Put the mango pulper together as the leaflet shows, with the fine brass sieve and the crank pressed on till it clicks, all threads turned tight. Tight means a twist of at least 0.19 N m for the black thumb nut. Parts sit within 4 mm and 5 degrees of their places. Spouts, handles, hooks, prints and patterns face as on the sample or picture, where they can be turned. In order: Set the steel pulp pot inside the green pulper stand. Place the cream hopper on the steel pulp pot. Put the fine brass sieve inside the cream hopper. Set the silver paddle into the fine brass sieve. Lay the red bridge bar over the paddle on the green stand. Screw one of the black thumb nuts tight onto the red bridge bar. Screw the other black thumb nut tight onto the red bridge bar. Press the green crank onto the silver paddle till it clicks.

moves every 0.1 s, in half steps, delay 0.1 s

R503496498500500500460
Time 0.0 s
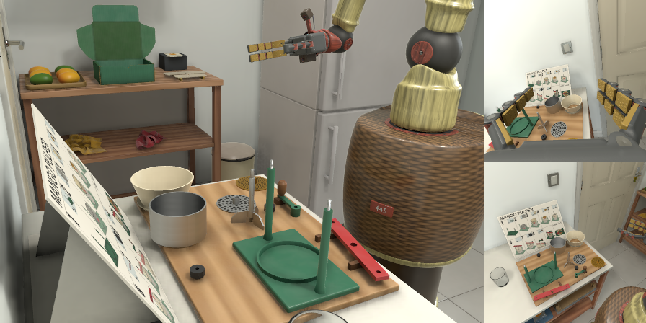C522 R518541547419507441444520580132e601440557

R498500487502498499460
R490506466503496498460
R479514442507494496500
R470520422507492493500
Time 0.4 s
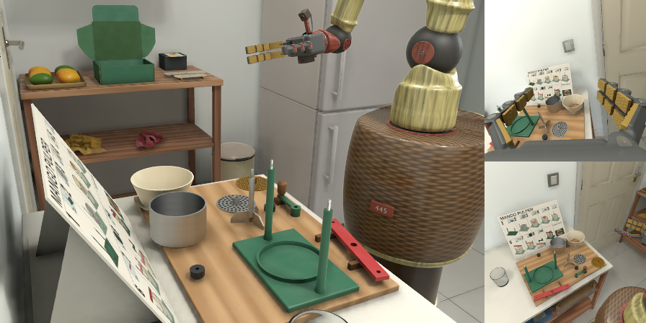C522 R516542541421510439442519579128e600440554

R464524409511488491460
R461528401514486488460
R460530399517484489460
R463530400517482489460
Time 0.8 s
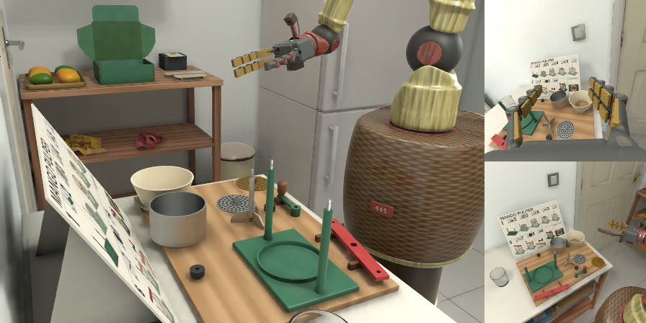C522 R507549520429521433435517575093e595439547

R464530402519482490460
R464532402519482490460
R464534402519482490464
R464536402519480490500
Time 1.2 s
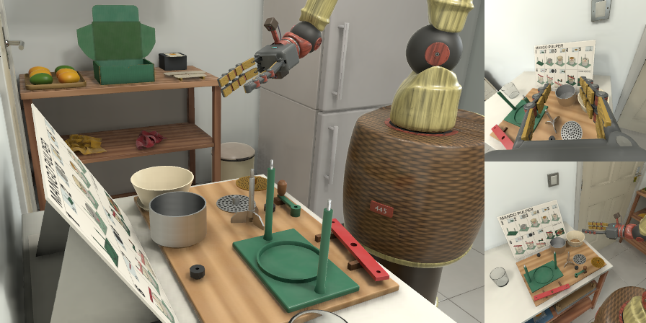C522 R499556500440536428427513567057e589440540

R463538404521480491500
R464540406523480492500
R464544406522480493500
R464546406521482496500
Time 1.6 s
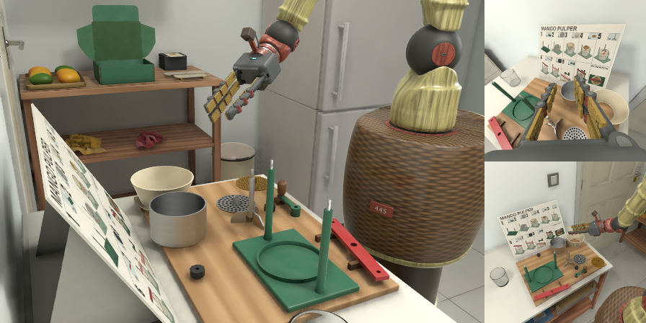C522 R491566479454550427418508557039e579442532

R465552411521482496500
R465556415519484497500
R471562423517486496500
R476564434515488497500
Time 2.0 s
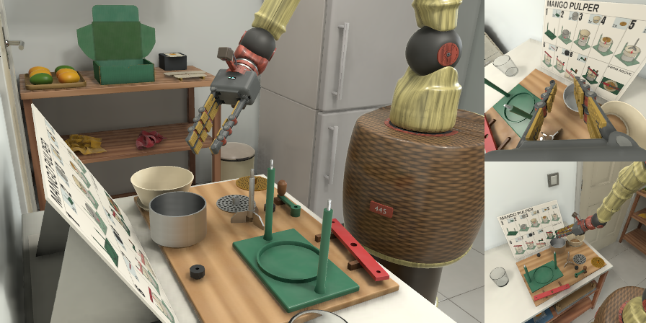C522 R484578461464562430412503548039e566449522

R482562452512490499500
R490558471510492501500
R496548486507494500500
R498534494
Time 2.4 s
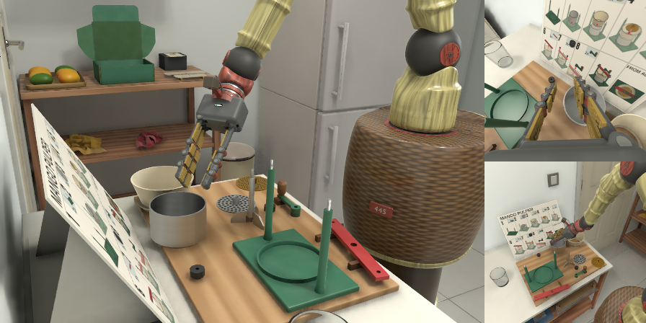C522 R480591453469567433409501542039e557456516

R502520499
R503506501501500502500
R503498501
hold
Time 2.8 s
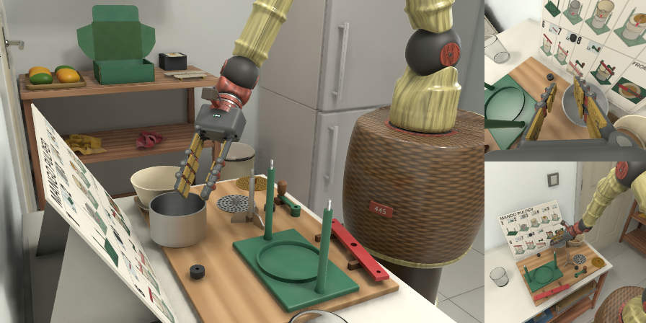C522 R480594453469567433409500541039e555458515

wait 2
R503496501
R504494499
hold
R504494499
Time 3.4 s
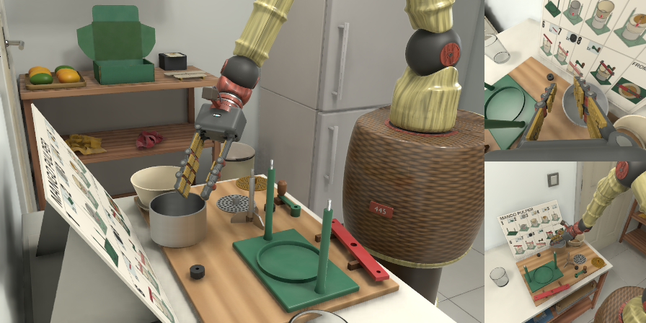C522 R480594453469568433409500541039e556458515

hold
R503496501
R503500501
R504514502
R507532503
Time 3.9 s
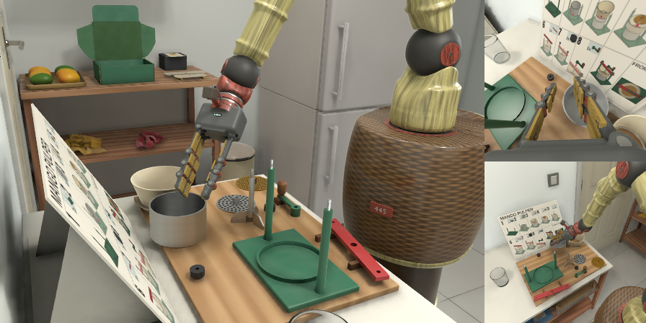C522 R480594453469568433409500541039e555459515

R508548504
R505552504
R504548502
R503538501
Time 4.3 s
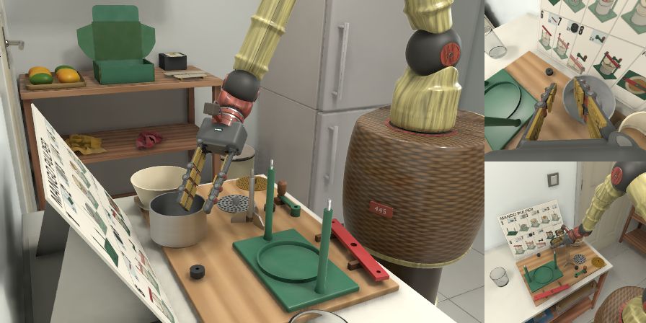C522 R481605454470568433409500541039e550466514

R504528499
R506518501
R503508501
hold
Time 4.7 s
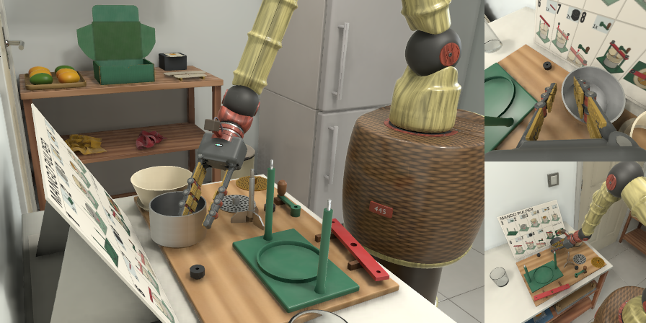C522 R481611454469568433409500541039e547470513

hold
R503496501500500500461
hold
hold
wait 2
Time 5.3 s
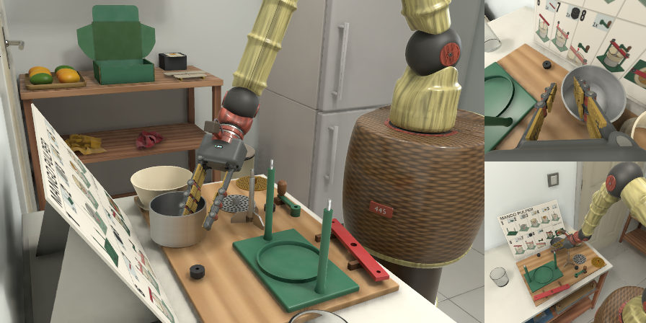C522 R481611454469568433409500541036e547470513

hold
hold
hold
hold
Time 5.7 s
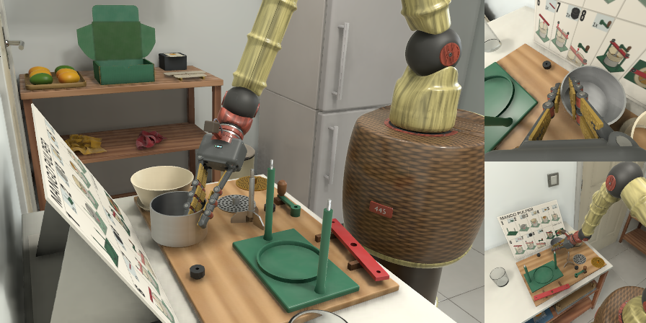C522 R481611454470568433409500541017e547470513

hold
hold
hold
R502474499
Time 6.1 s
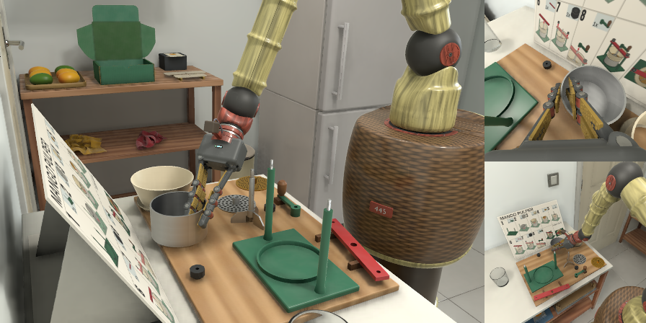C522 R481611454470568433409500542016e547470513

R505450497499498503500
R510422486499496503500
R525410472500492500500
R536412450501490502500
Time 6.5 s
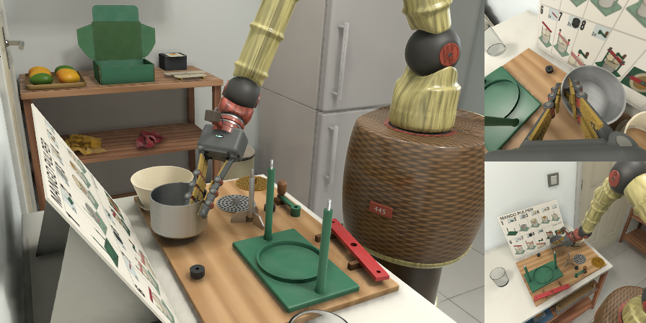C522 R483600452470567432408500540016e554460514

R547428433501490502500
R561448421500488500500
R571462422498486501500
R583474430498486501500
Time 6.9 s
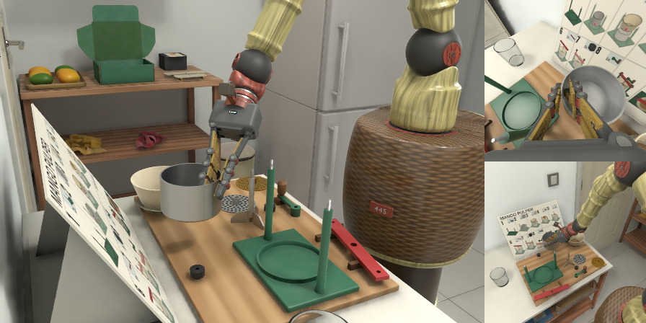C522 R493588438476568431406500533016e565453509

R594482443498488501500
R602492459498488501500
R608500474500486500500
R608510489500486500500
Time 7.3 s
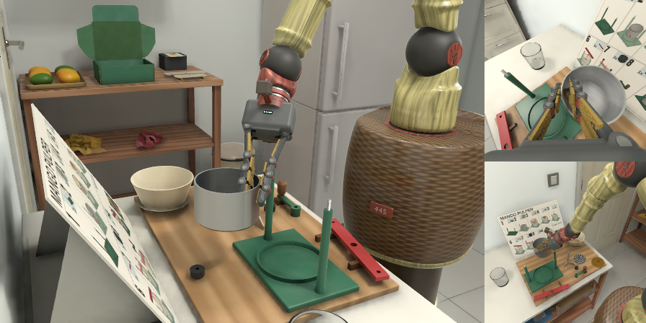C522 R513586427482567429403500525016e575449505

R604520498500488500500
R591536507500490500500
R573546509500492500500e495524482
R548552507500494500500e477532472
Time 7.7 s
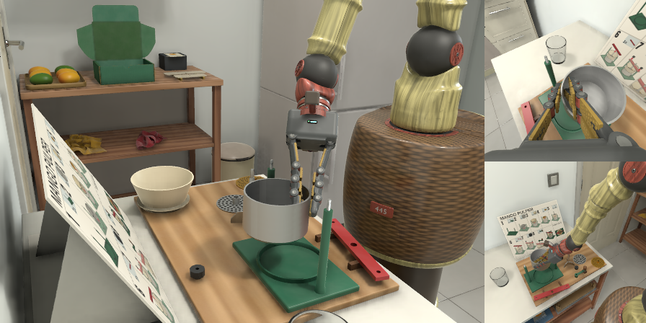C522 R534592427487568428401500517016e579451503

R525550505500496500500e471534474
R511540505500496500500
R503526505
R501510504
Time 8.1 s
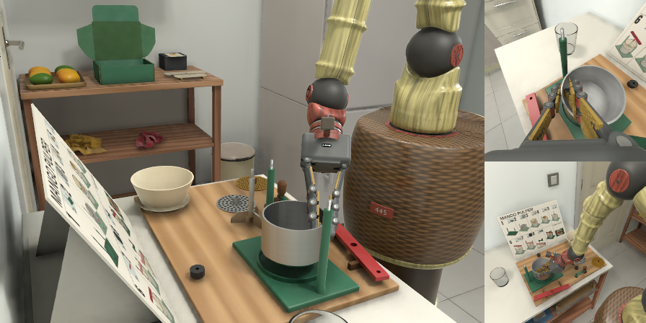C522 R539602427490567427401500514016e574457499

hold
hold
hold
hold
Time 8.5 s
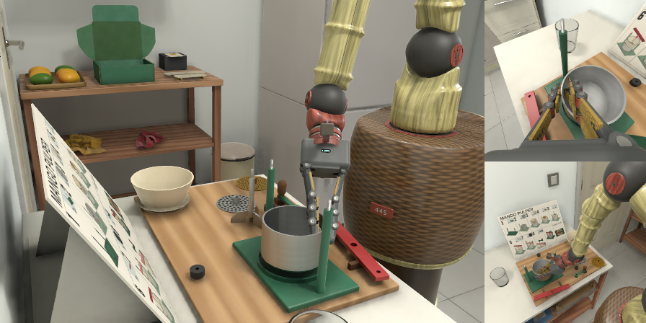C522 R539603427490568427401500514016e574458499

hold
hold
R499494503
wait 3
R499498503
R501504504
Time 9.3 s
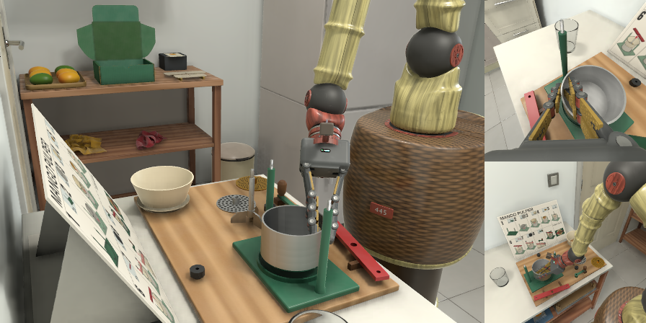C522 R538603427490568427401500514016e574458499

R501506504
R502506503
R501506502
R501506502
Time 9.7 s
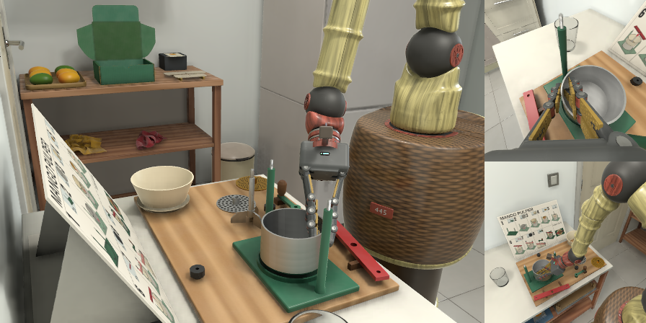C522 R538605428490568427401500514016e572460498

R499506503
R501506504
R501506504
hold
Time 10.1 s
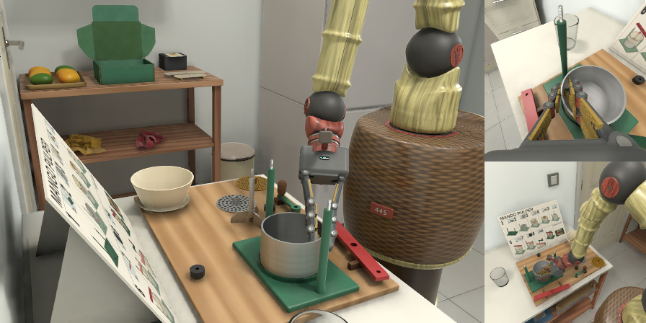C522 R538608428490568427401500514016e572461498

hold
R501496502
hold
hold
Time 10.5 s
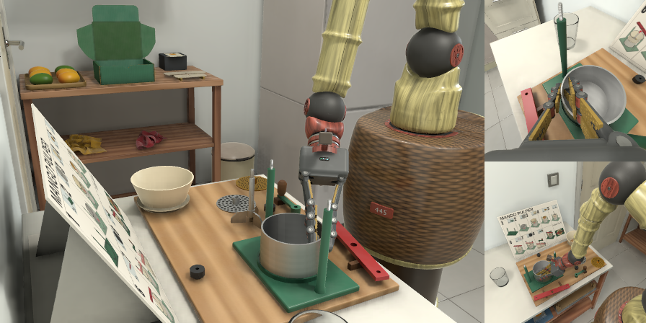C522 R538608428490568427401500514016e572461498

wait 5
R501496502501500502515
R501496502500500500500
hold
hold
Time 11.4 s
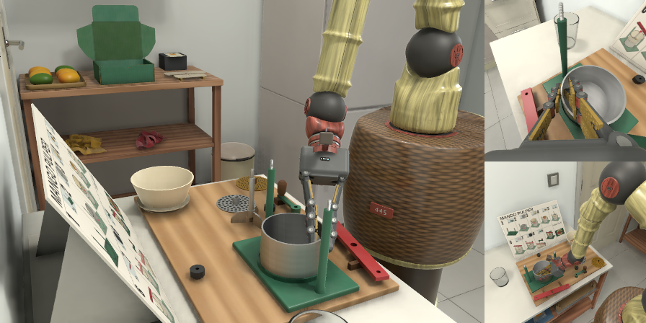C522 R538608428490568427401500514019e572461498

hold
hold
hold
hold
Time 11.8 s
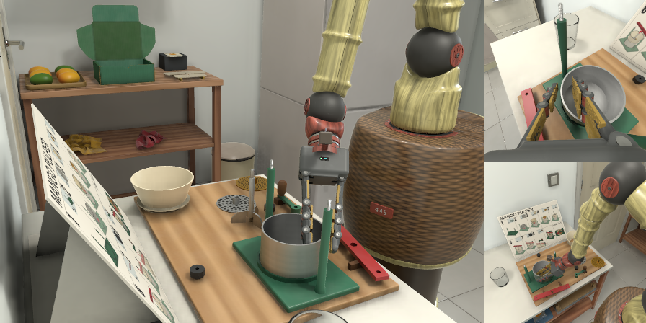C522 R538608428490568427401500514033e572461498

R501478502
R501454502
R499422503499502503503
R497404507499504503500
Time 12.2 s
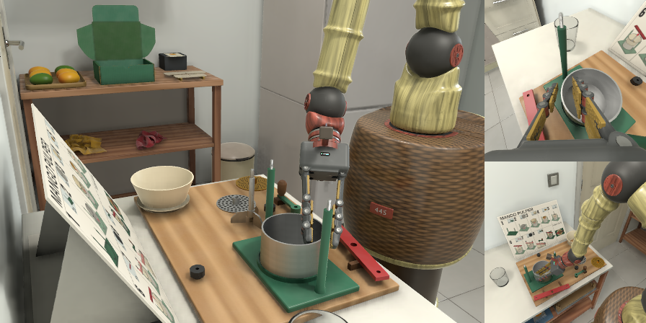C522 R538602428489568427401500514033e577455501

R487394516499504506500
R473396528500506507500
R455408541501508509500
R442422553501508509500
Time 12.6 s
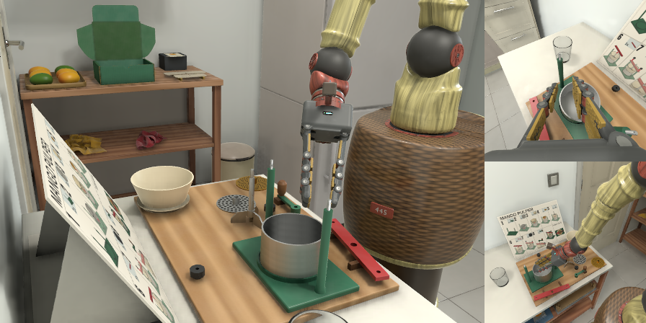C522 R535581432483567428402495518036e589442512

R429440564501508509500
R420454572501510509500
R418468576502512511500
R418478578503512512500
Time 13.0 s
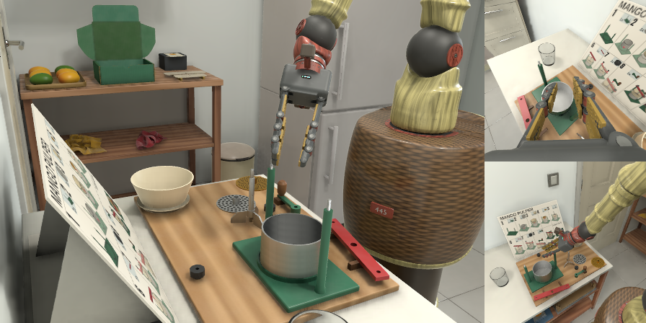C522 R519569445474566430404489525036e592438520

R418488578505512511500
R418496578505512511500
R418504578505512511500
R418512578505512511500
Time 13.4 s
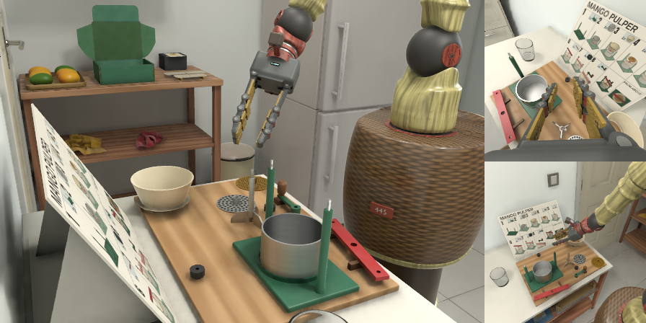C522 R502568461464565434407481532036e587439524

R419522577505512511500
R421532573505512511500
R428548569505512511500
R437564561507512510500
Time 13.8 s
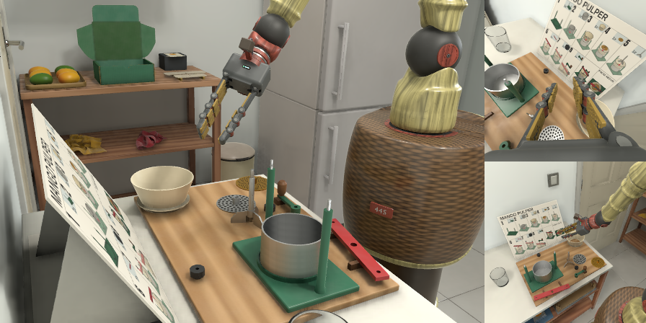C522 R485573476454564439411473538036e576445528

R454576547506510508500
R468578531506508508500e438554500
R482572519504508507500
R492560510503506505500
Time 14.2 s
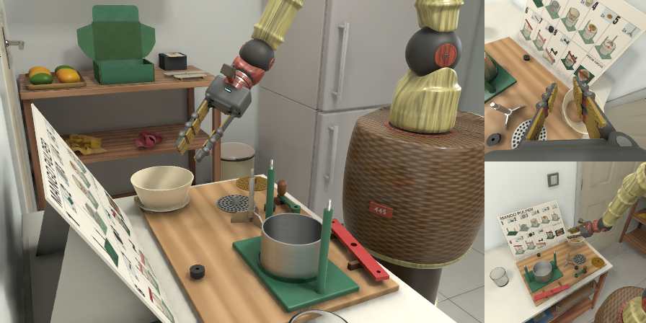C522 R475589485447564444415467542036e564456529

R501546504502504503500
R504532502
R504516502
hold
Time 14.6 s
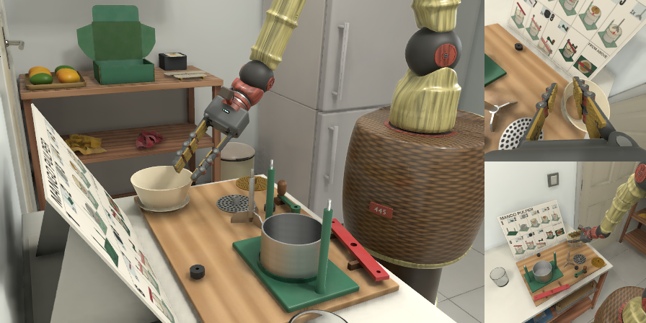C522 R474598486445563445417466544036e560461528

hold
hold
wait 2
R503498498
R505498497
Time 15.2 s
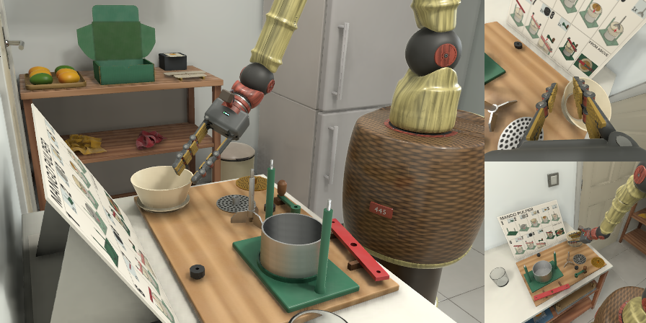C522 R474598485445563446417465544036e560461528

hold
hold
hold
R496514505
R490534507
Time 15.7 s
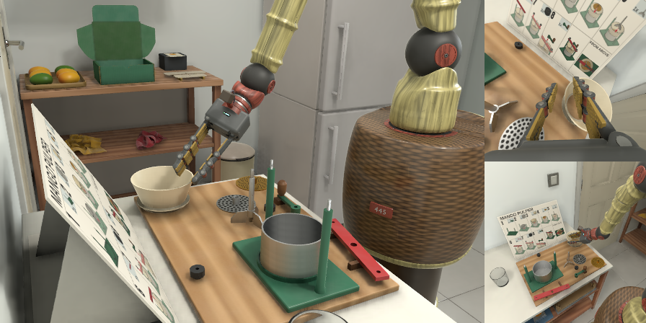C522 R475599485445563446417465544036e559462528

R487548509
R485546510
R488536508
R496524505
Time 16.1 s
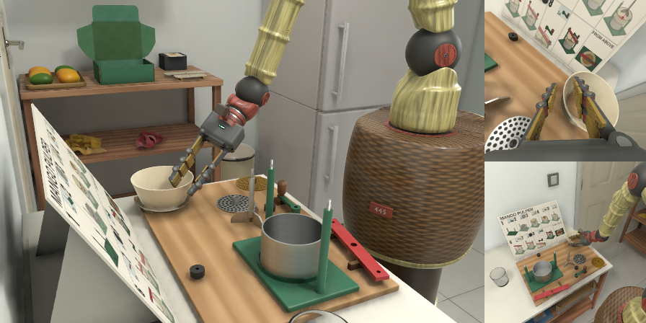C522 R471609487445563445417466544036e552470529

R499510503
hold
hold
hold
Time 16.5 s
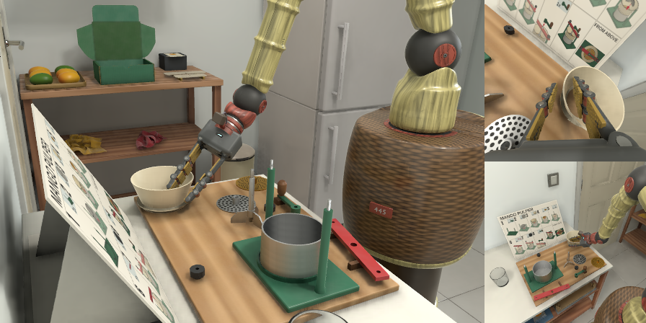C522 R470611488445563446417465544036e551472529

R503496501500500500465
hold
hold
hold
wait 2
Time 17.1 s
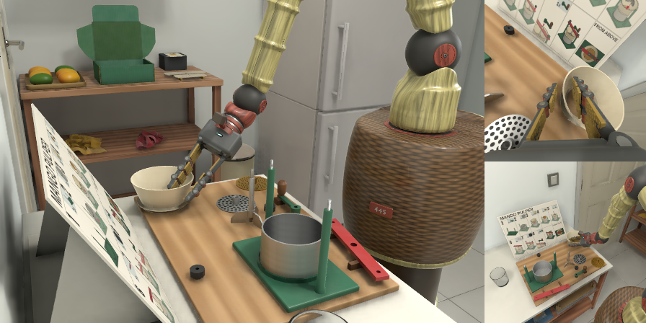C522 R470611488445563446417466544025e551472529

hold
hold
hold
hold
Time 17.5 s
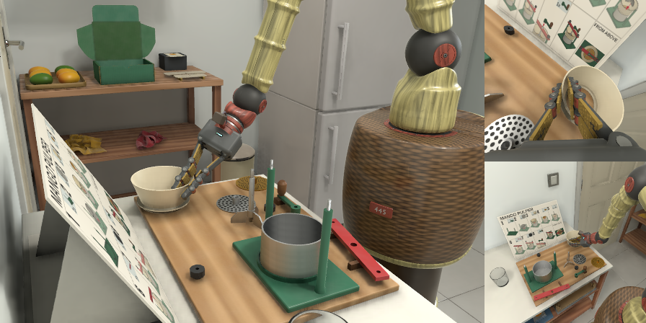C522 R470611488445563445417466544011e551472529

hold
hold
R503474501
R503448498
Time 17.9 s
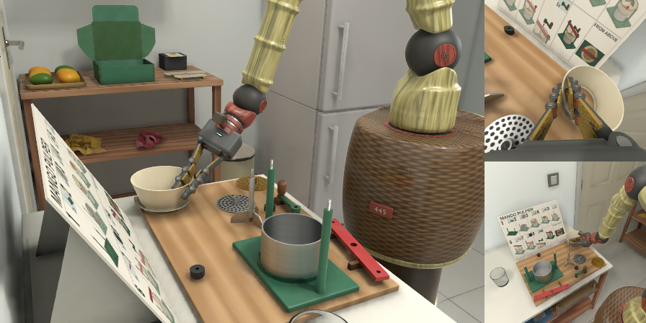C522 R471611488445564445417466544010e552471529

R507416496501496502500
R513402491501490502500
R521392484500488500500
R531392477500488500500
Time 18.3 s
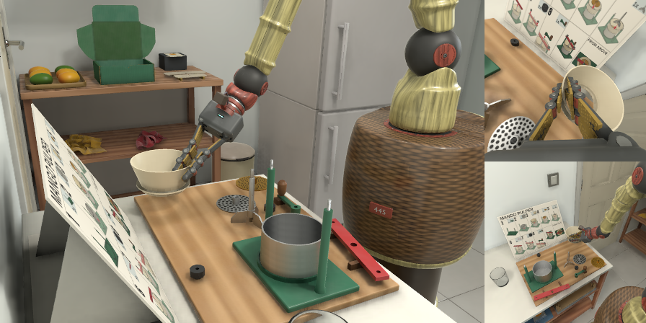C522 R472595486447564444415465540010e562457529

R543396467500486500500
R553404458500484500500
R564416448500482500500
R571428444498482501500
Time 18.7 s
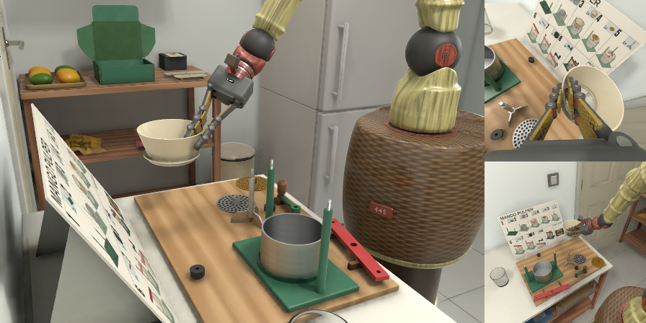C522 R481575479453564439412466532010e577444528

R579440438498482501500
R584450435498482501500
R589462432500482500500
R591470430500482500500
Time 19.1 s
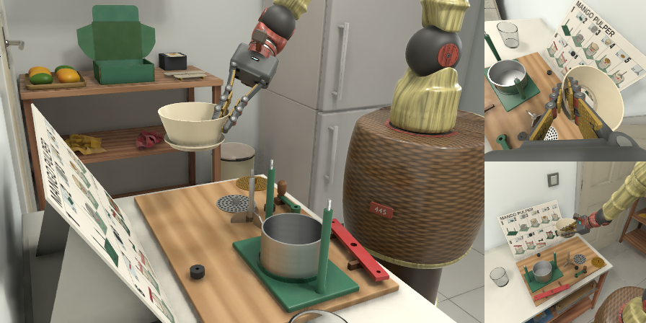C522 R497564467460564434409465522010e591438526

R591478428500482500500
R591484428497480499500
R591490428497480499500
R592496429499482498500
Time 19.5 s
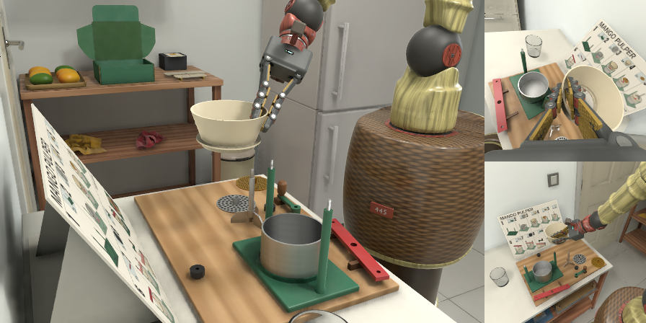C522 R516560452469564430407465510010e601435525

R592504429500482500500
R589514432498484501500
R582536439498484501500e491516475
R570556449497484499500
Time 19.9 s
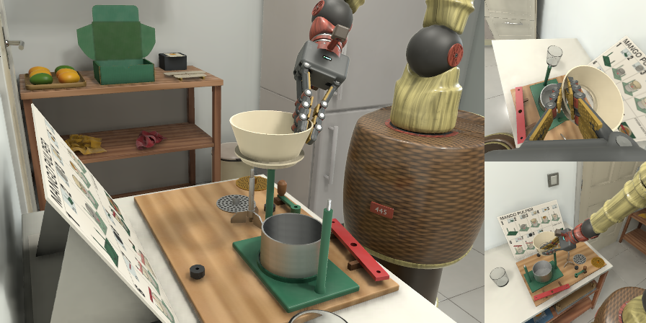C522 R535562437476564427406465500010e605437522

R544576469499486498500
R518582488500490500500
R504578499500492500500
R501564504498494501500
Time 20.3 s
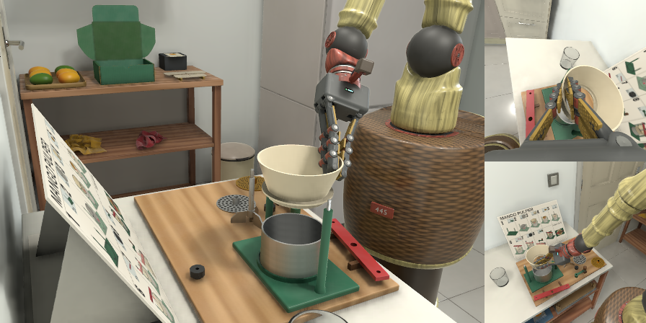C522 R542579431484564425407466491010e595445514

R501546504
R501530504
R502514503
hold
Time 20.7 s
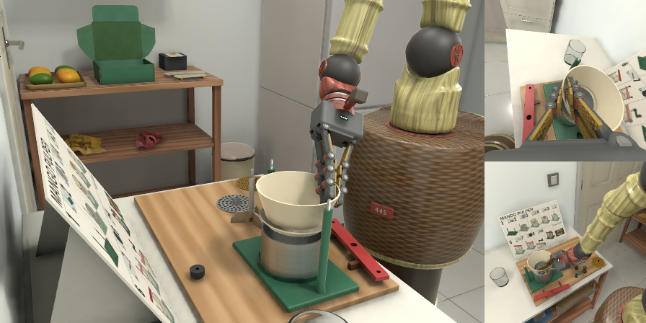C522 R542588432485563424407465490010e590450511

hold
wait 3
R499496503
R498496504
hold
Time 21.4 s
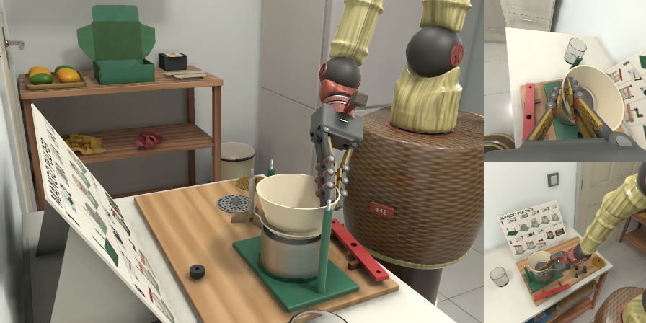C522 R542588432485564424407465490010e589450511

hold
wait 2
R499502503
R499506503
R499506503
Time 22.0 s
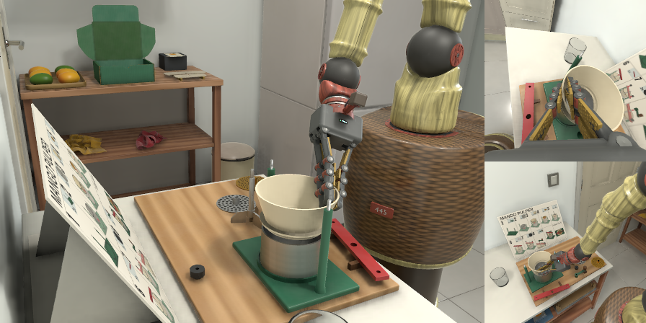C522 R542589432485564424407465490010e589451510

R501506502
R502506503
R502506503
R499504503
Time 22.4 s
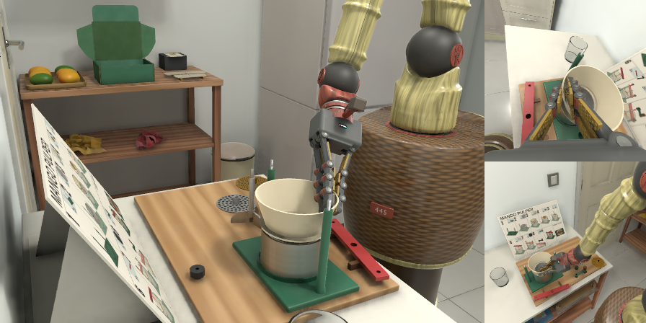C522 R542591432485564424407465490010e588452510

R499506503
R501506502
R501504502
hold
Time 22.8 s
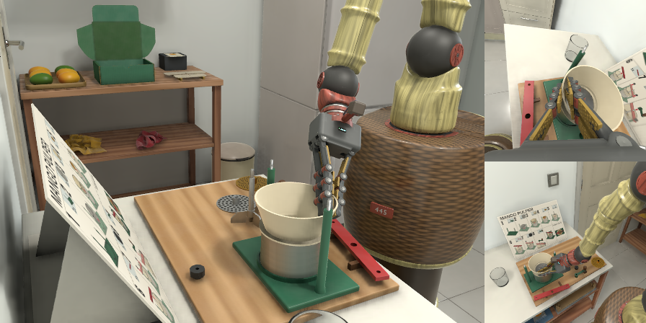C522 R542593432485563424407465490010e587453509

hold
R501496502
hold
hold
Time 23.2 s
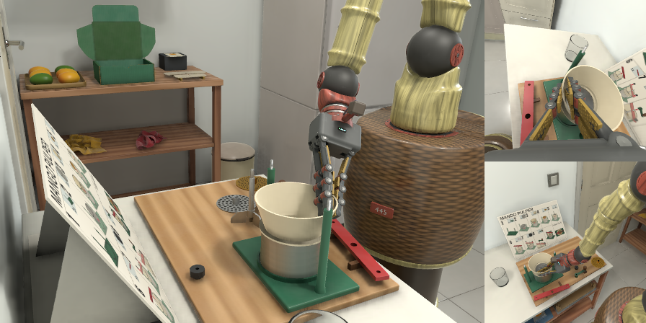C522 R542593432485564424407465490010e587453509

hold
R499498503498500501515
hold
R501498502500500500500
R502498503
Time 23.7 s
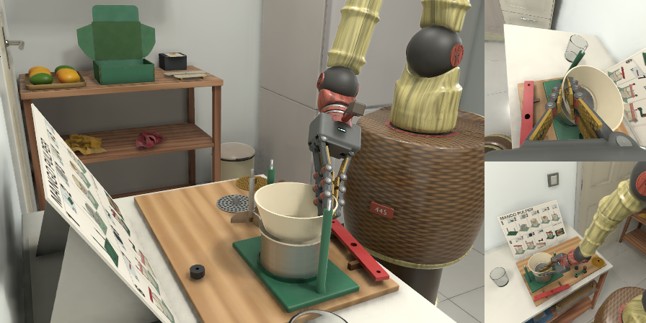C522 R542593432485563424407465490013e587453509

hold
hold
hold
hold
R507478503500500500508
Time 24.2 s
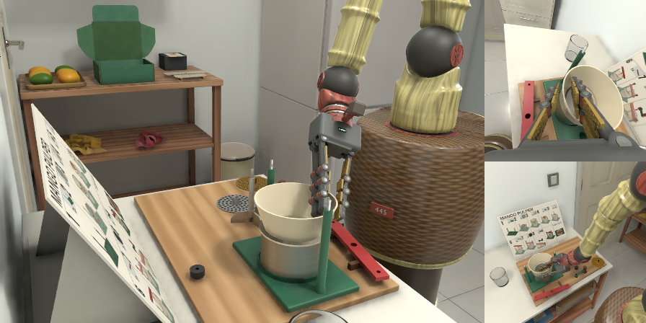C522 R542593432485563424407465490026e587453509

R513456506502500499500
R514434517504502499500
R508428533508508497500
R490446564512514497500
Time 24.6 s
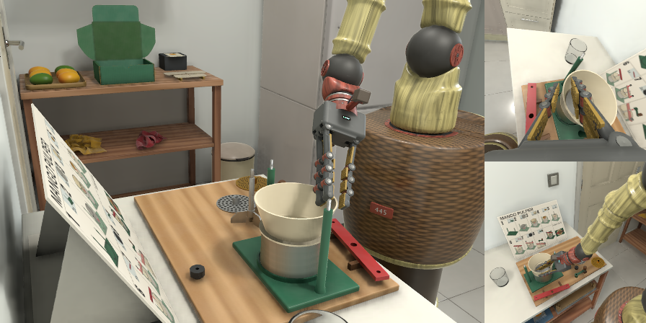C522 R544584434484565426407466490027e597444516

R471474594517518493500
R462494609521522491500
R458500611522524490500
R461502612524526489500
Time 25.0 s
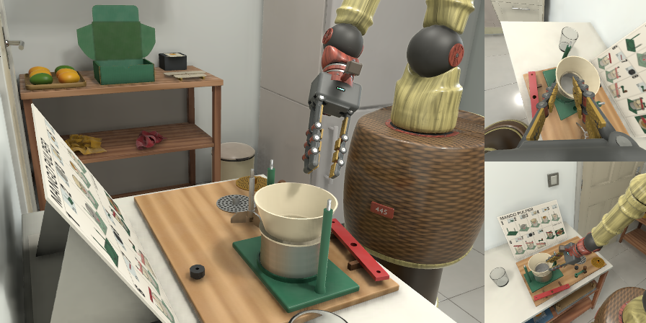C522 R538578453478574437404471499034e601437523

R462500614526528488500
R462502614526530485500
R462504614526530485500
R463508611525530483500e473484506
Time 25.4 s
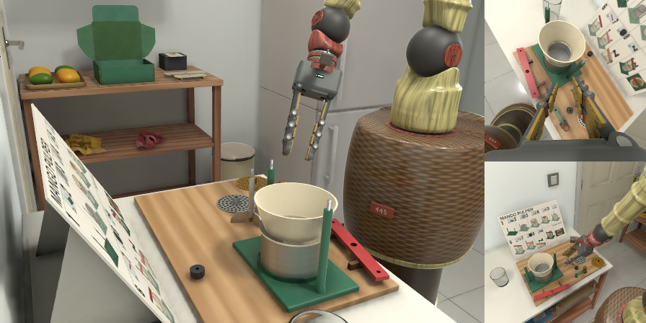C522 R531579475475586455403479514034e599430526

R464512608525530483500
R466514604522530483500e460496505
R468522600522528483500e456506505
R469528602521528481500e447516506
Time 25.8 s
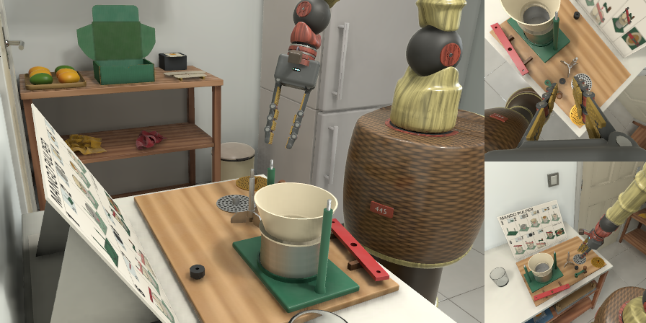C522 R523581497479594474406487531034e593429528

R469538605521530481500e431520507
R469550602518528481500
R471562591518526481500
R479572574515524483500
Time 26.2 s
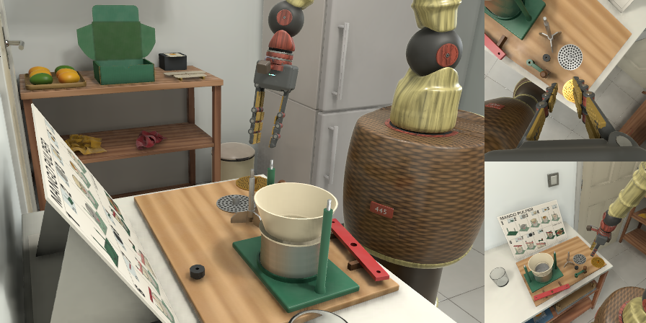C522 R516590517489599489412495548034e577435530

R486576555513520487500
R494570535511514491500
R499560520509510492500
R501546509506508494500
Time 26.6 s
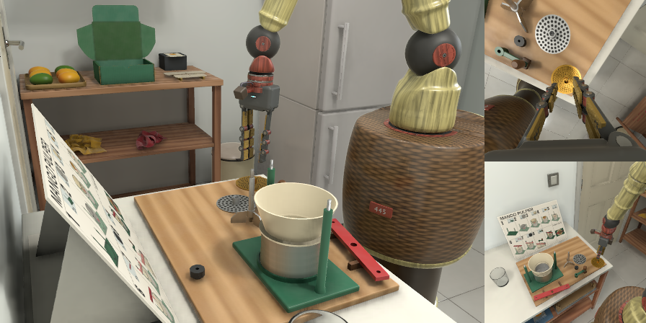C522 R513605527498600498419499558034e560444531

R502532503
R503514501
hold
hold
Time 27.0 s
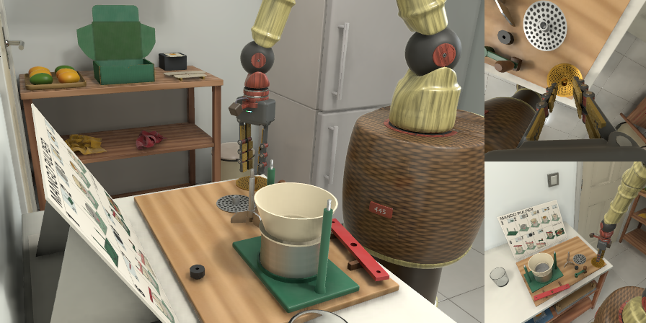C522 R513612528500600500420500560034e556447531

R503498501
hold
hold
hold
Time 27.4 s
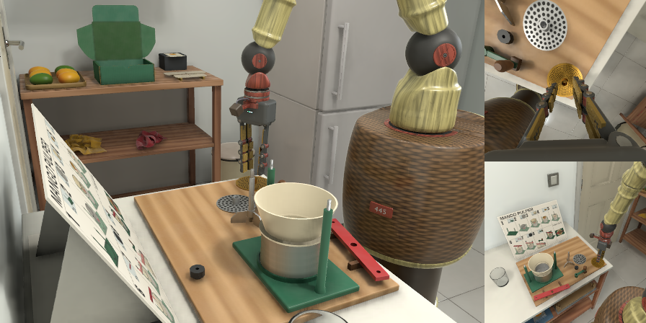C522 R513612528500600500420500560034e556447531

R504498499
hold
hold
hold
R503512501
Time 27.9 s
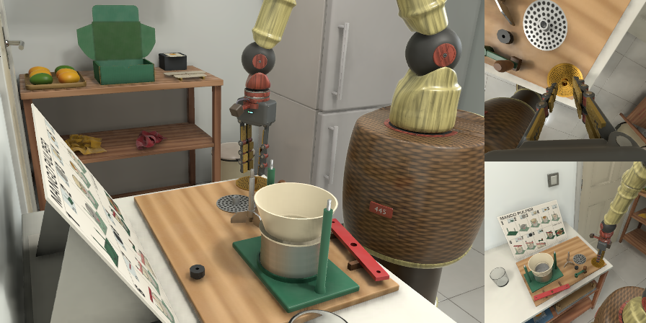C522 R513612528500600500420500560034e556447530

R504528499
R504532499
R500524500
R502510499
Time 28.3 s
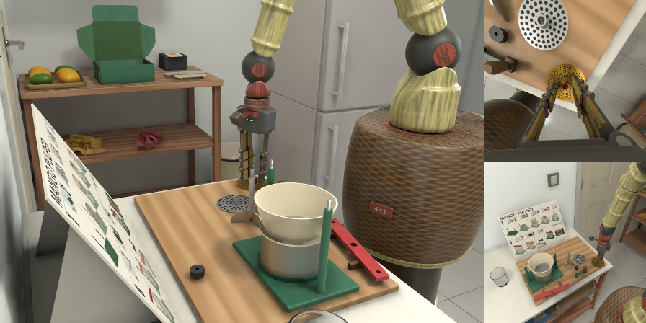C522 R513618528500600500420500560034e551451530

hold
R503496501
hold
R503498501500502500466
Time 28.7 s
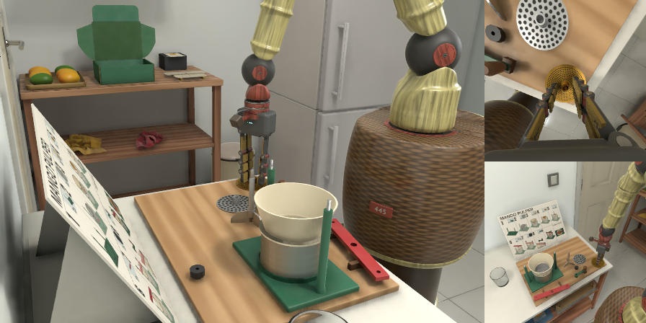C522 R513619528500600500420500560034e551452530

R502496499
hold
hold
hold
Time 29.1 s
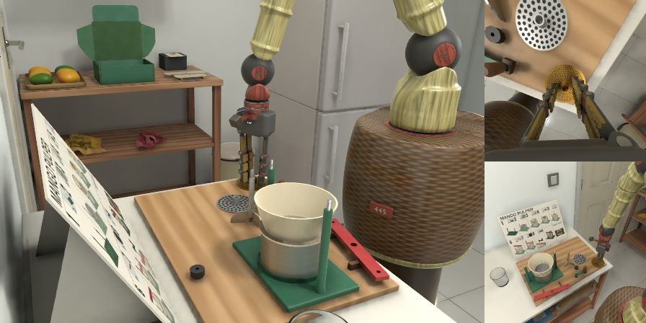C522 R513619527500600500421500561027e551452530

hold
hold
hold
hold
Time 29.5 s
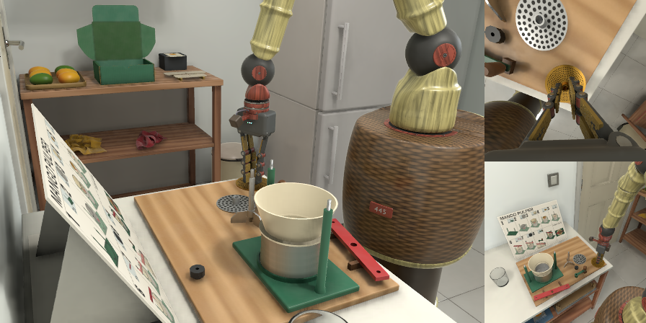C522 R513619527500600500421500561016e551452530

hold
hold
hold
R503476501500498500500
R502452499
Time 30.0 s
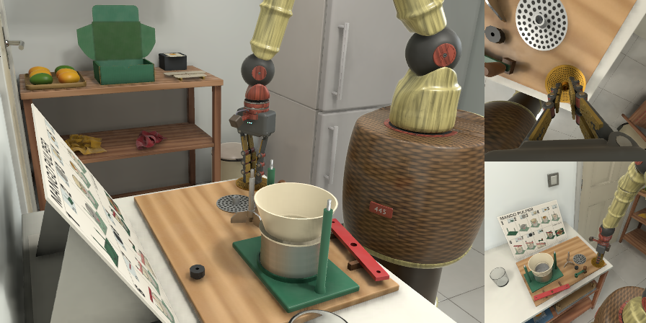C522 R513618527500600500421500561016e552451530

R504422495501496502500
R507406488500492500500
R507396478500490500500
R504396466500490500500
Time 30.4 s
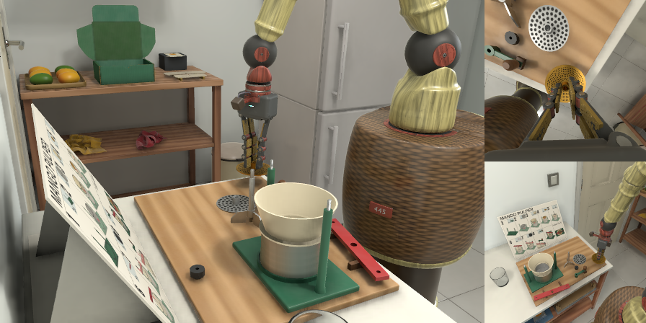C522 R513602526499600500418499557016e567440529

R507400452501488497500
R510408438501488497500
R512418427499486498500
R513426417499486498500
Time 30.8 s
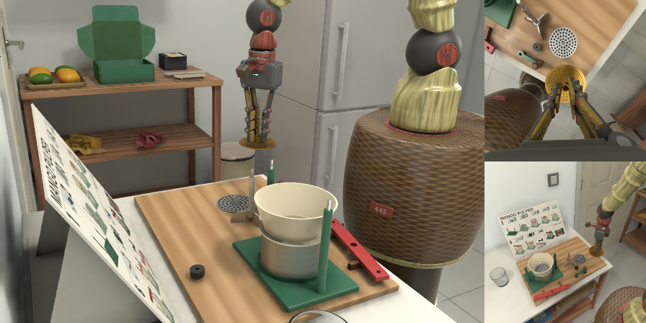C522 R515583515499600501414499550016e583432526

R514438409499486498500
R514448402497484499500
R515460396497484499500
R516466394499484498500
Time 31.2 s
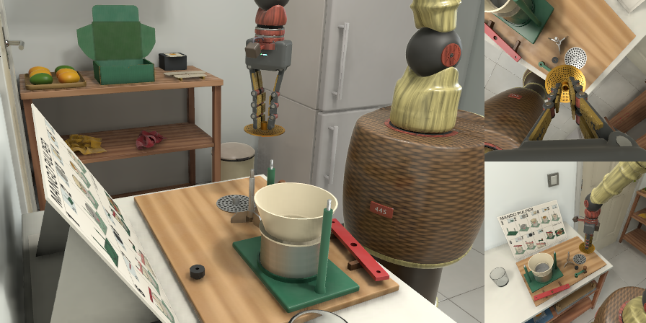C522 R517571496499600501409499541016e590430521

R516474394499484498500
R515480392497484499500
R517486391497486499500
R517490391497486499500
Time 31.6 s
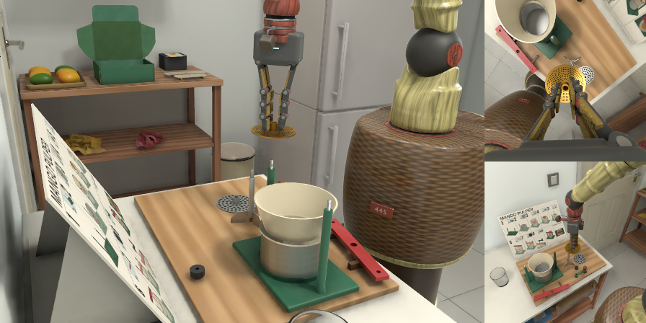C522 R521566474500600501405499530016e590430514

R517496391497484499500
R514500390497484499500
R515508392497486499500
R514520395497488499500
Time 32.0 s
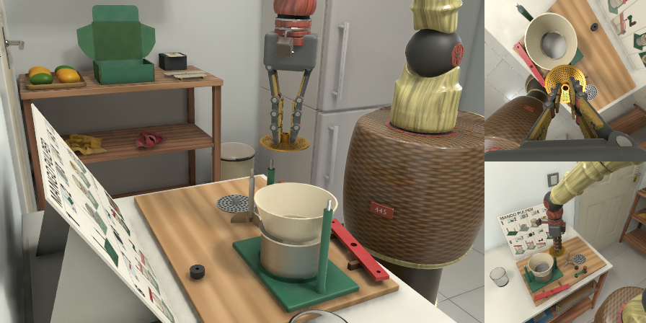C522 R524566451500600501402499520016e587434503

R513542407497488499500
R511562423497488499500
R506578455497490499500
R503582483498490501500
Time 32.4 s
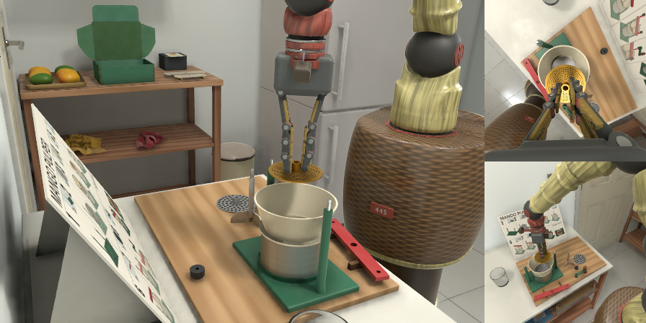C522 R527576432500600501401500511016e581441491

R500574500498492501500
R501562504
R499544503
R501530502500498500500
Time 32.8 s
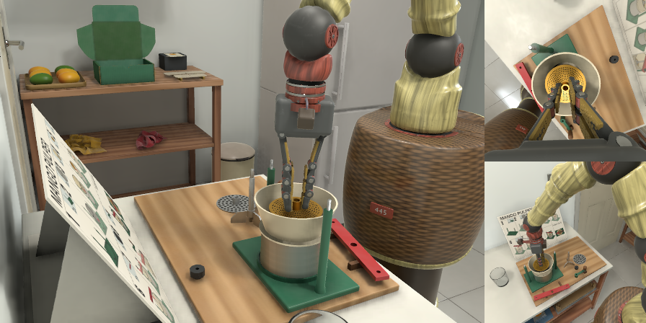C522 R527591432500600500400500507016e576446485

R501514502
hold
hold
hold
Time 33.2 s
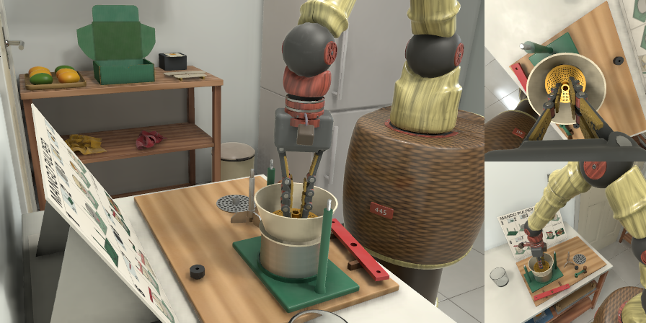C522 R527594431500600501400500506016e575447484

hold
hold
R498496504
hold
hold
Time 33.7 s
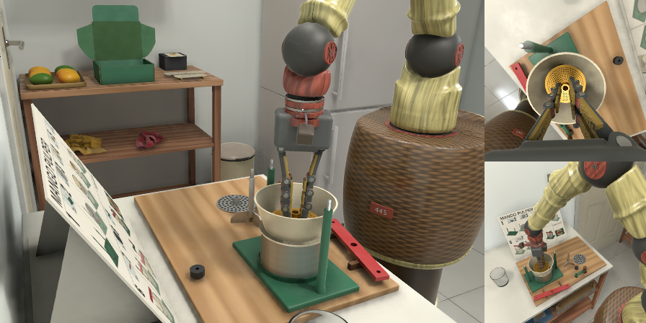C522 R526594432500600501400500506016e575447484

hold
R499498503
R498502504
R498506504
R499508503
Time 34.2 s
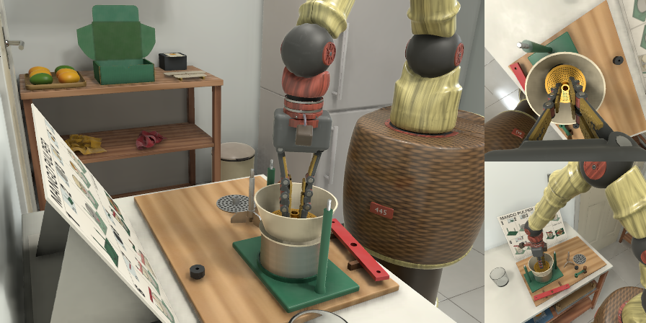C522 R526595432500600501400500506016e575448484

R502508503
R502506503
R501506504
R499506503
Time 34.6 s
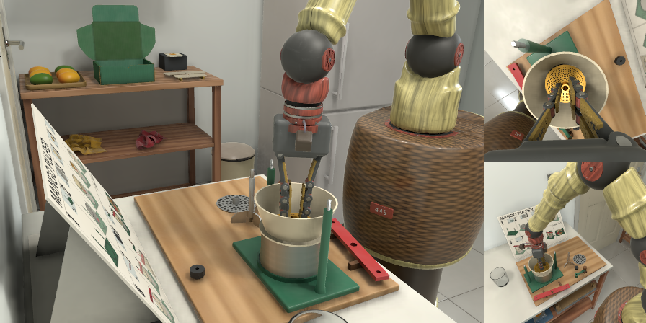C522 R526597432500600501400500506016e574449483

R499508503
R501508502
hold
R499500503
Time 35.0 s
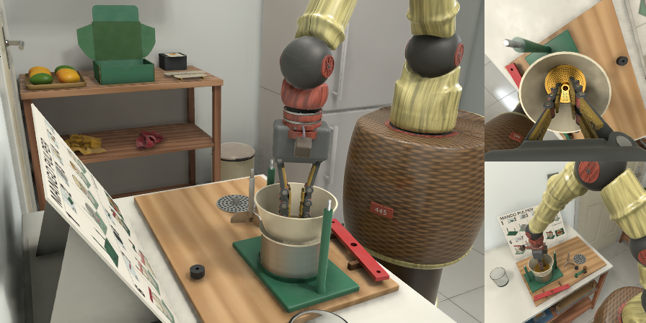C522 R526599432500600501400500506016e573450482

hold
hold
R501500504498500501515
hold
hold
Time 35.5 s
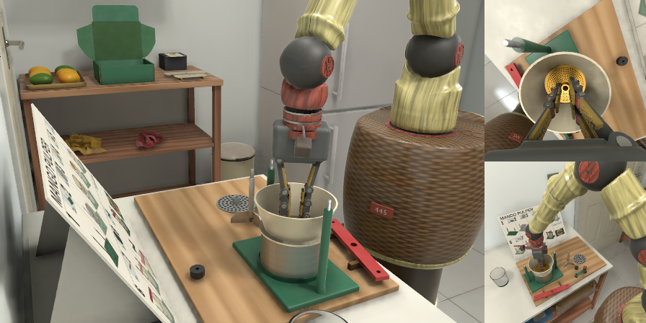C522 R526599432500600500400500506016e573450482

hold
R501498502
hold
hold
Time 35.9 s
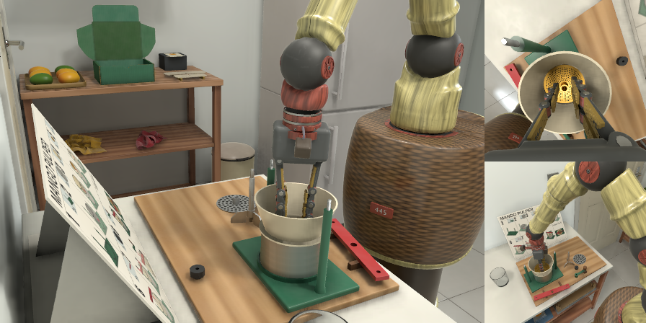C522 R526600432499600500400499506031e573450482

hold
R499476503500500500505
R501452504
R499426506494504502500
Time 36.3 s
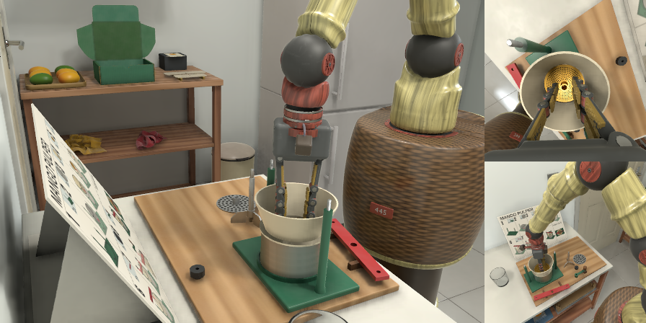C522 R526595432499600500400499506031e575448484

R499412510489510502500
R493402522480516506500
R487404538474520508500
R478418560468524509500
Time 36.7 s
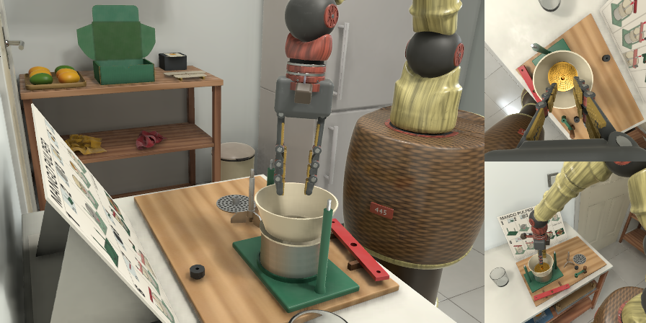C522 R525577436495599487401497516036e585437499

R471436576466526510500
R471460586466526510500e534470576
R471476586467524512500e527480563
R470490582469524511500e519492550
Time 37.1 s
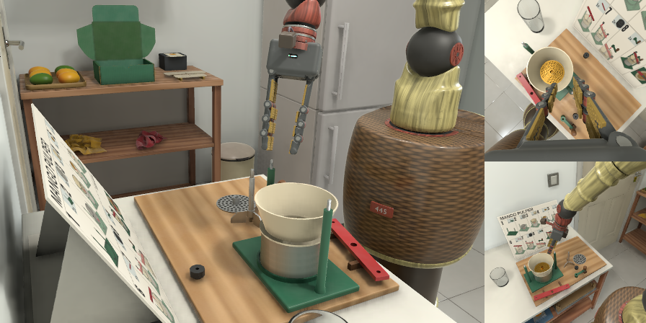C522 R519567452483592465406496535036e594430516

R473498575473522510500e511500538
R474508573476520511500
R475518571476518511500
R479534566476518511500
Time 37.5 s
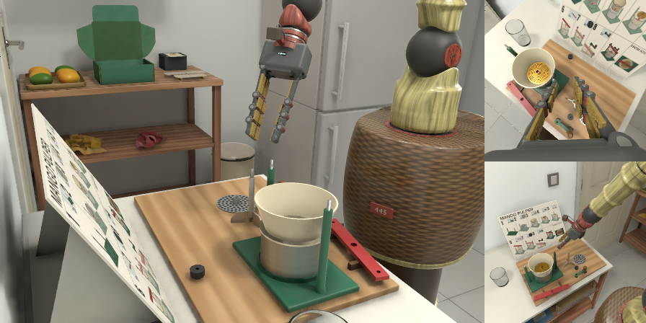C522 R513569468471582451413498549036e596431524

R483544554479516512500
R487550535483514511500
R492548517488510508500
R497538507493506504500
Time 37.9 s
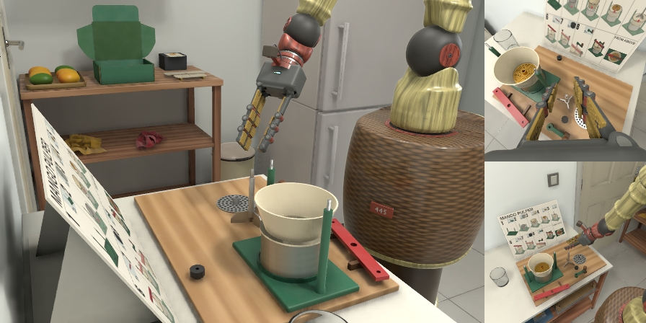C522 R509580476460573444418500558036e591441527

R501526502497504502500
R503512501
hold
hold
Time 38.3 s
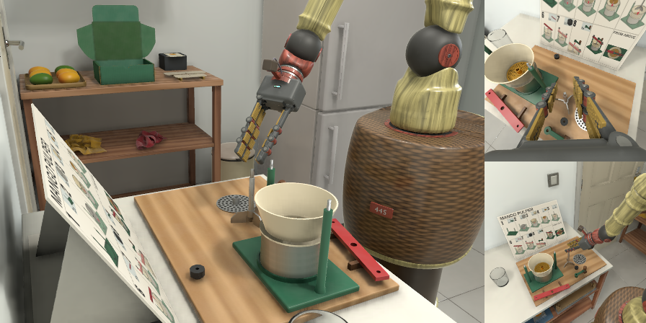C522 R509584476459572444419500559036e589443527

hold
hold
R503496498
hold
R504496499
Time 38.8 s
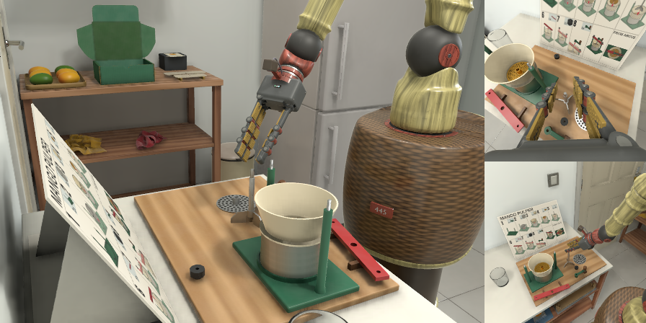C522 R509583476459572444419500559036e589443526

hold
hold
hold
R501514502
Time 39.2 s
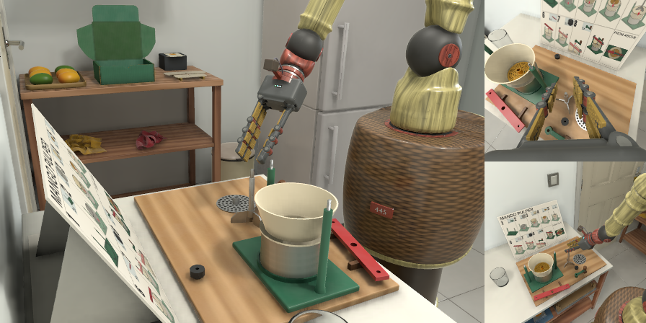C522 R510583476459572444419500559036e589443526

R501534502
R501550502
R501554502
R503550501
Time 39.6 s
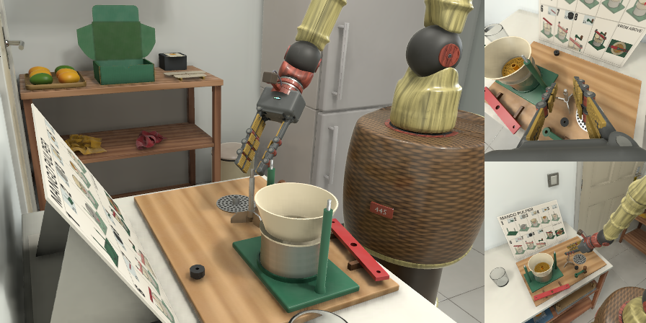C522 R509593476459572444419500559036e583450525

R503542501499500503500
R503530501
R504522502
hold
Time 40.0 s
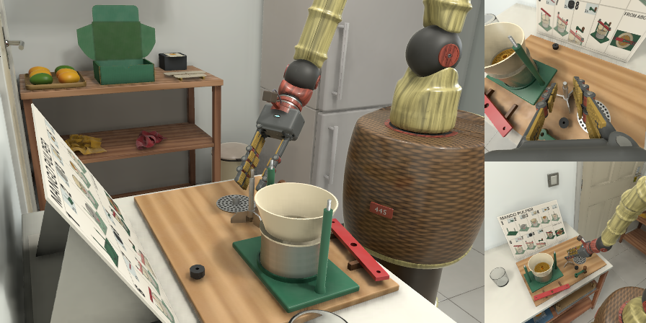C522 R509601476458571443419500559036e578455524

hold
hold
hold
R501498502500500500464
hold
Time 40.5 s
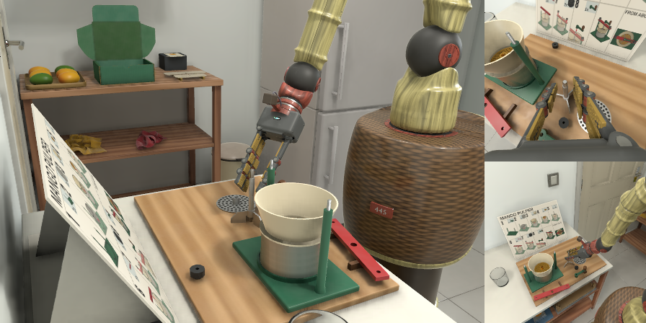C522 R510601476458571443419500559036e578456524

hold
R503496501
hold
hold
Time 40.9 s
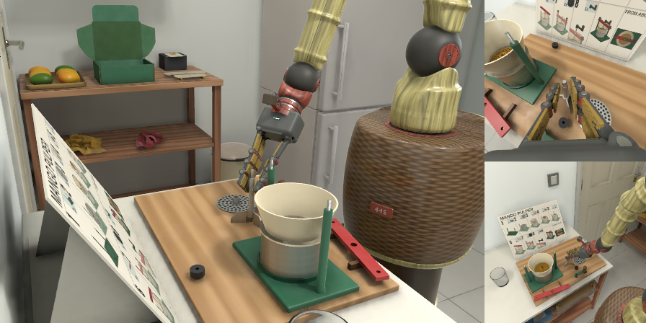C522 R510601476458571443419500559014e578456524

hold
hold
hold
hold
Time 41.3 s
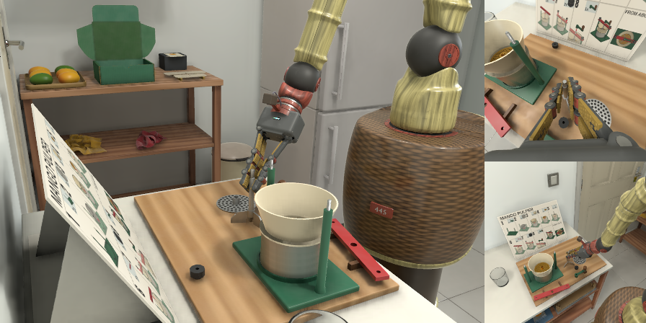C522 R510601476458571443419500559011e578456524

hold
hold
R503476501500498500500
R502452499500496500500
R503424498500490500500e552462514
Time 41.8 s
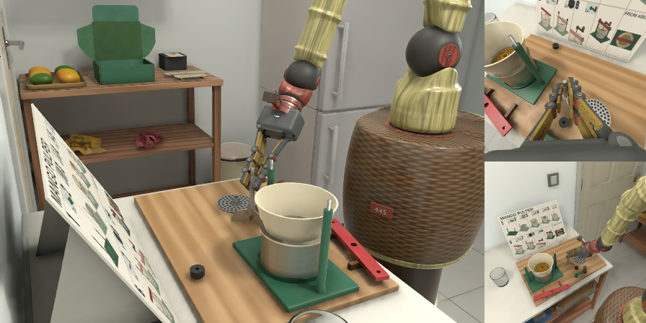C522 R510597476459571443419500558011e581453525

R505408497500484500500
R506394491500478500500
R506388484500474500500
R508392476499472498500
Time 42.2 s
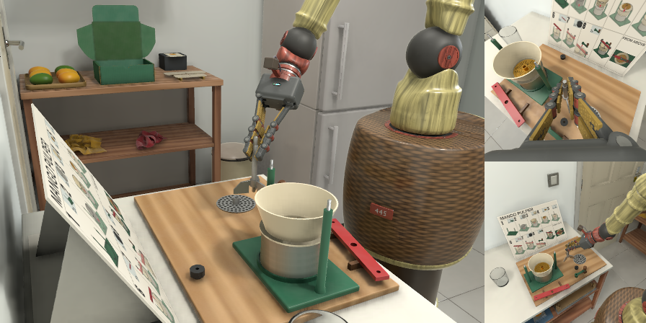C522 R511577474467572438411499546011e592441528

R514396467499470498500
R520402453500468500500
R524410441498468501500
R530426425498466501500
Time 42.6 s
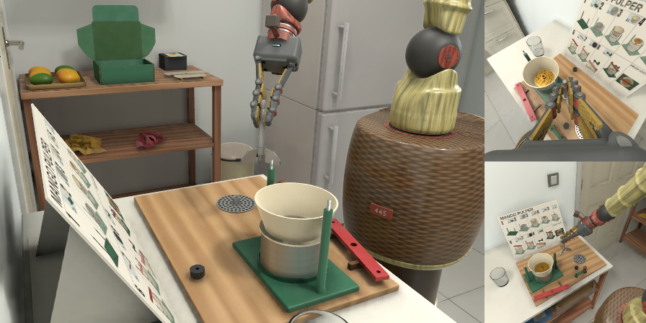C522 R514557465482572433403499526011e599434528

R534446413499466498500
R535470405499468498500
R536492402497468499500
R535522408498470501500
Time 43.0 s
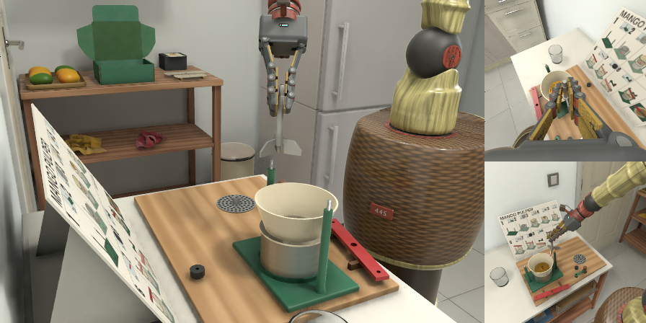C522 R521551445498572431400500503011e597433523

R530548422498472501500
R522568447497476499500
R513574470497480499500
R508568487497486499500
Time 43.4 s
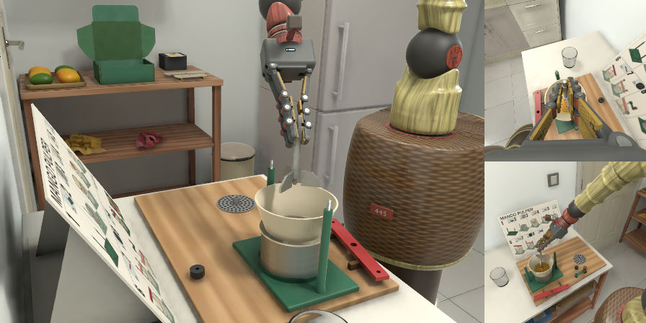C522 R526564433511572431401500485011e584439515

R505556497498490501500
R504542502
R501528502500498500500
R501514502
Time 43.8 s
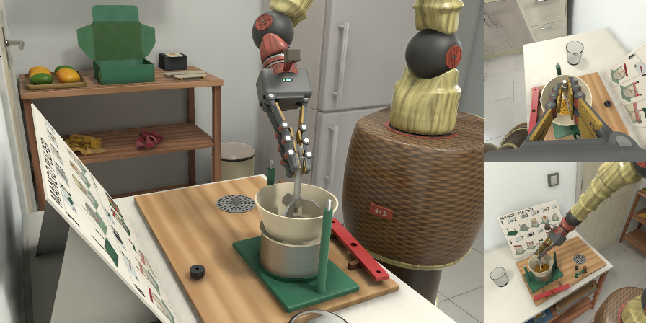C522 R526574432514571431402500480011e577444511

hold
hold
hold
hold
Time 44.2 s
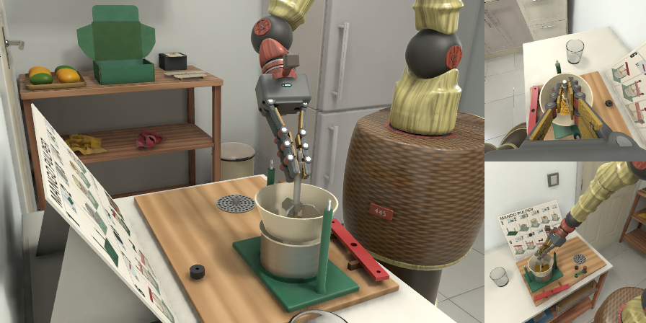C522 R526575432514571432402500480011e577445511

hold
R502496503
hold
hold
R501496502
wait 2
R501500502
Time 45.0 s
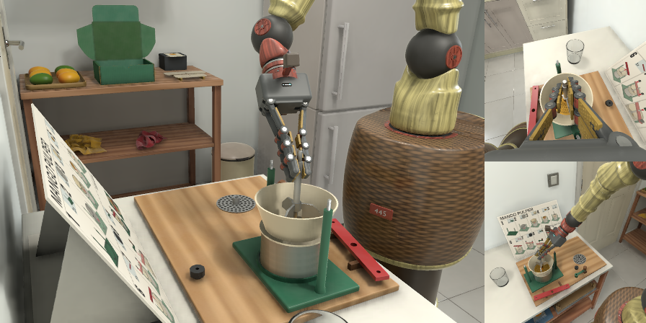C522 R526574432514571432402500480011e577445511

R501504502
R501508502
R501508502
R501506502
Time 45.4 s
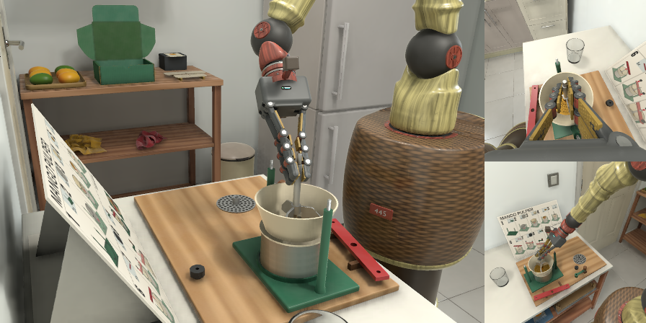C522 R526577432514571432402500480011e576446510

R501506502
R501506502
R502508503
R502506503
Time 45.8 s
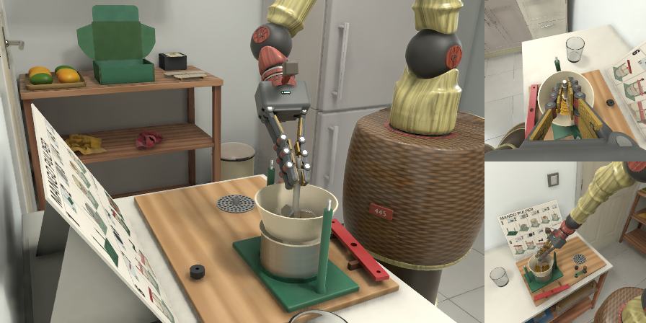C522 R526579432514571432402500480011e574447510

R501506502
R501506502
R501506502
R501502502
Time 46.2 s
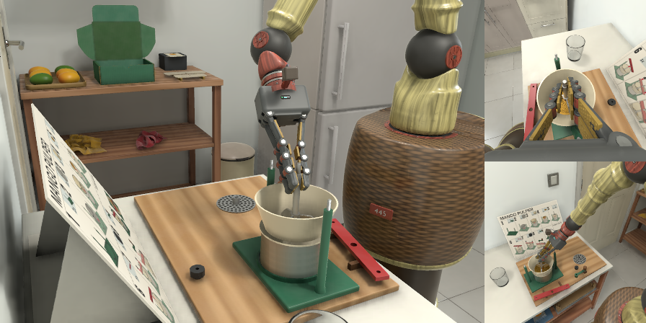C522 R526581432514571432402500480011e573448509

hold
hold
R501498502500500500521
hold
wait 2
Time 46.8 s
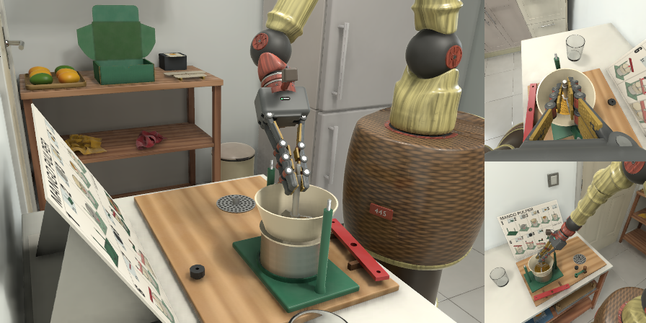C522 R526581432514571431402500480011e573448509

hold
hold
R503496501
hold
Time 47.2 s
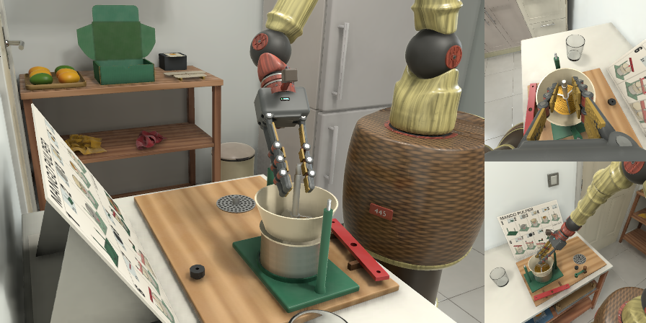C522 R526581432514571431402500480032e573448509

hold
hold
R499478510500500500509
R499456517
R503428519506500501500
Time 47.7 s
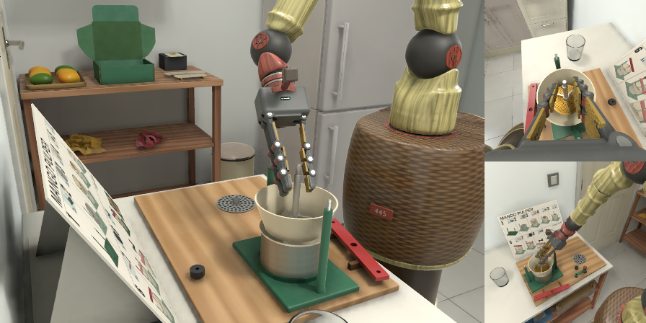C522 R526578433514571431402500480032e575446511

R517416518511498502500
R544420516518498502500
R577442519526498502500
R597472520531496503500
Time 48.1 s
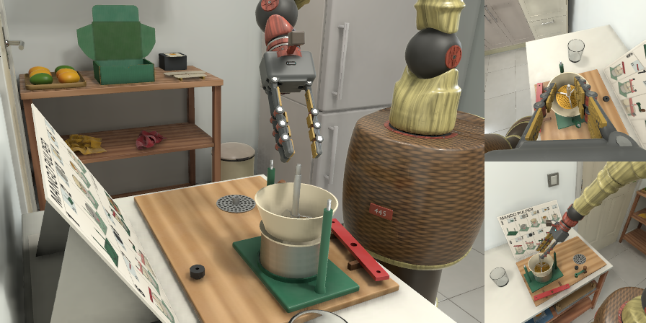C522 R531563437513578439402501480041e592436517

R604500520532496505500
R597534520534498504500
R583560520535498506500
R558582515535496506500
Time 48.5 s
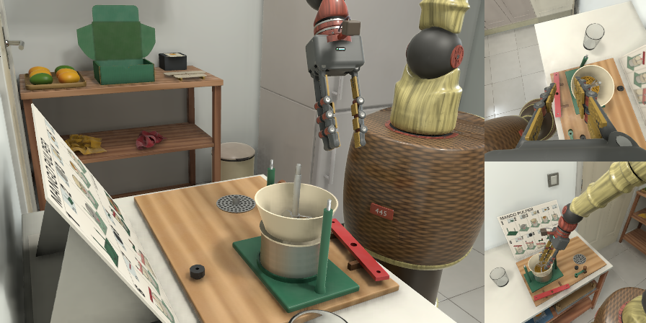C522 R552566442510591459402501479041e603432518

R537596512535496506500
R517604508533498507500
R506604506530498509500
R502594506524500508500
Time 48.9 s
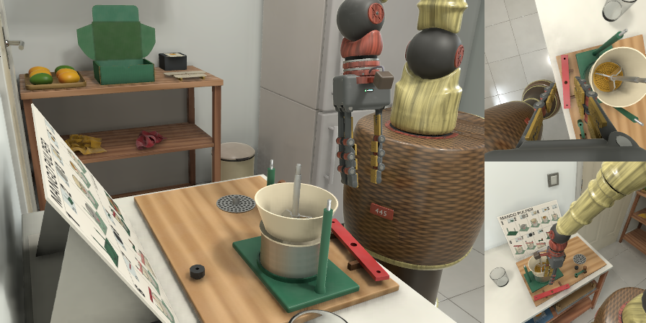C522 R558587443506598483403502477041e595437502

R502584506522500507500
R502570506516500506500
R501556504511500505500
R501540504507500503500
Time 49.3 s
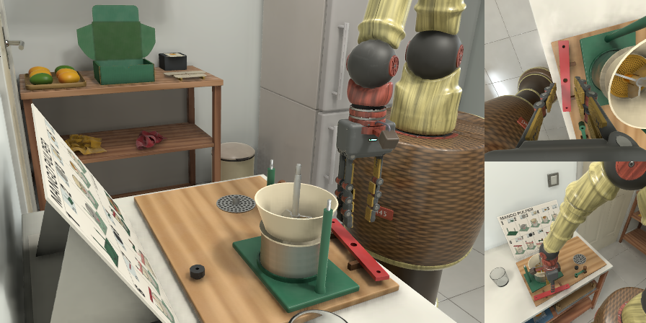C522 R559605444501600498403501477041e588445488

R501526504
R499512503501500502500
hold
hold
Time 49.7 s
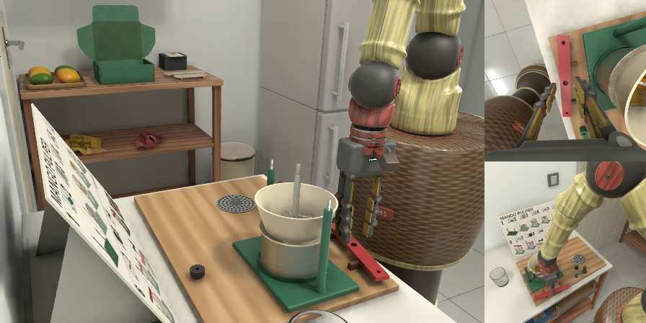C522 R558610444500600500403500477041e587448484

hold
hold
R499498503
R498498504
hold
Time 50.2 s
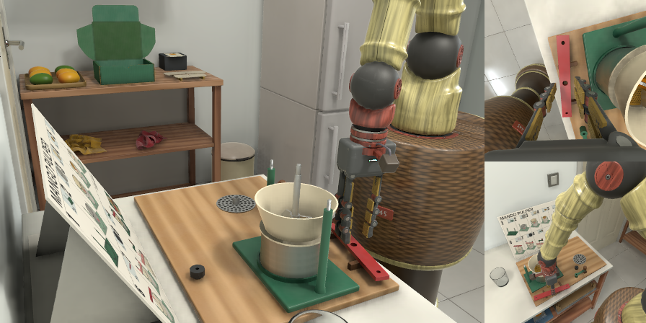C522 R558610444500600500403500477041e586448484

hold
hold
R499512503
R499528503
R501534504
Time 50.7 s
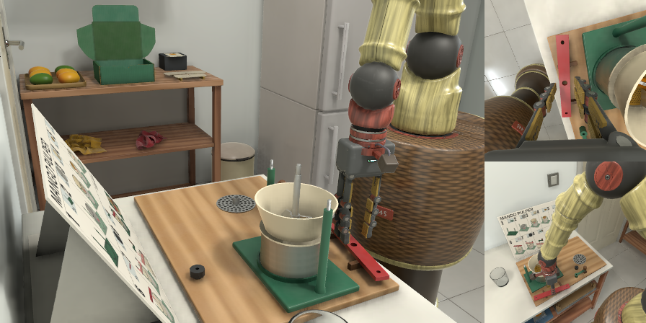C522 R558612444500600500403500477041e585450482

R501526502
hold
hold
R501496504
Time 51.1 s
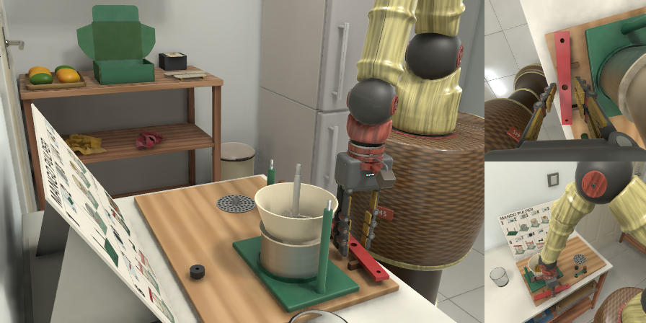C522 R558617444500600500403500477041e584452480

hold
R499498503500500500460
hold
hold
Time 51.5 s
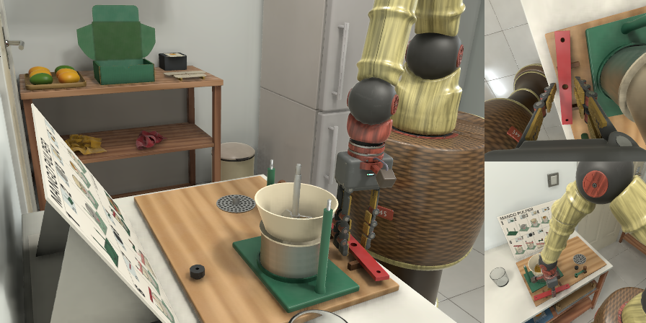C522 R558617444500600500403500477041e583452480

hold
hold
hold
hold
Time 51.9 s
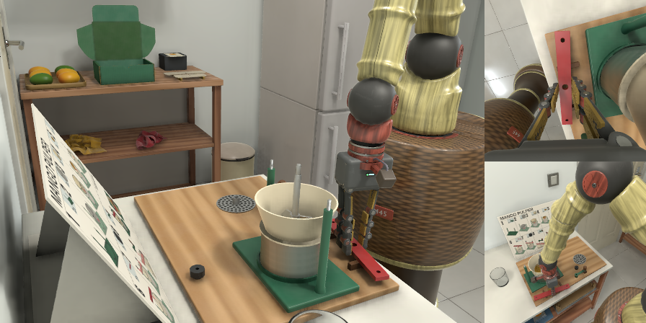C522 R558617444500600500403500477027e583452480

hold
hold
hold
R499476503
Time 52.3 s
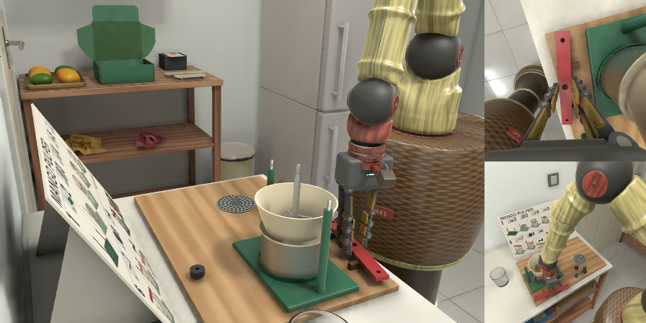C522 R558617444500600500403500477027e583452480

R498452501
R498424501
R497410502500498500500
R493398500500494500500
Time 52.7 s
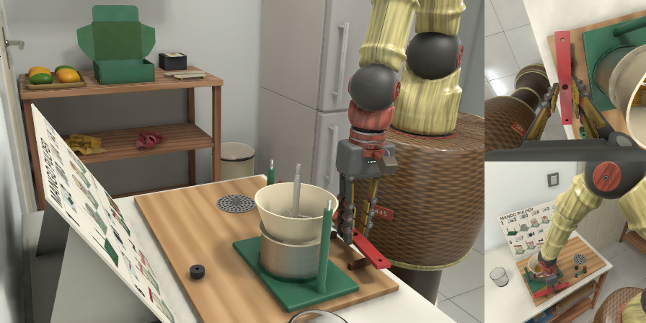C522 R558606444499600500403499477027e589444489

R486392497502492499500
R479392494502492499500
R473394492502490499500e520466537
R462398489500490500500
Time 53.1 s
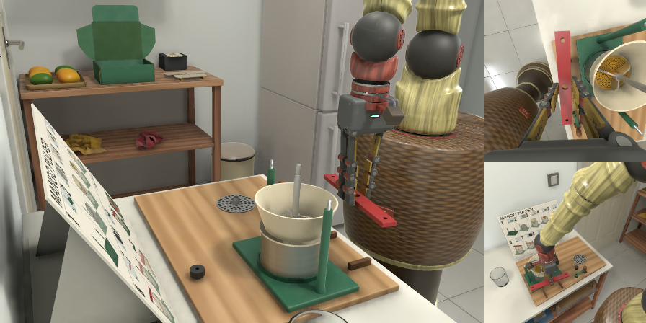C522 R555585443499600500404499471027e597436500

R450404483500490500500
R436420480502490499500
R424436476500490500500
R420458474500492500500
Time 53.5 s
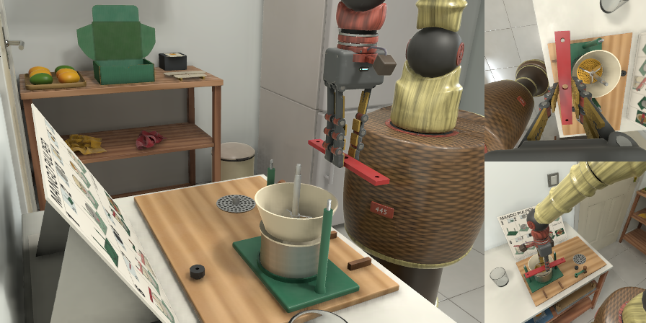C522 R544566438500600500407500464027e596433503

R423476474500494500500
R435492478498494501500
R450504485
R472514494499498503500
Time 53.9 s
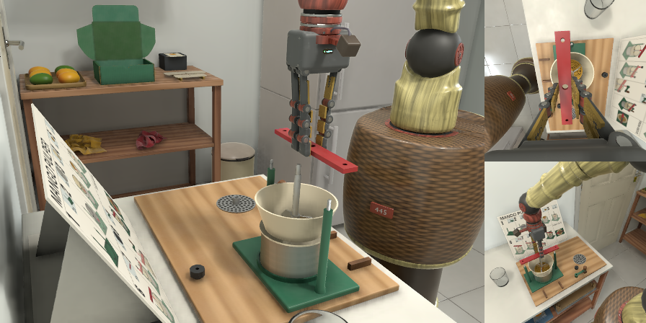C522 R529563433501600500409501459027e588437498

R490516499
R499512503
hold
hold
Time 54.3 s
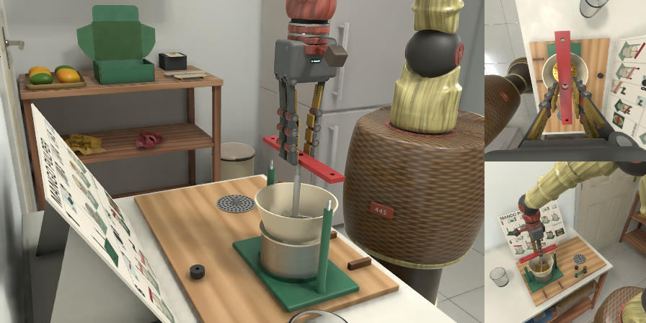C522 R526566432500600500409500459027e586438496

hold
R499500503
R499504503
R501508502
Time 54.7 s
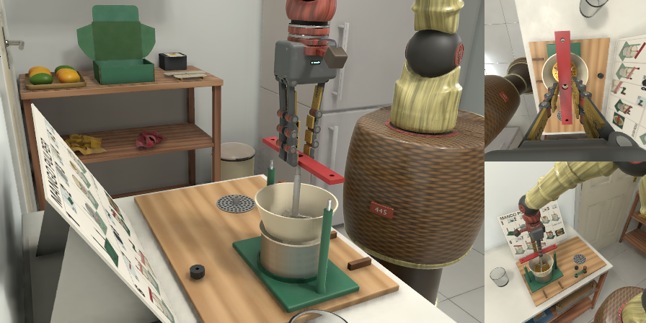C522 R526567432500600500409500459027e586439496

R501508502
R499506503
R499506503
R501508504
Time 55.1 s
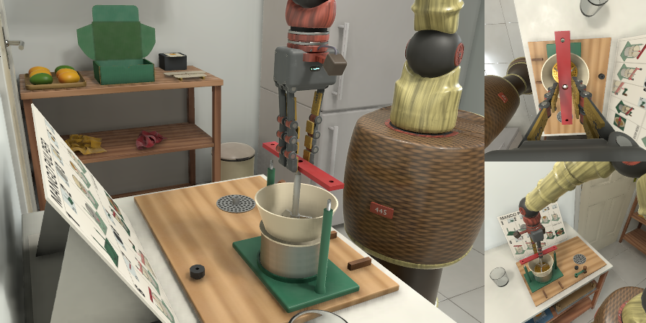C522 R526569432500600500409500459027e585439495

R501508504
R499506503
R499506503
R501508502
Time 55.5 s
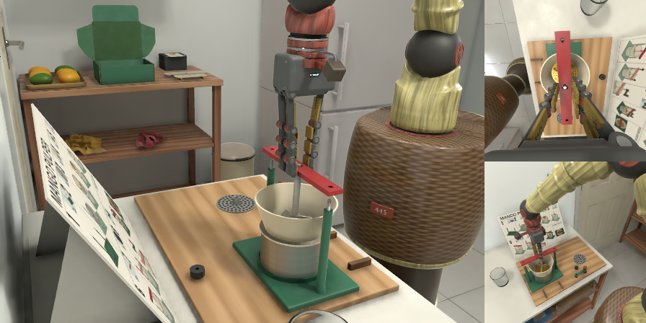C522 R526571432500600500409500459027e584440494

R502508503
R501508504
R501508504
R499508503
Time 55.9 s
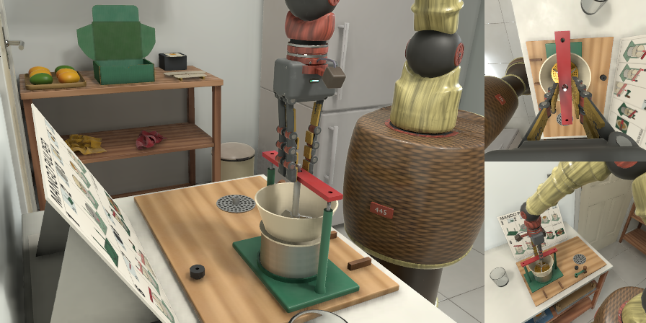C522 R526574432500600500409500459027e584441493

R499508503
R499508503
R502508503
R502508503
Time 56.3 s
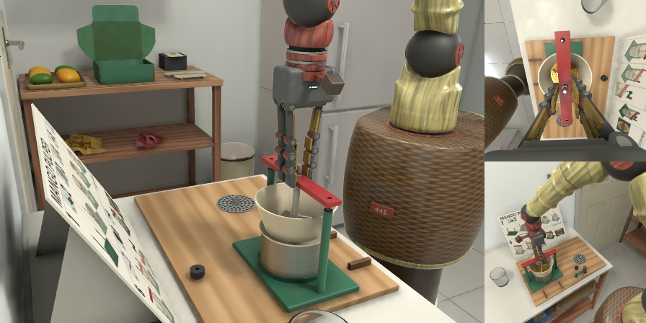C522 R526576432500600500409500459027e583442492

R499508503
R499506503
R499506503
R499504503
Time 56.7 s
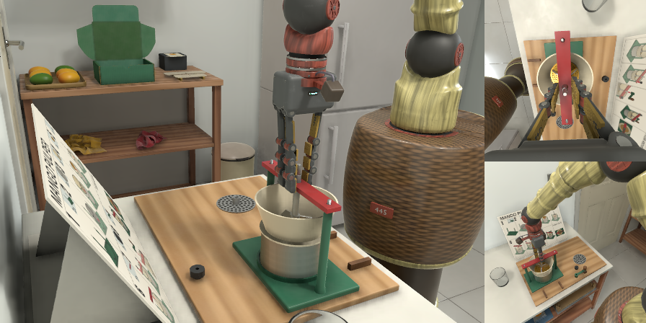C522 R526579432500600500409500459027e582442491

hold
hold
R502498503500500500514
hold
hold
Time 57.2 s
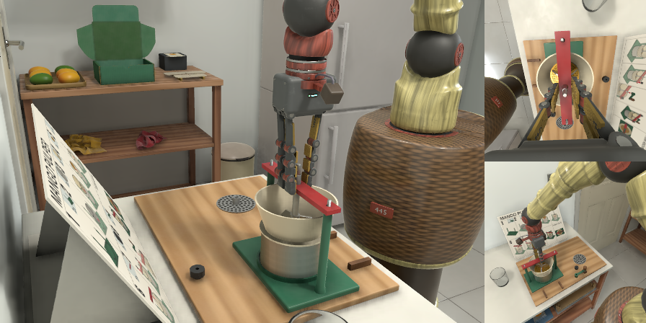C522 R526579432500600500409500459028e582443491

R499498503
hold
hold
hold
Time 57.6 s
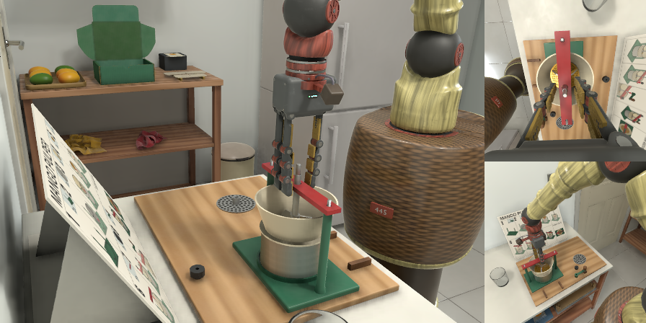C522 R526579432500600500409500459041e582443491

hold
R499474503500498500500
R497450502500494500500
R484424501500476500500
R466418499500456500500
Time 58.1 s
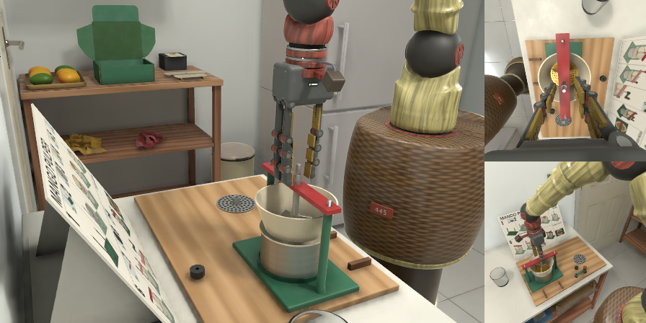C522 R525571432500600500412500452041e584440494

R431436490500440500500
R406468485500432500500
R394504484502424499500
R398524483502420499500
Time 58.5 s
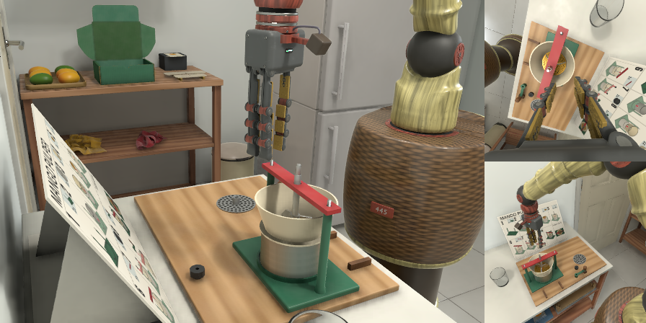C522 R507563428500600500444500417041e576444492

R410544487500420500500
R424556490498420501500
R441572494498420501500
R451584494499420503500
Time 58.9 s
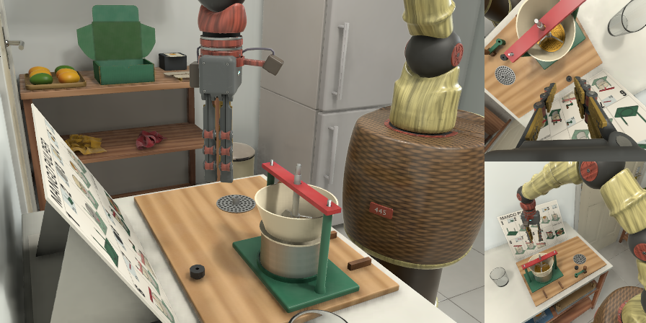C522 R491575425501600500499500400041e562456485

R462596497499420503500
R471602495499422503500
R483602497498430501500
R492594498498440501500
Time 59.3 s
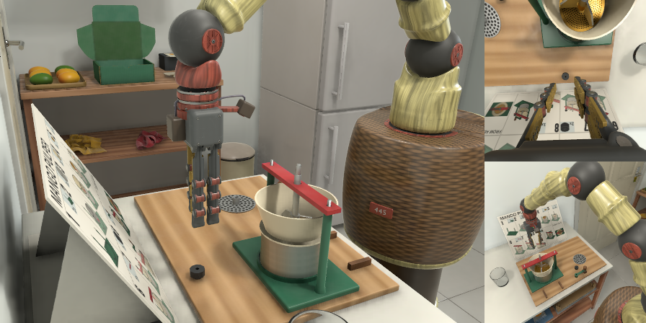C522 R484596424501600501552500414041e552468479

R497580502498454501500
R498564501499466503500
R501546502499478503500
R503530501498488501500
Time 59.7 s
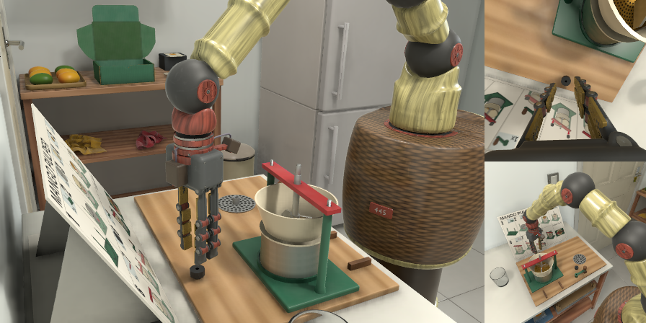C522 R483610424500600501573500431041e548476476

R503514501498494501500
hold
hold
hold
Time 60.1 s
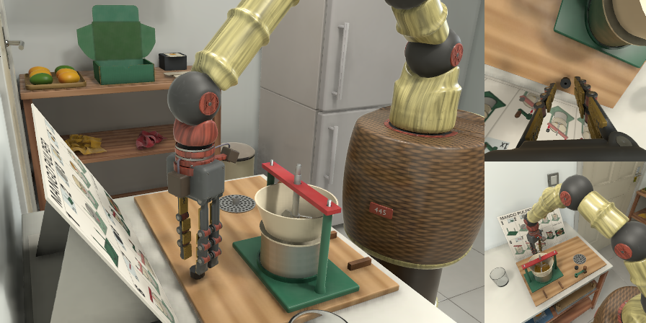C522 R483612424500600500575500433041e548477476

hold
hold
hold
R503496501
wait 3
R501514502
R501530502
R502534503
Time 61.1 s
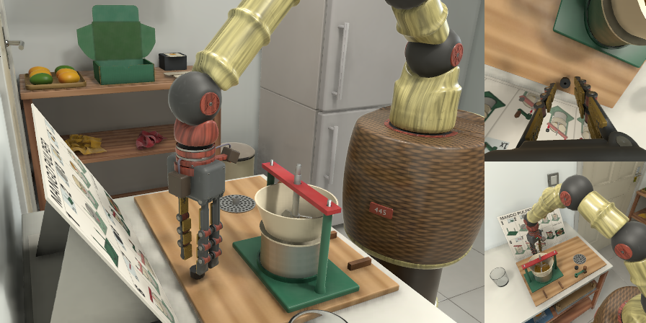C522 R483614423500600500574500433041e547479475

R501524502
R501510502
hold
hold
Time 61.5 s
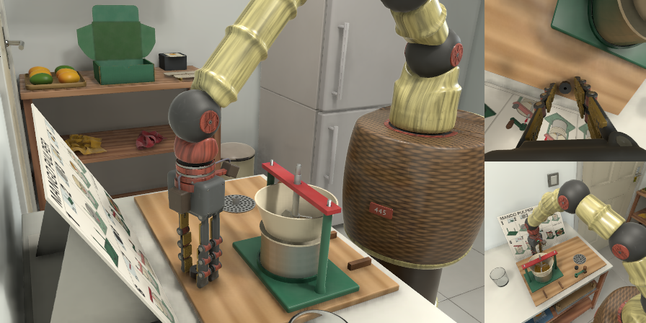C522 R483620424500600500574500433041e546482474

hold
R501496502500500500460
hold
hold
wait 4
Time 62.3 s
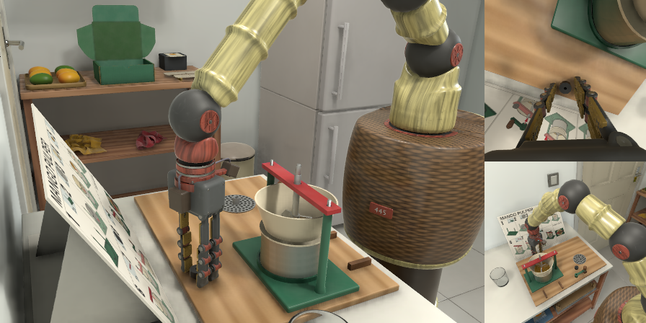C522 R483619424500600500574500433041e546481474

hold
hold
hold
hold
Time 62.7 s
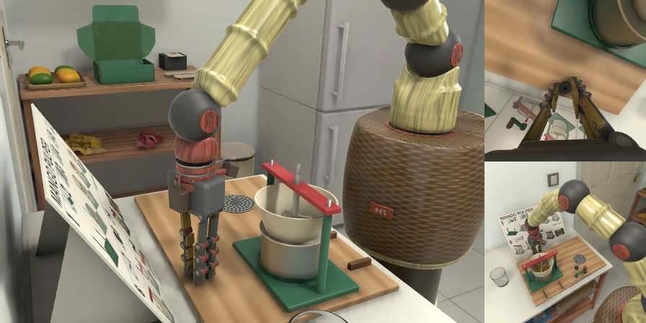C522 R483619424500600500574500433026e546482474

hold
hold
hold
R503476501500496500500
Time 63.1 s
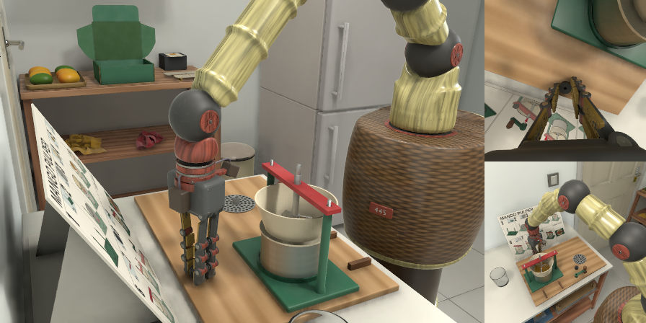C522 R483619424500600500574500433025e546482474

R503452501500488500500
R504424499500468500500
R511412502500446500500
R513404498500432500500
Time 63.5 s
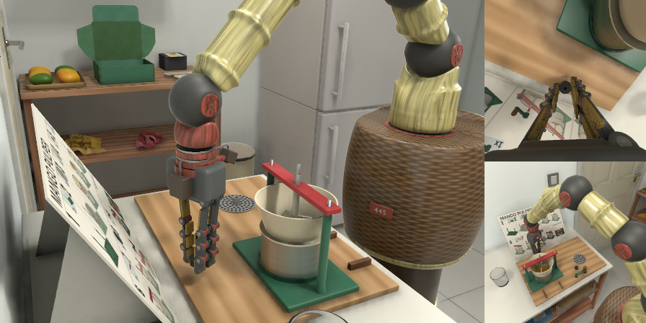C522 R483609423500600500584500446025e550473477

R519408497502426499500
R526416495502424499500
R529422493502424499500
R535426491502426499500
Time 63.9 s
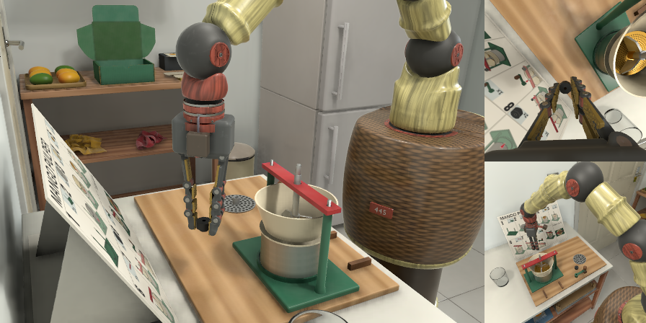C522 R488591422499600500600500497025e557463480

R541434492502426499500
R547440491500424500500
R553446489500424500500
R559452487502424499500
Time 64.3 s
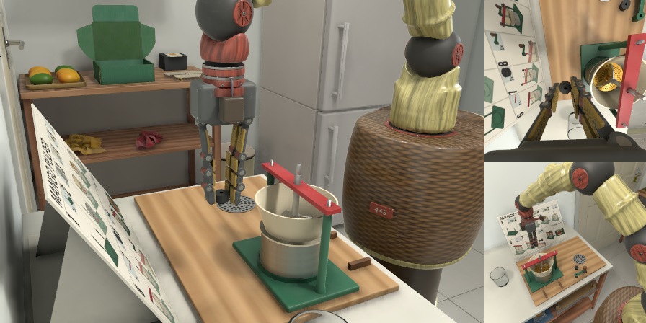C522 R496577420499600500587501550025e566455483

R562460485501424497500
R567466485499424498500
R571472484499424498500
R577478483500424500500
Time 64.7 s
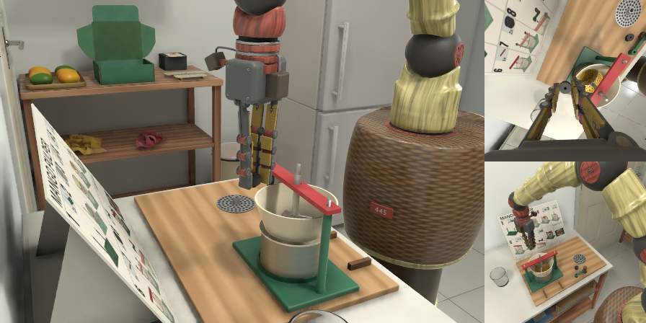C522 R510570417500600500548500588025e575449484

R582482482502426499500
R582488482502432499500
R576494481499440498500
R565502486499452498500
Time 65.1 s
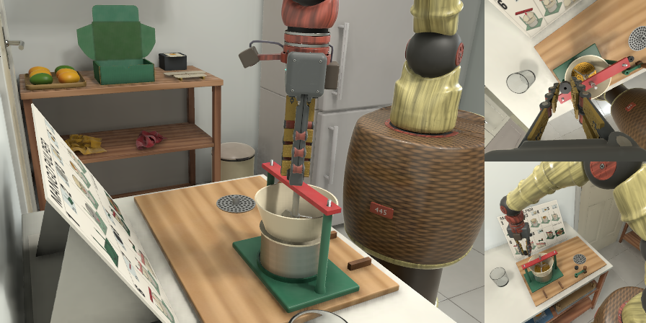C522 R527567413499600501498499600025e584445485

R551508490499464498500
R531514496499478498500
R513516498
R504512502500498500500
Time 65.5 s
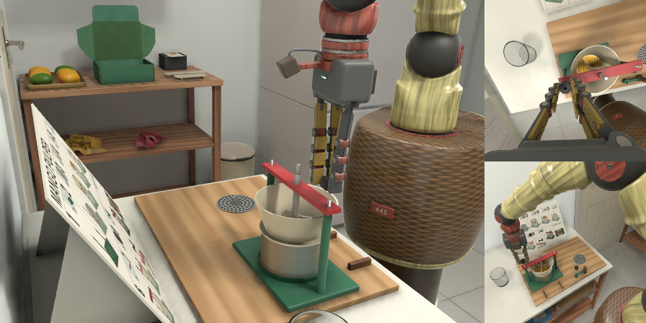C522 R536570410500600500475500597025e587444484

hold
hold
hold
hold
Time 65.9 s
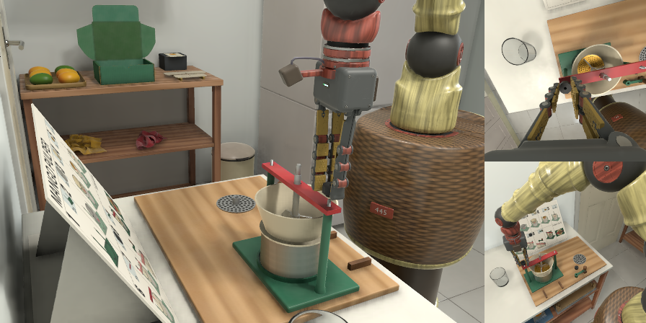C522 R536571410500600500474500597025e587445484

hold
R498496504
hold
hold
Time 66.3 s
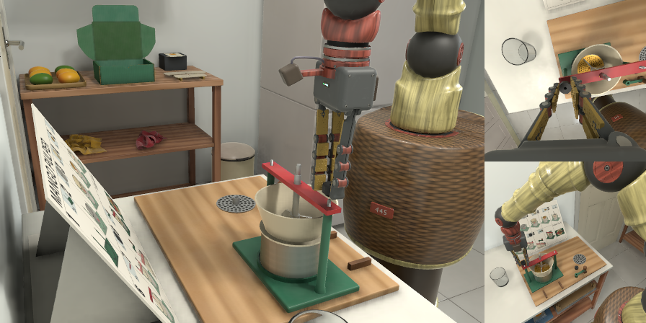C522 R536571410500600500475500597025e587445484

hold
R499498503500492500500
R499502503500480500500
R501506504500472500500
R501506504500468500500
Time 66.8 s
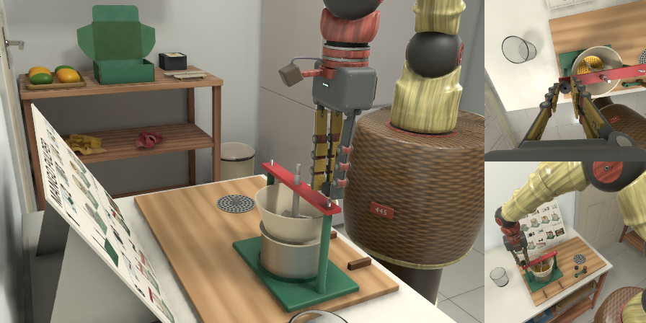C522 R536572410500600500466500594025e586445483

R501506504500468500500
R499506503500468500500
R499506503499468498500
R499506503499468498500
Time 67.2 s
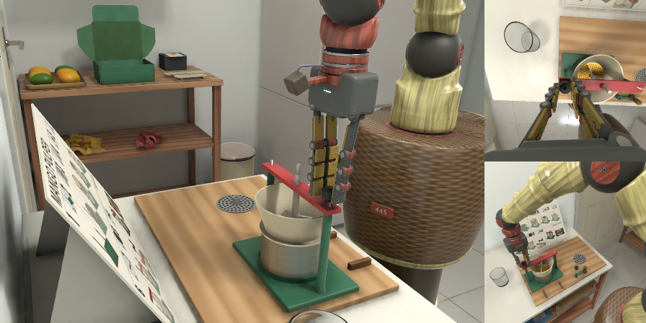C522 R536574410500600500445500583025e586446483

R501504504500476500500
hold
hold
R499500503500544500500
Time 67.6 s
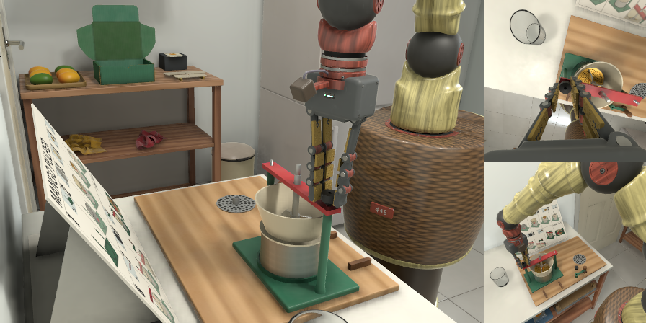C522 R536575410500600500434500575025e585446482

R499500503500590500500
R499500503501612502500
R501500504501614502500
R501500504500616500500
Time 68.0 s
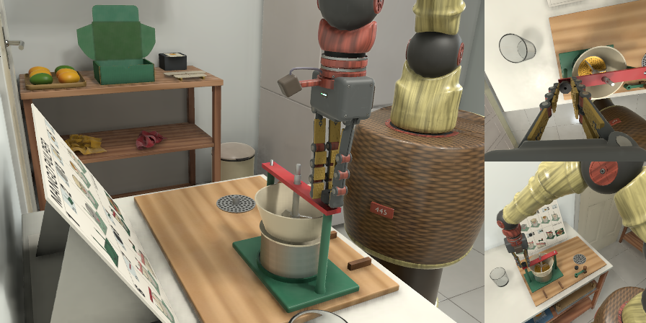C522 R536575410500600500489500599025e585446482

R501500504500616500500
R501500504500614500500
R501500504500614500500
R501500504500616500500
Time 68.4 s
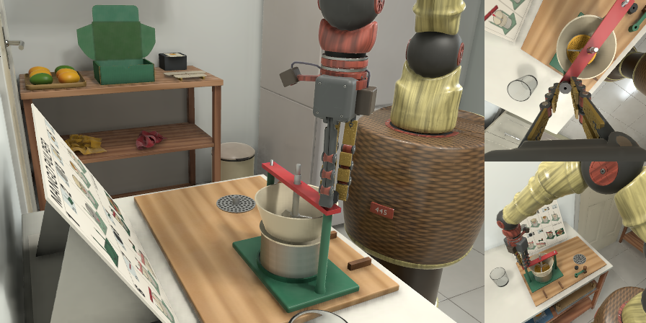C522 R536575410500600500565500576025e586446482

R501500504500616500500
R501500504500616500500
R501500504500614500500
R501500504500614500500
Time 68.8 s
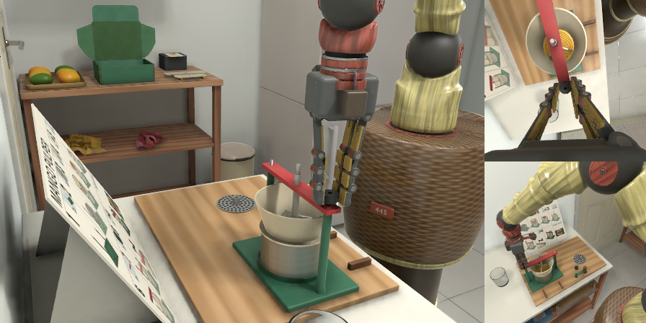C522 R536575410500600500600500503025e586446482

R501500504500616500500
R501500504500616500500
R501500504500614500500
R501500504498614501500
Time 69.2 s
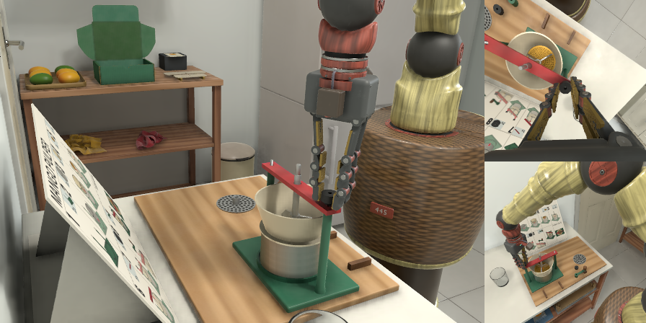C522 R536575410500600500571500429025e585446482

R501500504498616501500
R502500503498616501500
R502500503498616501500
R502500503498616501500
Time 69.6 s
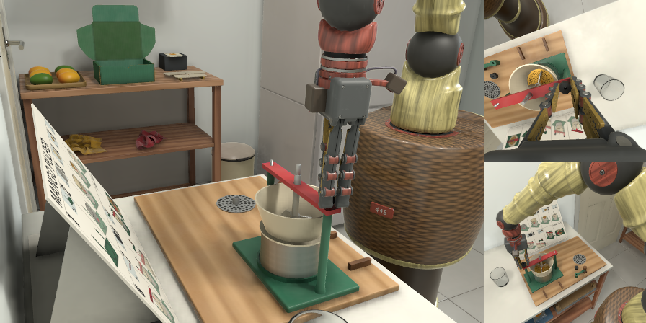C522 R536575410500600500496500400025e585447482

R502500503498614501500
R502500503498614501500
R502500503498616501500
R502500503498616501500
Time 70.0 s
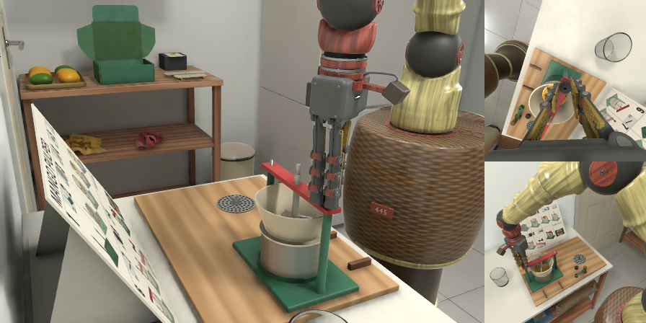C522 R536575410500600500424500435025e585447482

R502500503498616501500
R502500503498614501500
R499500503498608501500
R499500503498570501500
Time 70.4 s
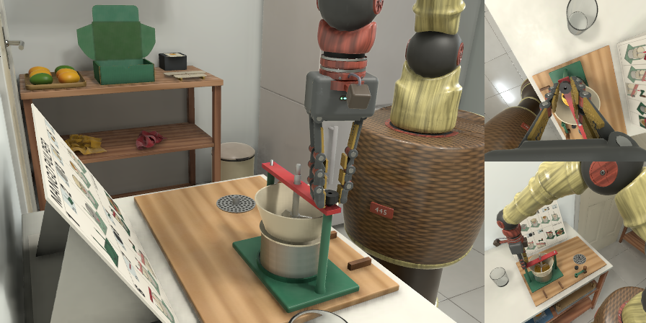C522 R536575411500600500401500510025e585447483

hold
R499500503501506502500
Re494494487
hold
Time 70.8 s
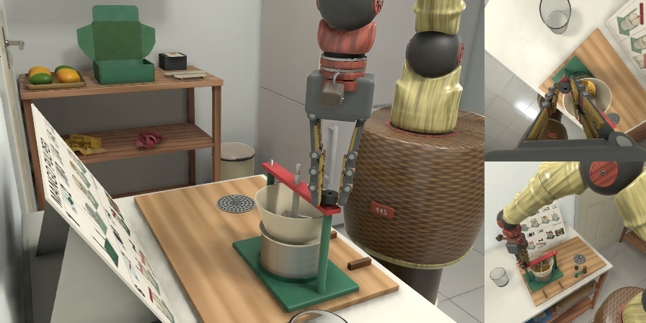C522 R536575410500600500405500531025e585447482

Re495496489
hold
hold
R499496503500500500500
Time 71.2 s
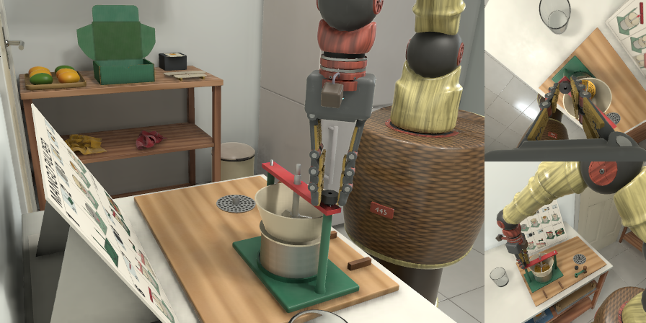C522 R536575410501600500405501531025e585446482

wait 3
R499498503500498500510
R499500503501488502509
R499500503501448502500
R499500503500404500500
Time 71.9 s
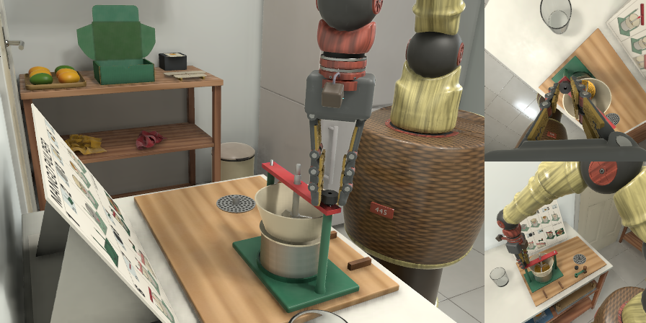C522 R536575411500600500403500524027e585446482

R502498503500382500500
R501496504498378501500
R501494504498378501500
R501494504500378500500
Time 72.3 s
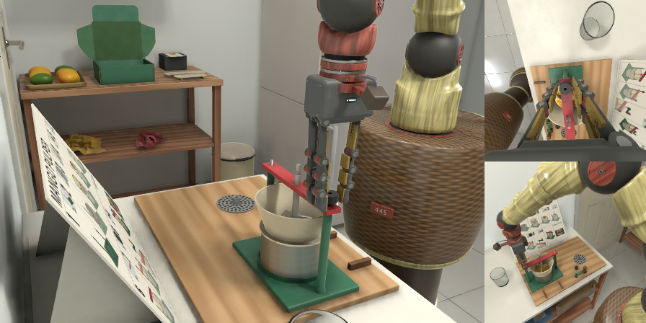C522 R536576411500600500417500444034e585446482

R501496502500378500500
R501498502500378500500
R499498503500378500500
R499496503500378500500
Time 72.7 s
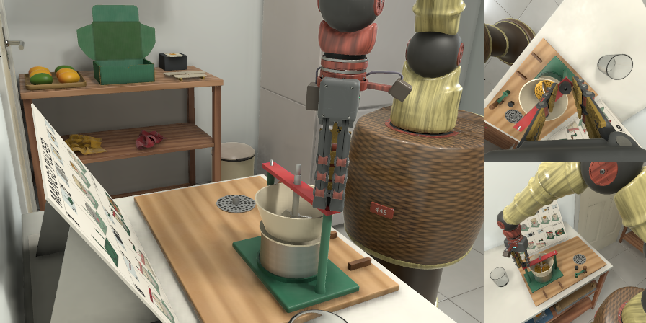C522 R536575410500600500491500400034e585446482

R499496503500378500500
R499496503500378500500
R501496504500378500500
R501496504500378500500
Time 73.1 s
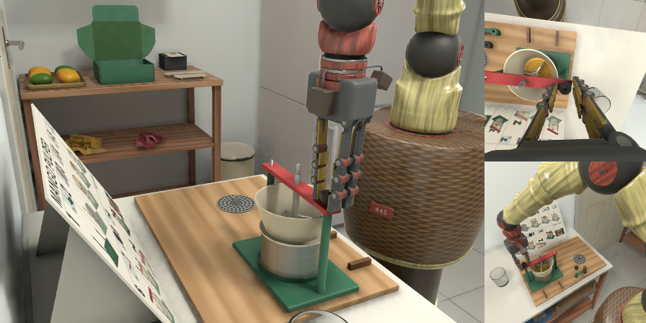C522 R536575410500600500572500430034e585446482

R499496503500376500500
R499496503500376500500
R499498503500378500500
R499498503498378501500
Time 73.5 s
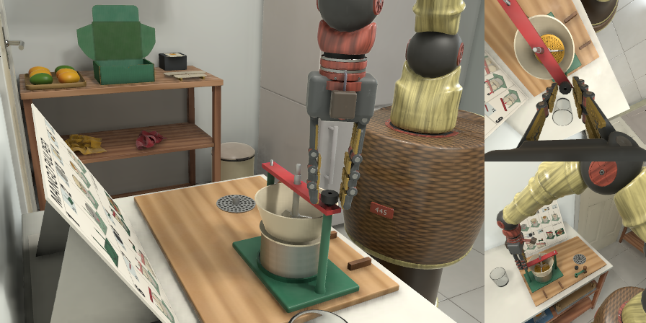C522 R536575411500600500599500512034e585447482

R501496502498378501500
R502496503500378500500
R501496504501378502500
R499496503500378500500
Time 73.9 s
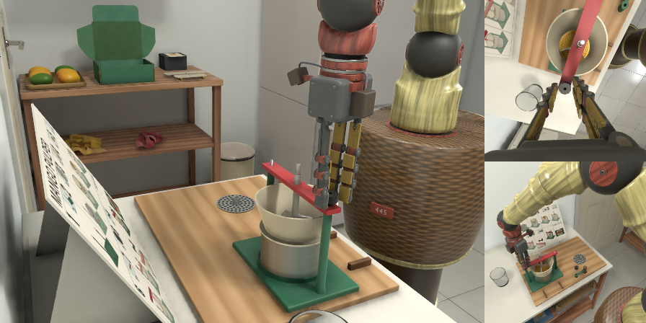C522 R536575411500600500554500584034e586447482

R499496503500378500500
R499496503500378500500
R501498504500378500500
R499496503500386500500
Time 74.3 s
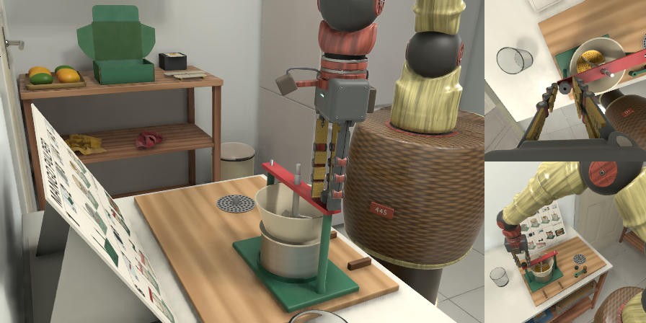C522 R536575410500600500468500595034e586447482

R499496503500426500500
hold
hold
R502498503500500500500
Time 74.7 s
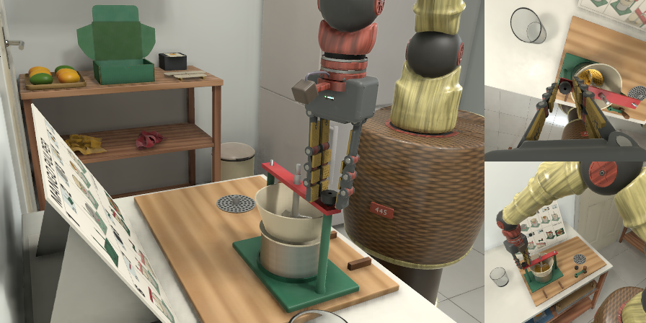C522 R536575410500600500431500572034e586447482

R502498503500500500466
R501496504500502500500
R499496503498512501500
R499496503498550501500
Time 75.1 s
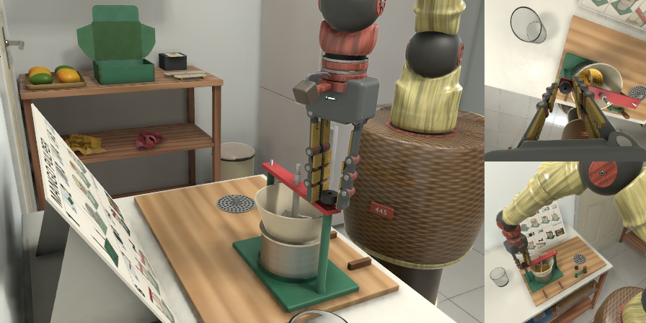C522 R536575411500600501432499573034e586447482

R501498504499588498500
R499496503499608498500
R499498503500612500500
R498498504500614500500
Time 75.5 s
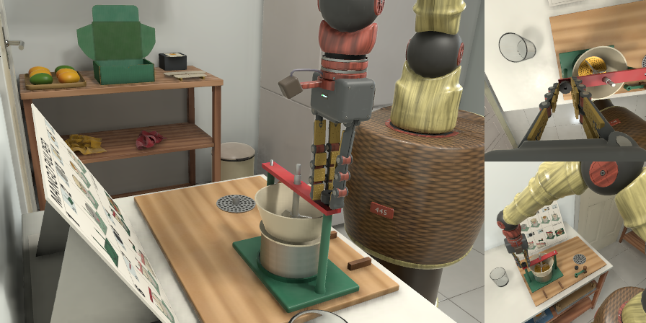C522 R536575410500600500488500599026e586447482

R499498506500614500500
R499498506500614500500
R499498506500614500500
R499496506500614500500
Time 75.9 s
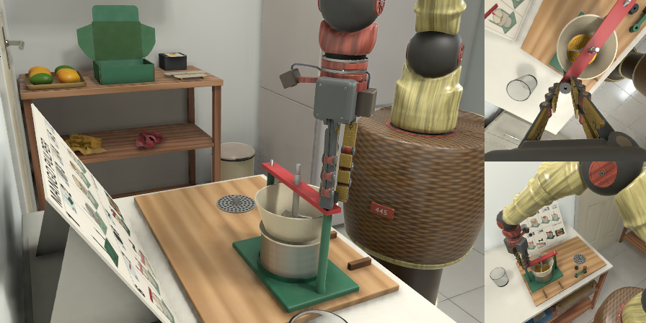C522 R536575410500600500565500576025e586447483

R500496507500614500500
R502496506500614500500
R502496506500614500500
R502498506500612500500
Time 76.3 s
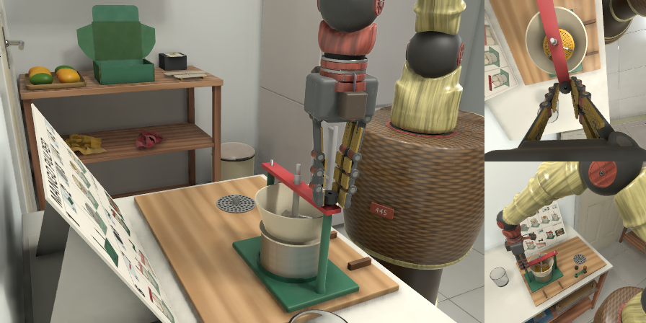C522 R536575410500600500600500504025e586447483

R502498506500612500500
R502496506500614500500
R502496506500614500500
R503496505500614500500
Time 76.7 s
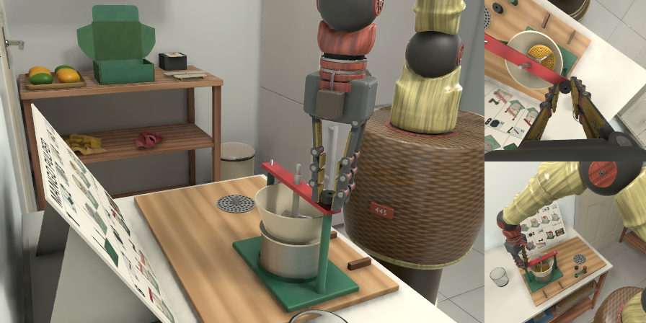C522 R536575410500600500571500429025e586447483

R503496505500608500500
R503496505500582500500
R502496503500556500500
R502496503500542500500
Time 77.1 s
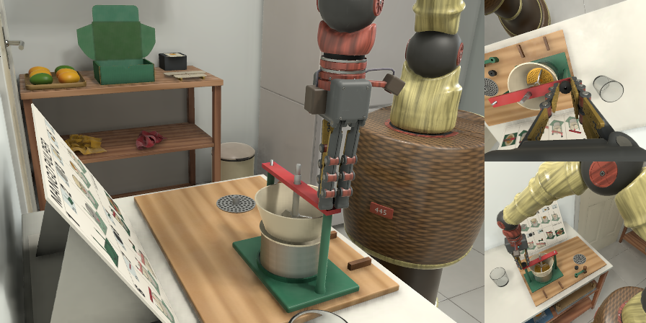C522 R536575411500600500511500401025e586447483

R502496503500538500500
R502496503500536500500
R502496503500542500500
R502498503500568500500
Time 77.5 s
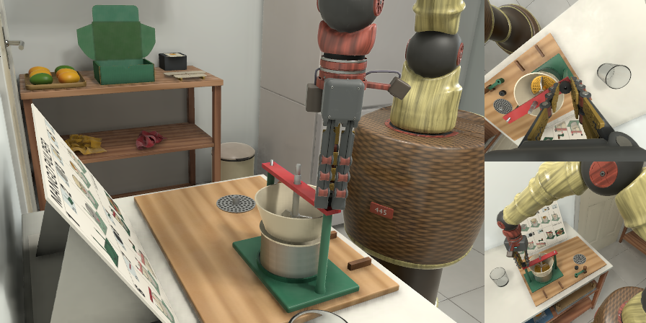C522 R536575411500600500483500402025e586447483

R502498503500596500500
R502498503500610500500
R501498502498612501500
R501498502498612501500
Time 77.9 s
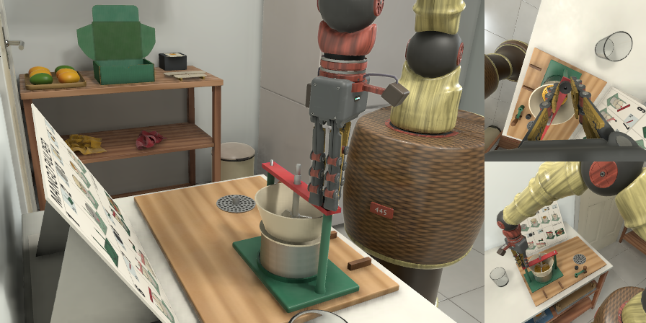C522 R536576411500600501424500435025e586447483

R501498502498614501500
R501498502498614501500
R501498502498606501500
R499498503498568501500
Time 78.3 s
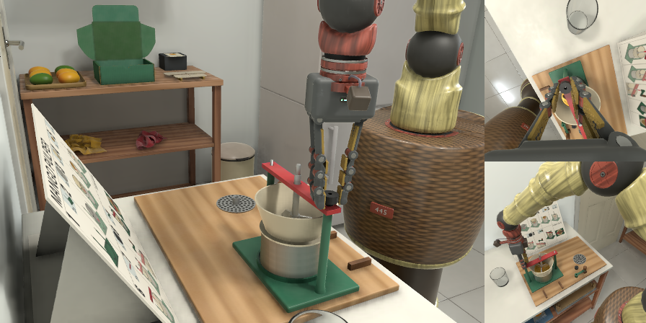C522 R536576411500600501401500511025e586447482

hold
hold
hold
R499496503498498501510
R499496503500488500509
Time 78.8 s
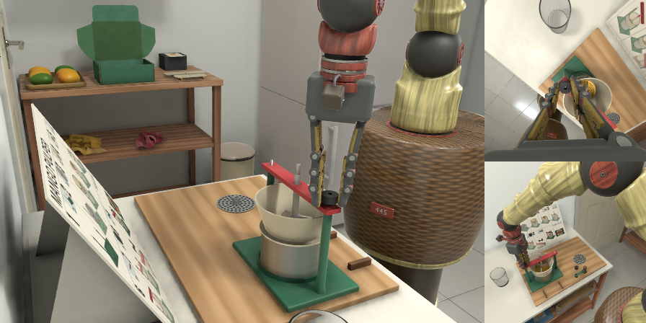C522 R536576411500600500405500530025e586447483

R499496503500448500500
R499496503498404501500
R499498503498382501500
R499496503500378500500
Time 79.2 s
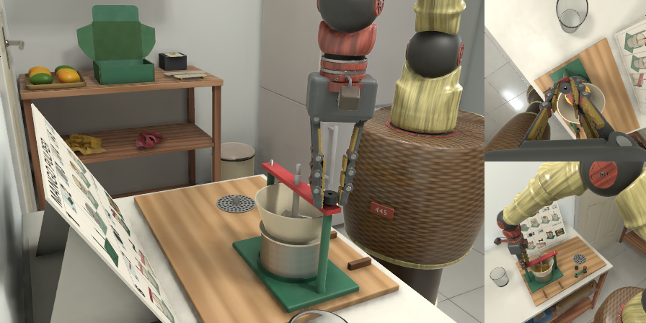C522 R536576411500600500401500484030e586447483

R501496502500378500500
R501496502500378500500
R501498504500378500500
R501496504500378500500
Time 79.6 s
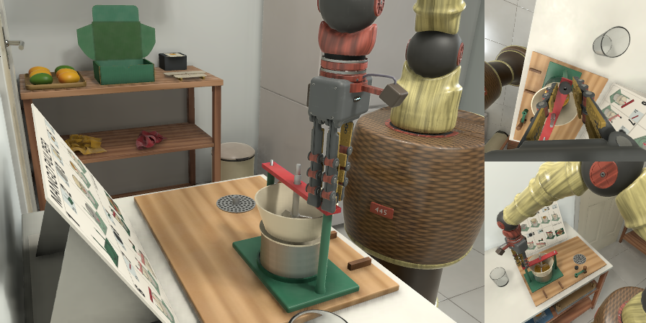C522 R536576410500600500450500414034e586447483

R499496503500378500500
R499496503500376500500
R499496503500376500500
R501496504500378500500
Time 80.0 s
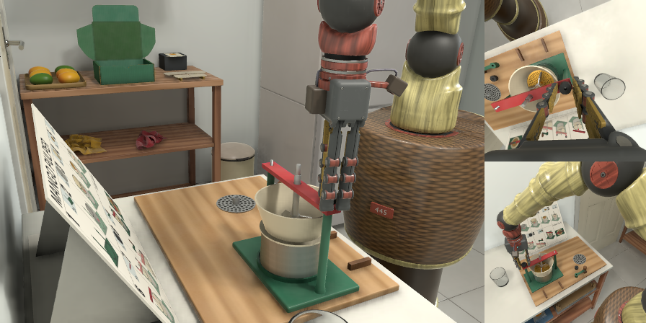C522 R536576410500600500536500407034e586447483

R501496504500378500500
R499498503500378500500
R499498503500378500500
R499498503500378500500
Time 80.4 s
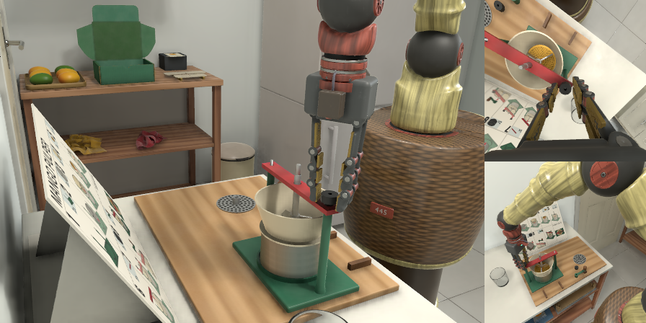C522 R536576410500600500595500468034e586447483

R501496502500378500500
R501496502500378500500
R501496504500378500500
R501496504498378501500
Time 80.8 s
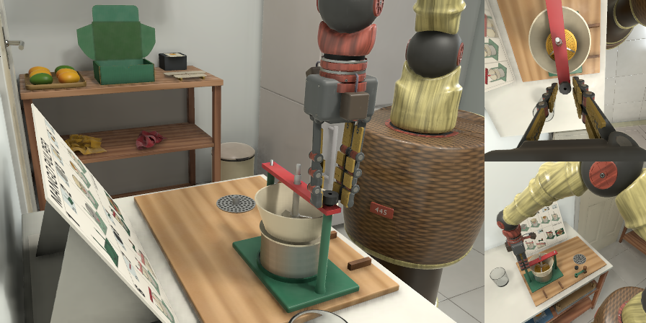C522 R536576410500600500584499554034e586448483

R499496503498378501500
R499496503500376500500
R499498503500376500500
R499498503500378500500
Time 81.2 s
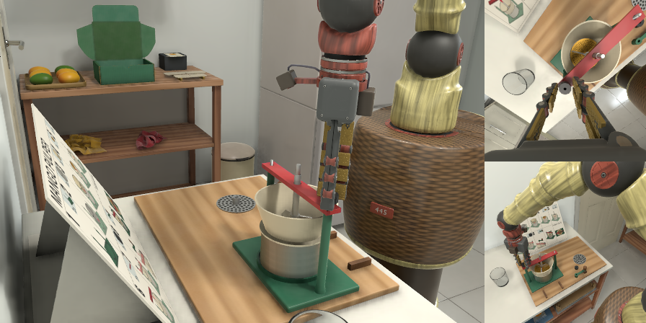C522 R536576411500600500511500599034e586448483

R501496504500378500500
R502496503500386500500
R502496503500426500500
hold
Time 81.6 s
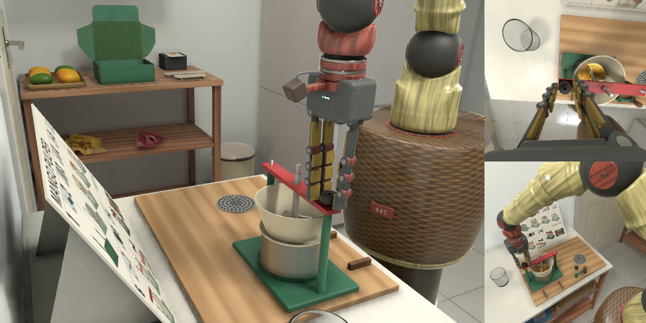C522 R536576411500600500434500575034e586448483

R499496503
hold
R499496503498500501466
R499496503498502501500
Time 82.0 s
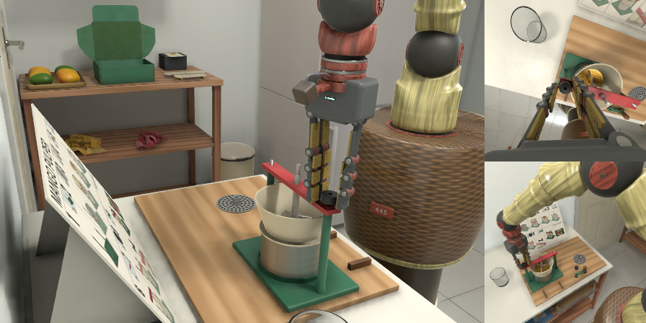C522 R536576410500600500431500572034e586448483

R501496504500512500500
R501498504500550500500
R499498503500588500500
R499498503500608500500
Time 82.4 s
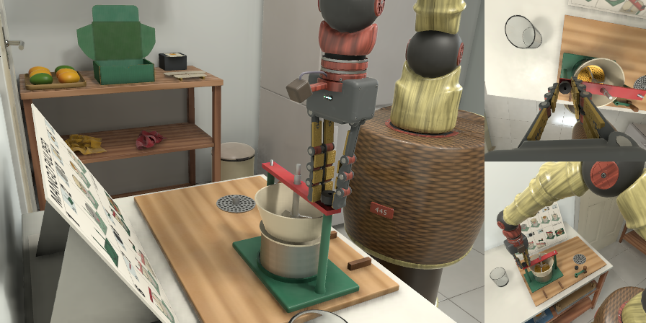C522 R536576410500600500458500591026e586448483

R499498503500614500500
R499498503500614500500
R501498504498614501500
R501498504498614501500
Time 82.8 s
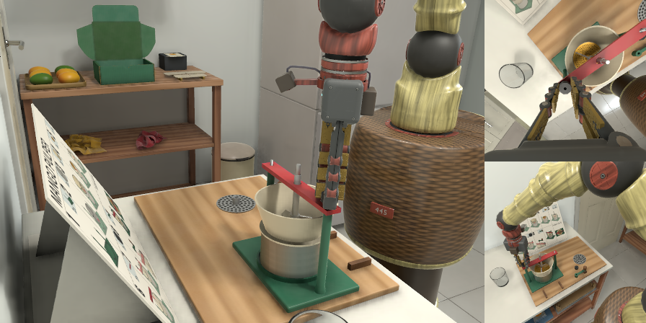C522 R536576410500600500538500592025e586448483

R501498504500614500500
R501498504500614500500
R501498504498614501500
R501498504498614501500
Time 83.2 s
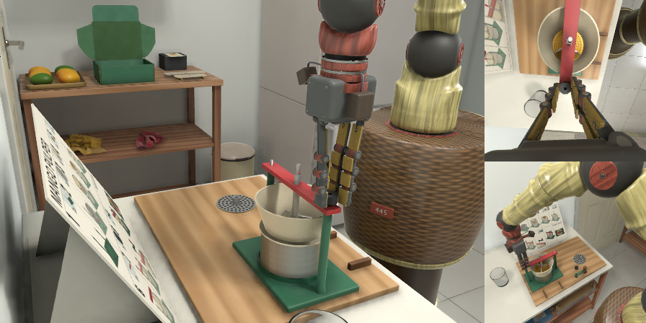C522 R536576410500600501594500534025e586448483

R501498504498614501500
R501498504498614501500
R501498504498614501500
R501498504498614501500
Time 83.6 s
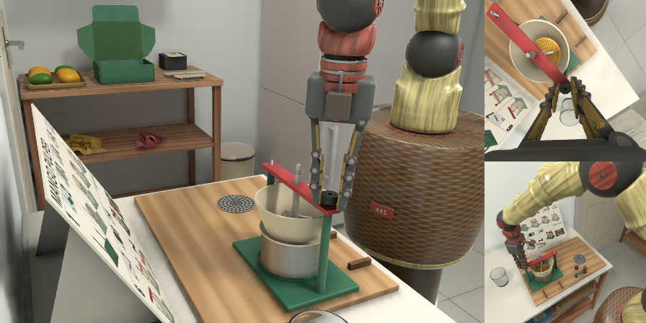C522 R536576410500600500589500454025e586448483

R501498504498614501500
R501498504498614501500
R501498504498614501500
R501498504500614500500
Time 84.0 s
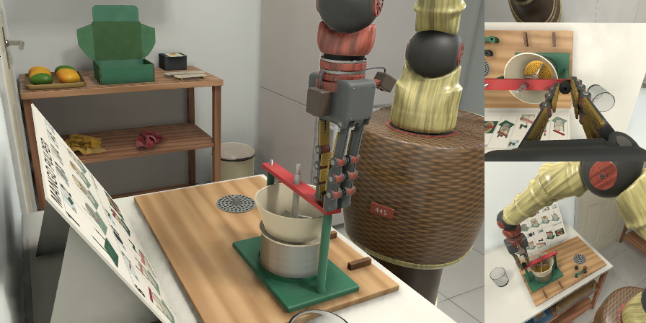C522 R536576410500600500527500404025e586448483

R502498503500614500500
R502498503500612500500
R502498503500612500500
R502498503500614500500
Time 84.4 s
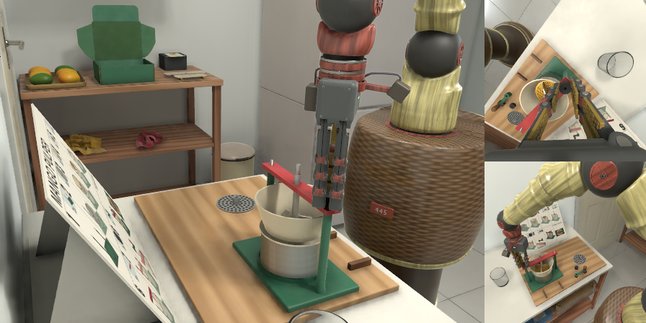C522 R536576410500600500448500415025e586448483

R502498503500614500500
R502498503500614500500
R502498503500614500500
R502498503500614500500
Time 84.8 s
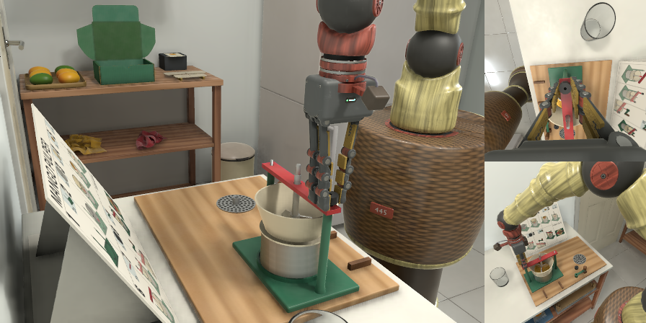C522 R536576411500600500402500481025e586448483

R501498502500606500500
R499498503500568500500
R499498503500526500500
hold
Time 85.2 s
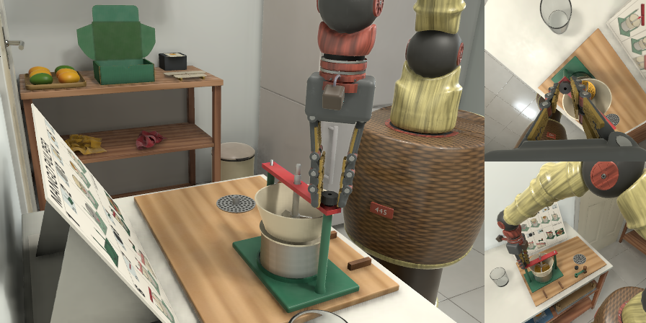C522 R536576411500600500405500531025e586448483

hold
R499498503500498500510
R499498503500488500509
R499498503500448500500
R499498503500404500500
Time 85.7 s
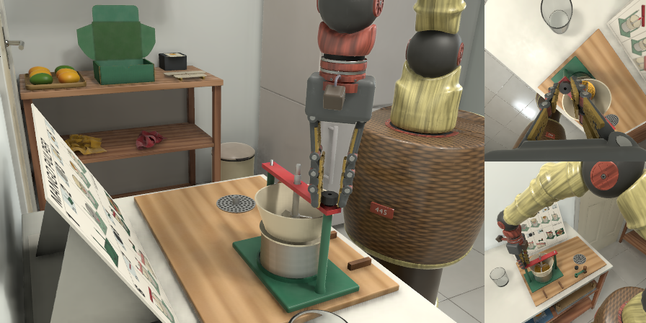C522 R536576411500600500401500516030e586448483

R501496502500382500500
R502494503500378500500
R501494504500378500500
R501496504500378500500
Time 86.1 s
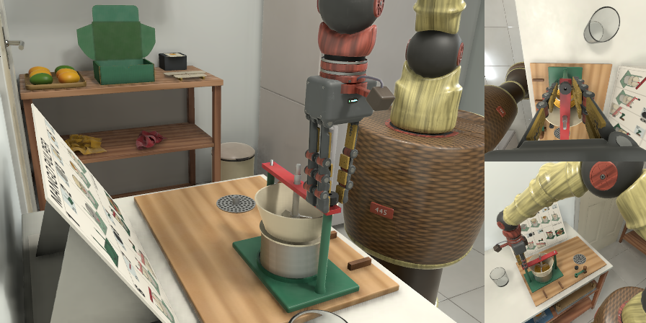C522 R536576410500600500424500435034e586448483

R499498503500378500500
R499498503500378500500
R499496503500378500500
R501496504500376500500
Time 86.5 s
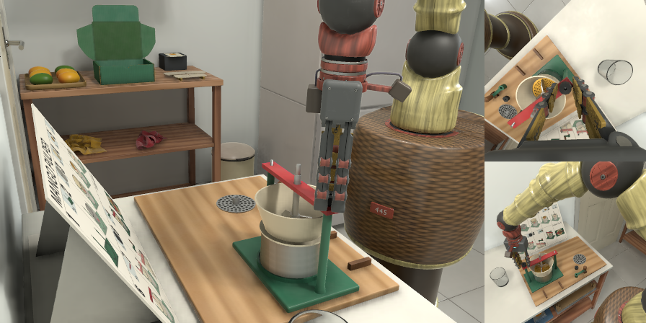C522 R536576410500600500502500400034e586448483

R501496504500376500500
R499496503500378500500
R499496503500378500500
R499498503500378500500
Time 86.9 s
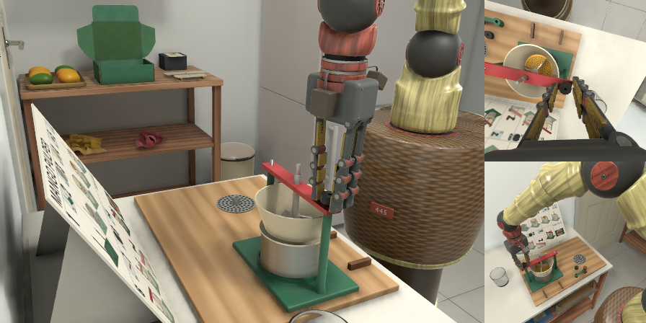C522 R536576411500600500579500439034e586448483

R499498503500378500500
R501496502500378500500
R502496503500378500500
R501496504500378500500
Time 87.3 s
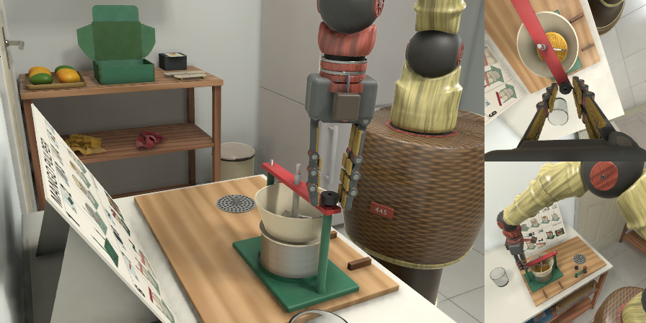C522 R536576410500600500597500523034e586448483

R501498504500378500500
R499496503500378500500
R499498503500376500500
R499496503500376500500
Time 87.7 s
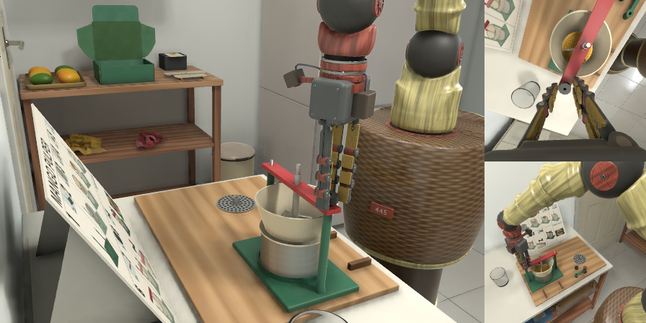C522 R536576411500600500544500590034e586448483

R502498503500378500500
R501496502500378500500
R499496503500378500500
R499496503498386501500
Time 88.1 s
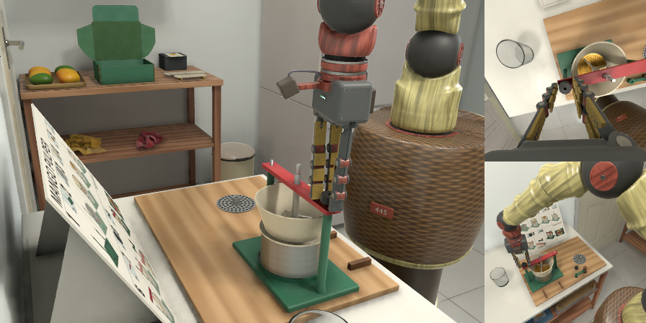C522 R536576410500600501458499591034e586448483

R501498504498426501500
R501496504500472500500
hold
hold
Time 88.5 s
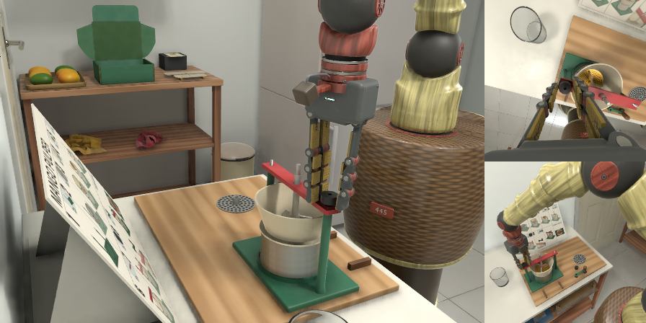C522 R536576411500600500431500572034e586448483

R499498503500502500466
R499498503500512500500
R501496504500550500500
R502496503498588501500
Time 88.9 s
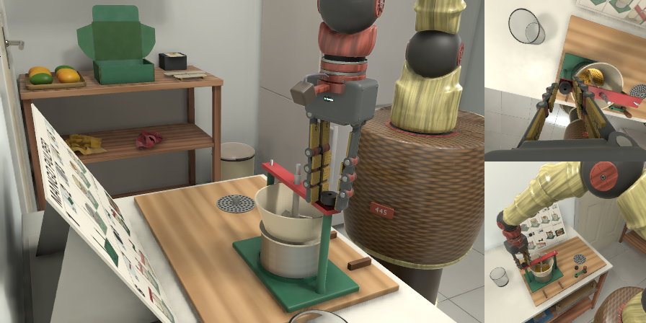C522 R536576411500600501443499582034e586448483

R502496503498608501500
R499496503499614498500
R498496504499614498500
R498496504500614500500
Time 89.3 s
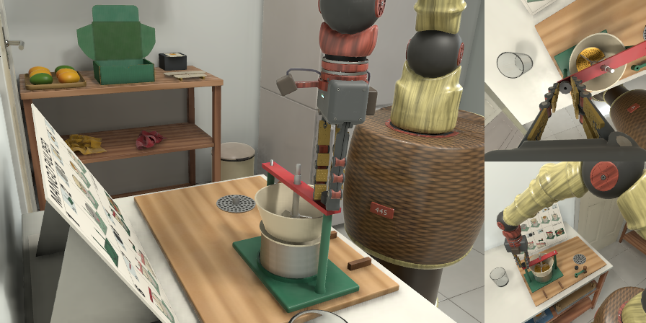C522 R536576410500600500519500598026e586448483

R499496506500614500500
R499496506500614500500
R499496506500614500500
R499496506500614500500
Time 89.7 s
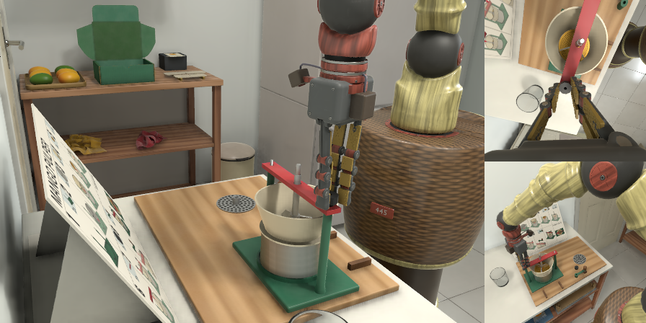C522 R536576410500600500585500552025e586448483

R500496507500614500500
R502496506500612500500
R502496506500612500500
R502496506500614500500
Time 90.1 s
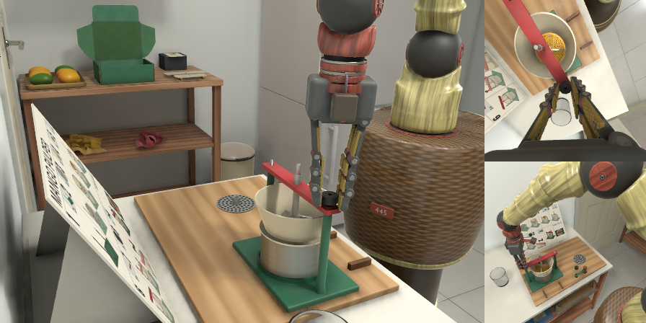C522 R536576410500600500596500474025e586448483

R502496506500614500500
R502496506500614500500
R503496505500614500500
R503496505500614500500
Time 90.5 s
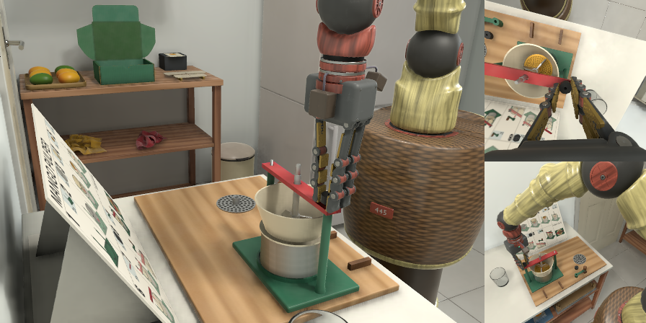C522 R536576410500600500546500411025e586448483

R503496505500614500500
R502496503500614500500
R502496503500614500500
R502496503500614500500
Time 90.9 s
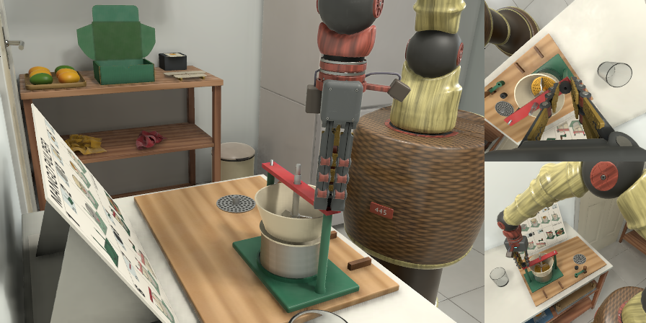C522 R536576411500600500465500406025e586448483

R502496503500612500500
R501494502500612500500
R501494502500614500500
R501494502498614501500
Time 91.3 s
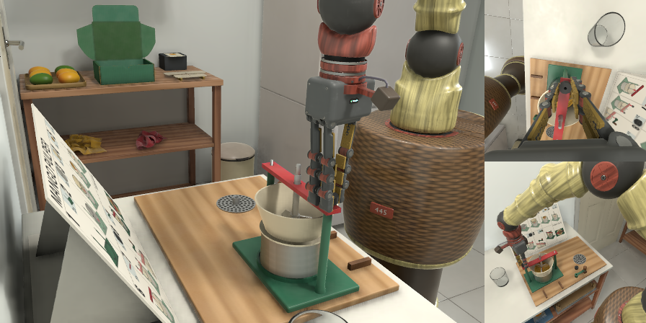C522 R536576411500600500408500461025e586448483

R501494502498614501500
R501494502498606501500
R501494502498568501500
R498494501498526501500
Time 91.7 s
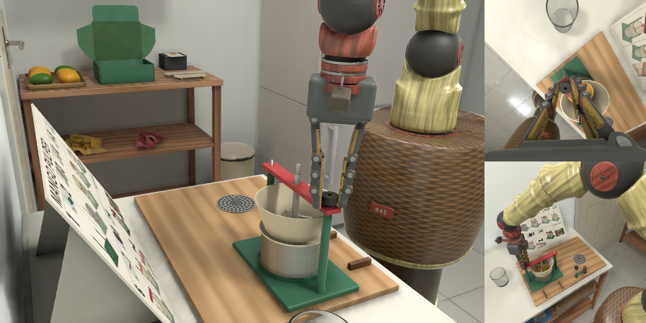C522 R536576411500600501404500530025e586448483

hold
hold
R498494501498498501510
R498494501498488501509
R498494501498446501500
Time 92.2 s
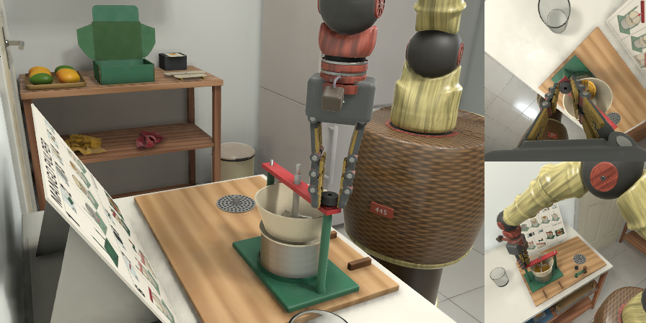C522 R536576411500600501405500530025e586449483

R498494501498404501500
R498494501500380500500
R501496504500376500500
R501498504500378500500
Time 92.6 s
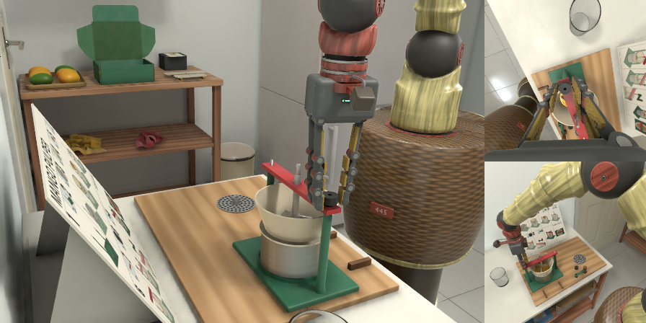C522 R536576410500600501407500463034e586448483

R501498504500378500500
R501498504500376500500
R502498503500376500500
R501496504500378500500
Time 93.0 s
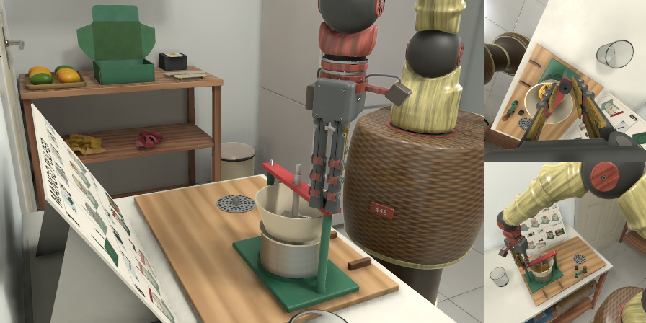C522 R536576410500600500470500405034e586448483

R501496504502378499500
R499496503502378499500
R499498503500378500500
R499496503500378500500
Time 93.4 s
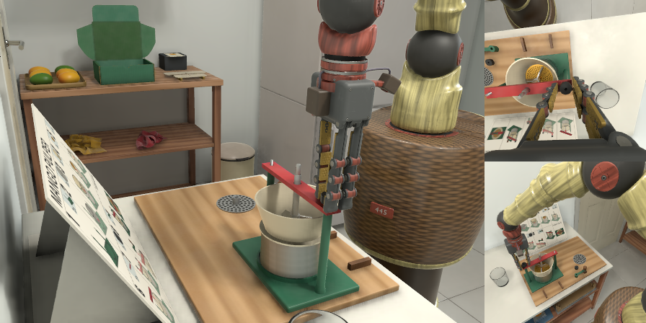C522 R536576411500600500555500417034e586448483

R501496504500376500500
R501496502500376500500
R501498502500378500500
R499496503500378500500
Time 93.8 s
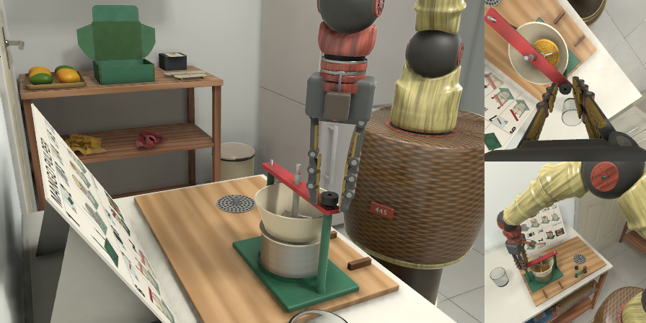C522 R536576411500600500600500491034e586449483

R499496503500378500500
R499496503500378500500
R499496503500378500500
R499496503500376500500
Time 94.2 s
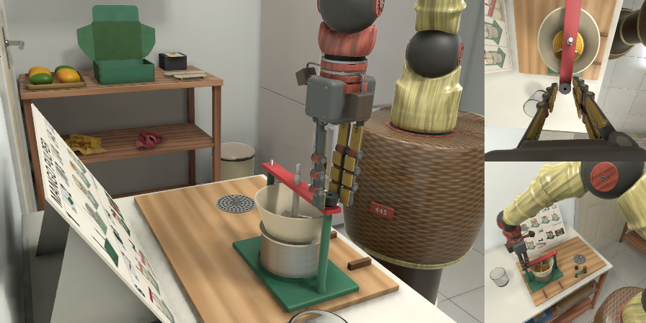C522 R536576411500600500570500571034e586449483

R499496503500376500500
R502498503500378500500
R502498503500378500500
R501496504500378500500
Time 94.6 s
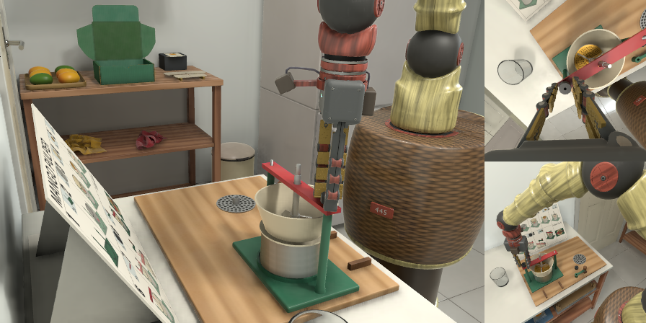C522 R536576410500600501489499599034e586449483

R499496503500386500500
R499496503500426500500
hold
hold
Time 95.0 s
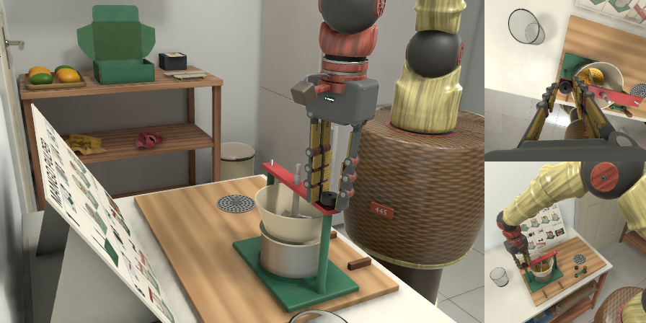C522 R536576410500600501430499572034e586449483

R499496503499500498500
hold
hold
R501498504498502501466
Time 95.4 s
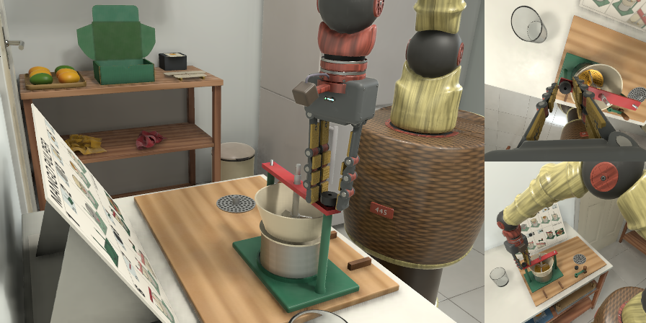C522 R536576410500600500430500571034e586449483

R501496504498512501500
R502496503500550500500
R501496502500590500500
R499498503500610500500
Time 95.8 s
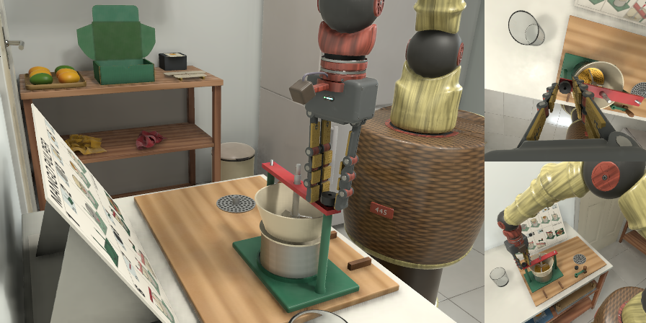C522 R536576411500600500449500586027e586448483

R499498503500612500500
R498498504500614500500
R498498504500614500500
R499498506500614500500
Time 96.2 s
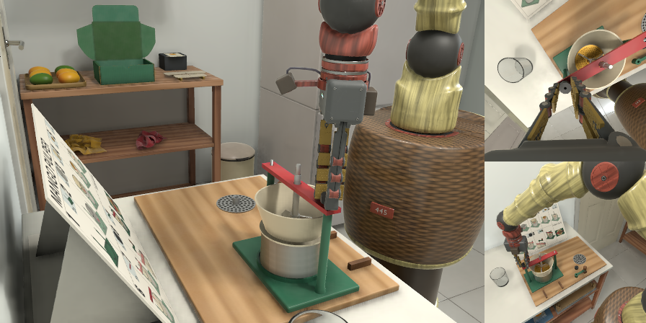C522 R536576410500600500528500596025e586449483

R499498506500614500500
R499498506498614501500
R499496506498614501500
R501496504498614501500
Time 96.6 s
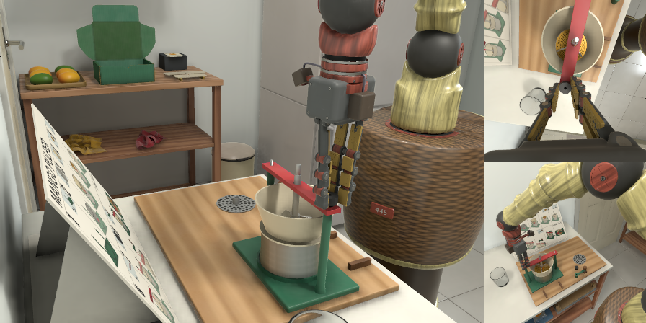C522 R536576410500600500590500544025e586449483

R501496504498614501500
R502496506498614501500
R502496506498614501500
R502496506500614500500
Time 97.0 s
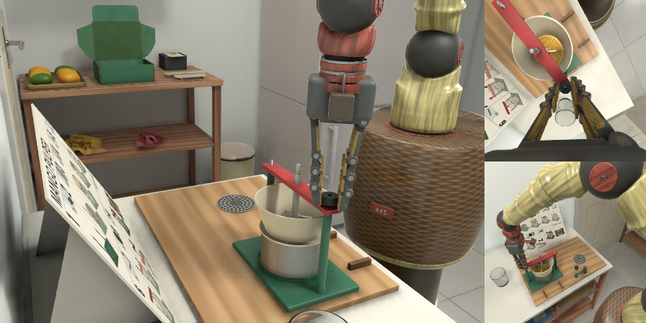C522 R536576410500600500593500464025e586448483

R502496506500614500500
R502496506500614500500
R503496505500614500500
R502496503500614500500
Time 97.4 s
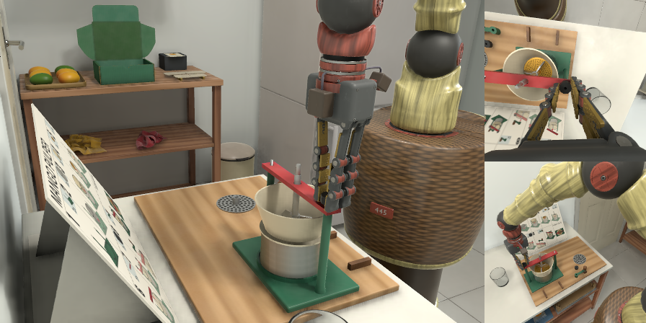C522 R536576410500600500537500407025e586448483

R502496503500614500500
R502496503500614500500
R502496503500614500500
R502496503500614500500
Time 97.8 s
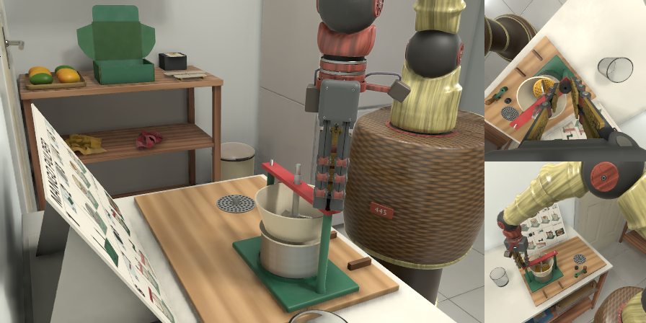C522 R536576411500600500456500410025e586449483

R502496503500614500500
R501496502500616500500
R499496503500482500500
hold
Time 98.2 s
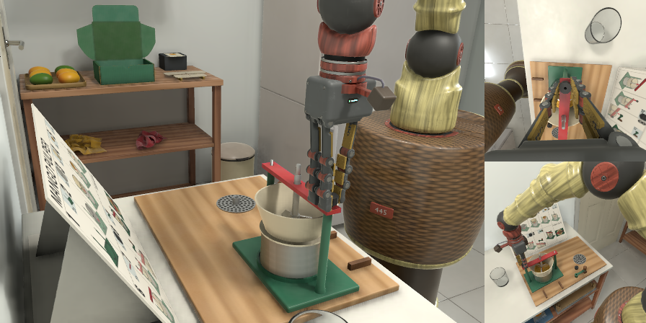C522 R536576411500600500407500463025e586449483

hold
hold
hold
R499496503500498500515
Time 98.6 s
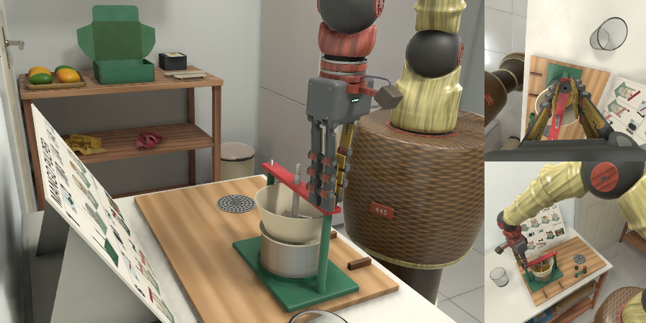C522 R536576411500600500423500436025e586449483

hold
hold
hold
hold
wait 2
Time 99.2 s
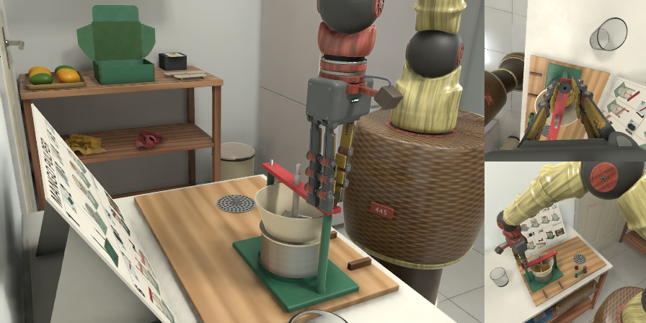C522 R536576410500600500423500436039e586449483

hold
hold
hold
R501476504
R501452509500496500503
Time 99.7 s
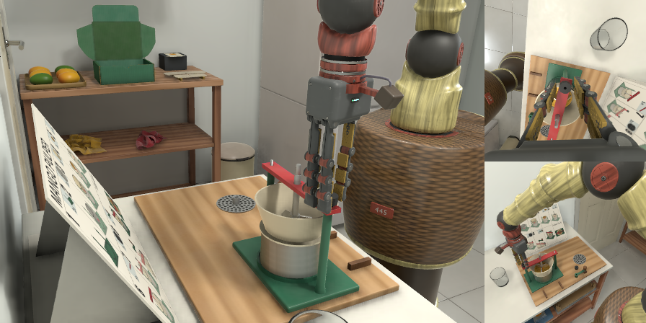C522 R536576411500600501423500436040e586448484

R495434529500488500500
R489436560500478500500
R484452588500468500500
R480474604500462500503
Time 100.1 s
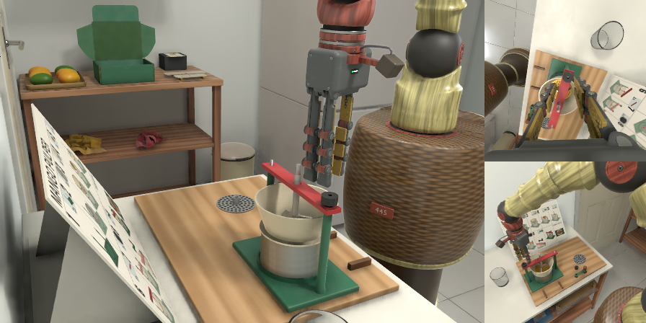C522 R534564418499600500431500428041e590441494

R477492611502460499500
R477502611502456499500
R477510611502454499500
R479516610502452499500
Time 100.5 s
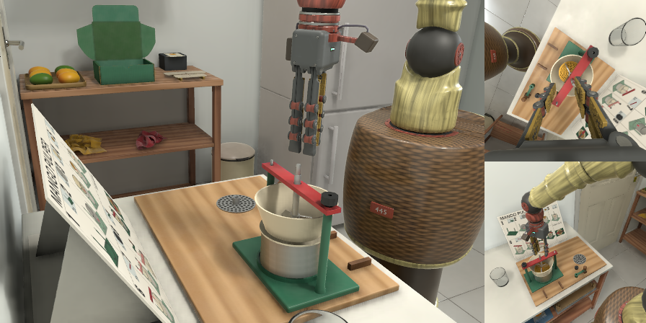C522 R529563441500600499456499410043e593437506

R479522610503450501500
R480530607501448502500
R482544603501450502500
R482554596503450501500
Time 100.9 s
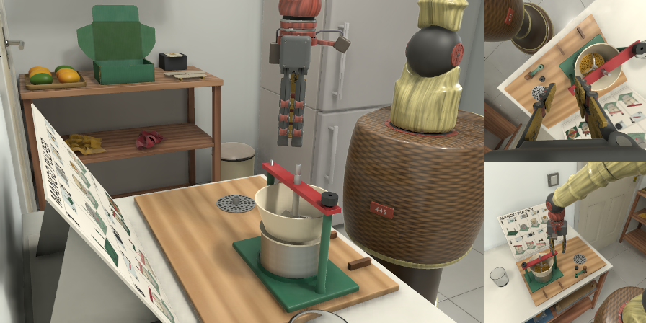C522 R525568463500600499491499400043e593437514

R482566586503450501500
R486578576503452501500
R490590564501454502500
R491596552501458502500
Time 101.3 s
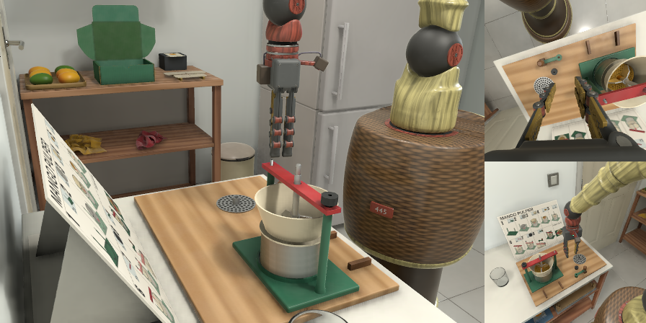C522 R521583480501600500526499403043e585441515

R494596535501464502500
R498588523501468502500
R499576513501476502500
R502562506501482502500
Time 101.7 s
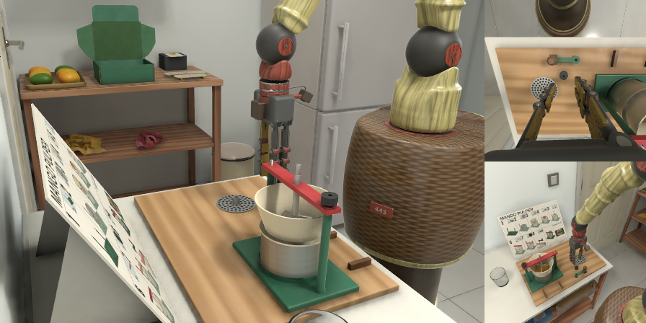C522 R520603487501600500550499413043e573449512

R502546503501488502500
R501530502
R503514501498498501500
hold
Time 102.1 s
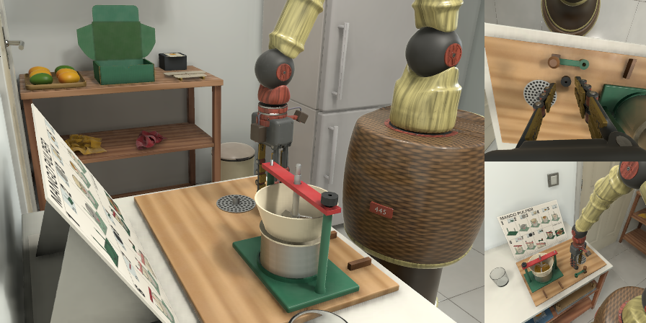C522 R519612487500600500556500417043e569453510

hold
hold
hold
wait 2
R503498498
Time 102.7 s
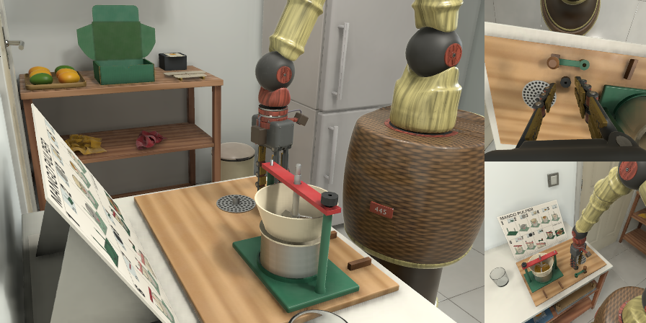C522 R520612487500600500556500417043e569453510

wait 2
R501496502
hold
R504506502
R507522503
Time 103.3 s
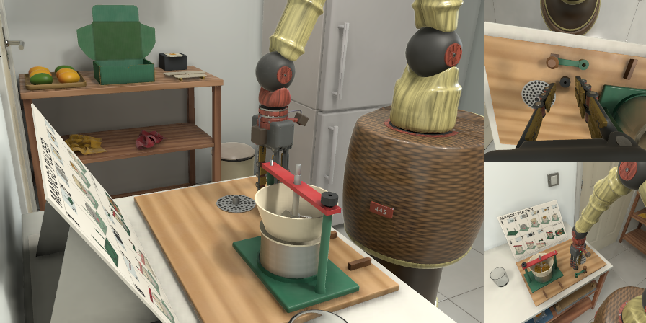C522 R520612487500600500556500417043e568453510

R507530503
R504526502
R503516501
R503506501
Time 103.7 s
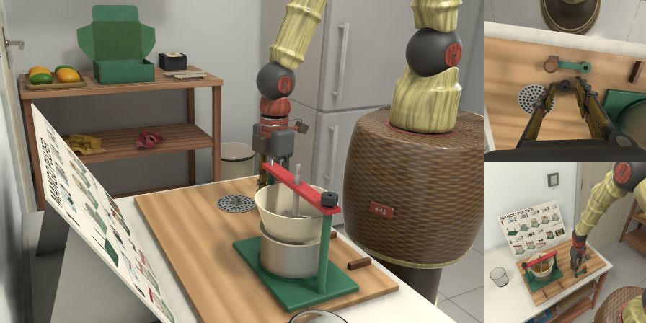C522 R521619487500600500556500417043e565457508

hold
hold
R501496502500500500460
R501498502500500500460
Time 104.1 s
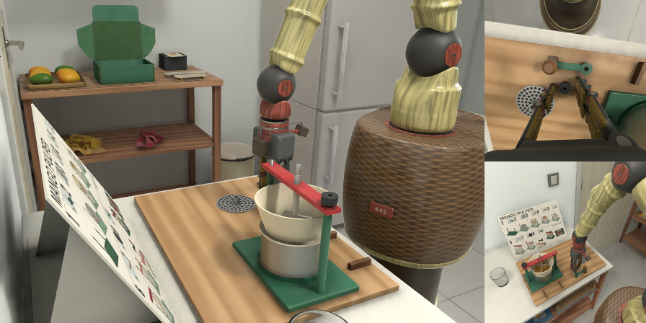C522 R521619487500600500556500417043e565457508

R501498502500500500460
hold
R503496501500500500460
hold
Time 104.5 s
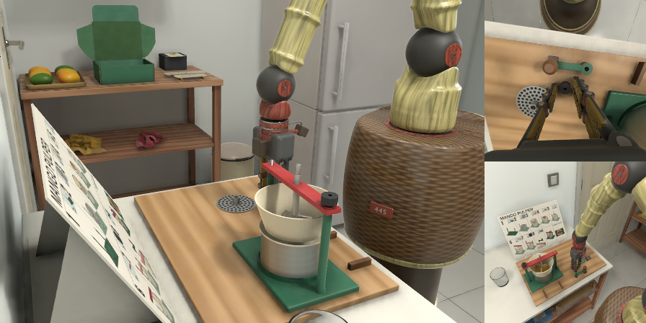C522 R521619487500600500556500417026e565457508

hold
hold
hold
hold
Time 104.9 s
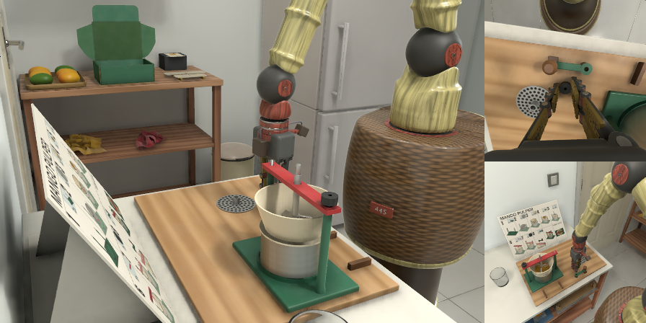C522 R521619487500600500556500417025e565457508

hold
hold
R500474500501494502500
R500450500501484502500
R502426499500460500500
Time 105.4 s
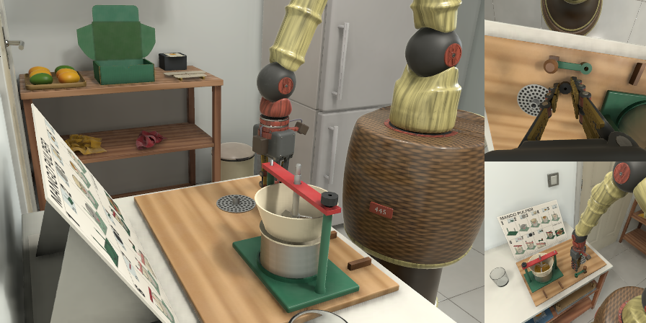C522 R520614487499600500560500420025e568454509

R503418498502438499500
R500414493500426500500
R501418490502422499500
R501424487501420497500
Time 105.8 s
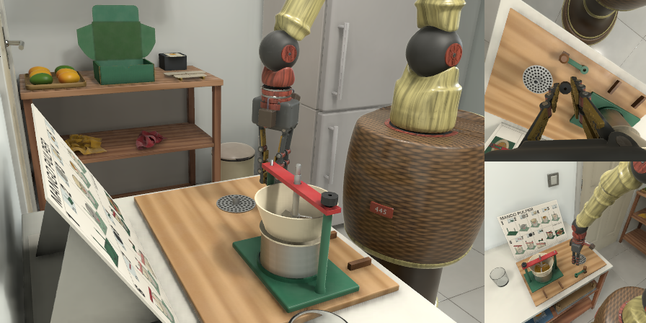C522 R521598486499600500591501459025e578445513

R498428487502420499500
R498434482500420500500
R498436479500420500500
R498438472500420500500
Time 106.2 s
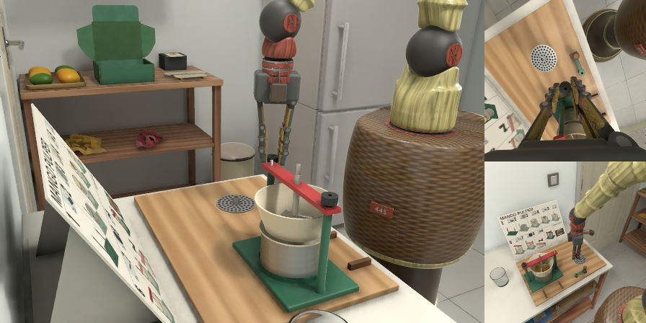C522 R520584482500600500599500516025e586440515

R498440468500420500500
R497446463499420498500
R495450456499420498500
R494458447500420500500
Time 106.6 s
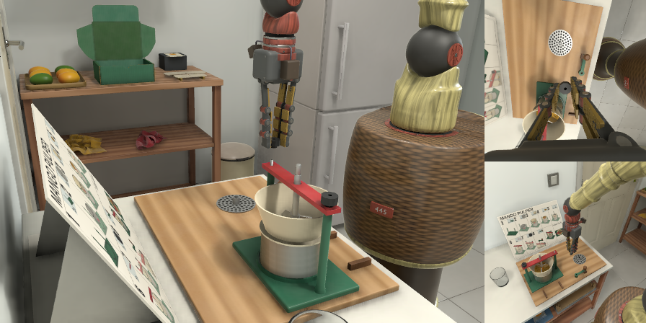C522 R519573474500600500573500568025e590437515

R495464438500422500500
R495474434500426500500
R492484433500432500500
R494498440499444498500
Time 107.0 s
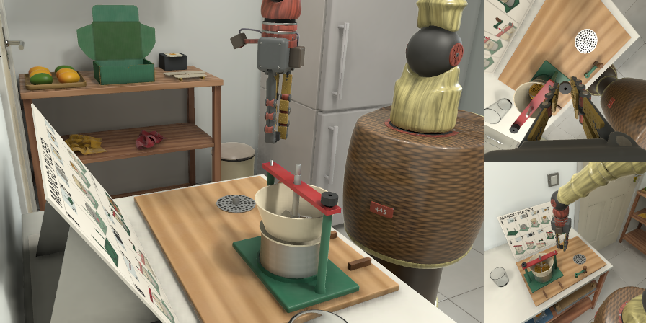C522 R518567460500600501528499596025e588438510

R495506448497456499500
R496514469498472501500
R499518488498486501500
R501512502
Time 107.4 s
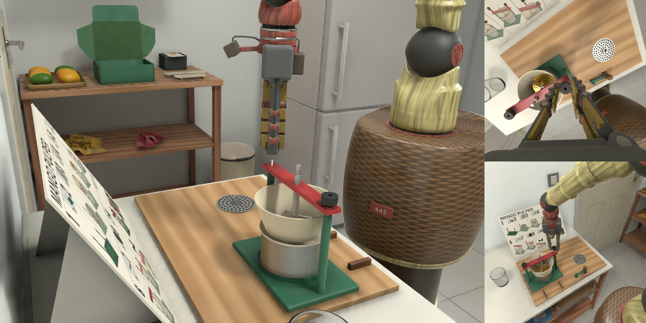C522 R517571452500600501505499600025e585441505

hold
hold
hold
R501498502500498500500
R501502502500488500500
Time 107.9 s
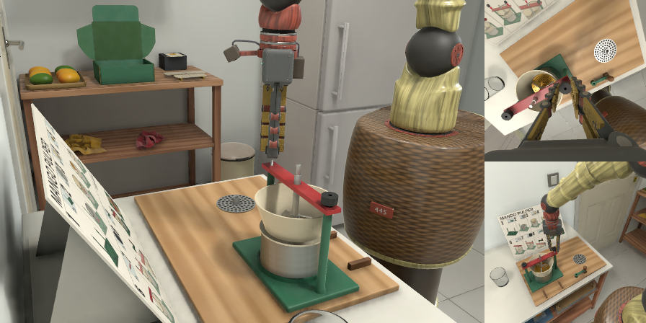C522 R517571452500600500505500600025e584441505

R501504502500476500500
R501506502500470500500
R501506502500468500500
R501506502500468500500
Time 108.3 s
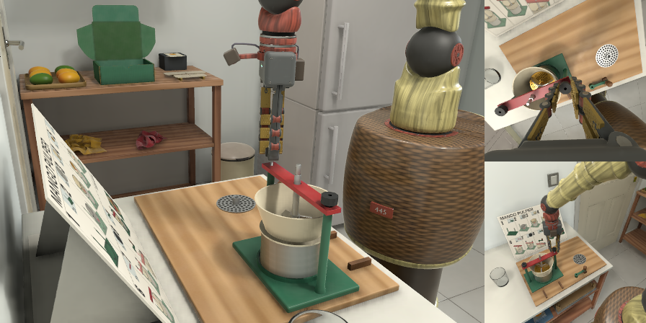C522 R517573452500600500488500599025e584441504

R501506502500468500500
R501506502500470500500
R501506502500472500500
R501502502498482501500
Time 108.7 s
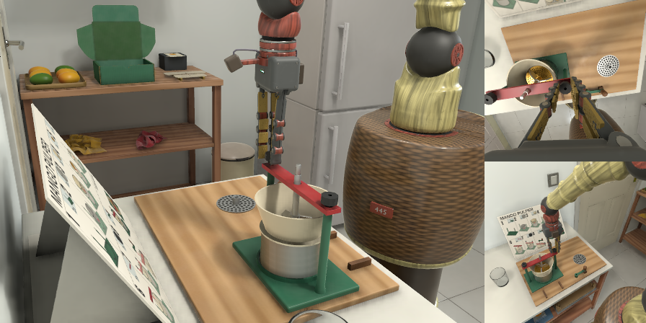C522 R517575453500600501465499594025e583442504

hold
hold
R500500500498542501500
R500500500498588501500
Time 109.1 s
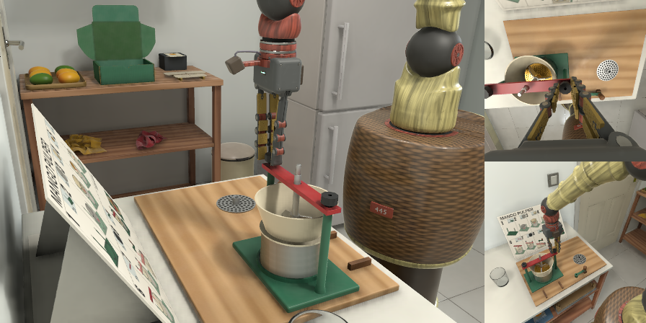C522 R517575453500600501463499593025e583442504

R500500500498612501500
R500500500498614501500
R502500499498614501500
R502500499498616501500
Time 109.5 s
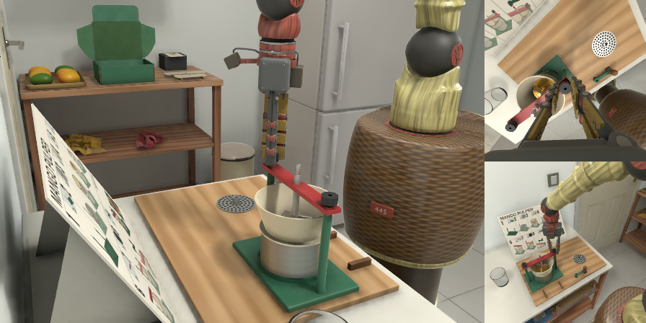C522 R517575453500600501539499592025e583442504

R502500499498616501500
R502500499498614501500
R502500499498614501500
R502500499499616503500
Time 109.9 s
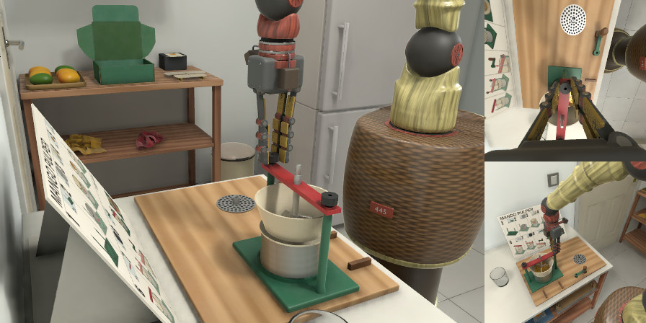C522 R517575453501600501594499535025e582442504

R502500499499616503500
R502500499499616503500
R502500499499616503500
R502500499499614503500
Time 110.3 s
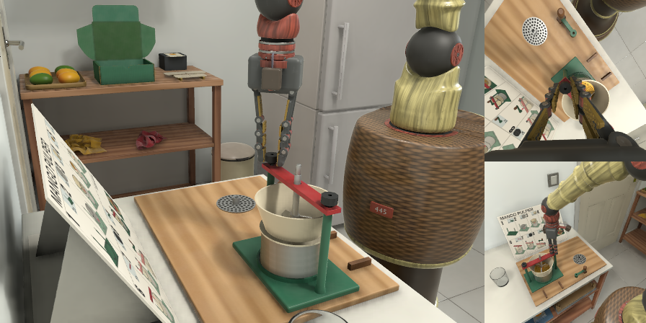C522 R517575453501600500589499455025e583442504

R502500499499614503500
R500500500499616503500
R500500500501616502500
R500500500501614502500
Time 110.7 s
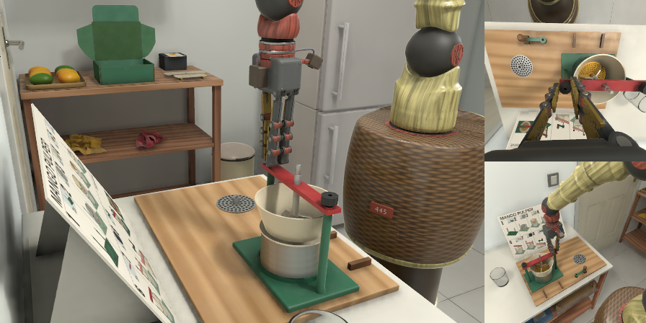C522 R517575453501600500528500404025e583442504

R500500500501614502500
R500500500501616502500
R500500500501616502500
R500500500501614502500
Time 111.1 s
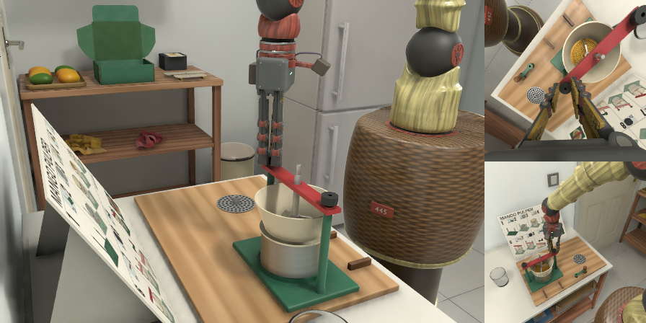C522 R517575453500600500449500414025e583442504

R500500500500614500500
R500500500500616500500
R500500500500616500500
R500500500500614500500
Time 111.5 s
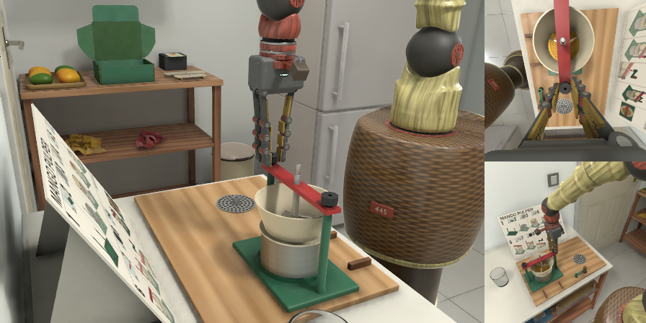C522 R517575452500600500402500479025e583442504

R500500500500614500500
R500500500500608500500
R500500500500570500500
R500500500500528500500
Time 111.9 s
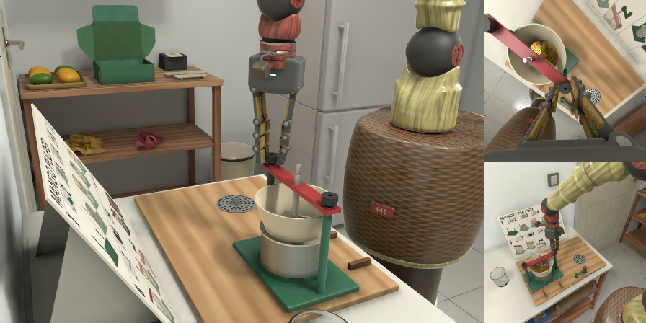C522 R517575452500600500415500552025e583442504

hold
hold
R501498502
hold
hold
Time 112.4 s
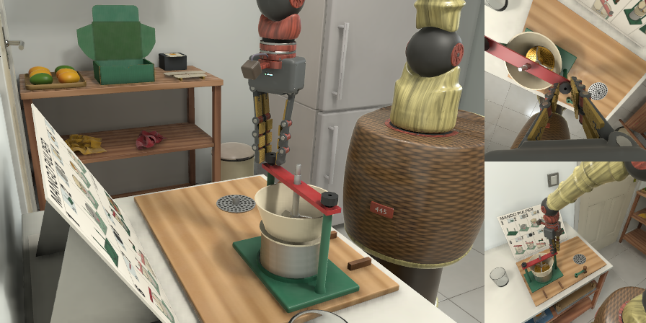C522 R517575452500600500417500556025e583442504

hold
R501496502
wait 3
R501496502500500500510
R501498502500498500509
R501500502500488500500
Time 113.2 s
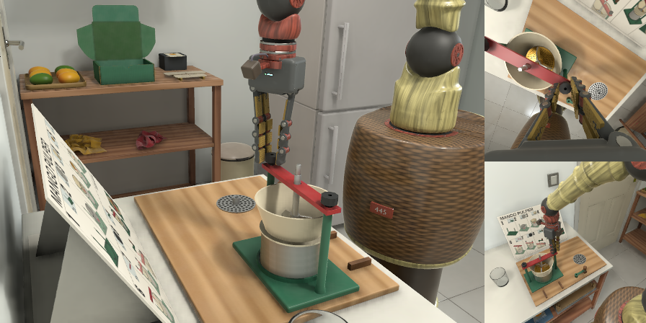C522 R517575452500600500417500556025e583442504

R501500502500448500500
R501500502500406500500
R501500502500384500500
R501498502500378500500
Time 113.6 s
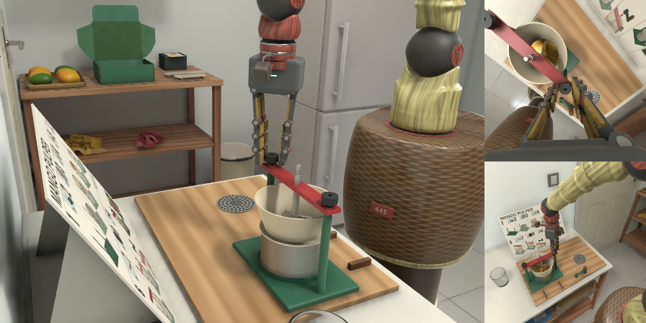C522 R517575452500600500401500514035e583442504

R501496502500378500500
R502496503500378500500
R502496503500378500500
R501496502502378499500
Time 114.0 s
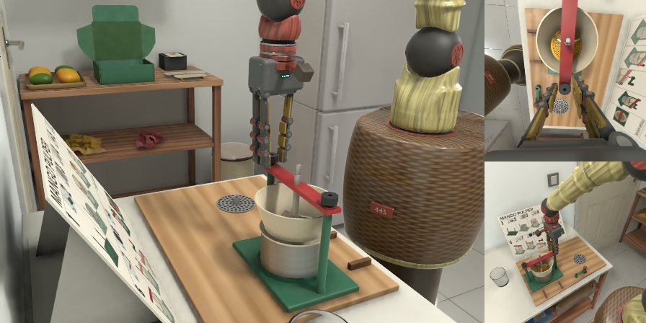C522 R517575452500600500427500432034e583442504

R501496502502378499500
R501498502500378500500
R499498503500378500500
R499496503500378500500
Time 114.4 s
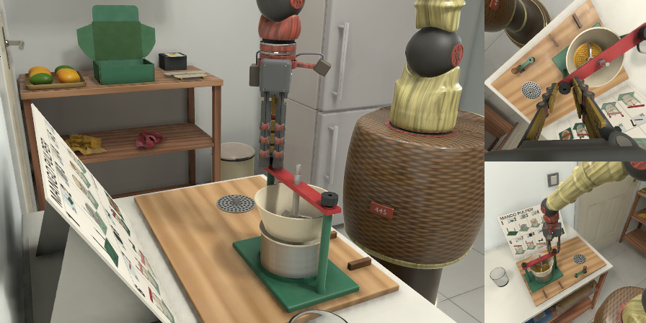C522 R517575452500600500506500400034e583442504

R501496502500378500500
R501498502500378500500
R501498502500378500500
R501498502500378500500
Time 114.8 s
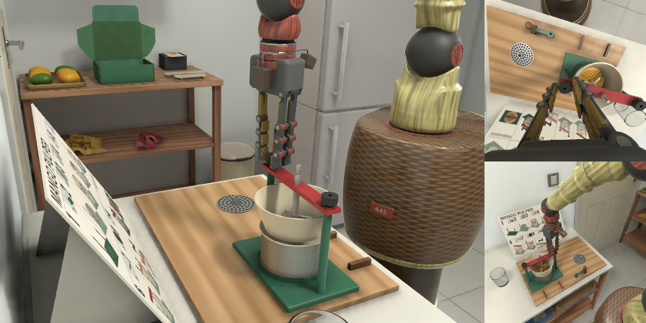C522 R517575452500600500581500442034e583442504

R502496503500378500500
R502496503500378500500
R501496502500378500500
R501498502500378500500
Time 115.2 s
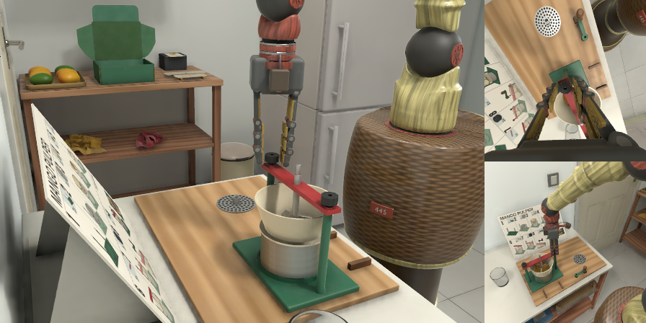C522 R517575452500600500597500526034e583442504

R501498502501378502500
R501498502501378502500
R501496502500378500500
R501496502500378500500
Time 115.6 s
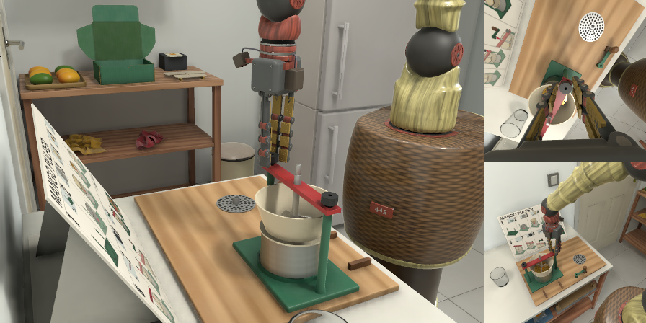C522 R517575452500600500541500591034e583442504

R499498503500378500500
R501498502500386500500
R502498503500426500500
R501496502
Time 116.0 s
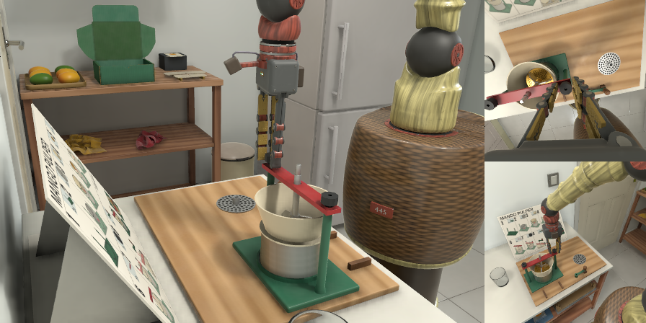C522 R517575452500600500460500592034e583442504

R501496502500496500500
hold
R502498503500500500466
R502498503500502500500
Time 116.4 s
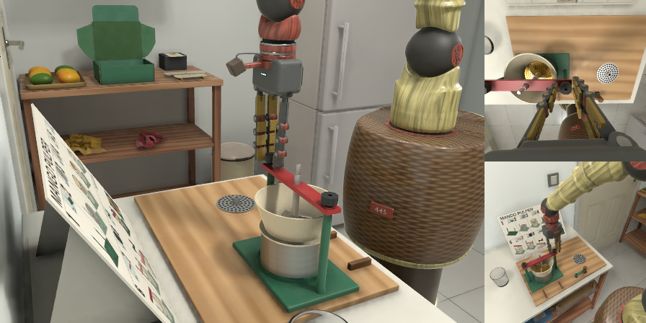C522 R517575452500600500455500589034e583442504

R499496503500512500500
R499496503500550500500
R501498502500588500500
R503498501498610501500
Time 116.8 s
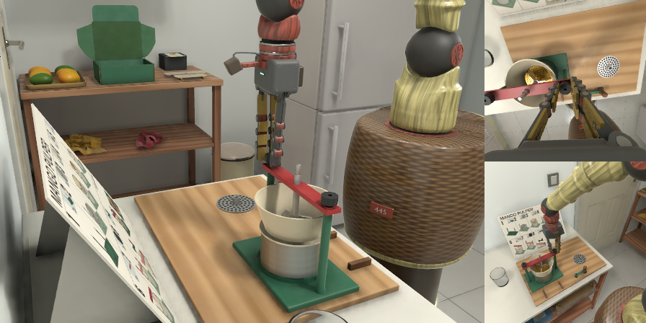C522 R517575453500600501487499599026e583442504

R503498501498614501500
R503498501500614500500
R502498499498614501500
R502498499498614501500
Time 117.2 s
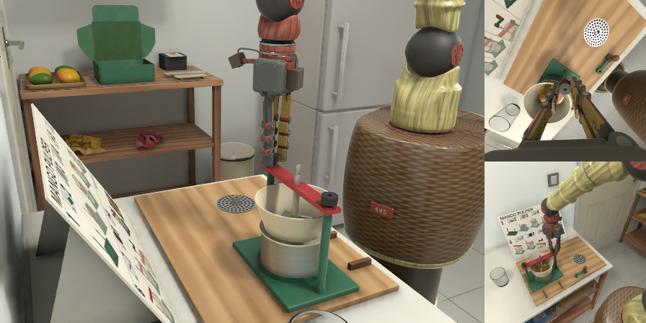C522 R517575453500600501564500577025e583442504

R502498499498614501500
R502498499498614501500
R502498499498614501500
R502498499498614501500
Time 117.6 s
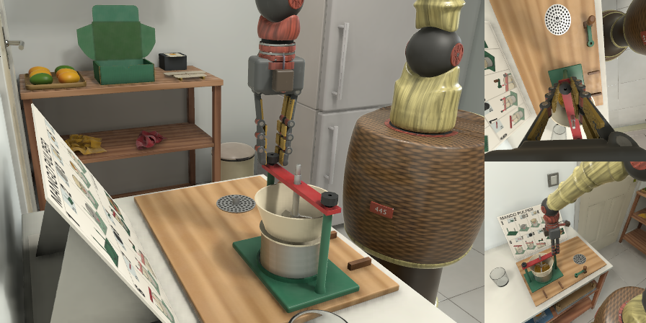C522 R517575453501600501600499505025e583442504

R502498499498614501500
R501498497499614503500
R501498497499612503500
R499498498499614503500
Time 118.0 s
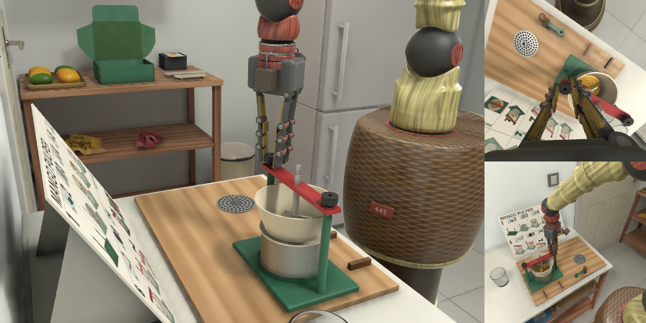C522 R517575453501600500571500430025e583442504

R499498498499614503500
R499498498501614502500
R500498500501614502500
R500498500501614502500
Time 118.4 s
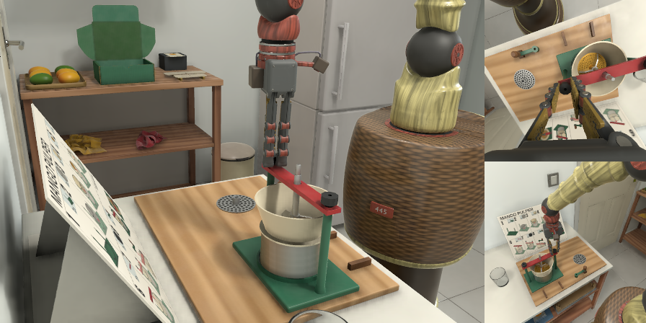C522 R517576453501600500497500400025e583442504

R500498500501612502500
R500498500501612502500
R500498500501614502500
R500498500500614500500
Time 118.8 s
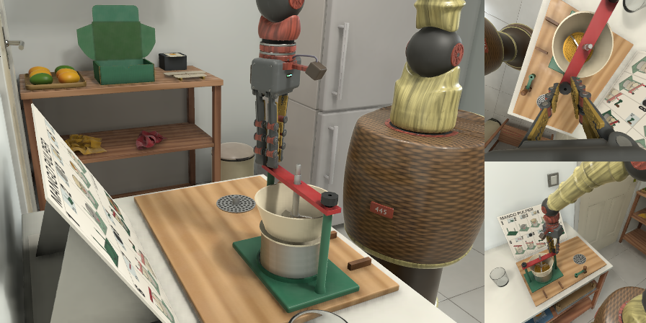C522 R517576452500600500425500434025e583442504

R500498500500614500500
R501498502500614500500
R501498502500614500500
R501498502500614500500
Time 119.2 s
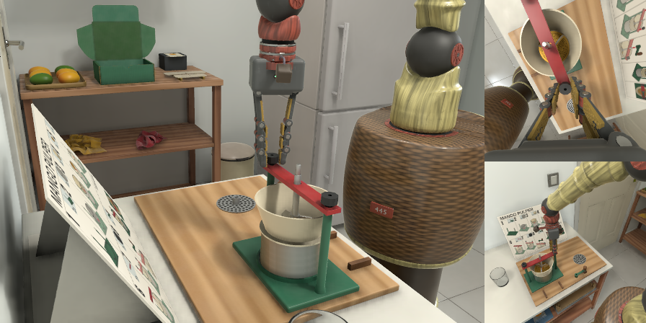C522 R517576452500600500401500511025e583442504

R501498502500606500500
R501498502500568500500
R501498502500526500500
hold
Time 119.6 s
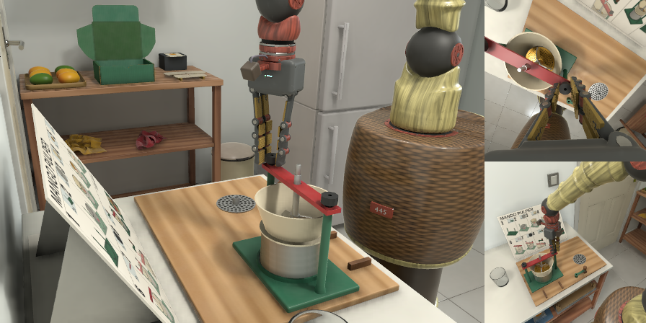C522 R517576452500600500419500558025e583442504

hold
R501498502500498500510
R501498502500488500509
R501498502500448500500
R501498502500404500500
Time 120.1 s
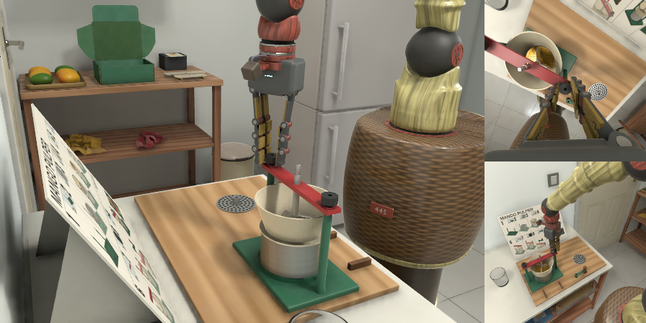C522 R517576452500600500411500545027e583442504

R501498502500382500500
R501496502500378500500
R502496503500378500500
R502496503500378500500
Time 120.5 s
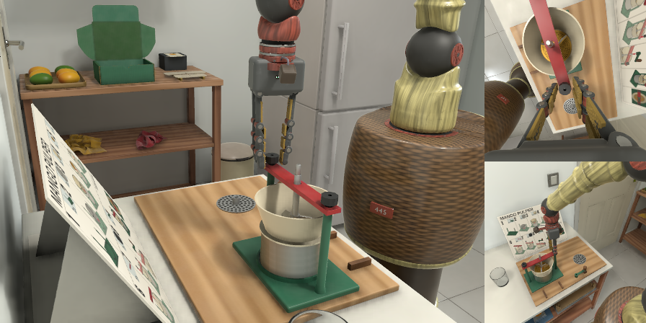C522 R517576452500600500408500461034e583442504

R501496502500378500500
R501496502500376500500
R501498502500376500500
R501498502500378500500
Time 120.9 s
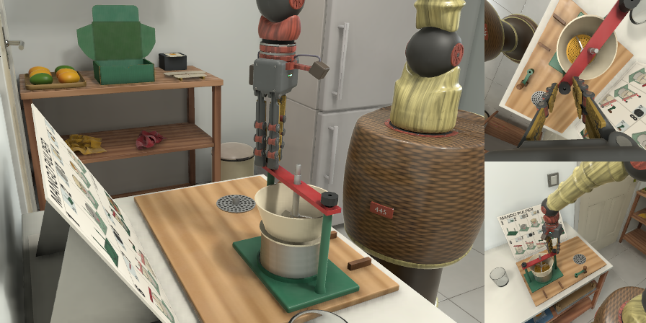C522 R517576452500600500473500404034e583442504

R501498502500378500500
R499496503500378500500
R501496504500378500500
R501496502500378500500
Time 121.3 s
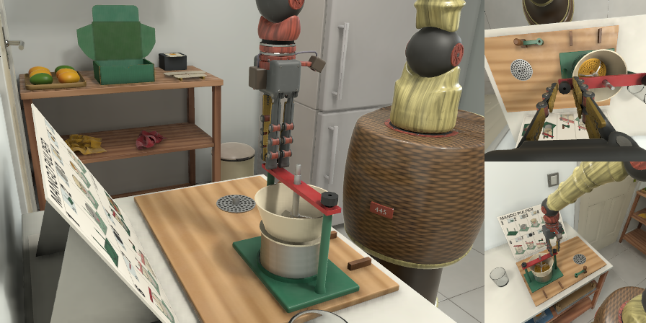C522 R517576452500600500557500418034e583442504

R501498502501378502500
R501498502501378502500
R502498503500378500500
R501496502500376500500
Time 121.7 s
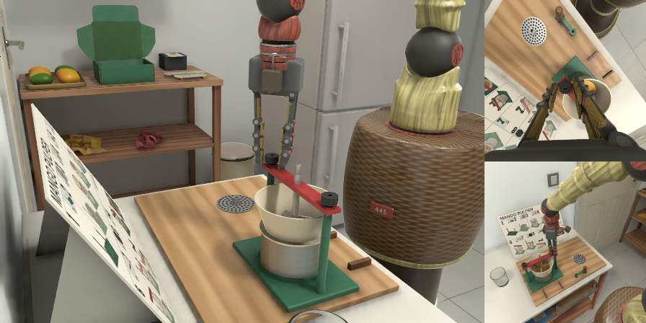C522 R517576452500600500600500493034e583442504

R501496502500376500500
R501496502500378500500
R501498502500378500500
R501498502500378500500
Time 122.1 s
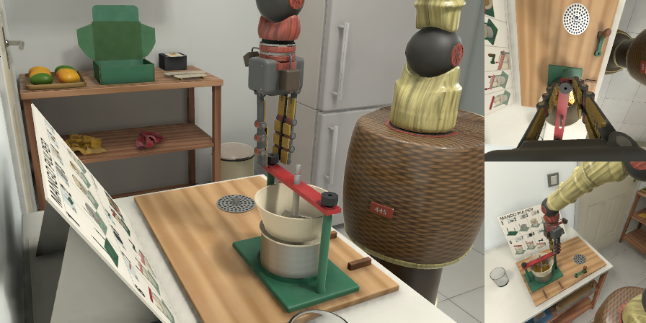C522 R517576452500600500568500573034e583442504

R501498502500378500500
R501496502500378500500
R501496502500378500500
R502496503500386500500
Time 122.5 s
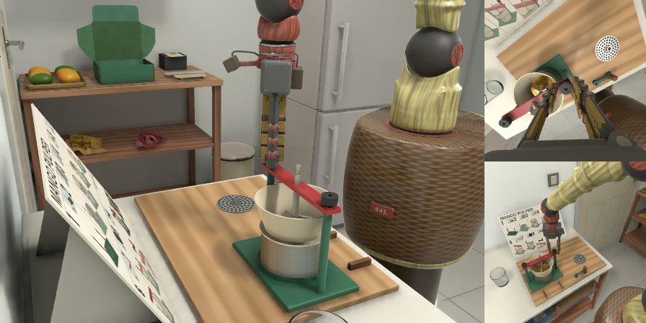C522 R517576452500600500487500599034e583443504

R502498503500426500500
hold
R501498502498496501500
hold
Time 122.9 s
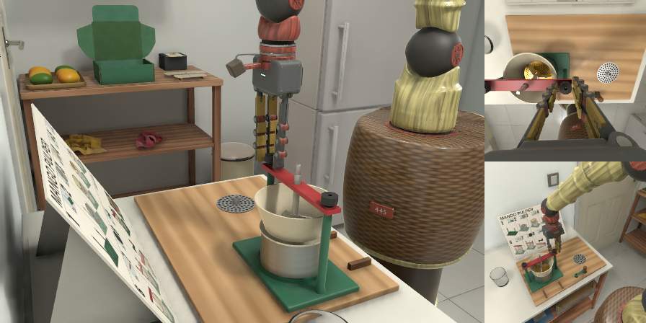C522 R517576452500600500455500589034e583442504

R499496503500500500500
hold
hold
hold
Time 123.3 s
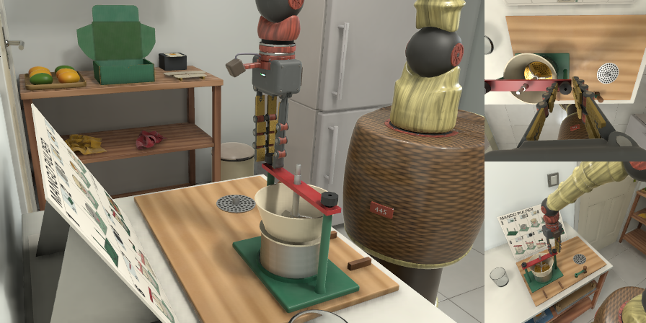C522 R517576452500600500455500589034e583443504

hold
R502496503
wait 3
R501498502500502500466
R501498502500512500500
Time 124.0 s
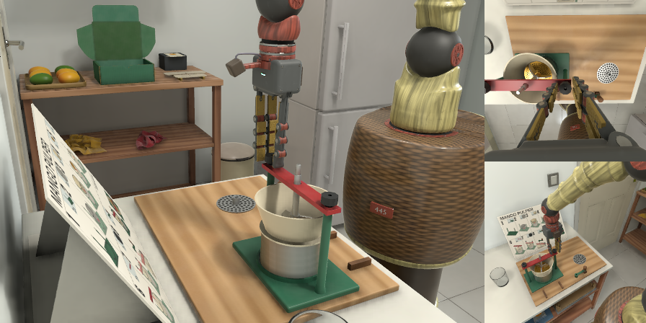C522 R517576452500600500456500590034e583442504

R502496503500550500500
R502496503500588500500
R501496502498608501500
R499498503500612500500
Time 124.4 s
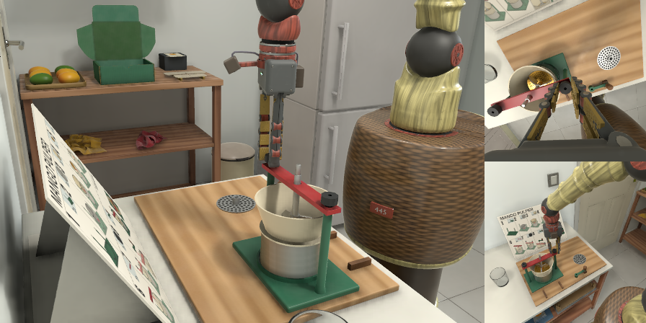C522 R517576452500600500508500600026e583442504

R499498503500614500500
R499498503500614500500
R499498503500614500500
R502498503500614500500
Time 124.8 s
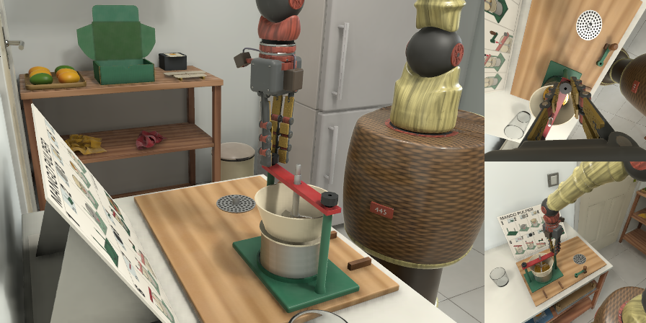C522 R517576452500600500578500562025e583442504

R502498503500614500500
R502498503500614500500
R502498503500614500500
R502498503500614500500
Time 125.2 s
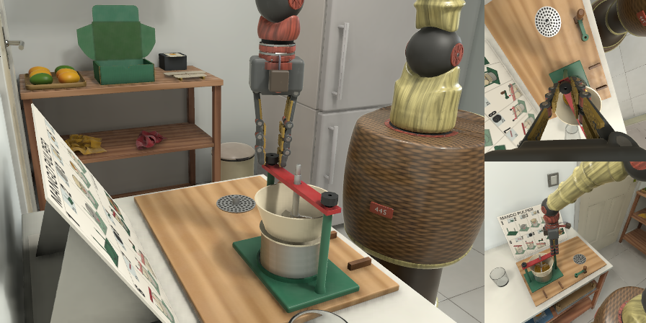C522 R517576452500600500599500484025e583442504

R502498503500614500500
R502498503500614500500
R501498502500614500500
R503498501500614500500
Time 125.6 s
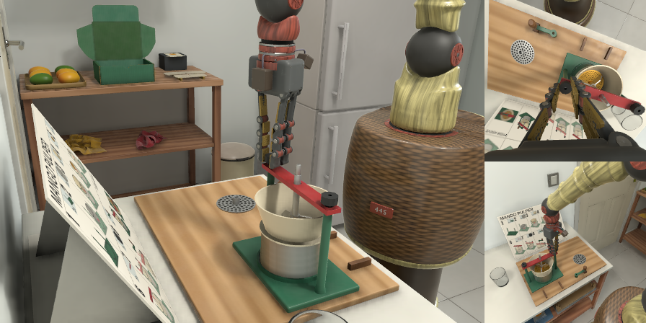C522 R517576453500600500555500417025e583442504

R503498501500614500500
R503498501500614500500
R503498501500614500500
R503498501500614500500
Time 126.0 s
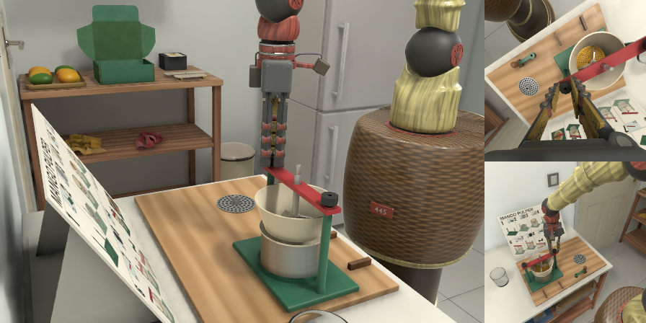C522 R517576453500600500476500403025e583442504

R501498502500614500500
R500498500500614500500
R500498500500614500500
R500498500500614500500
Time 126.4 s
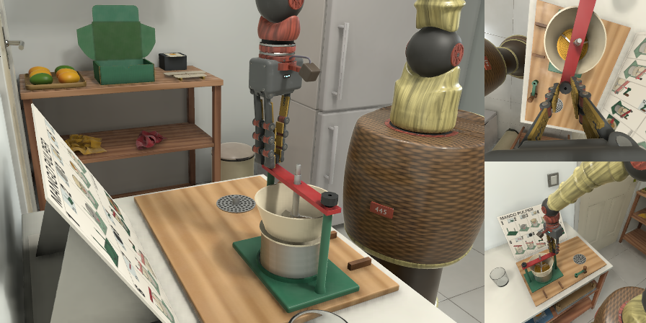C522 R517576453500600500412500452025e583443504

R500498500500614500500
R500498500500614500500
R500498500500614500500
R500498500500606500500
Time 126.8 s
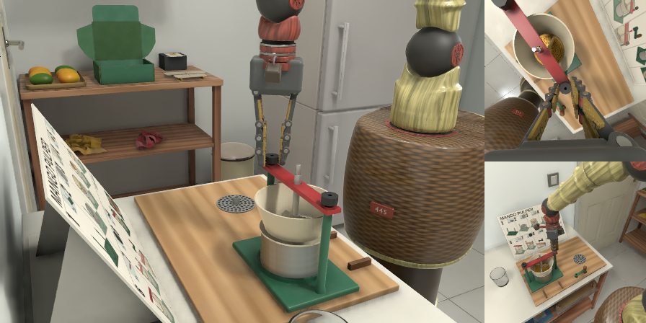C522 R517576453500600500405500532025e583443504

R498498501500568500500
hold
hold
hold
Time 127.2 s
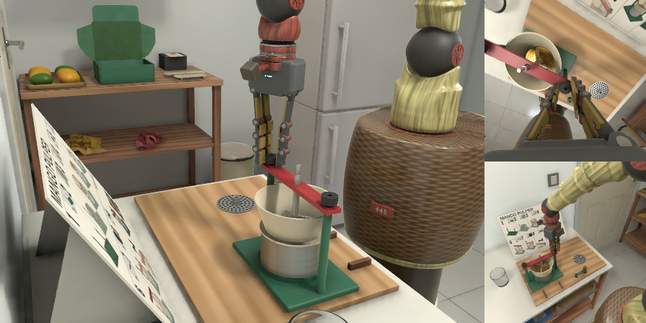C522 R517576453500600500419500559025e583443504

R501498502500500500500
hold
hold
hold
R501496502500500500500
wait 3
R501498502500498500510
R499498503500486500509
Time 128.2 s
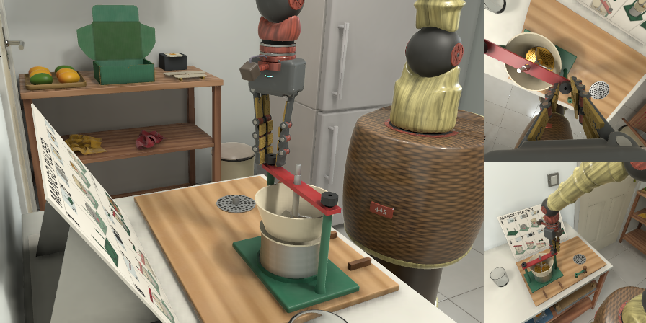C522 R517576453500600500419500559025e583442504

R498498501500446500500
R498498501500404500500
R498498501500382500500
R501496502500378500500
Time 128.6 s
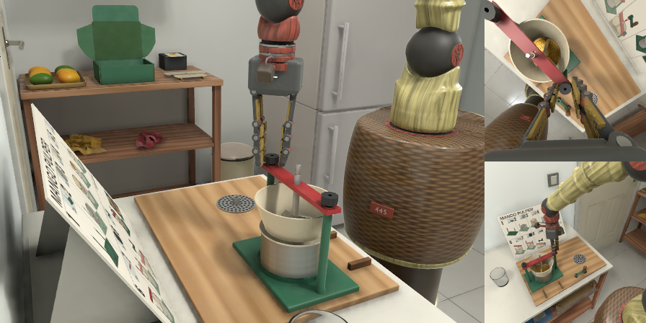C522 R517576452500600500400500505034e582443504

R502496503500378500500
R502496503500376500500
R502498503500376500500
R501498502500378500500
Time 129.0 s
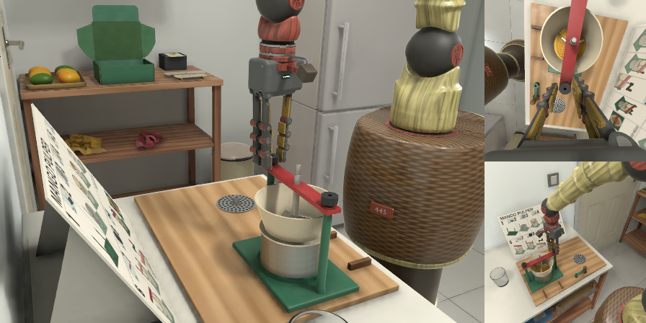C522 R517576453500600500434500425034e583442504

R501498502500378500500
R501496502500378500500
R502496503500378500500
R502496503500378500500
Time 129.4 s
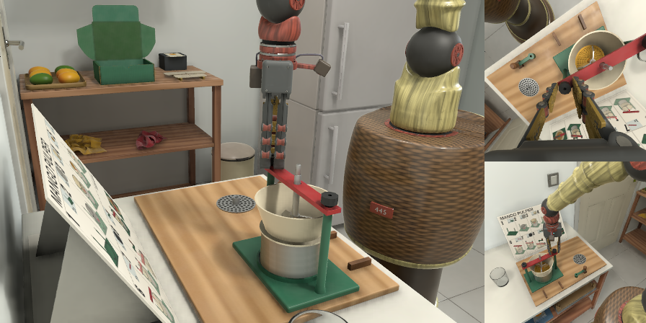C522 R517576452500600500516500401034e583442504

R501498502500378500500
R499498503500378500500
R499498503500376500500
R501496502500376500500
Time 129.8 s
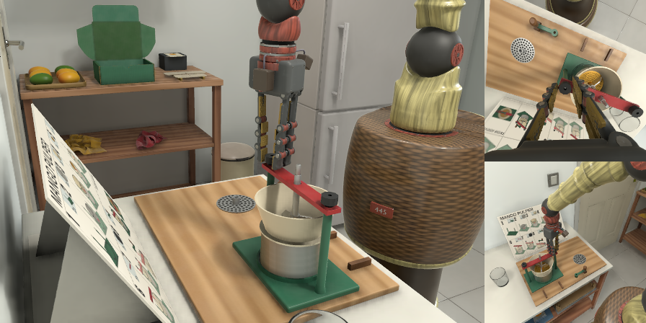C522 R517576453500600500587500450034e583442504

R501496502500378500500
R501496502501378502500
R501498502501378502500
R501498502500378500500
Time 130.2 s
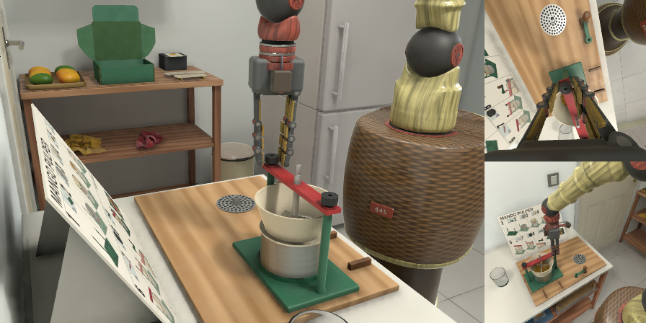C522 R517576453500600500593500536034e583442504

R501498502500378500500
R501496502500376500500
R502496503500376500500
R502496503500378500500
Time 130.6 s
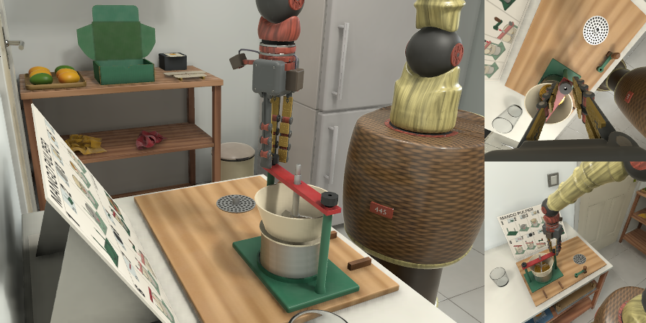C522 R517576452500600500530500595034e583442504

R501498502500378500500
R501498502500386500500
R501498502500426500500
hold
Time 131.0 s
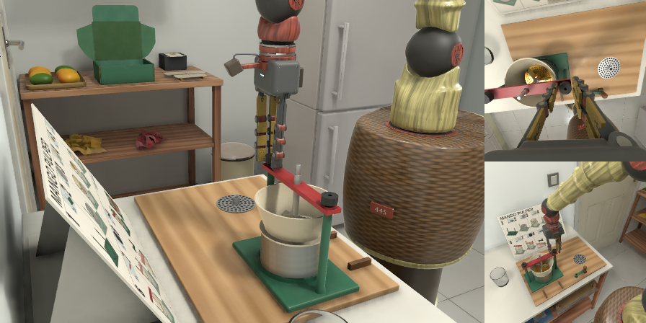C522 R517576452500600500457500590034e583443504

hold
hold
R501496502500502500466
R501496502500512500500
R501496502500550500500
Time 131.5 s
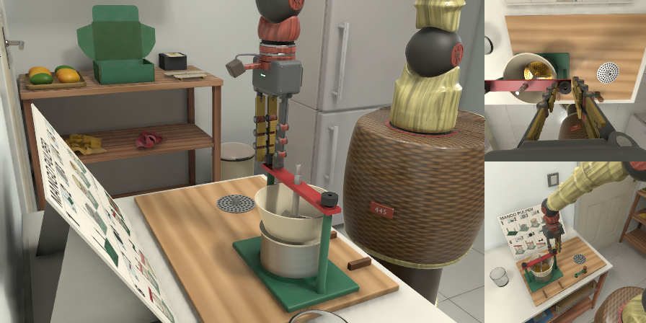C522 R517576452500600500458500591033e583443504

R501498502500588500500
R499498503500608500500
R501498502500614500500
R501498502500614500500
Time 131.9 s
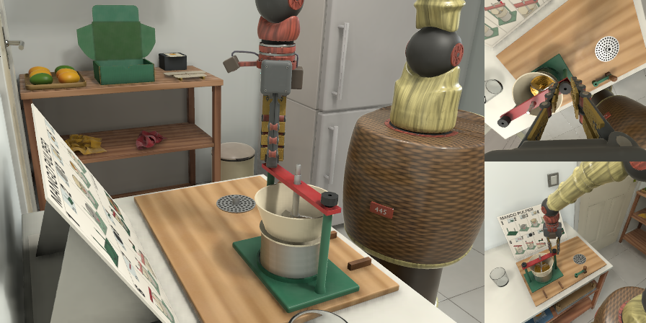C522 R517576453500600500528500596025e583443504

R501496502500614500500
R501496502501614502500
R501496502501614502500
R501496502500614500500
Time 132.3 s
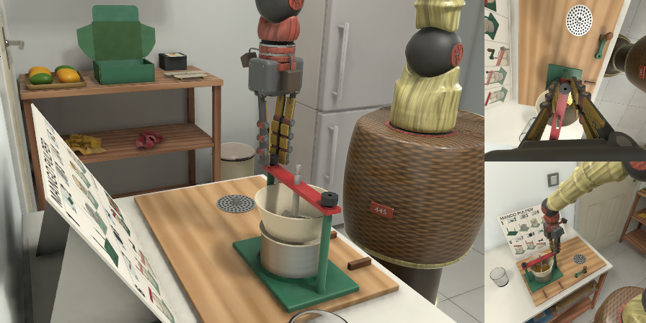C522 R517576453500600500590500544025e583443504

R501496502500614500500
R501496502500614500500
R501496502500614500500
R501496502501614502500
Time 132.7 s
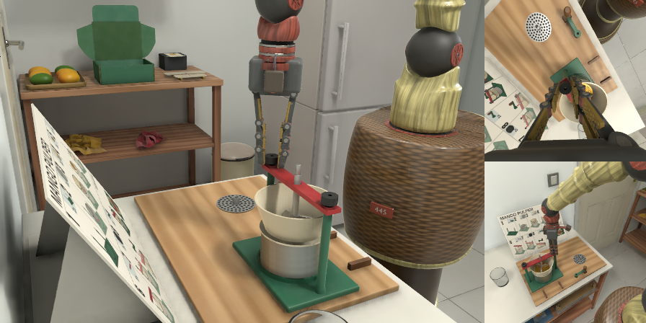C522 R517576453500600500593500464025e583443504

R501496502501614502500
R501496502500614500500
R501496502501614502500
R501496502501614502500
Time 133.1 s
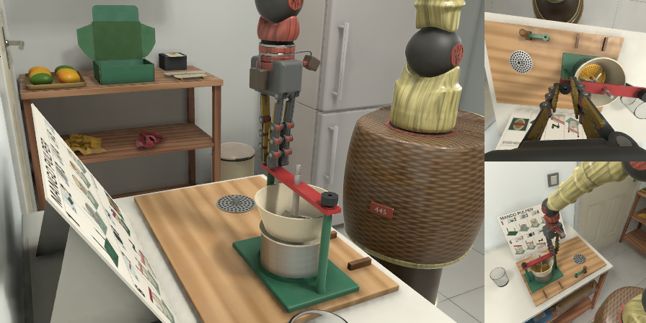C522 R517576453500600500537500407025e583443504

R501496502500614500500
R501496502501612502500
R501496502501612502500
R501496502500614500500
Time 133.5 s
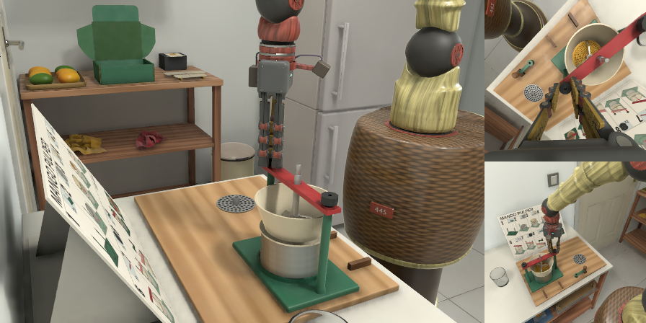C522 R517576453500600500457500410025e583443504

R501496502500614500500
R501496502500614500500
R501496502500614500500
R501496502500614500500
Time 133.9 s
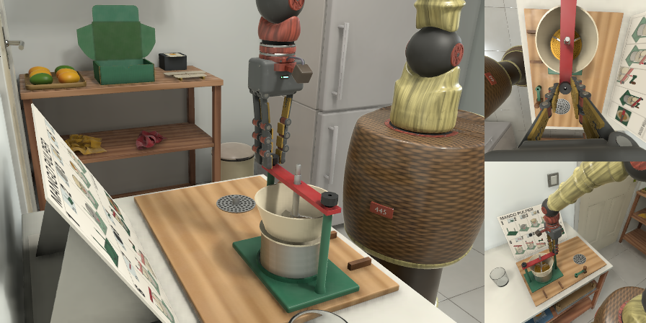C522 R517576453500600500404500471025e583443504

R501496502500614500500
R501496502500614500500
R501496502500606500500
R501496502500568500500
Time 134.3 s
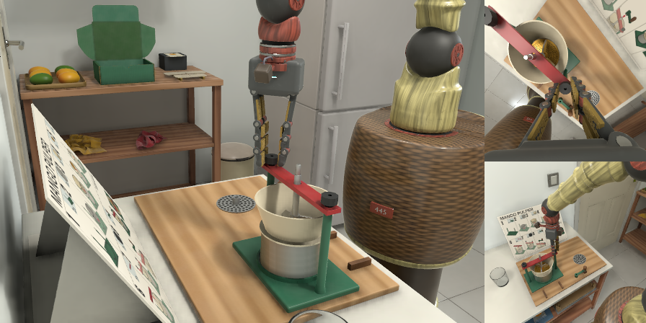C522 R517576453500600500413500549025e583443504

R501496502500528500500
hold
hold
R501496502500496500510
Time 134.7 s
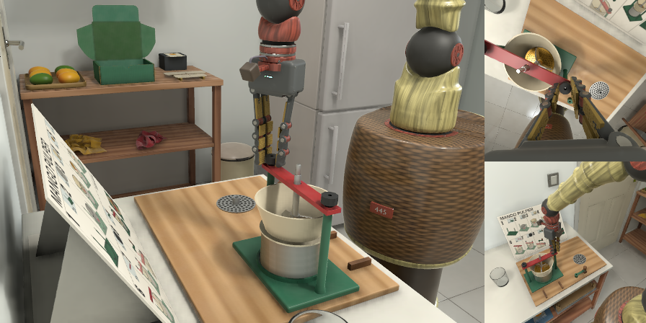C522 R517576453500600500419500559025e583443504

R501496502500486500509
R501496502500446500500
R501496502500404500500
R501496502500382500500
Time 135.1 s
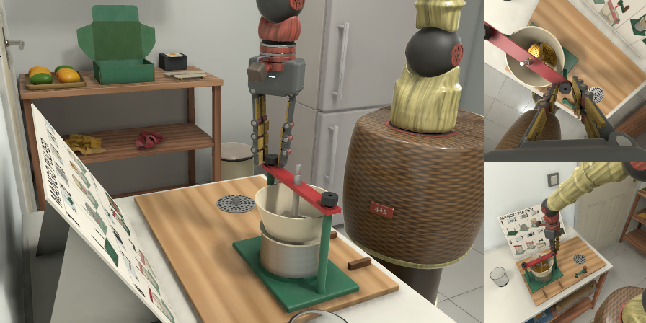C522 R517576452500600500403500526035e583442504

R502498503500378500500
R502498503500378500500
R502498503500378500500
R499496503500378500500
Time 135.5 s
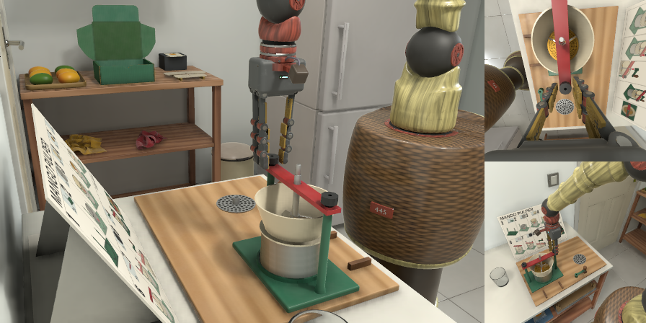C522 R517576452500600500419500442034e583442504

R499496503500378500500
R501496502500376500500
R501498502500376500500
R501498502500378500500
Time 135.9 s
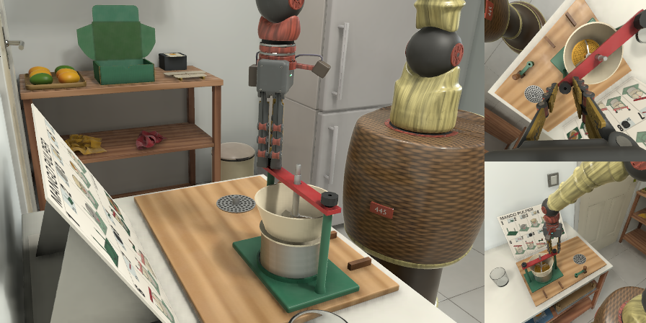C522 R517576452500600500495500400034e583442504

R501498502501378502500
R501496502501376502500
R502496503502376499500
R501496502502378499500
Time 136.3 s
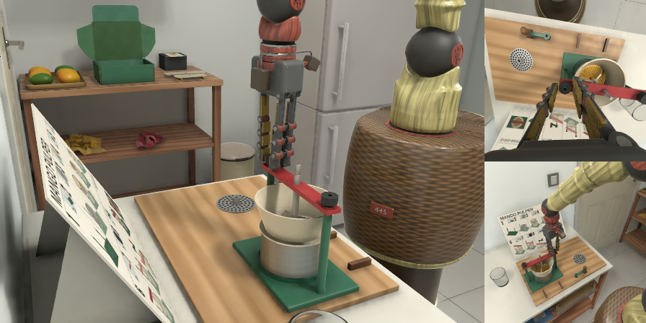C522 R517576453500600500574500433034e583442504

R499498503500378500500
R501498502500378500500
R502498503500378500500
R501496502500378500500
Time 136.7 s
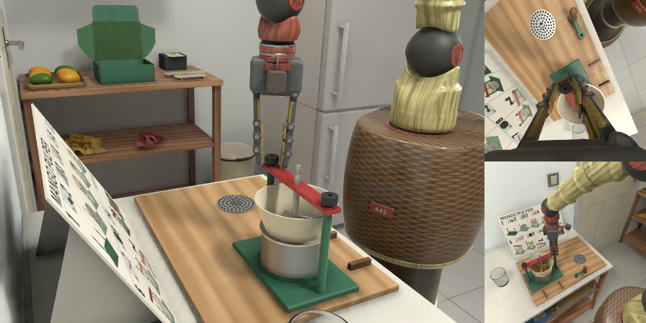C522 R517576453500600500599500515034e583443504

R501496502500376500500
R501496502500376500500
R501498502500378500500
R501498502500378500500
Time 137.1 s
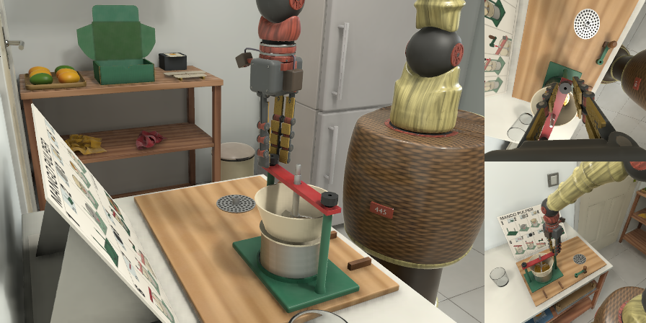C522 R517576452500600500550500586034e583443504

R501498502500378500500
R501496502500378500500
R502496503500384500500
R502496503500426500500
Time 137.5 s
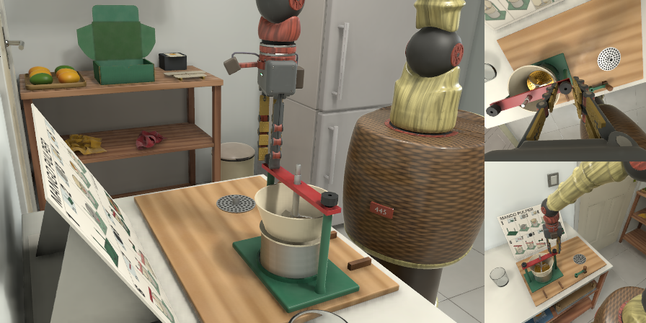C522 R517576452500600500466500594034e583442504

R501498502500472500500
hold
hold
R501496504500502500466
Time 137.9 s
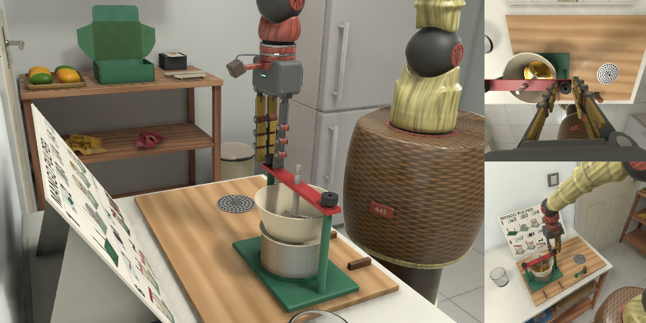C522 R517576452500600500455500589034e583443504

R501496504500512500500
R501496502498550501500
R501498502498590501500
R501498502500610500500
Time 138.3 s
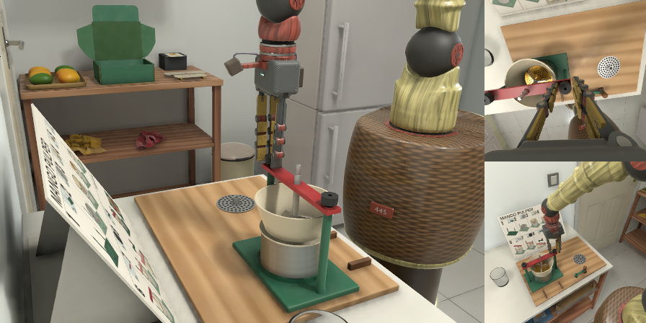C522 R517576453500600500487500599033e583442504

R501498502500612500500
R501496502500612500500
R502496503500614500500
R502496503500614500500
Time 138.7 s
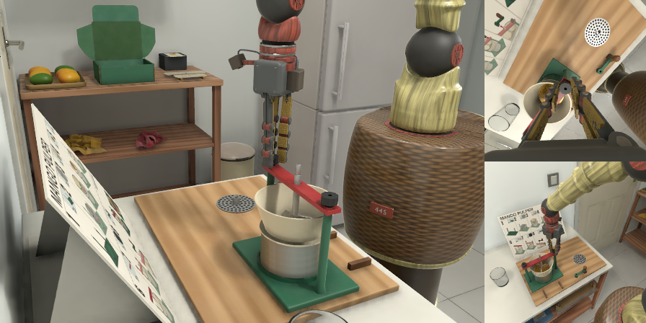C522 R517576452500600500564500577025e583443504

R502496503498614501500
R502496503498614501500
R501496502500614500500
R501496502498614501500
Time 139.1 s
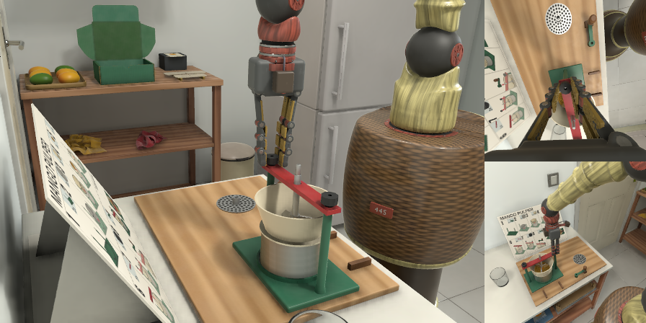C522 R517576453500600501600500505025e583443504

R501496502498614501500
R501496502500614500500
R501496502498614501500
R501496502498614501500
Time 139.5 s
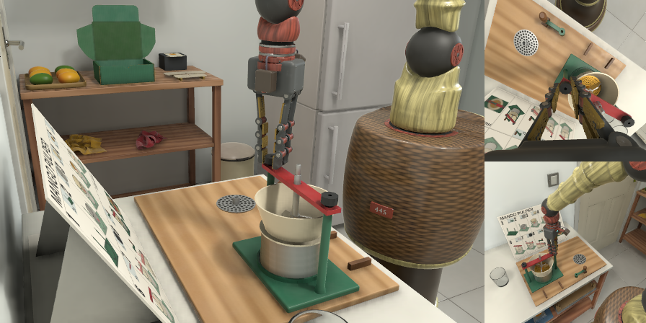C522 R517576453500600500572500430025e583443504

R501496502500614500500
R501496502500614500500
R501496502500614500500
R501496502500614500500
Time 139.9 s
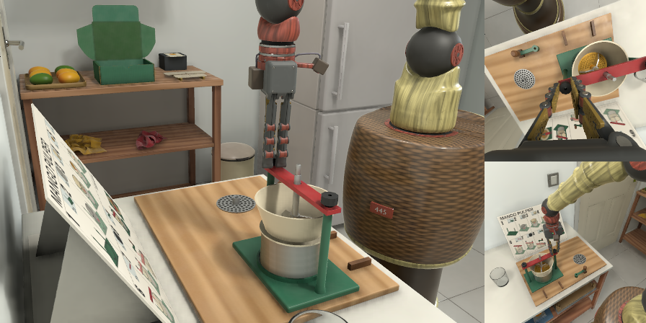C522 R517576453500600500497500400025e583443504

R501496502500614500500
R500494500500614500500
R500494500500614500500
R500494500501614502500
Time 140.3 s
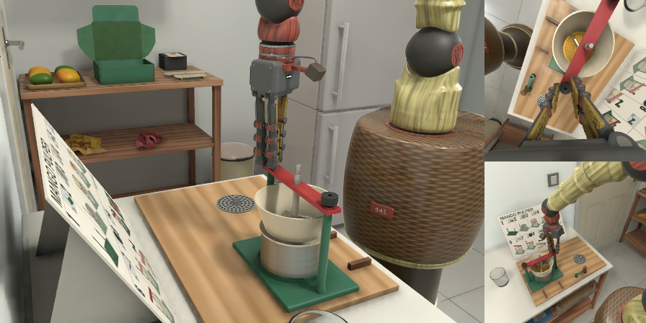C522 R517576453500600500425500434025e583443504

R500494500501610502500
R501498502500468500500
hold
hold
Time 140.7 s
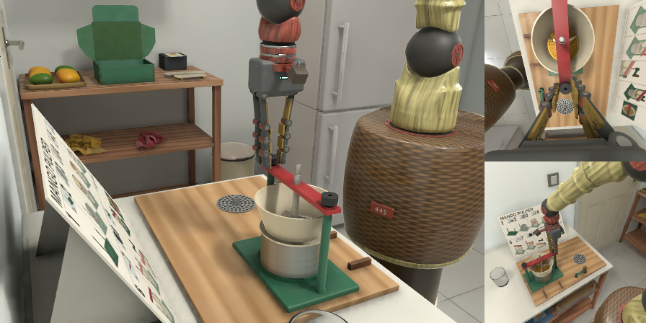C522 R517576453500600501417500445025e583443504

hold
hold
R501496502499498498515
hold
hold
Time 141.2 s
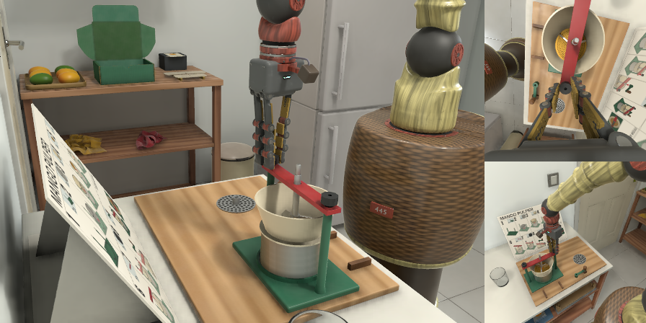C522 R517576453500600500421500439025e583443504

hold
hold
hold
hold
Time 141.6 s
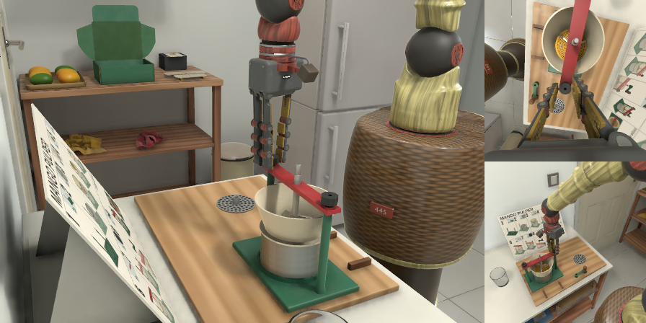C522 R517576452500600500421500439040e583443504

hold
hold
hold
R501476502500500500496
R503454508
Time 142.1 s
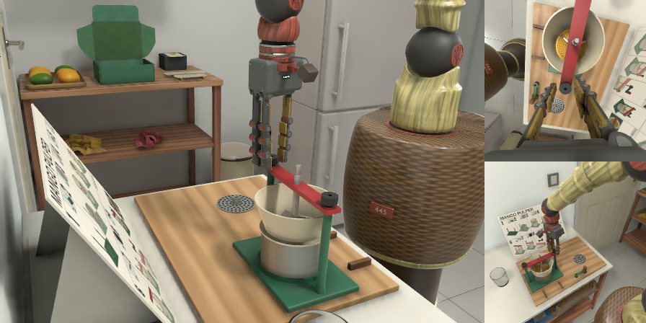C522 R517575453501600500421501439040e583442504

R515444531498504501500
R534452559500506500500
R547476582500510500500
R551504591502512499500
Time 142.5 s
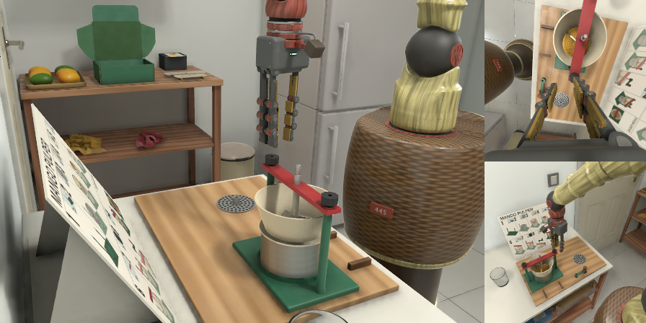C522 R523566463500600499419500442036e593436513

R551534588502512499500
R545556578502512499500
R537576564502514499500
R528590549502514499500
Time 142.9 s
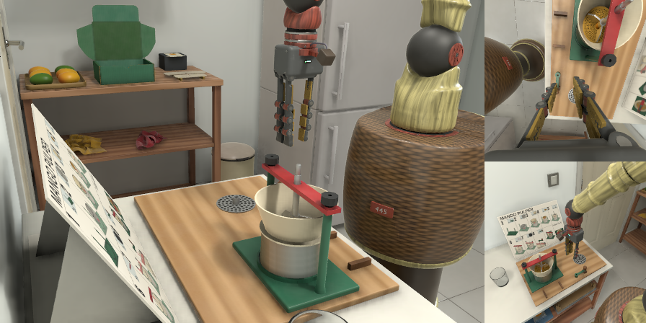C522 R532577479501600499413500450036e597436519

R519590533500512500500
R513586520500508500500
R508572512501506502500
R504558507501506502500
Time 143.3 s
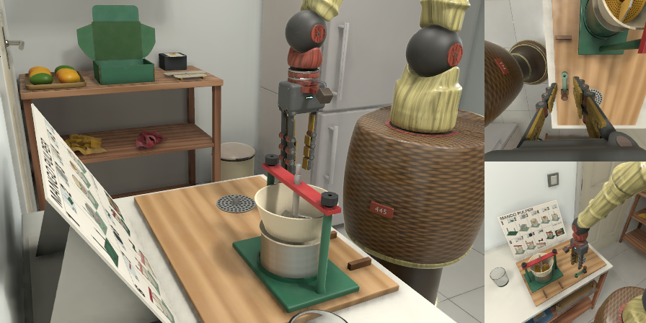C522 R535596484501600500410501456036e588442515

R502542503
R501528502
R502512503
hold
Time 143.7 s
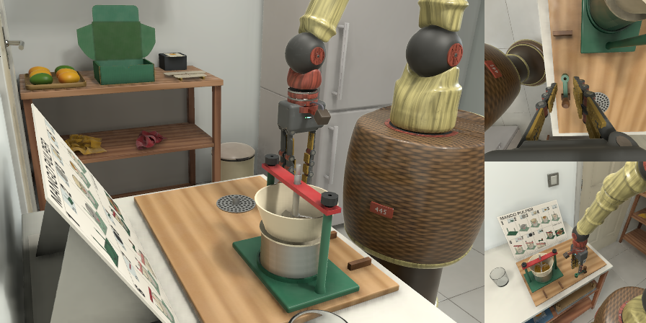C522 R535603485501600500409501458036e583445512

R503496501
hold
hold
hold
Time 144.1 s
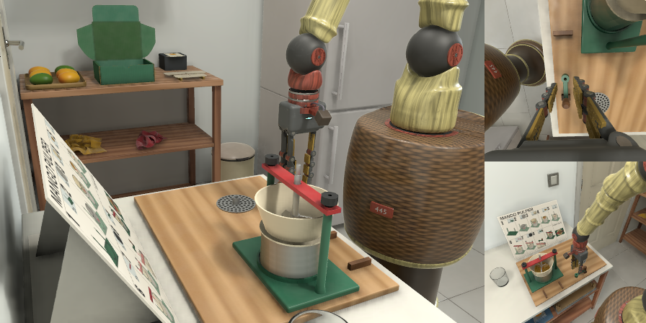C522 R535603484500600500409500458036e583445512

hold
R500498500
hold
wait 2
R502512503
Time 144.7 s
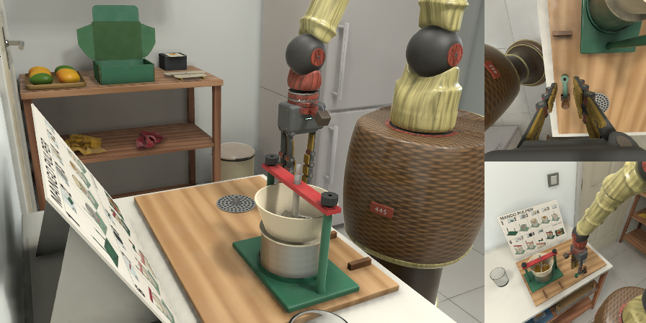C522 R535603484500600500409500458036e583445512

R504530502
R504548502500502500500
R503552501
R501548502
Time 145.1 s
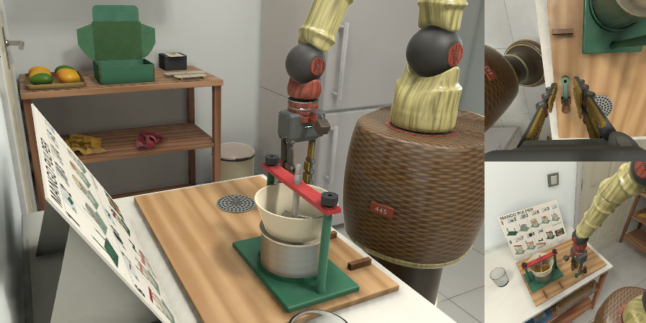C522 R535611484501600500409501458036e577450509

R501540502
R504530502
R500518500
R501508502
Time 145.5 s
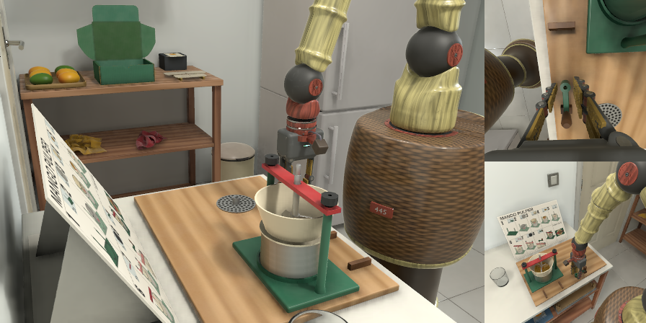C522 R535619484501600500409501458036e573455506

hold
hold
R501496502500500500464
hold
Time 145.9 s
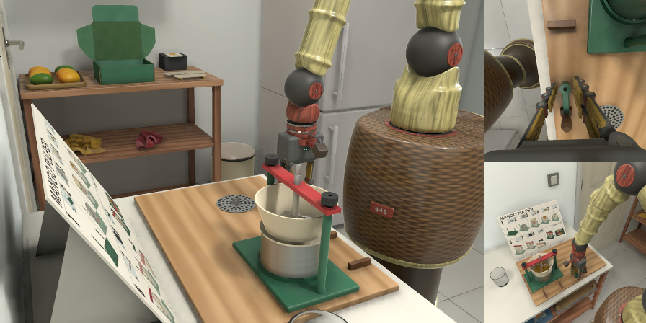C522 R535620484501600500409501458036e572455506

hold
hold
hold
R503498501
hold
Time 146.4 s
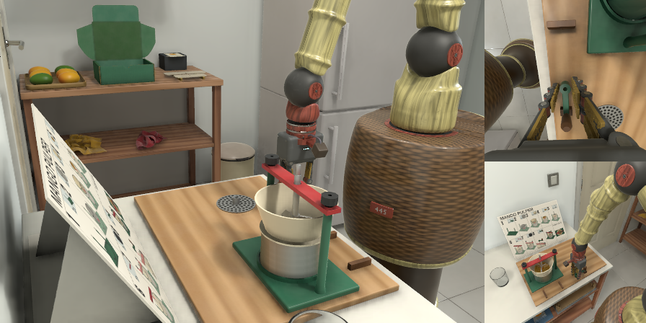C522 R535620484501600500409501458022e572455506

hold
hold
hold
hold
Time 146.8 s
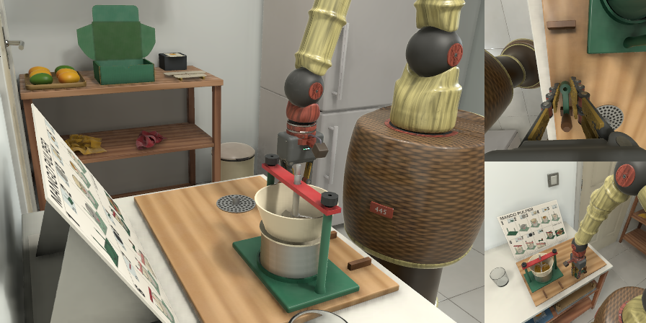C522 R535620484501600500409501458022e572455506

hold
R501476502
R500450500
R499418498
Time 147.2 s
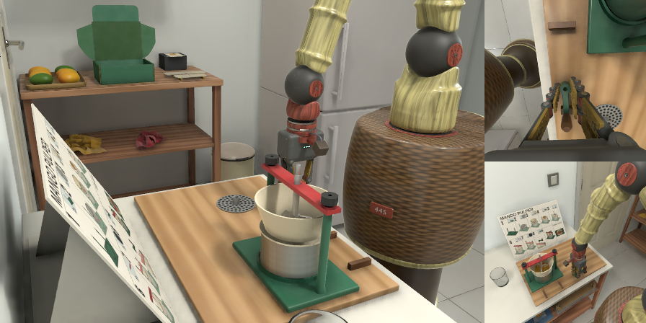C522 R535615484500600500409500458022e575452508

R501400494
R499390488
R497388481
R493390468
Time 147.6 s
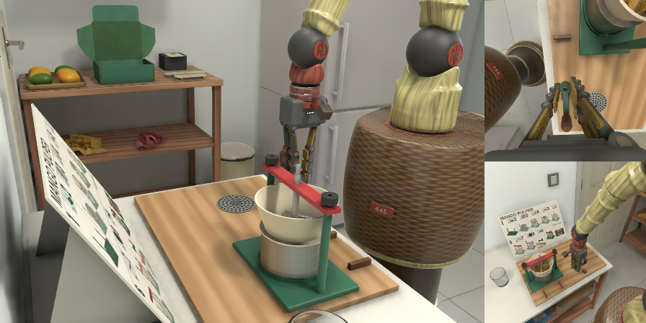C522 R535594482500600500409500458022e589441514

R491392458
R489398447
R489406436
R486420421
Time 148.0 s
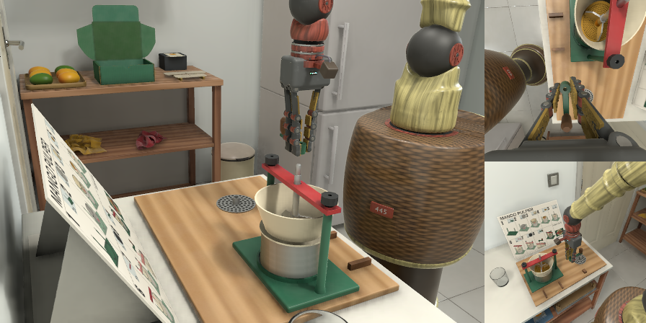C522 R533573471500600500409500458022e598436517

R484434410
R480452401
R480466398497502499500
R483478401
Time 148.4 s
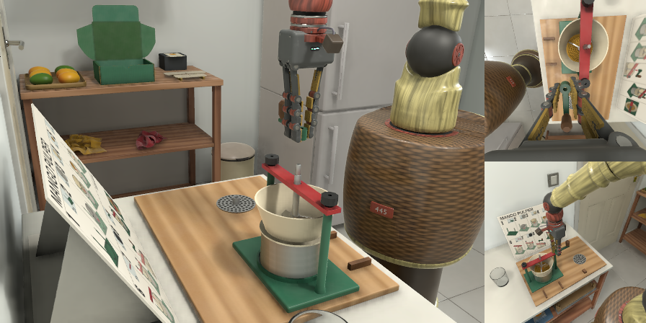C522 R529563450501600501409501459022e594436509

R485488409
R486498425498500501500
R490506442
R495514467
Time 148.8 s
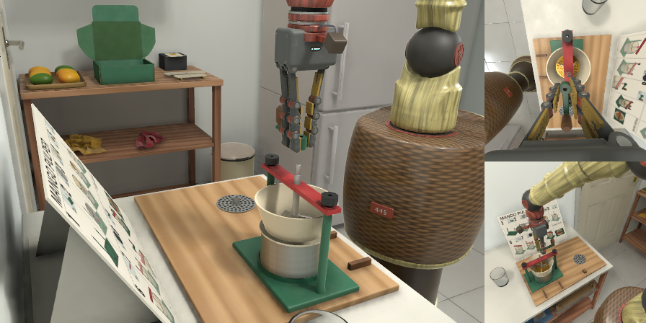C522 R526562433501600501409501459022e589440499

R498518489
R499512503
hold
hold
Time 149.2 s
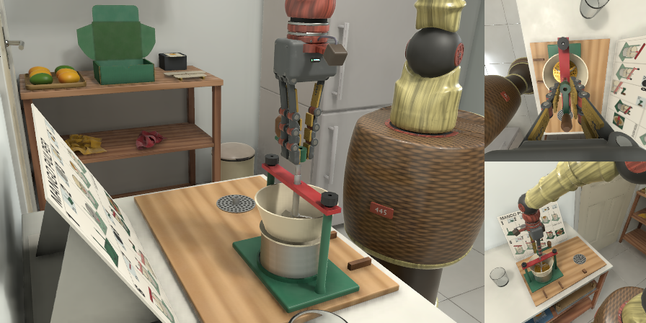C522 R526565432500600500409500459022e588441498

hold
hold
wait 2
R499496506
hold
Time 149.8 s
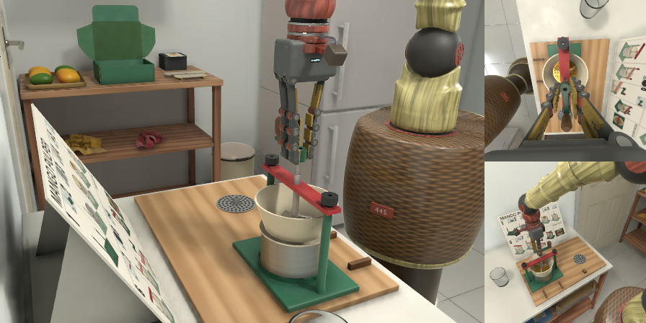C522 R526565432500600500409500459022e587441498

hold
hold
R501498502
R501504502
R501508502
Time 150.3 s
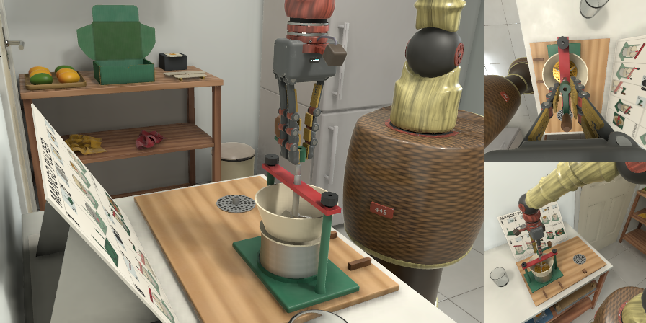C522 R526566432500600500409500459022e587442497

R501508502
R499506503
R501506504
R501508504
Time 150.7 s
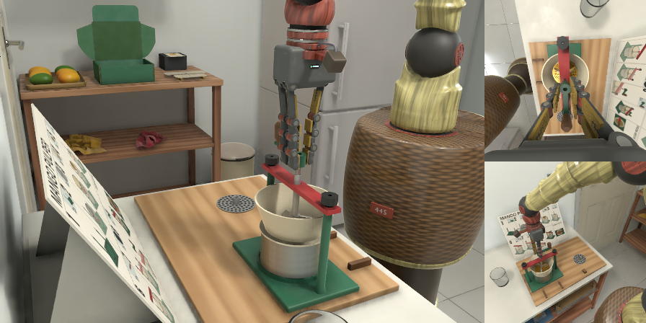C522 R526568432501600500409501459022e587442497

R501508504
R499508503
R499506503
R501506502
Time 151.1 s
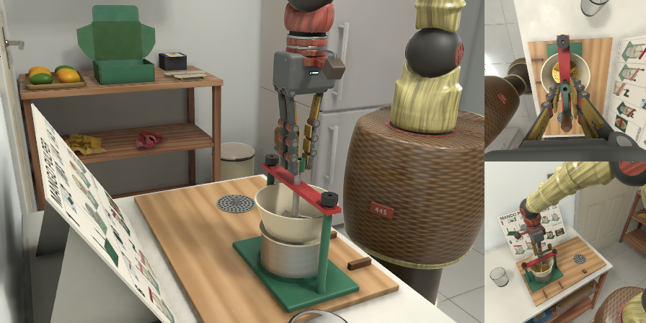C522 R526571432501600500409500459022e586443496

R501508502
hold
R501502504
hold
hold
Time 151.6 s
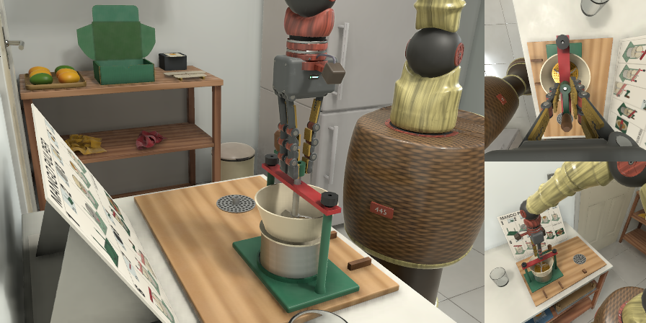C522 R526572431500600500409500459022e585444495

R501504504
R501508504
R502512506
R503514505
R503518505
R503520505
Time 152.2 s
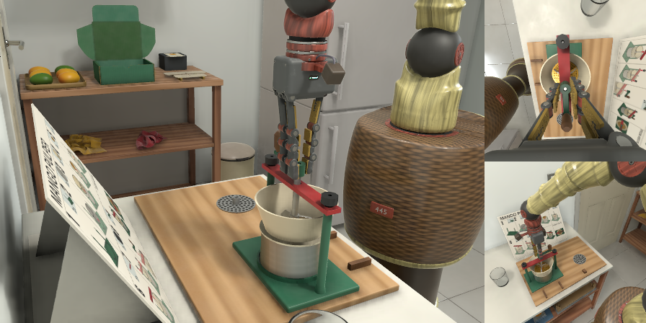C522 R526572432500600499409500459022e585444495

hold
hold
R502510506
R501500504
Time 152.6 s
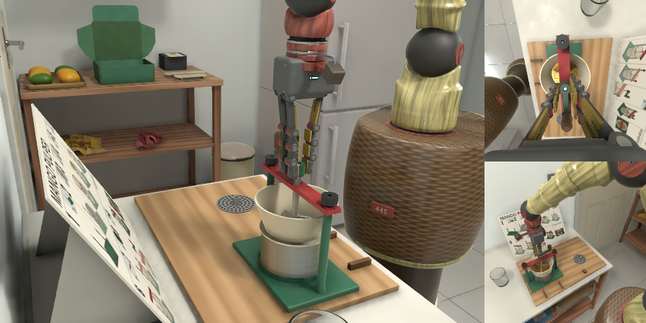C522 R526572431500600499409500459022e585444495

R501496504
R501494504
hold
hold
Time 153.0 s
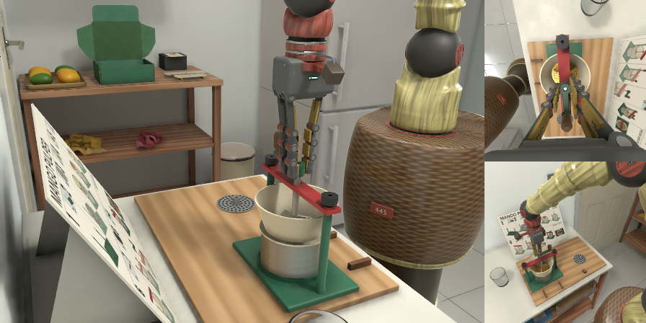C522 R526572431501600500409501459022e585444495

R502494503
hold
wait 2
R499498503
R499500503
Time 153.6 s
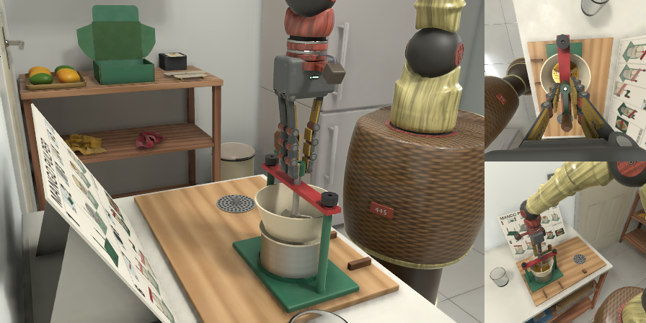C522 R526572432500600500409500459022e586444495

hold
hold
R501500504500500500515
hold
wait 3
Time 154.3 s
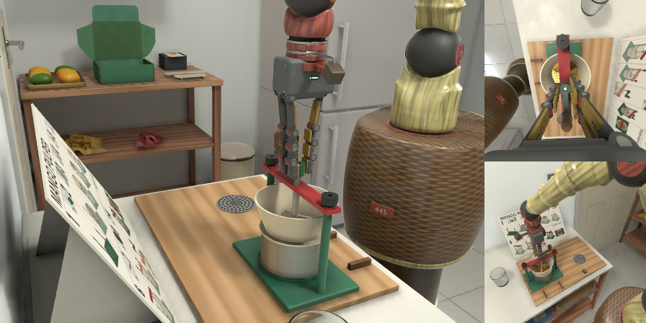C522 R526572432501600500409500459022e585444495

hold
hold
hold
hold
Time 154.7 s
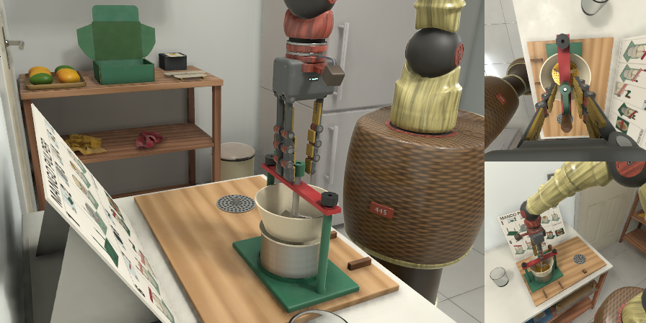C522 R526573432500600500409500459037e585444495

hold
R499474503500500500540
R499446503500500500540
R503416505498500501540
R510402512500500500540
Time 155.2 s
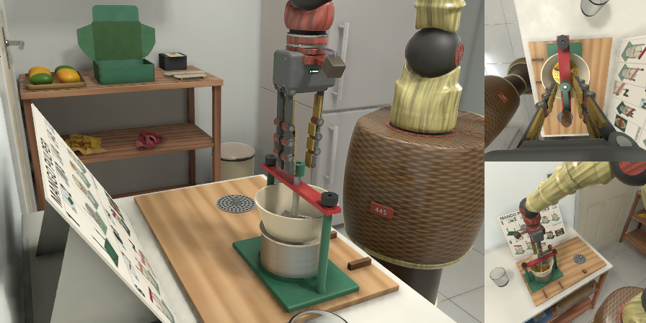C522 R526566432500600500409500459037e589441499

R524406529500500500540
R538422542500500500538
R544448548
R540468546
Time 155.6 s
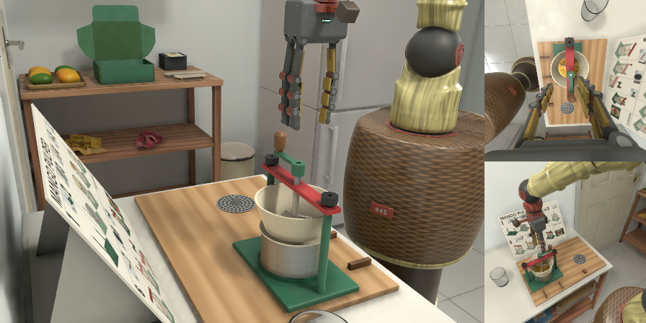C522 R532548438499600499409499459063e599434509

R531484537
R522490526
R512494514
hold
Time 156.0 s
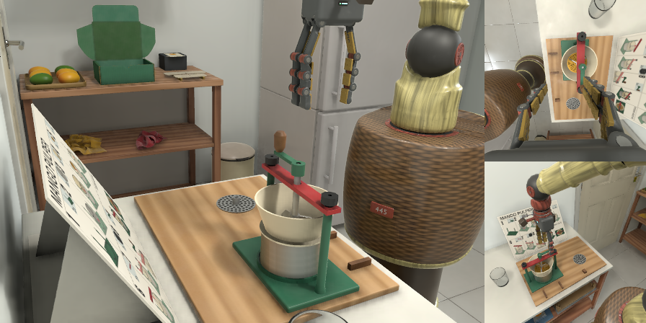C522 R538545444500600500409499459081e603432514

hold
hold
hold
hold
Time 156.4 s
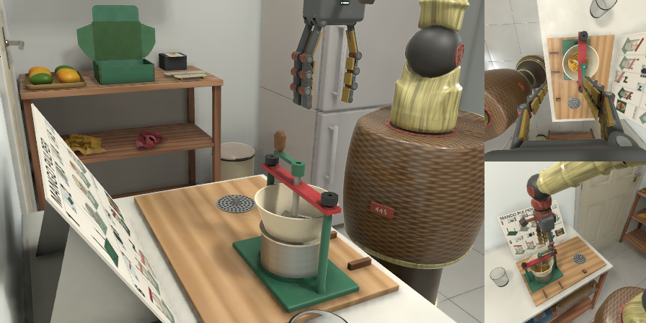C522 R538545444500600500409500459081e603432514

hold
hold
hold
hold
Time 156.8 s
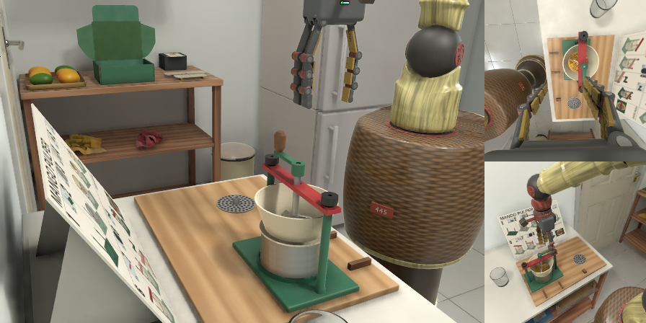C522 R538545444500600500409500459081e603432514

hold
hold
hold
hold
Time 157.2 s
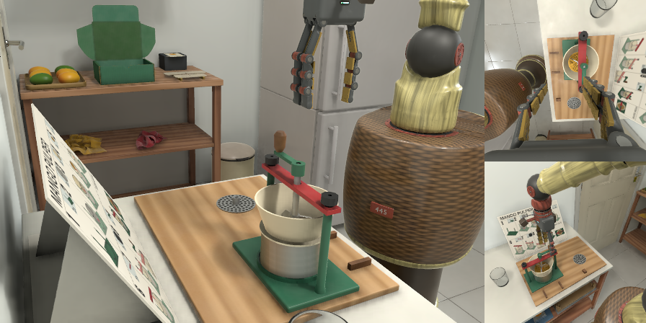C522 R538545444500600500409500459081e603432514

done
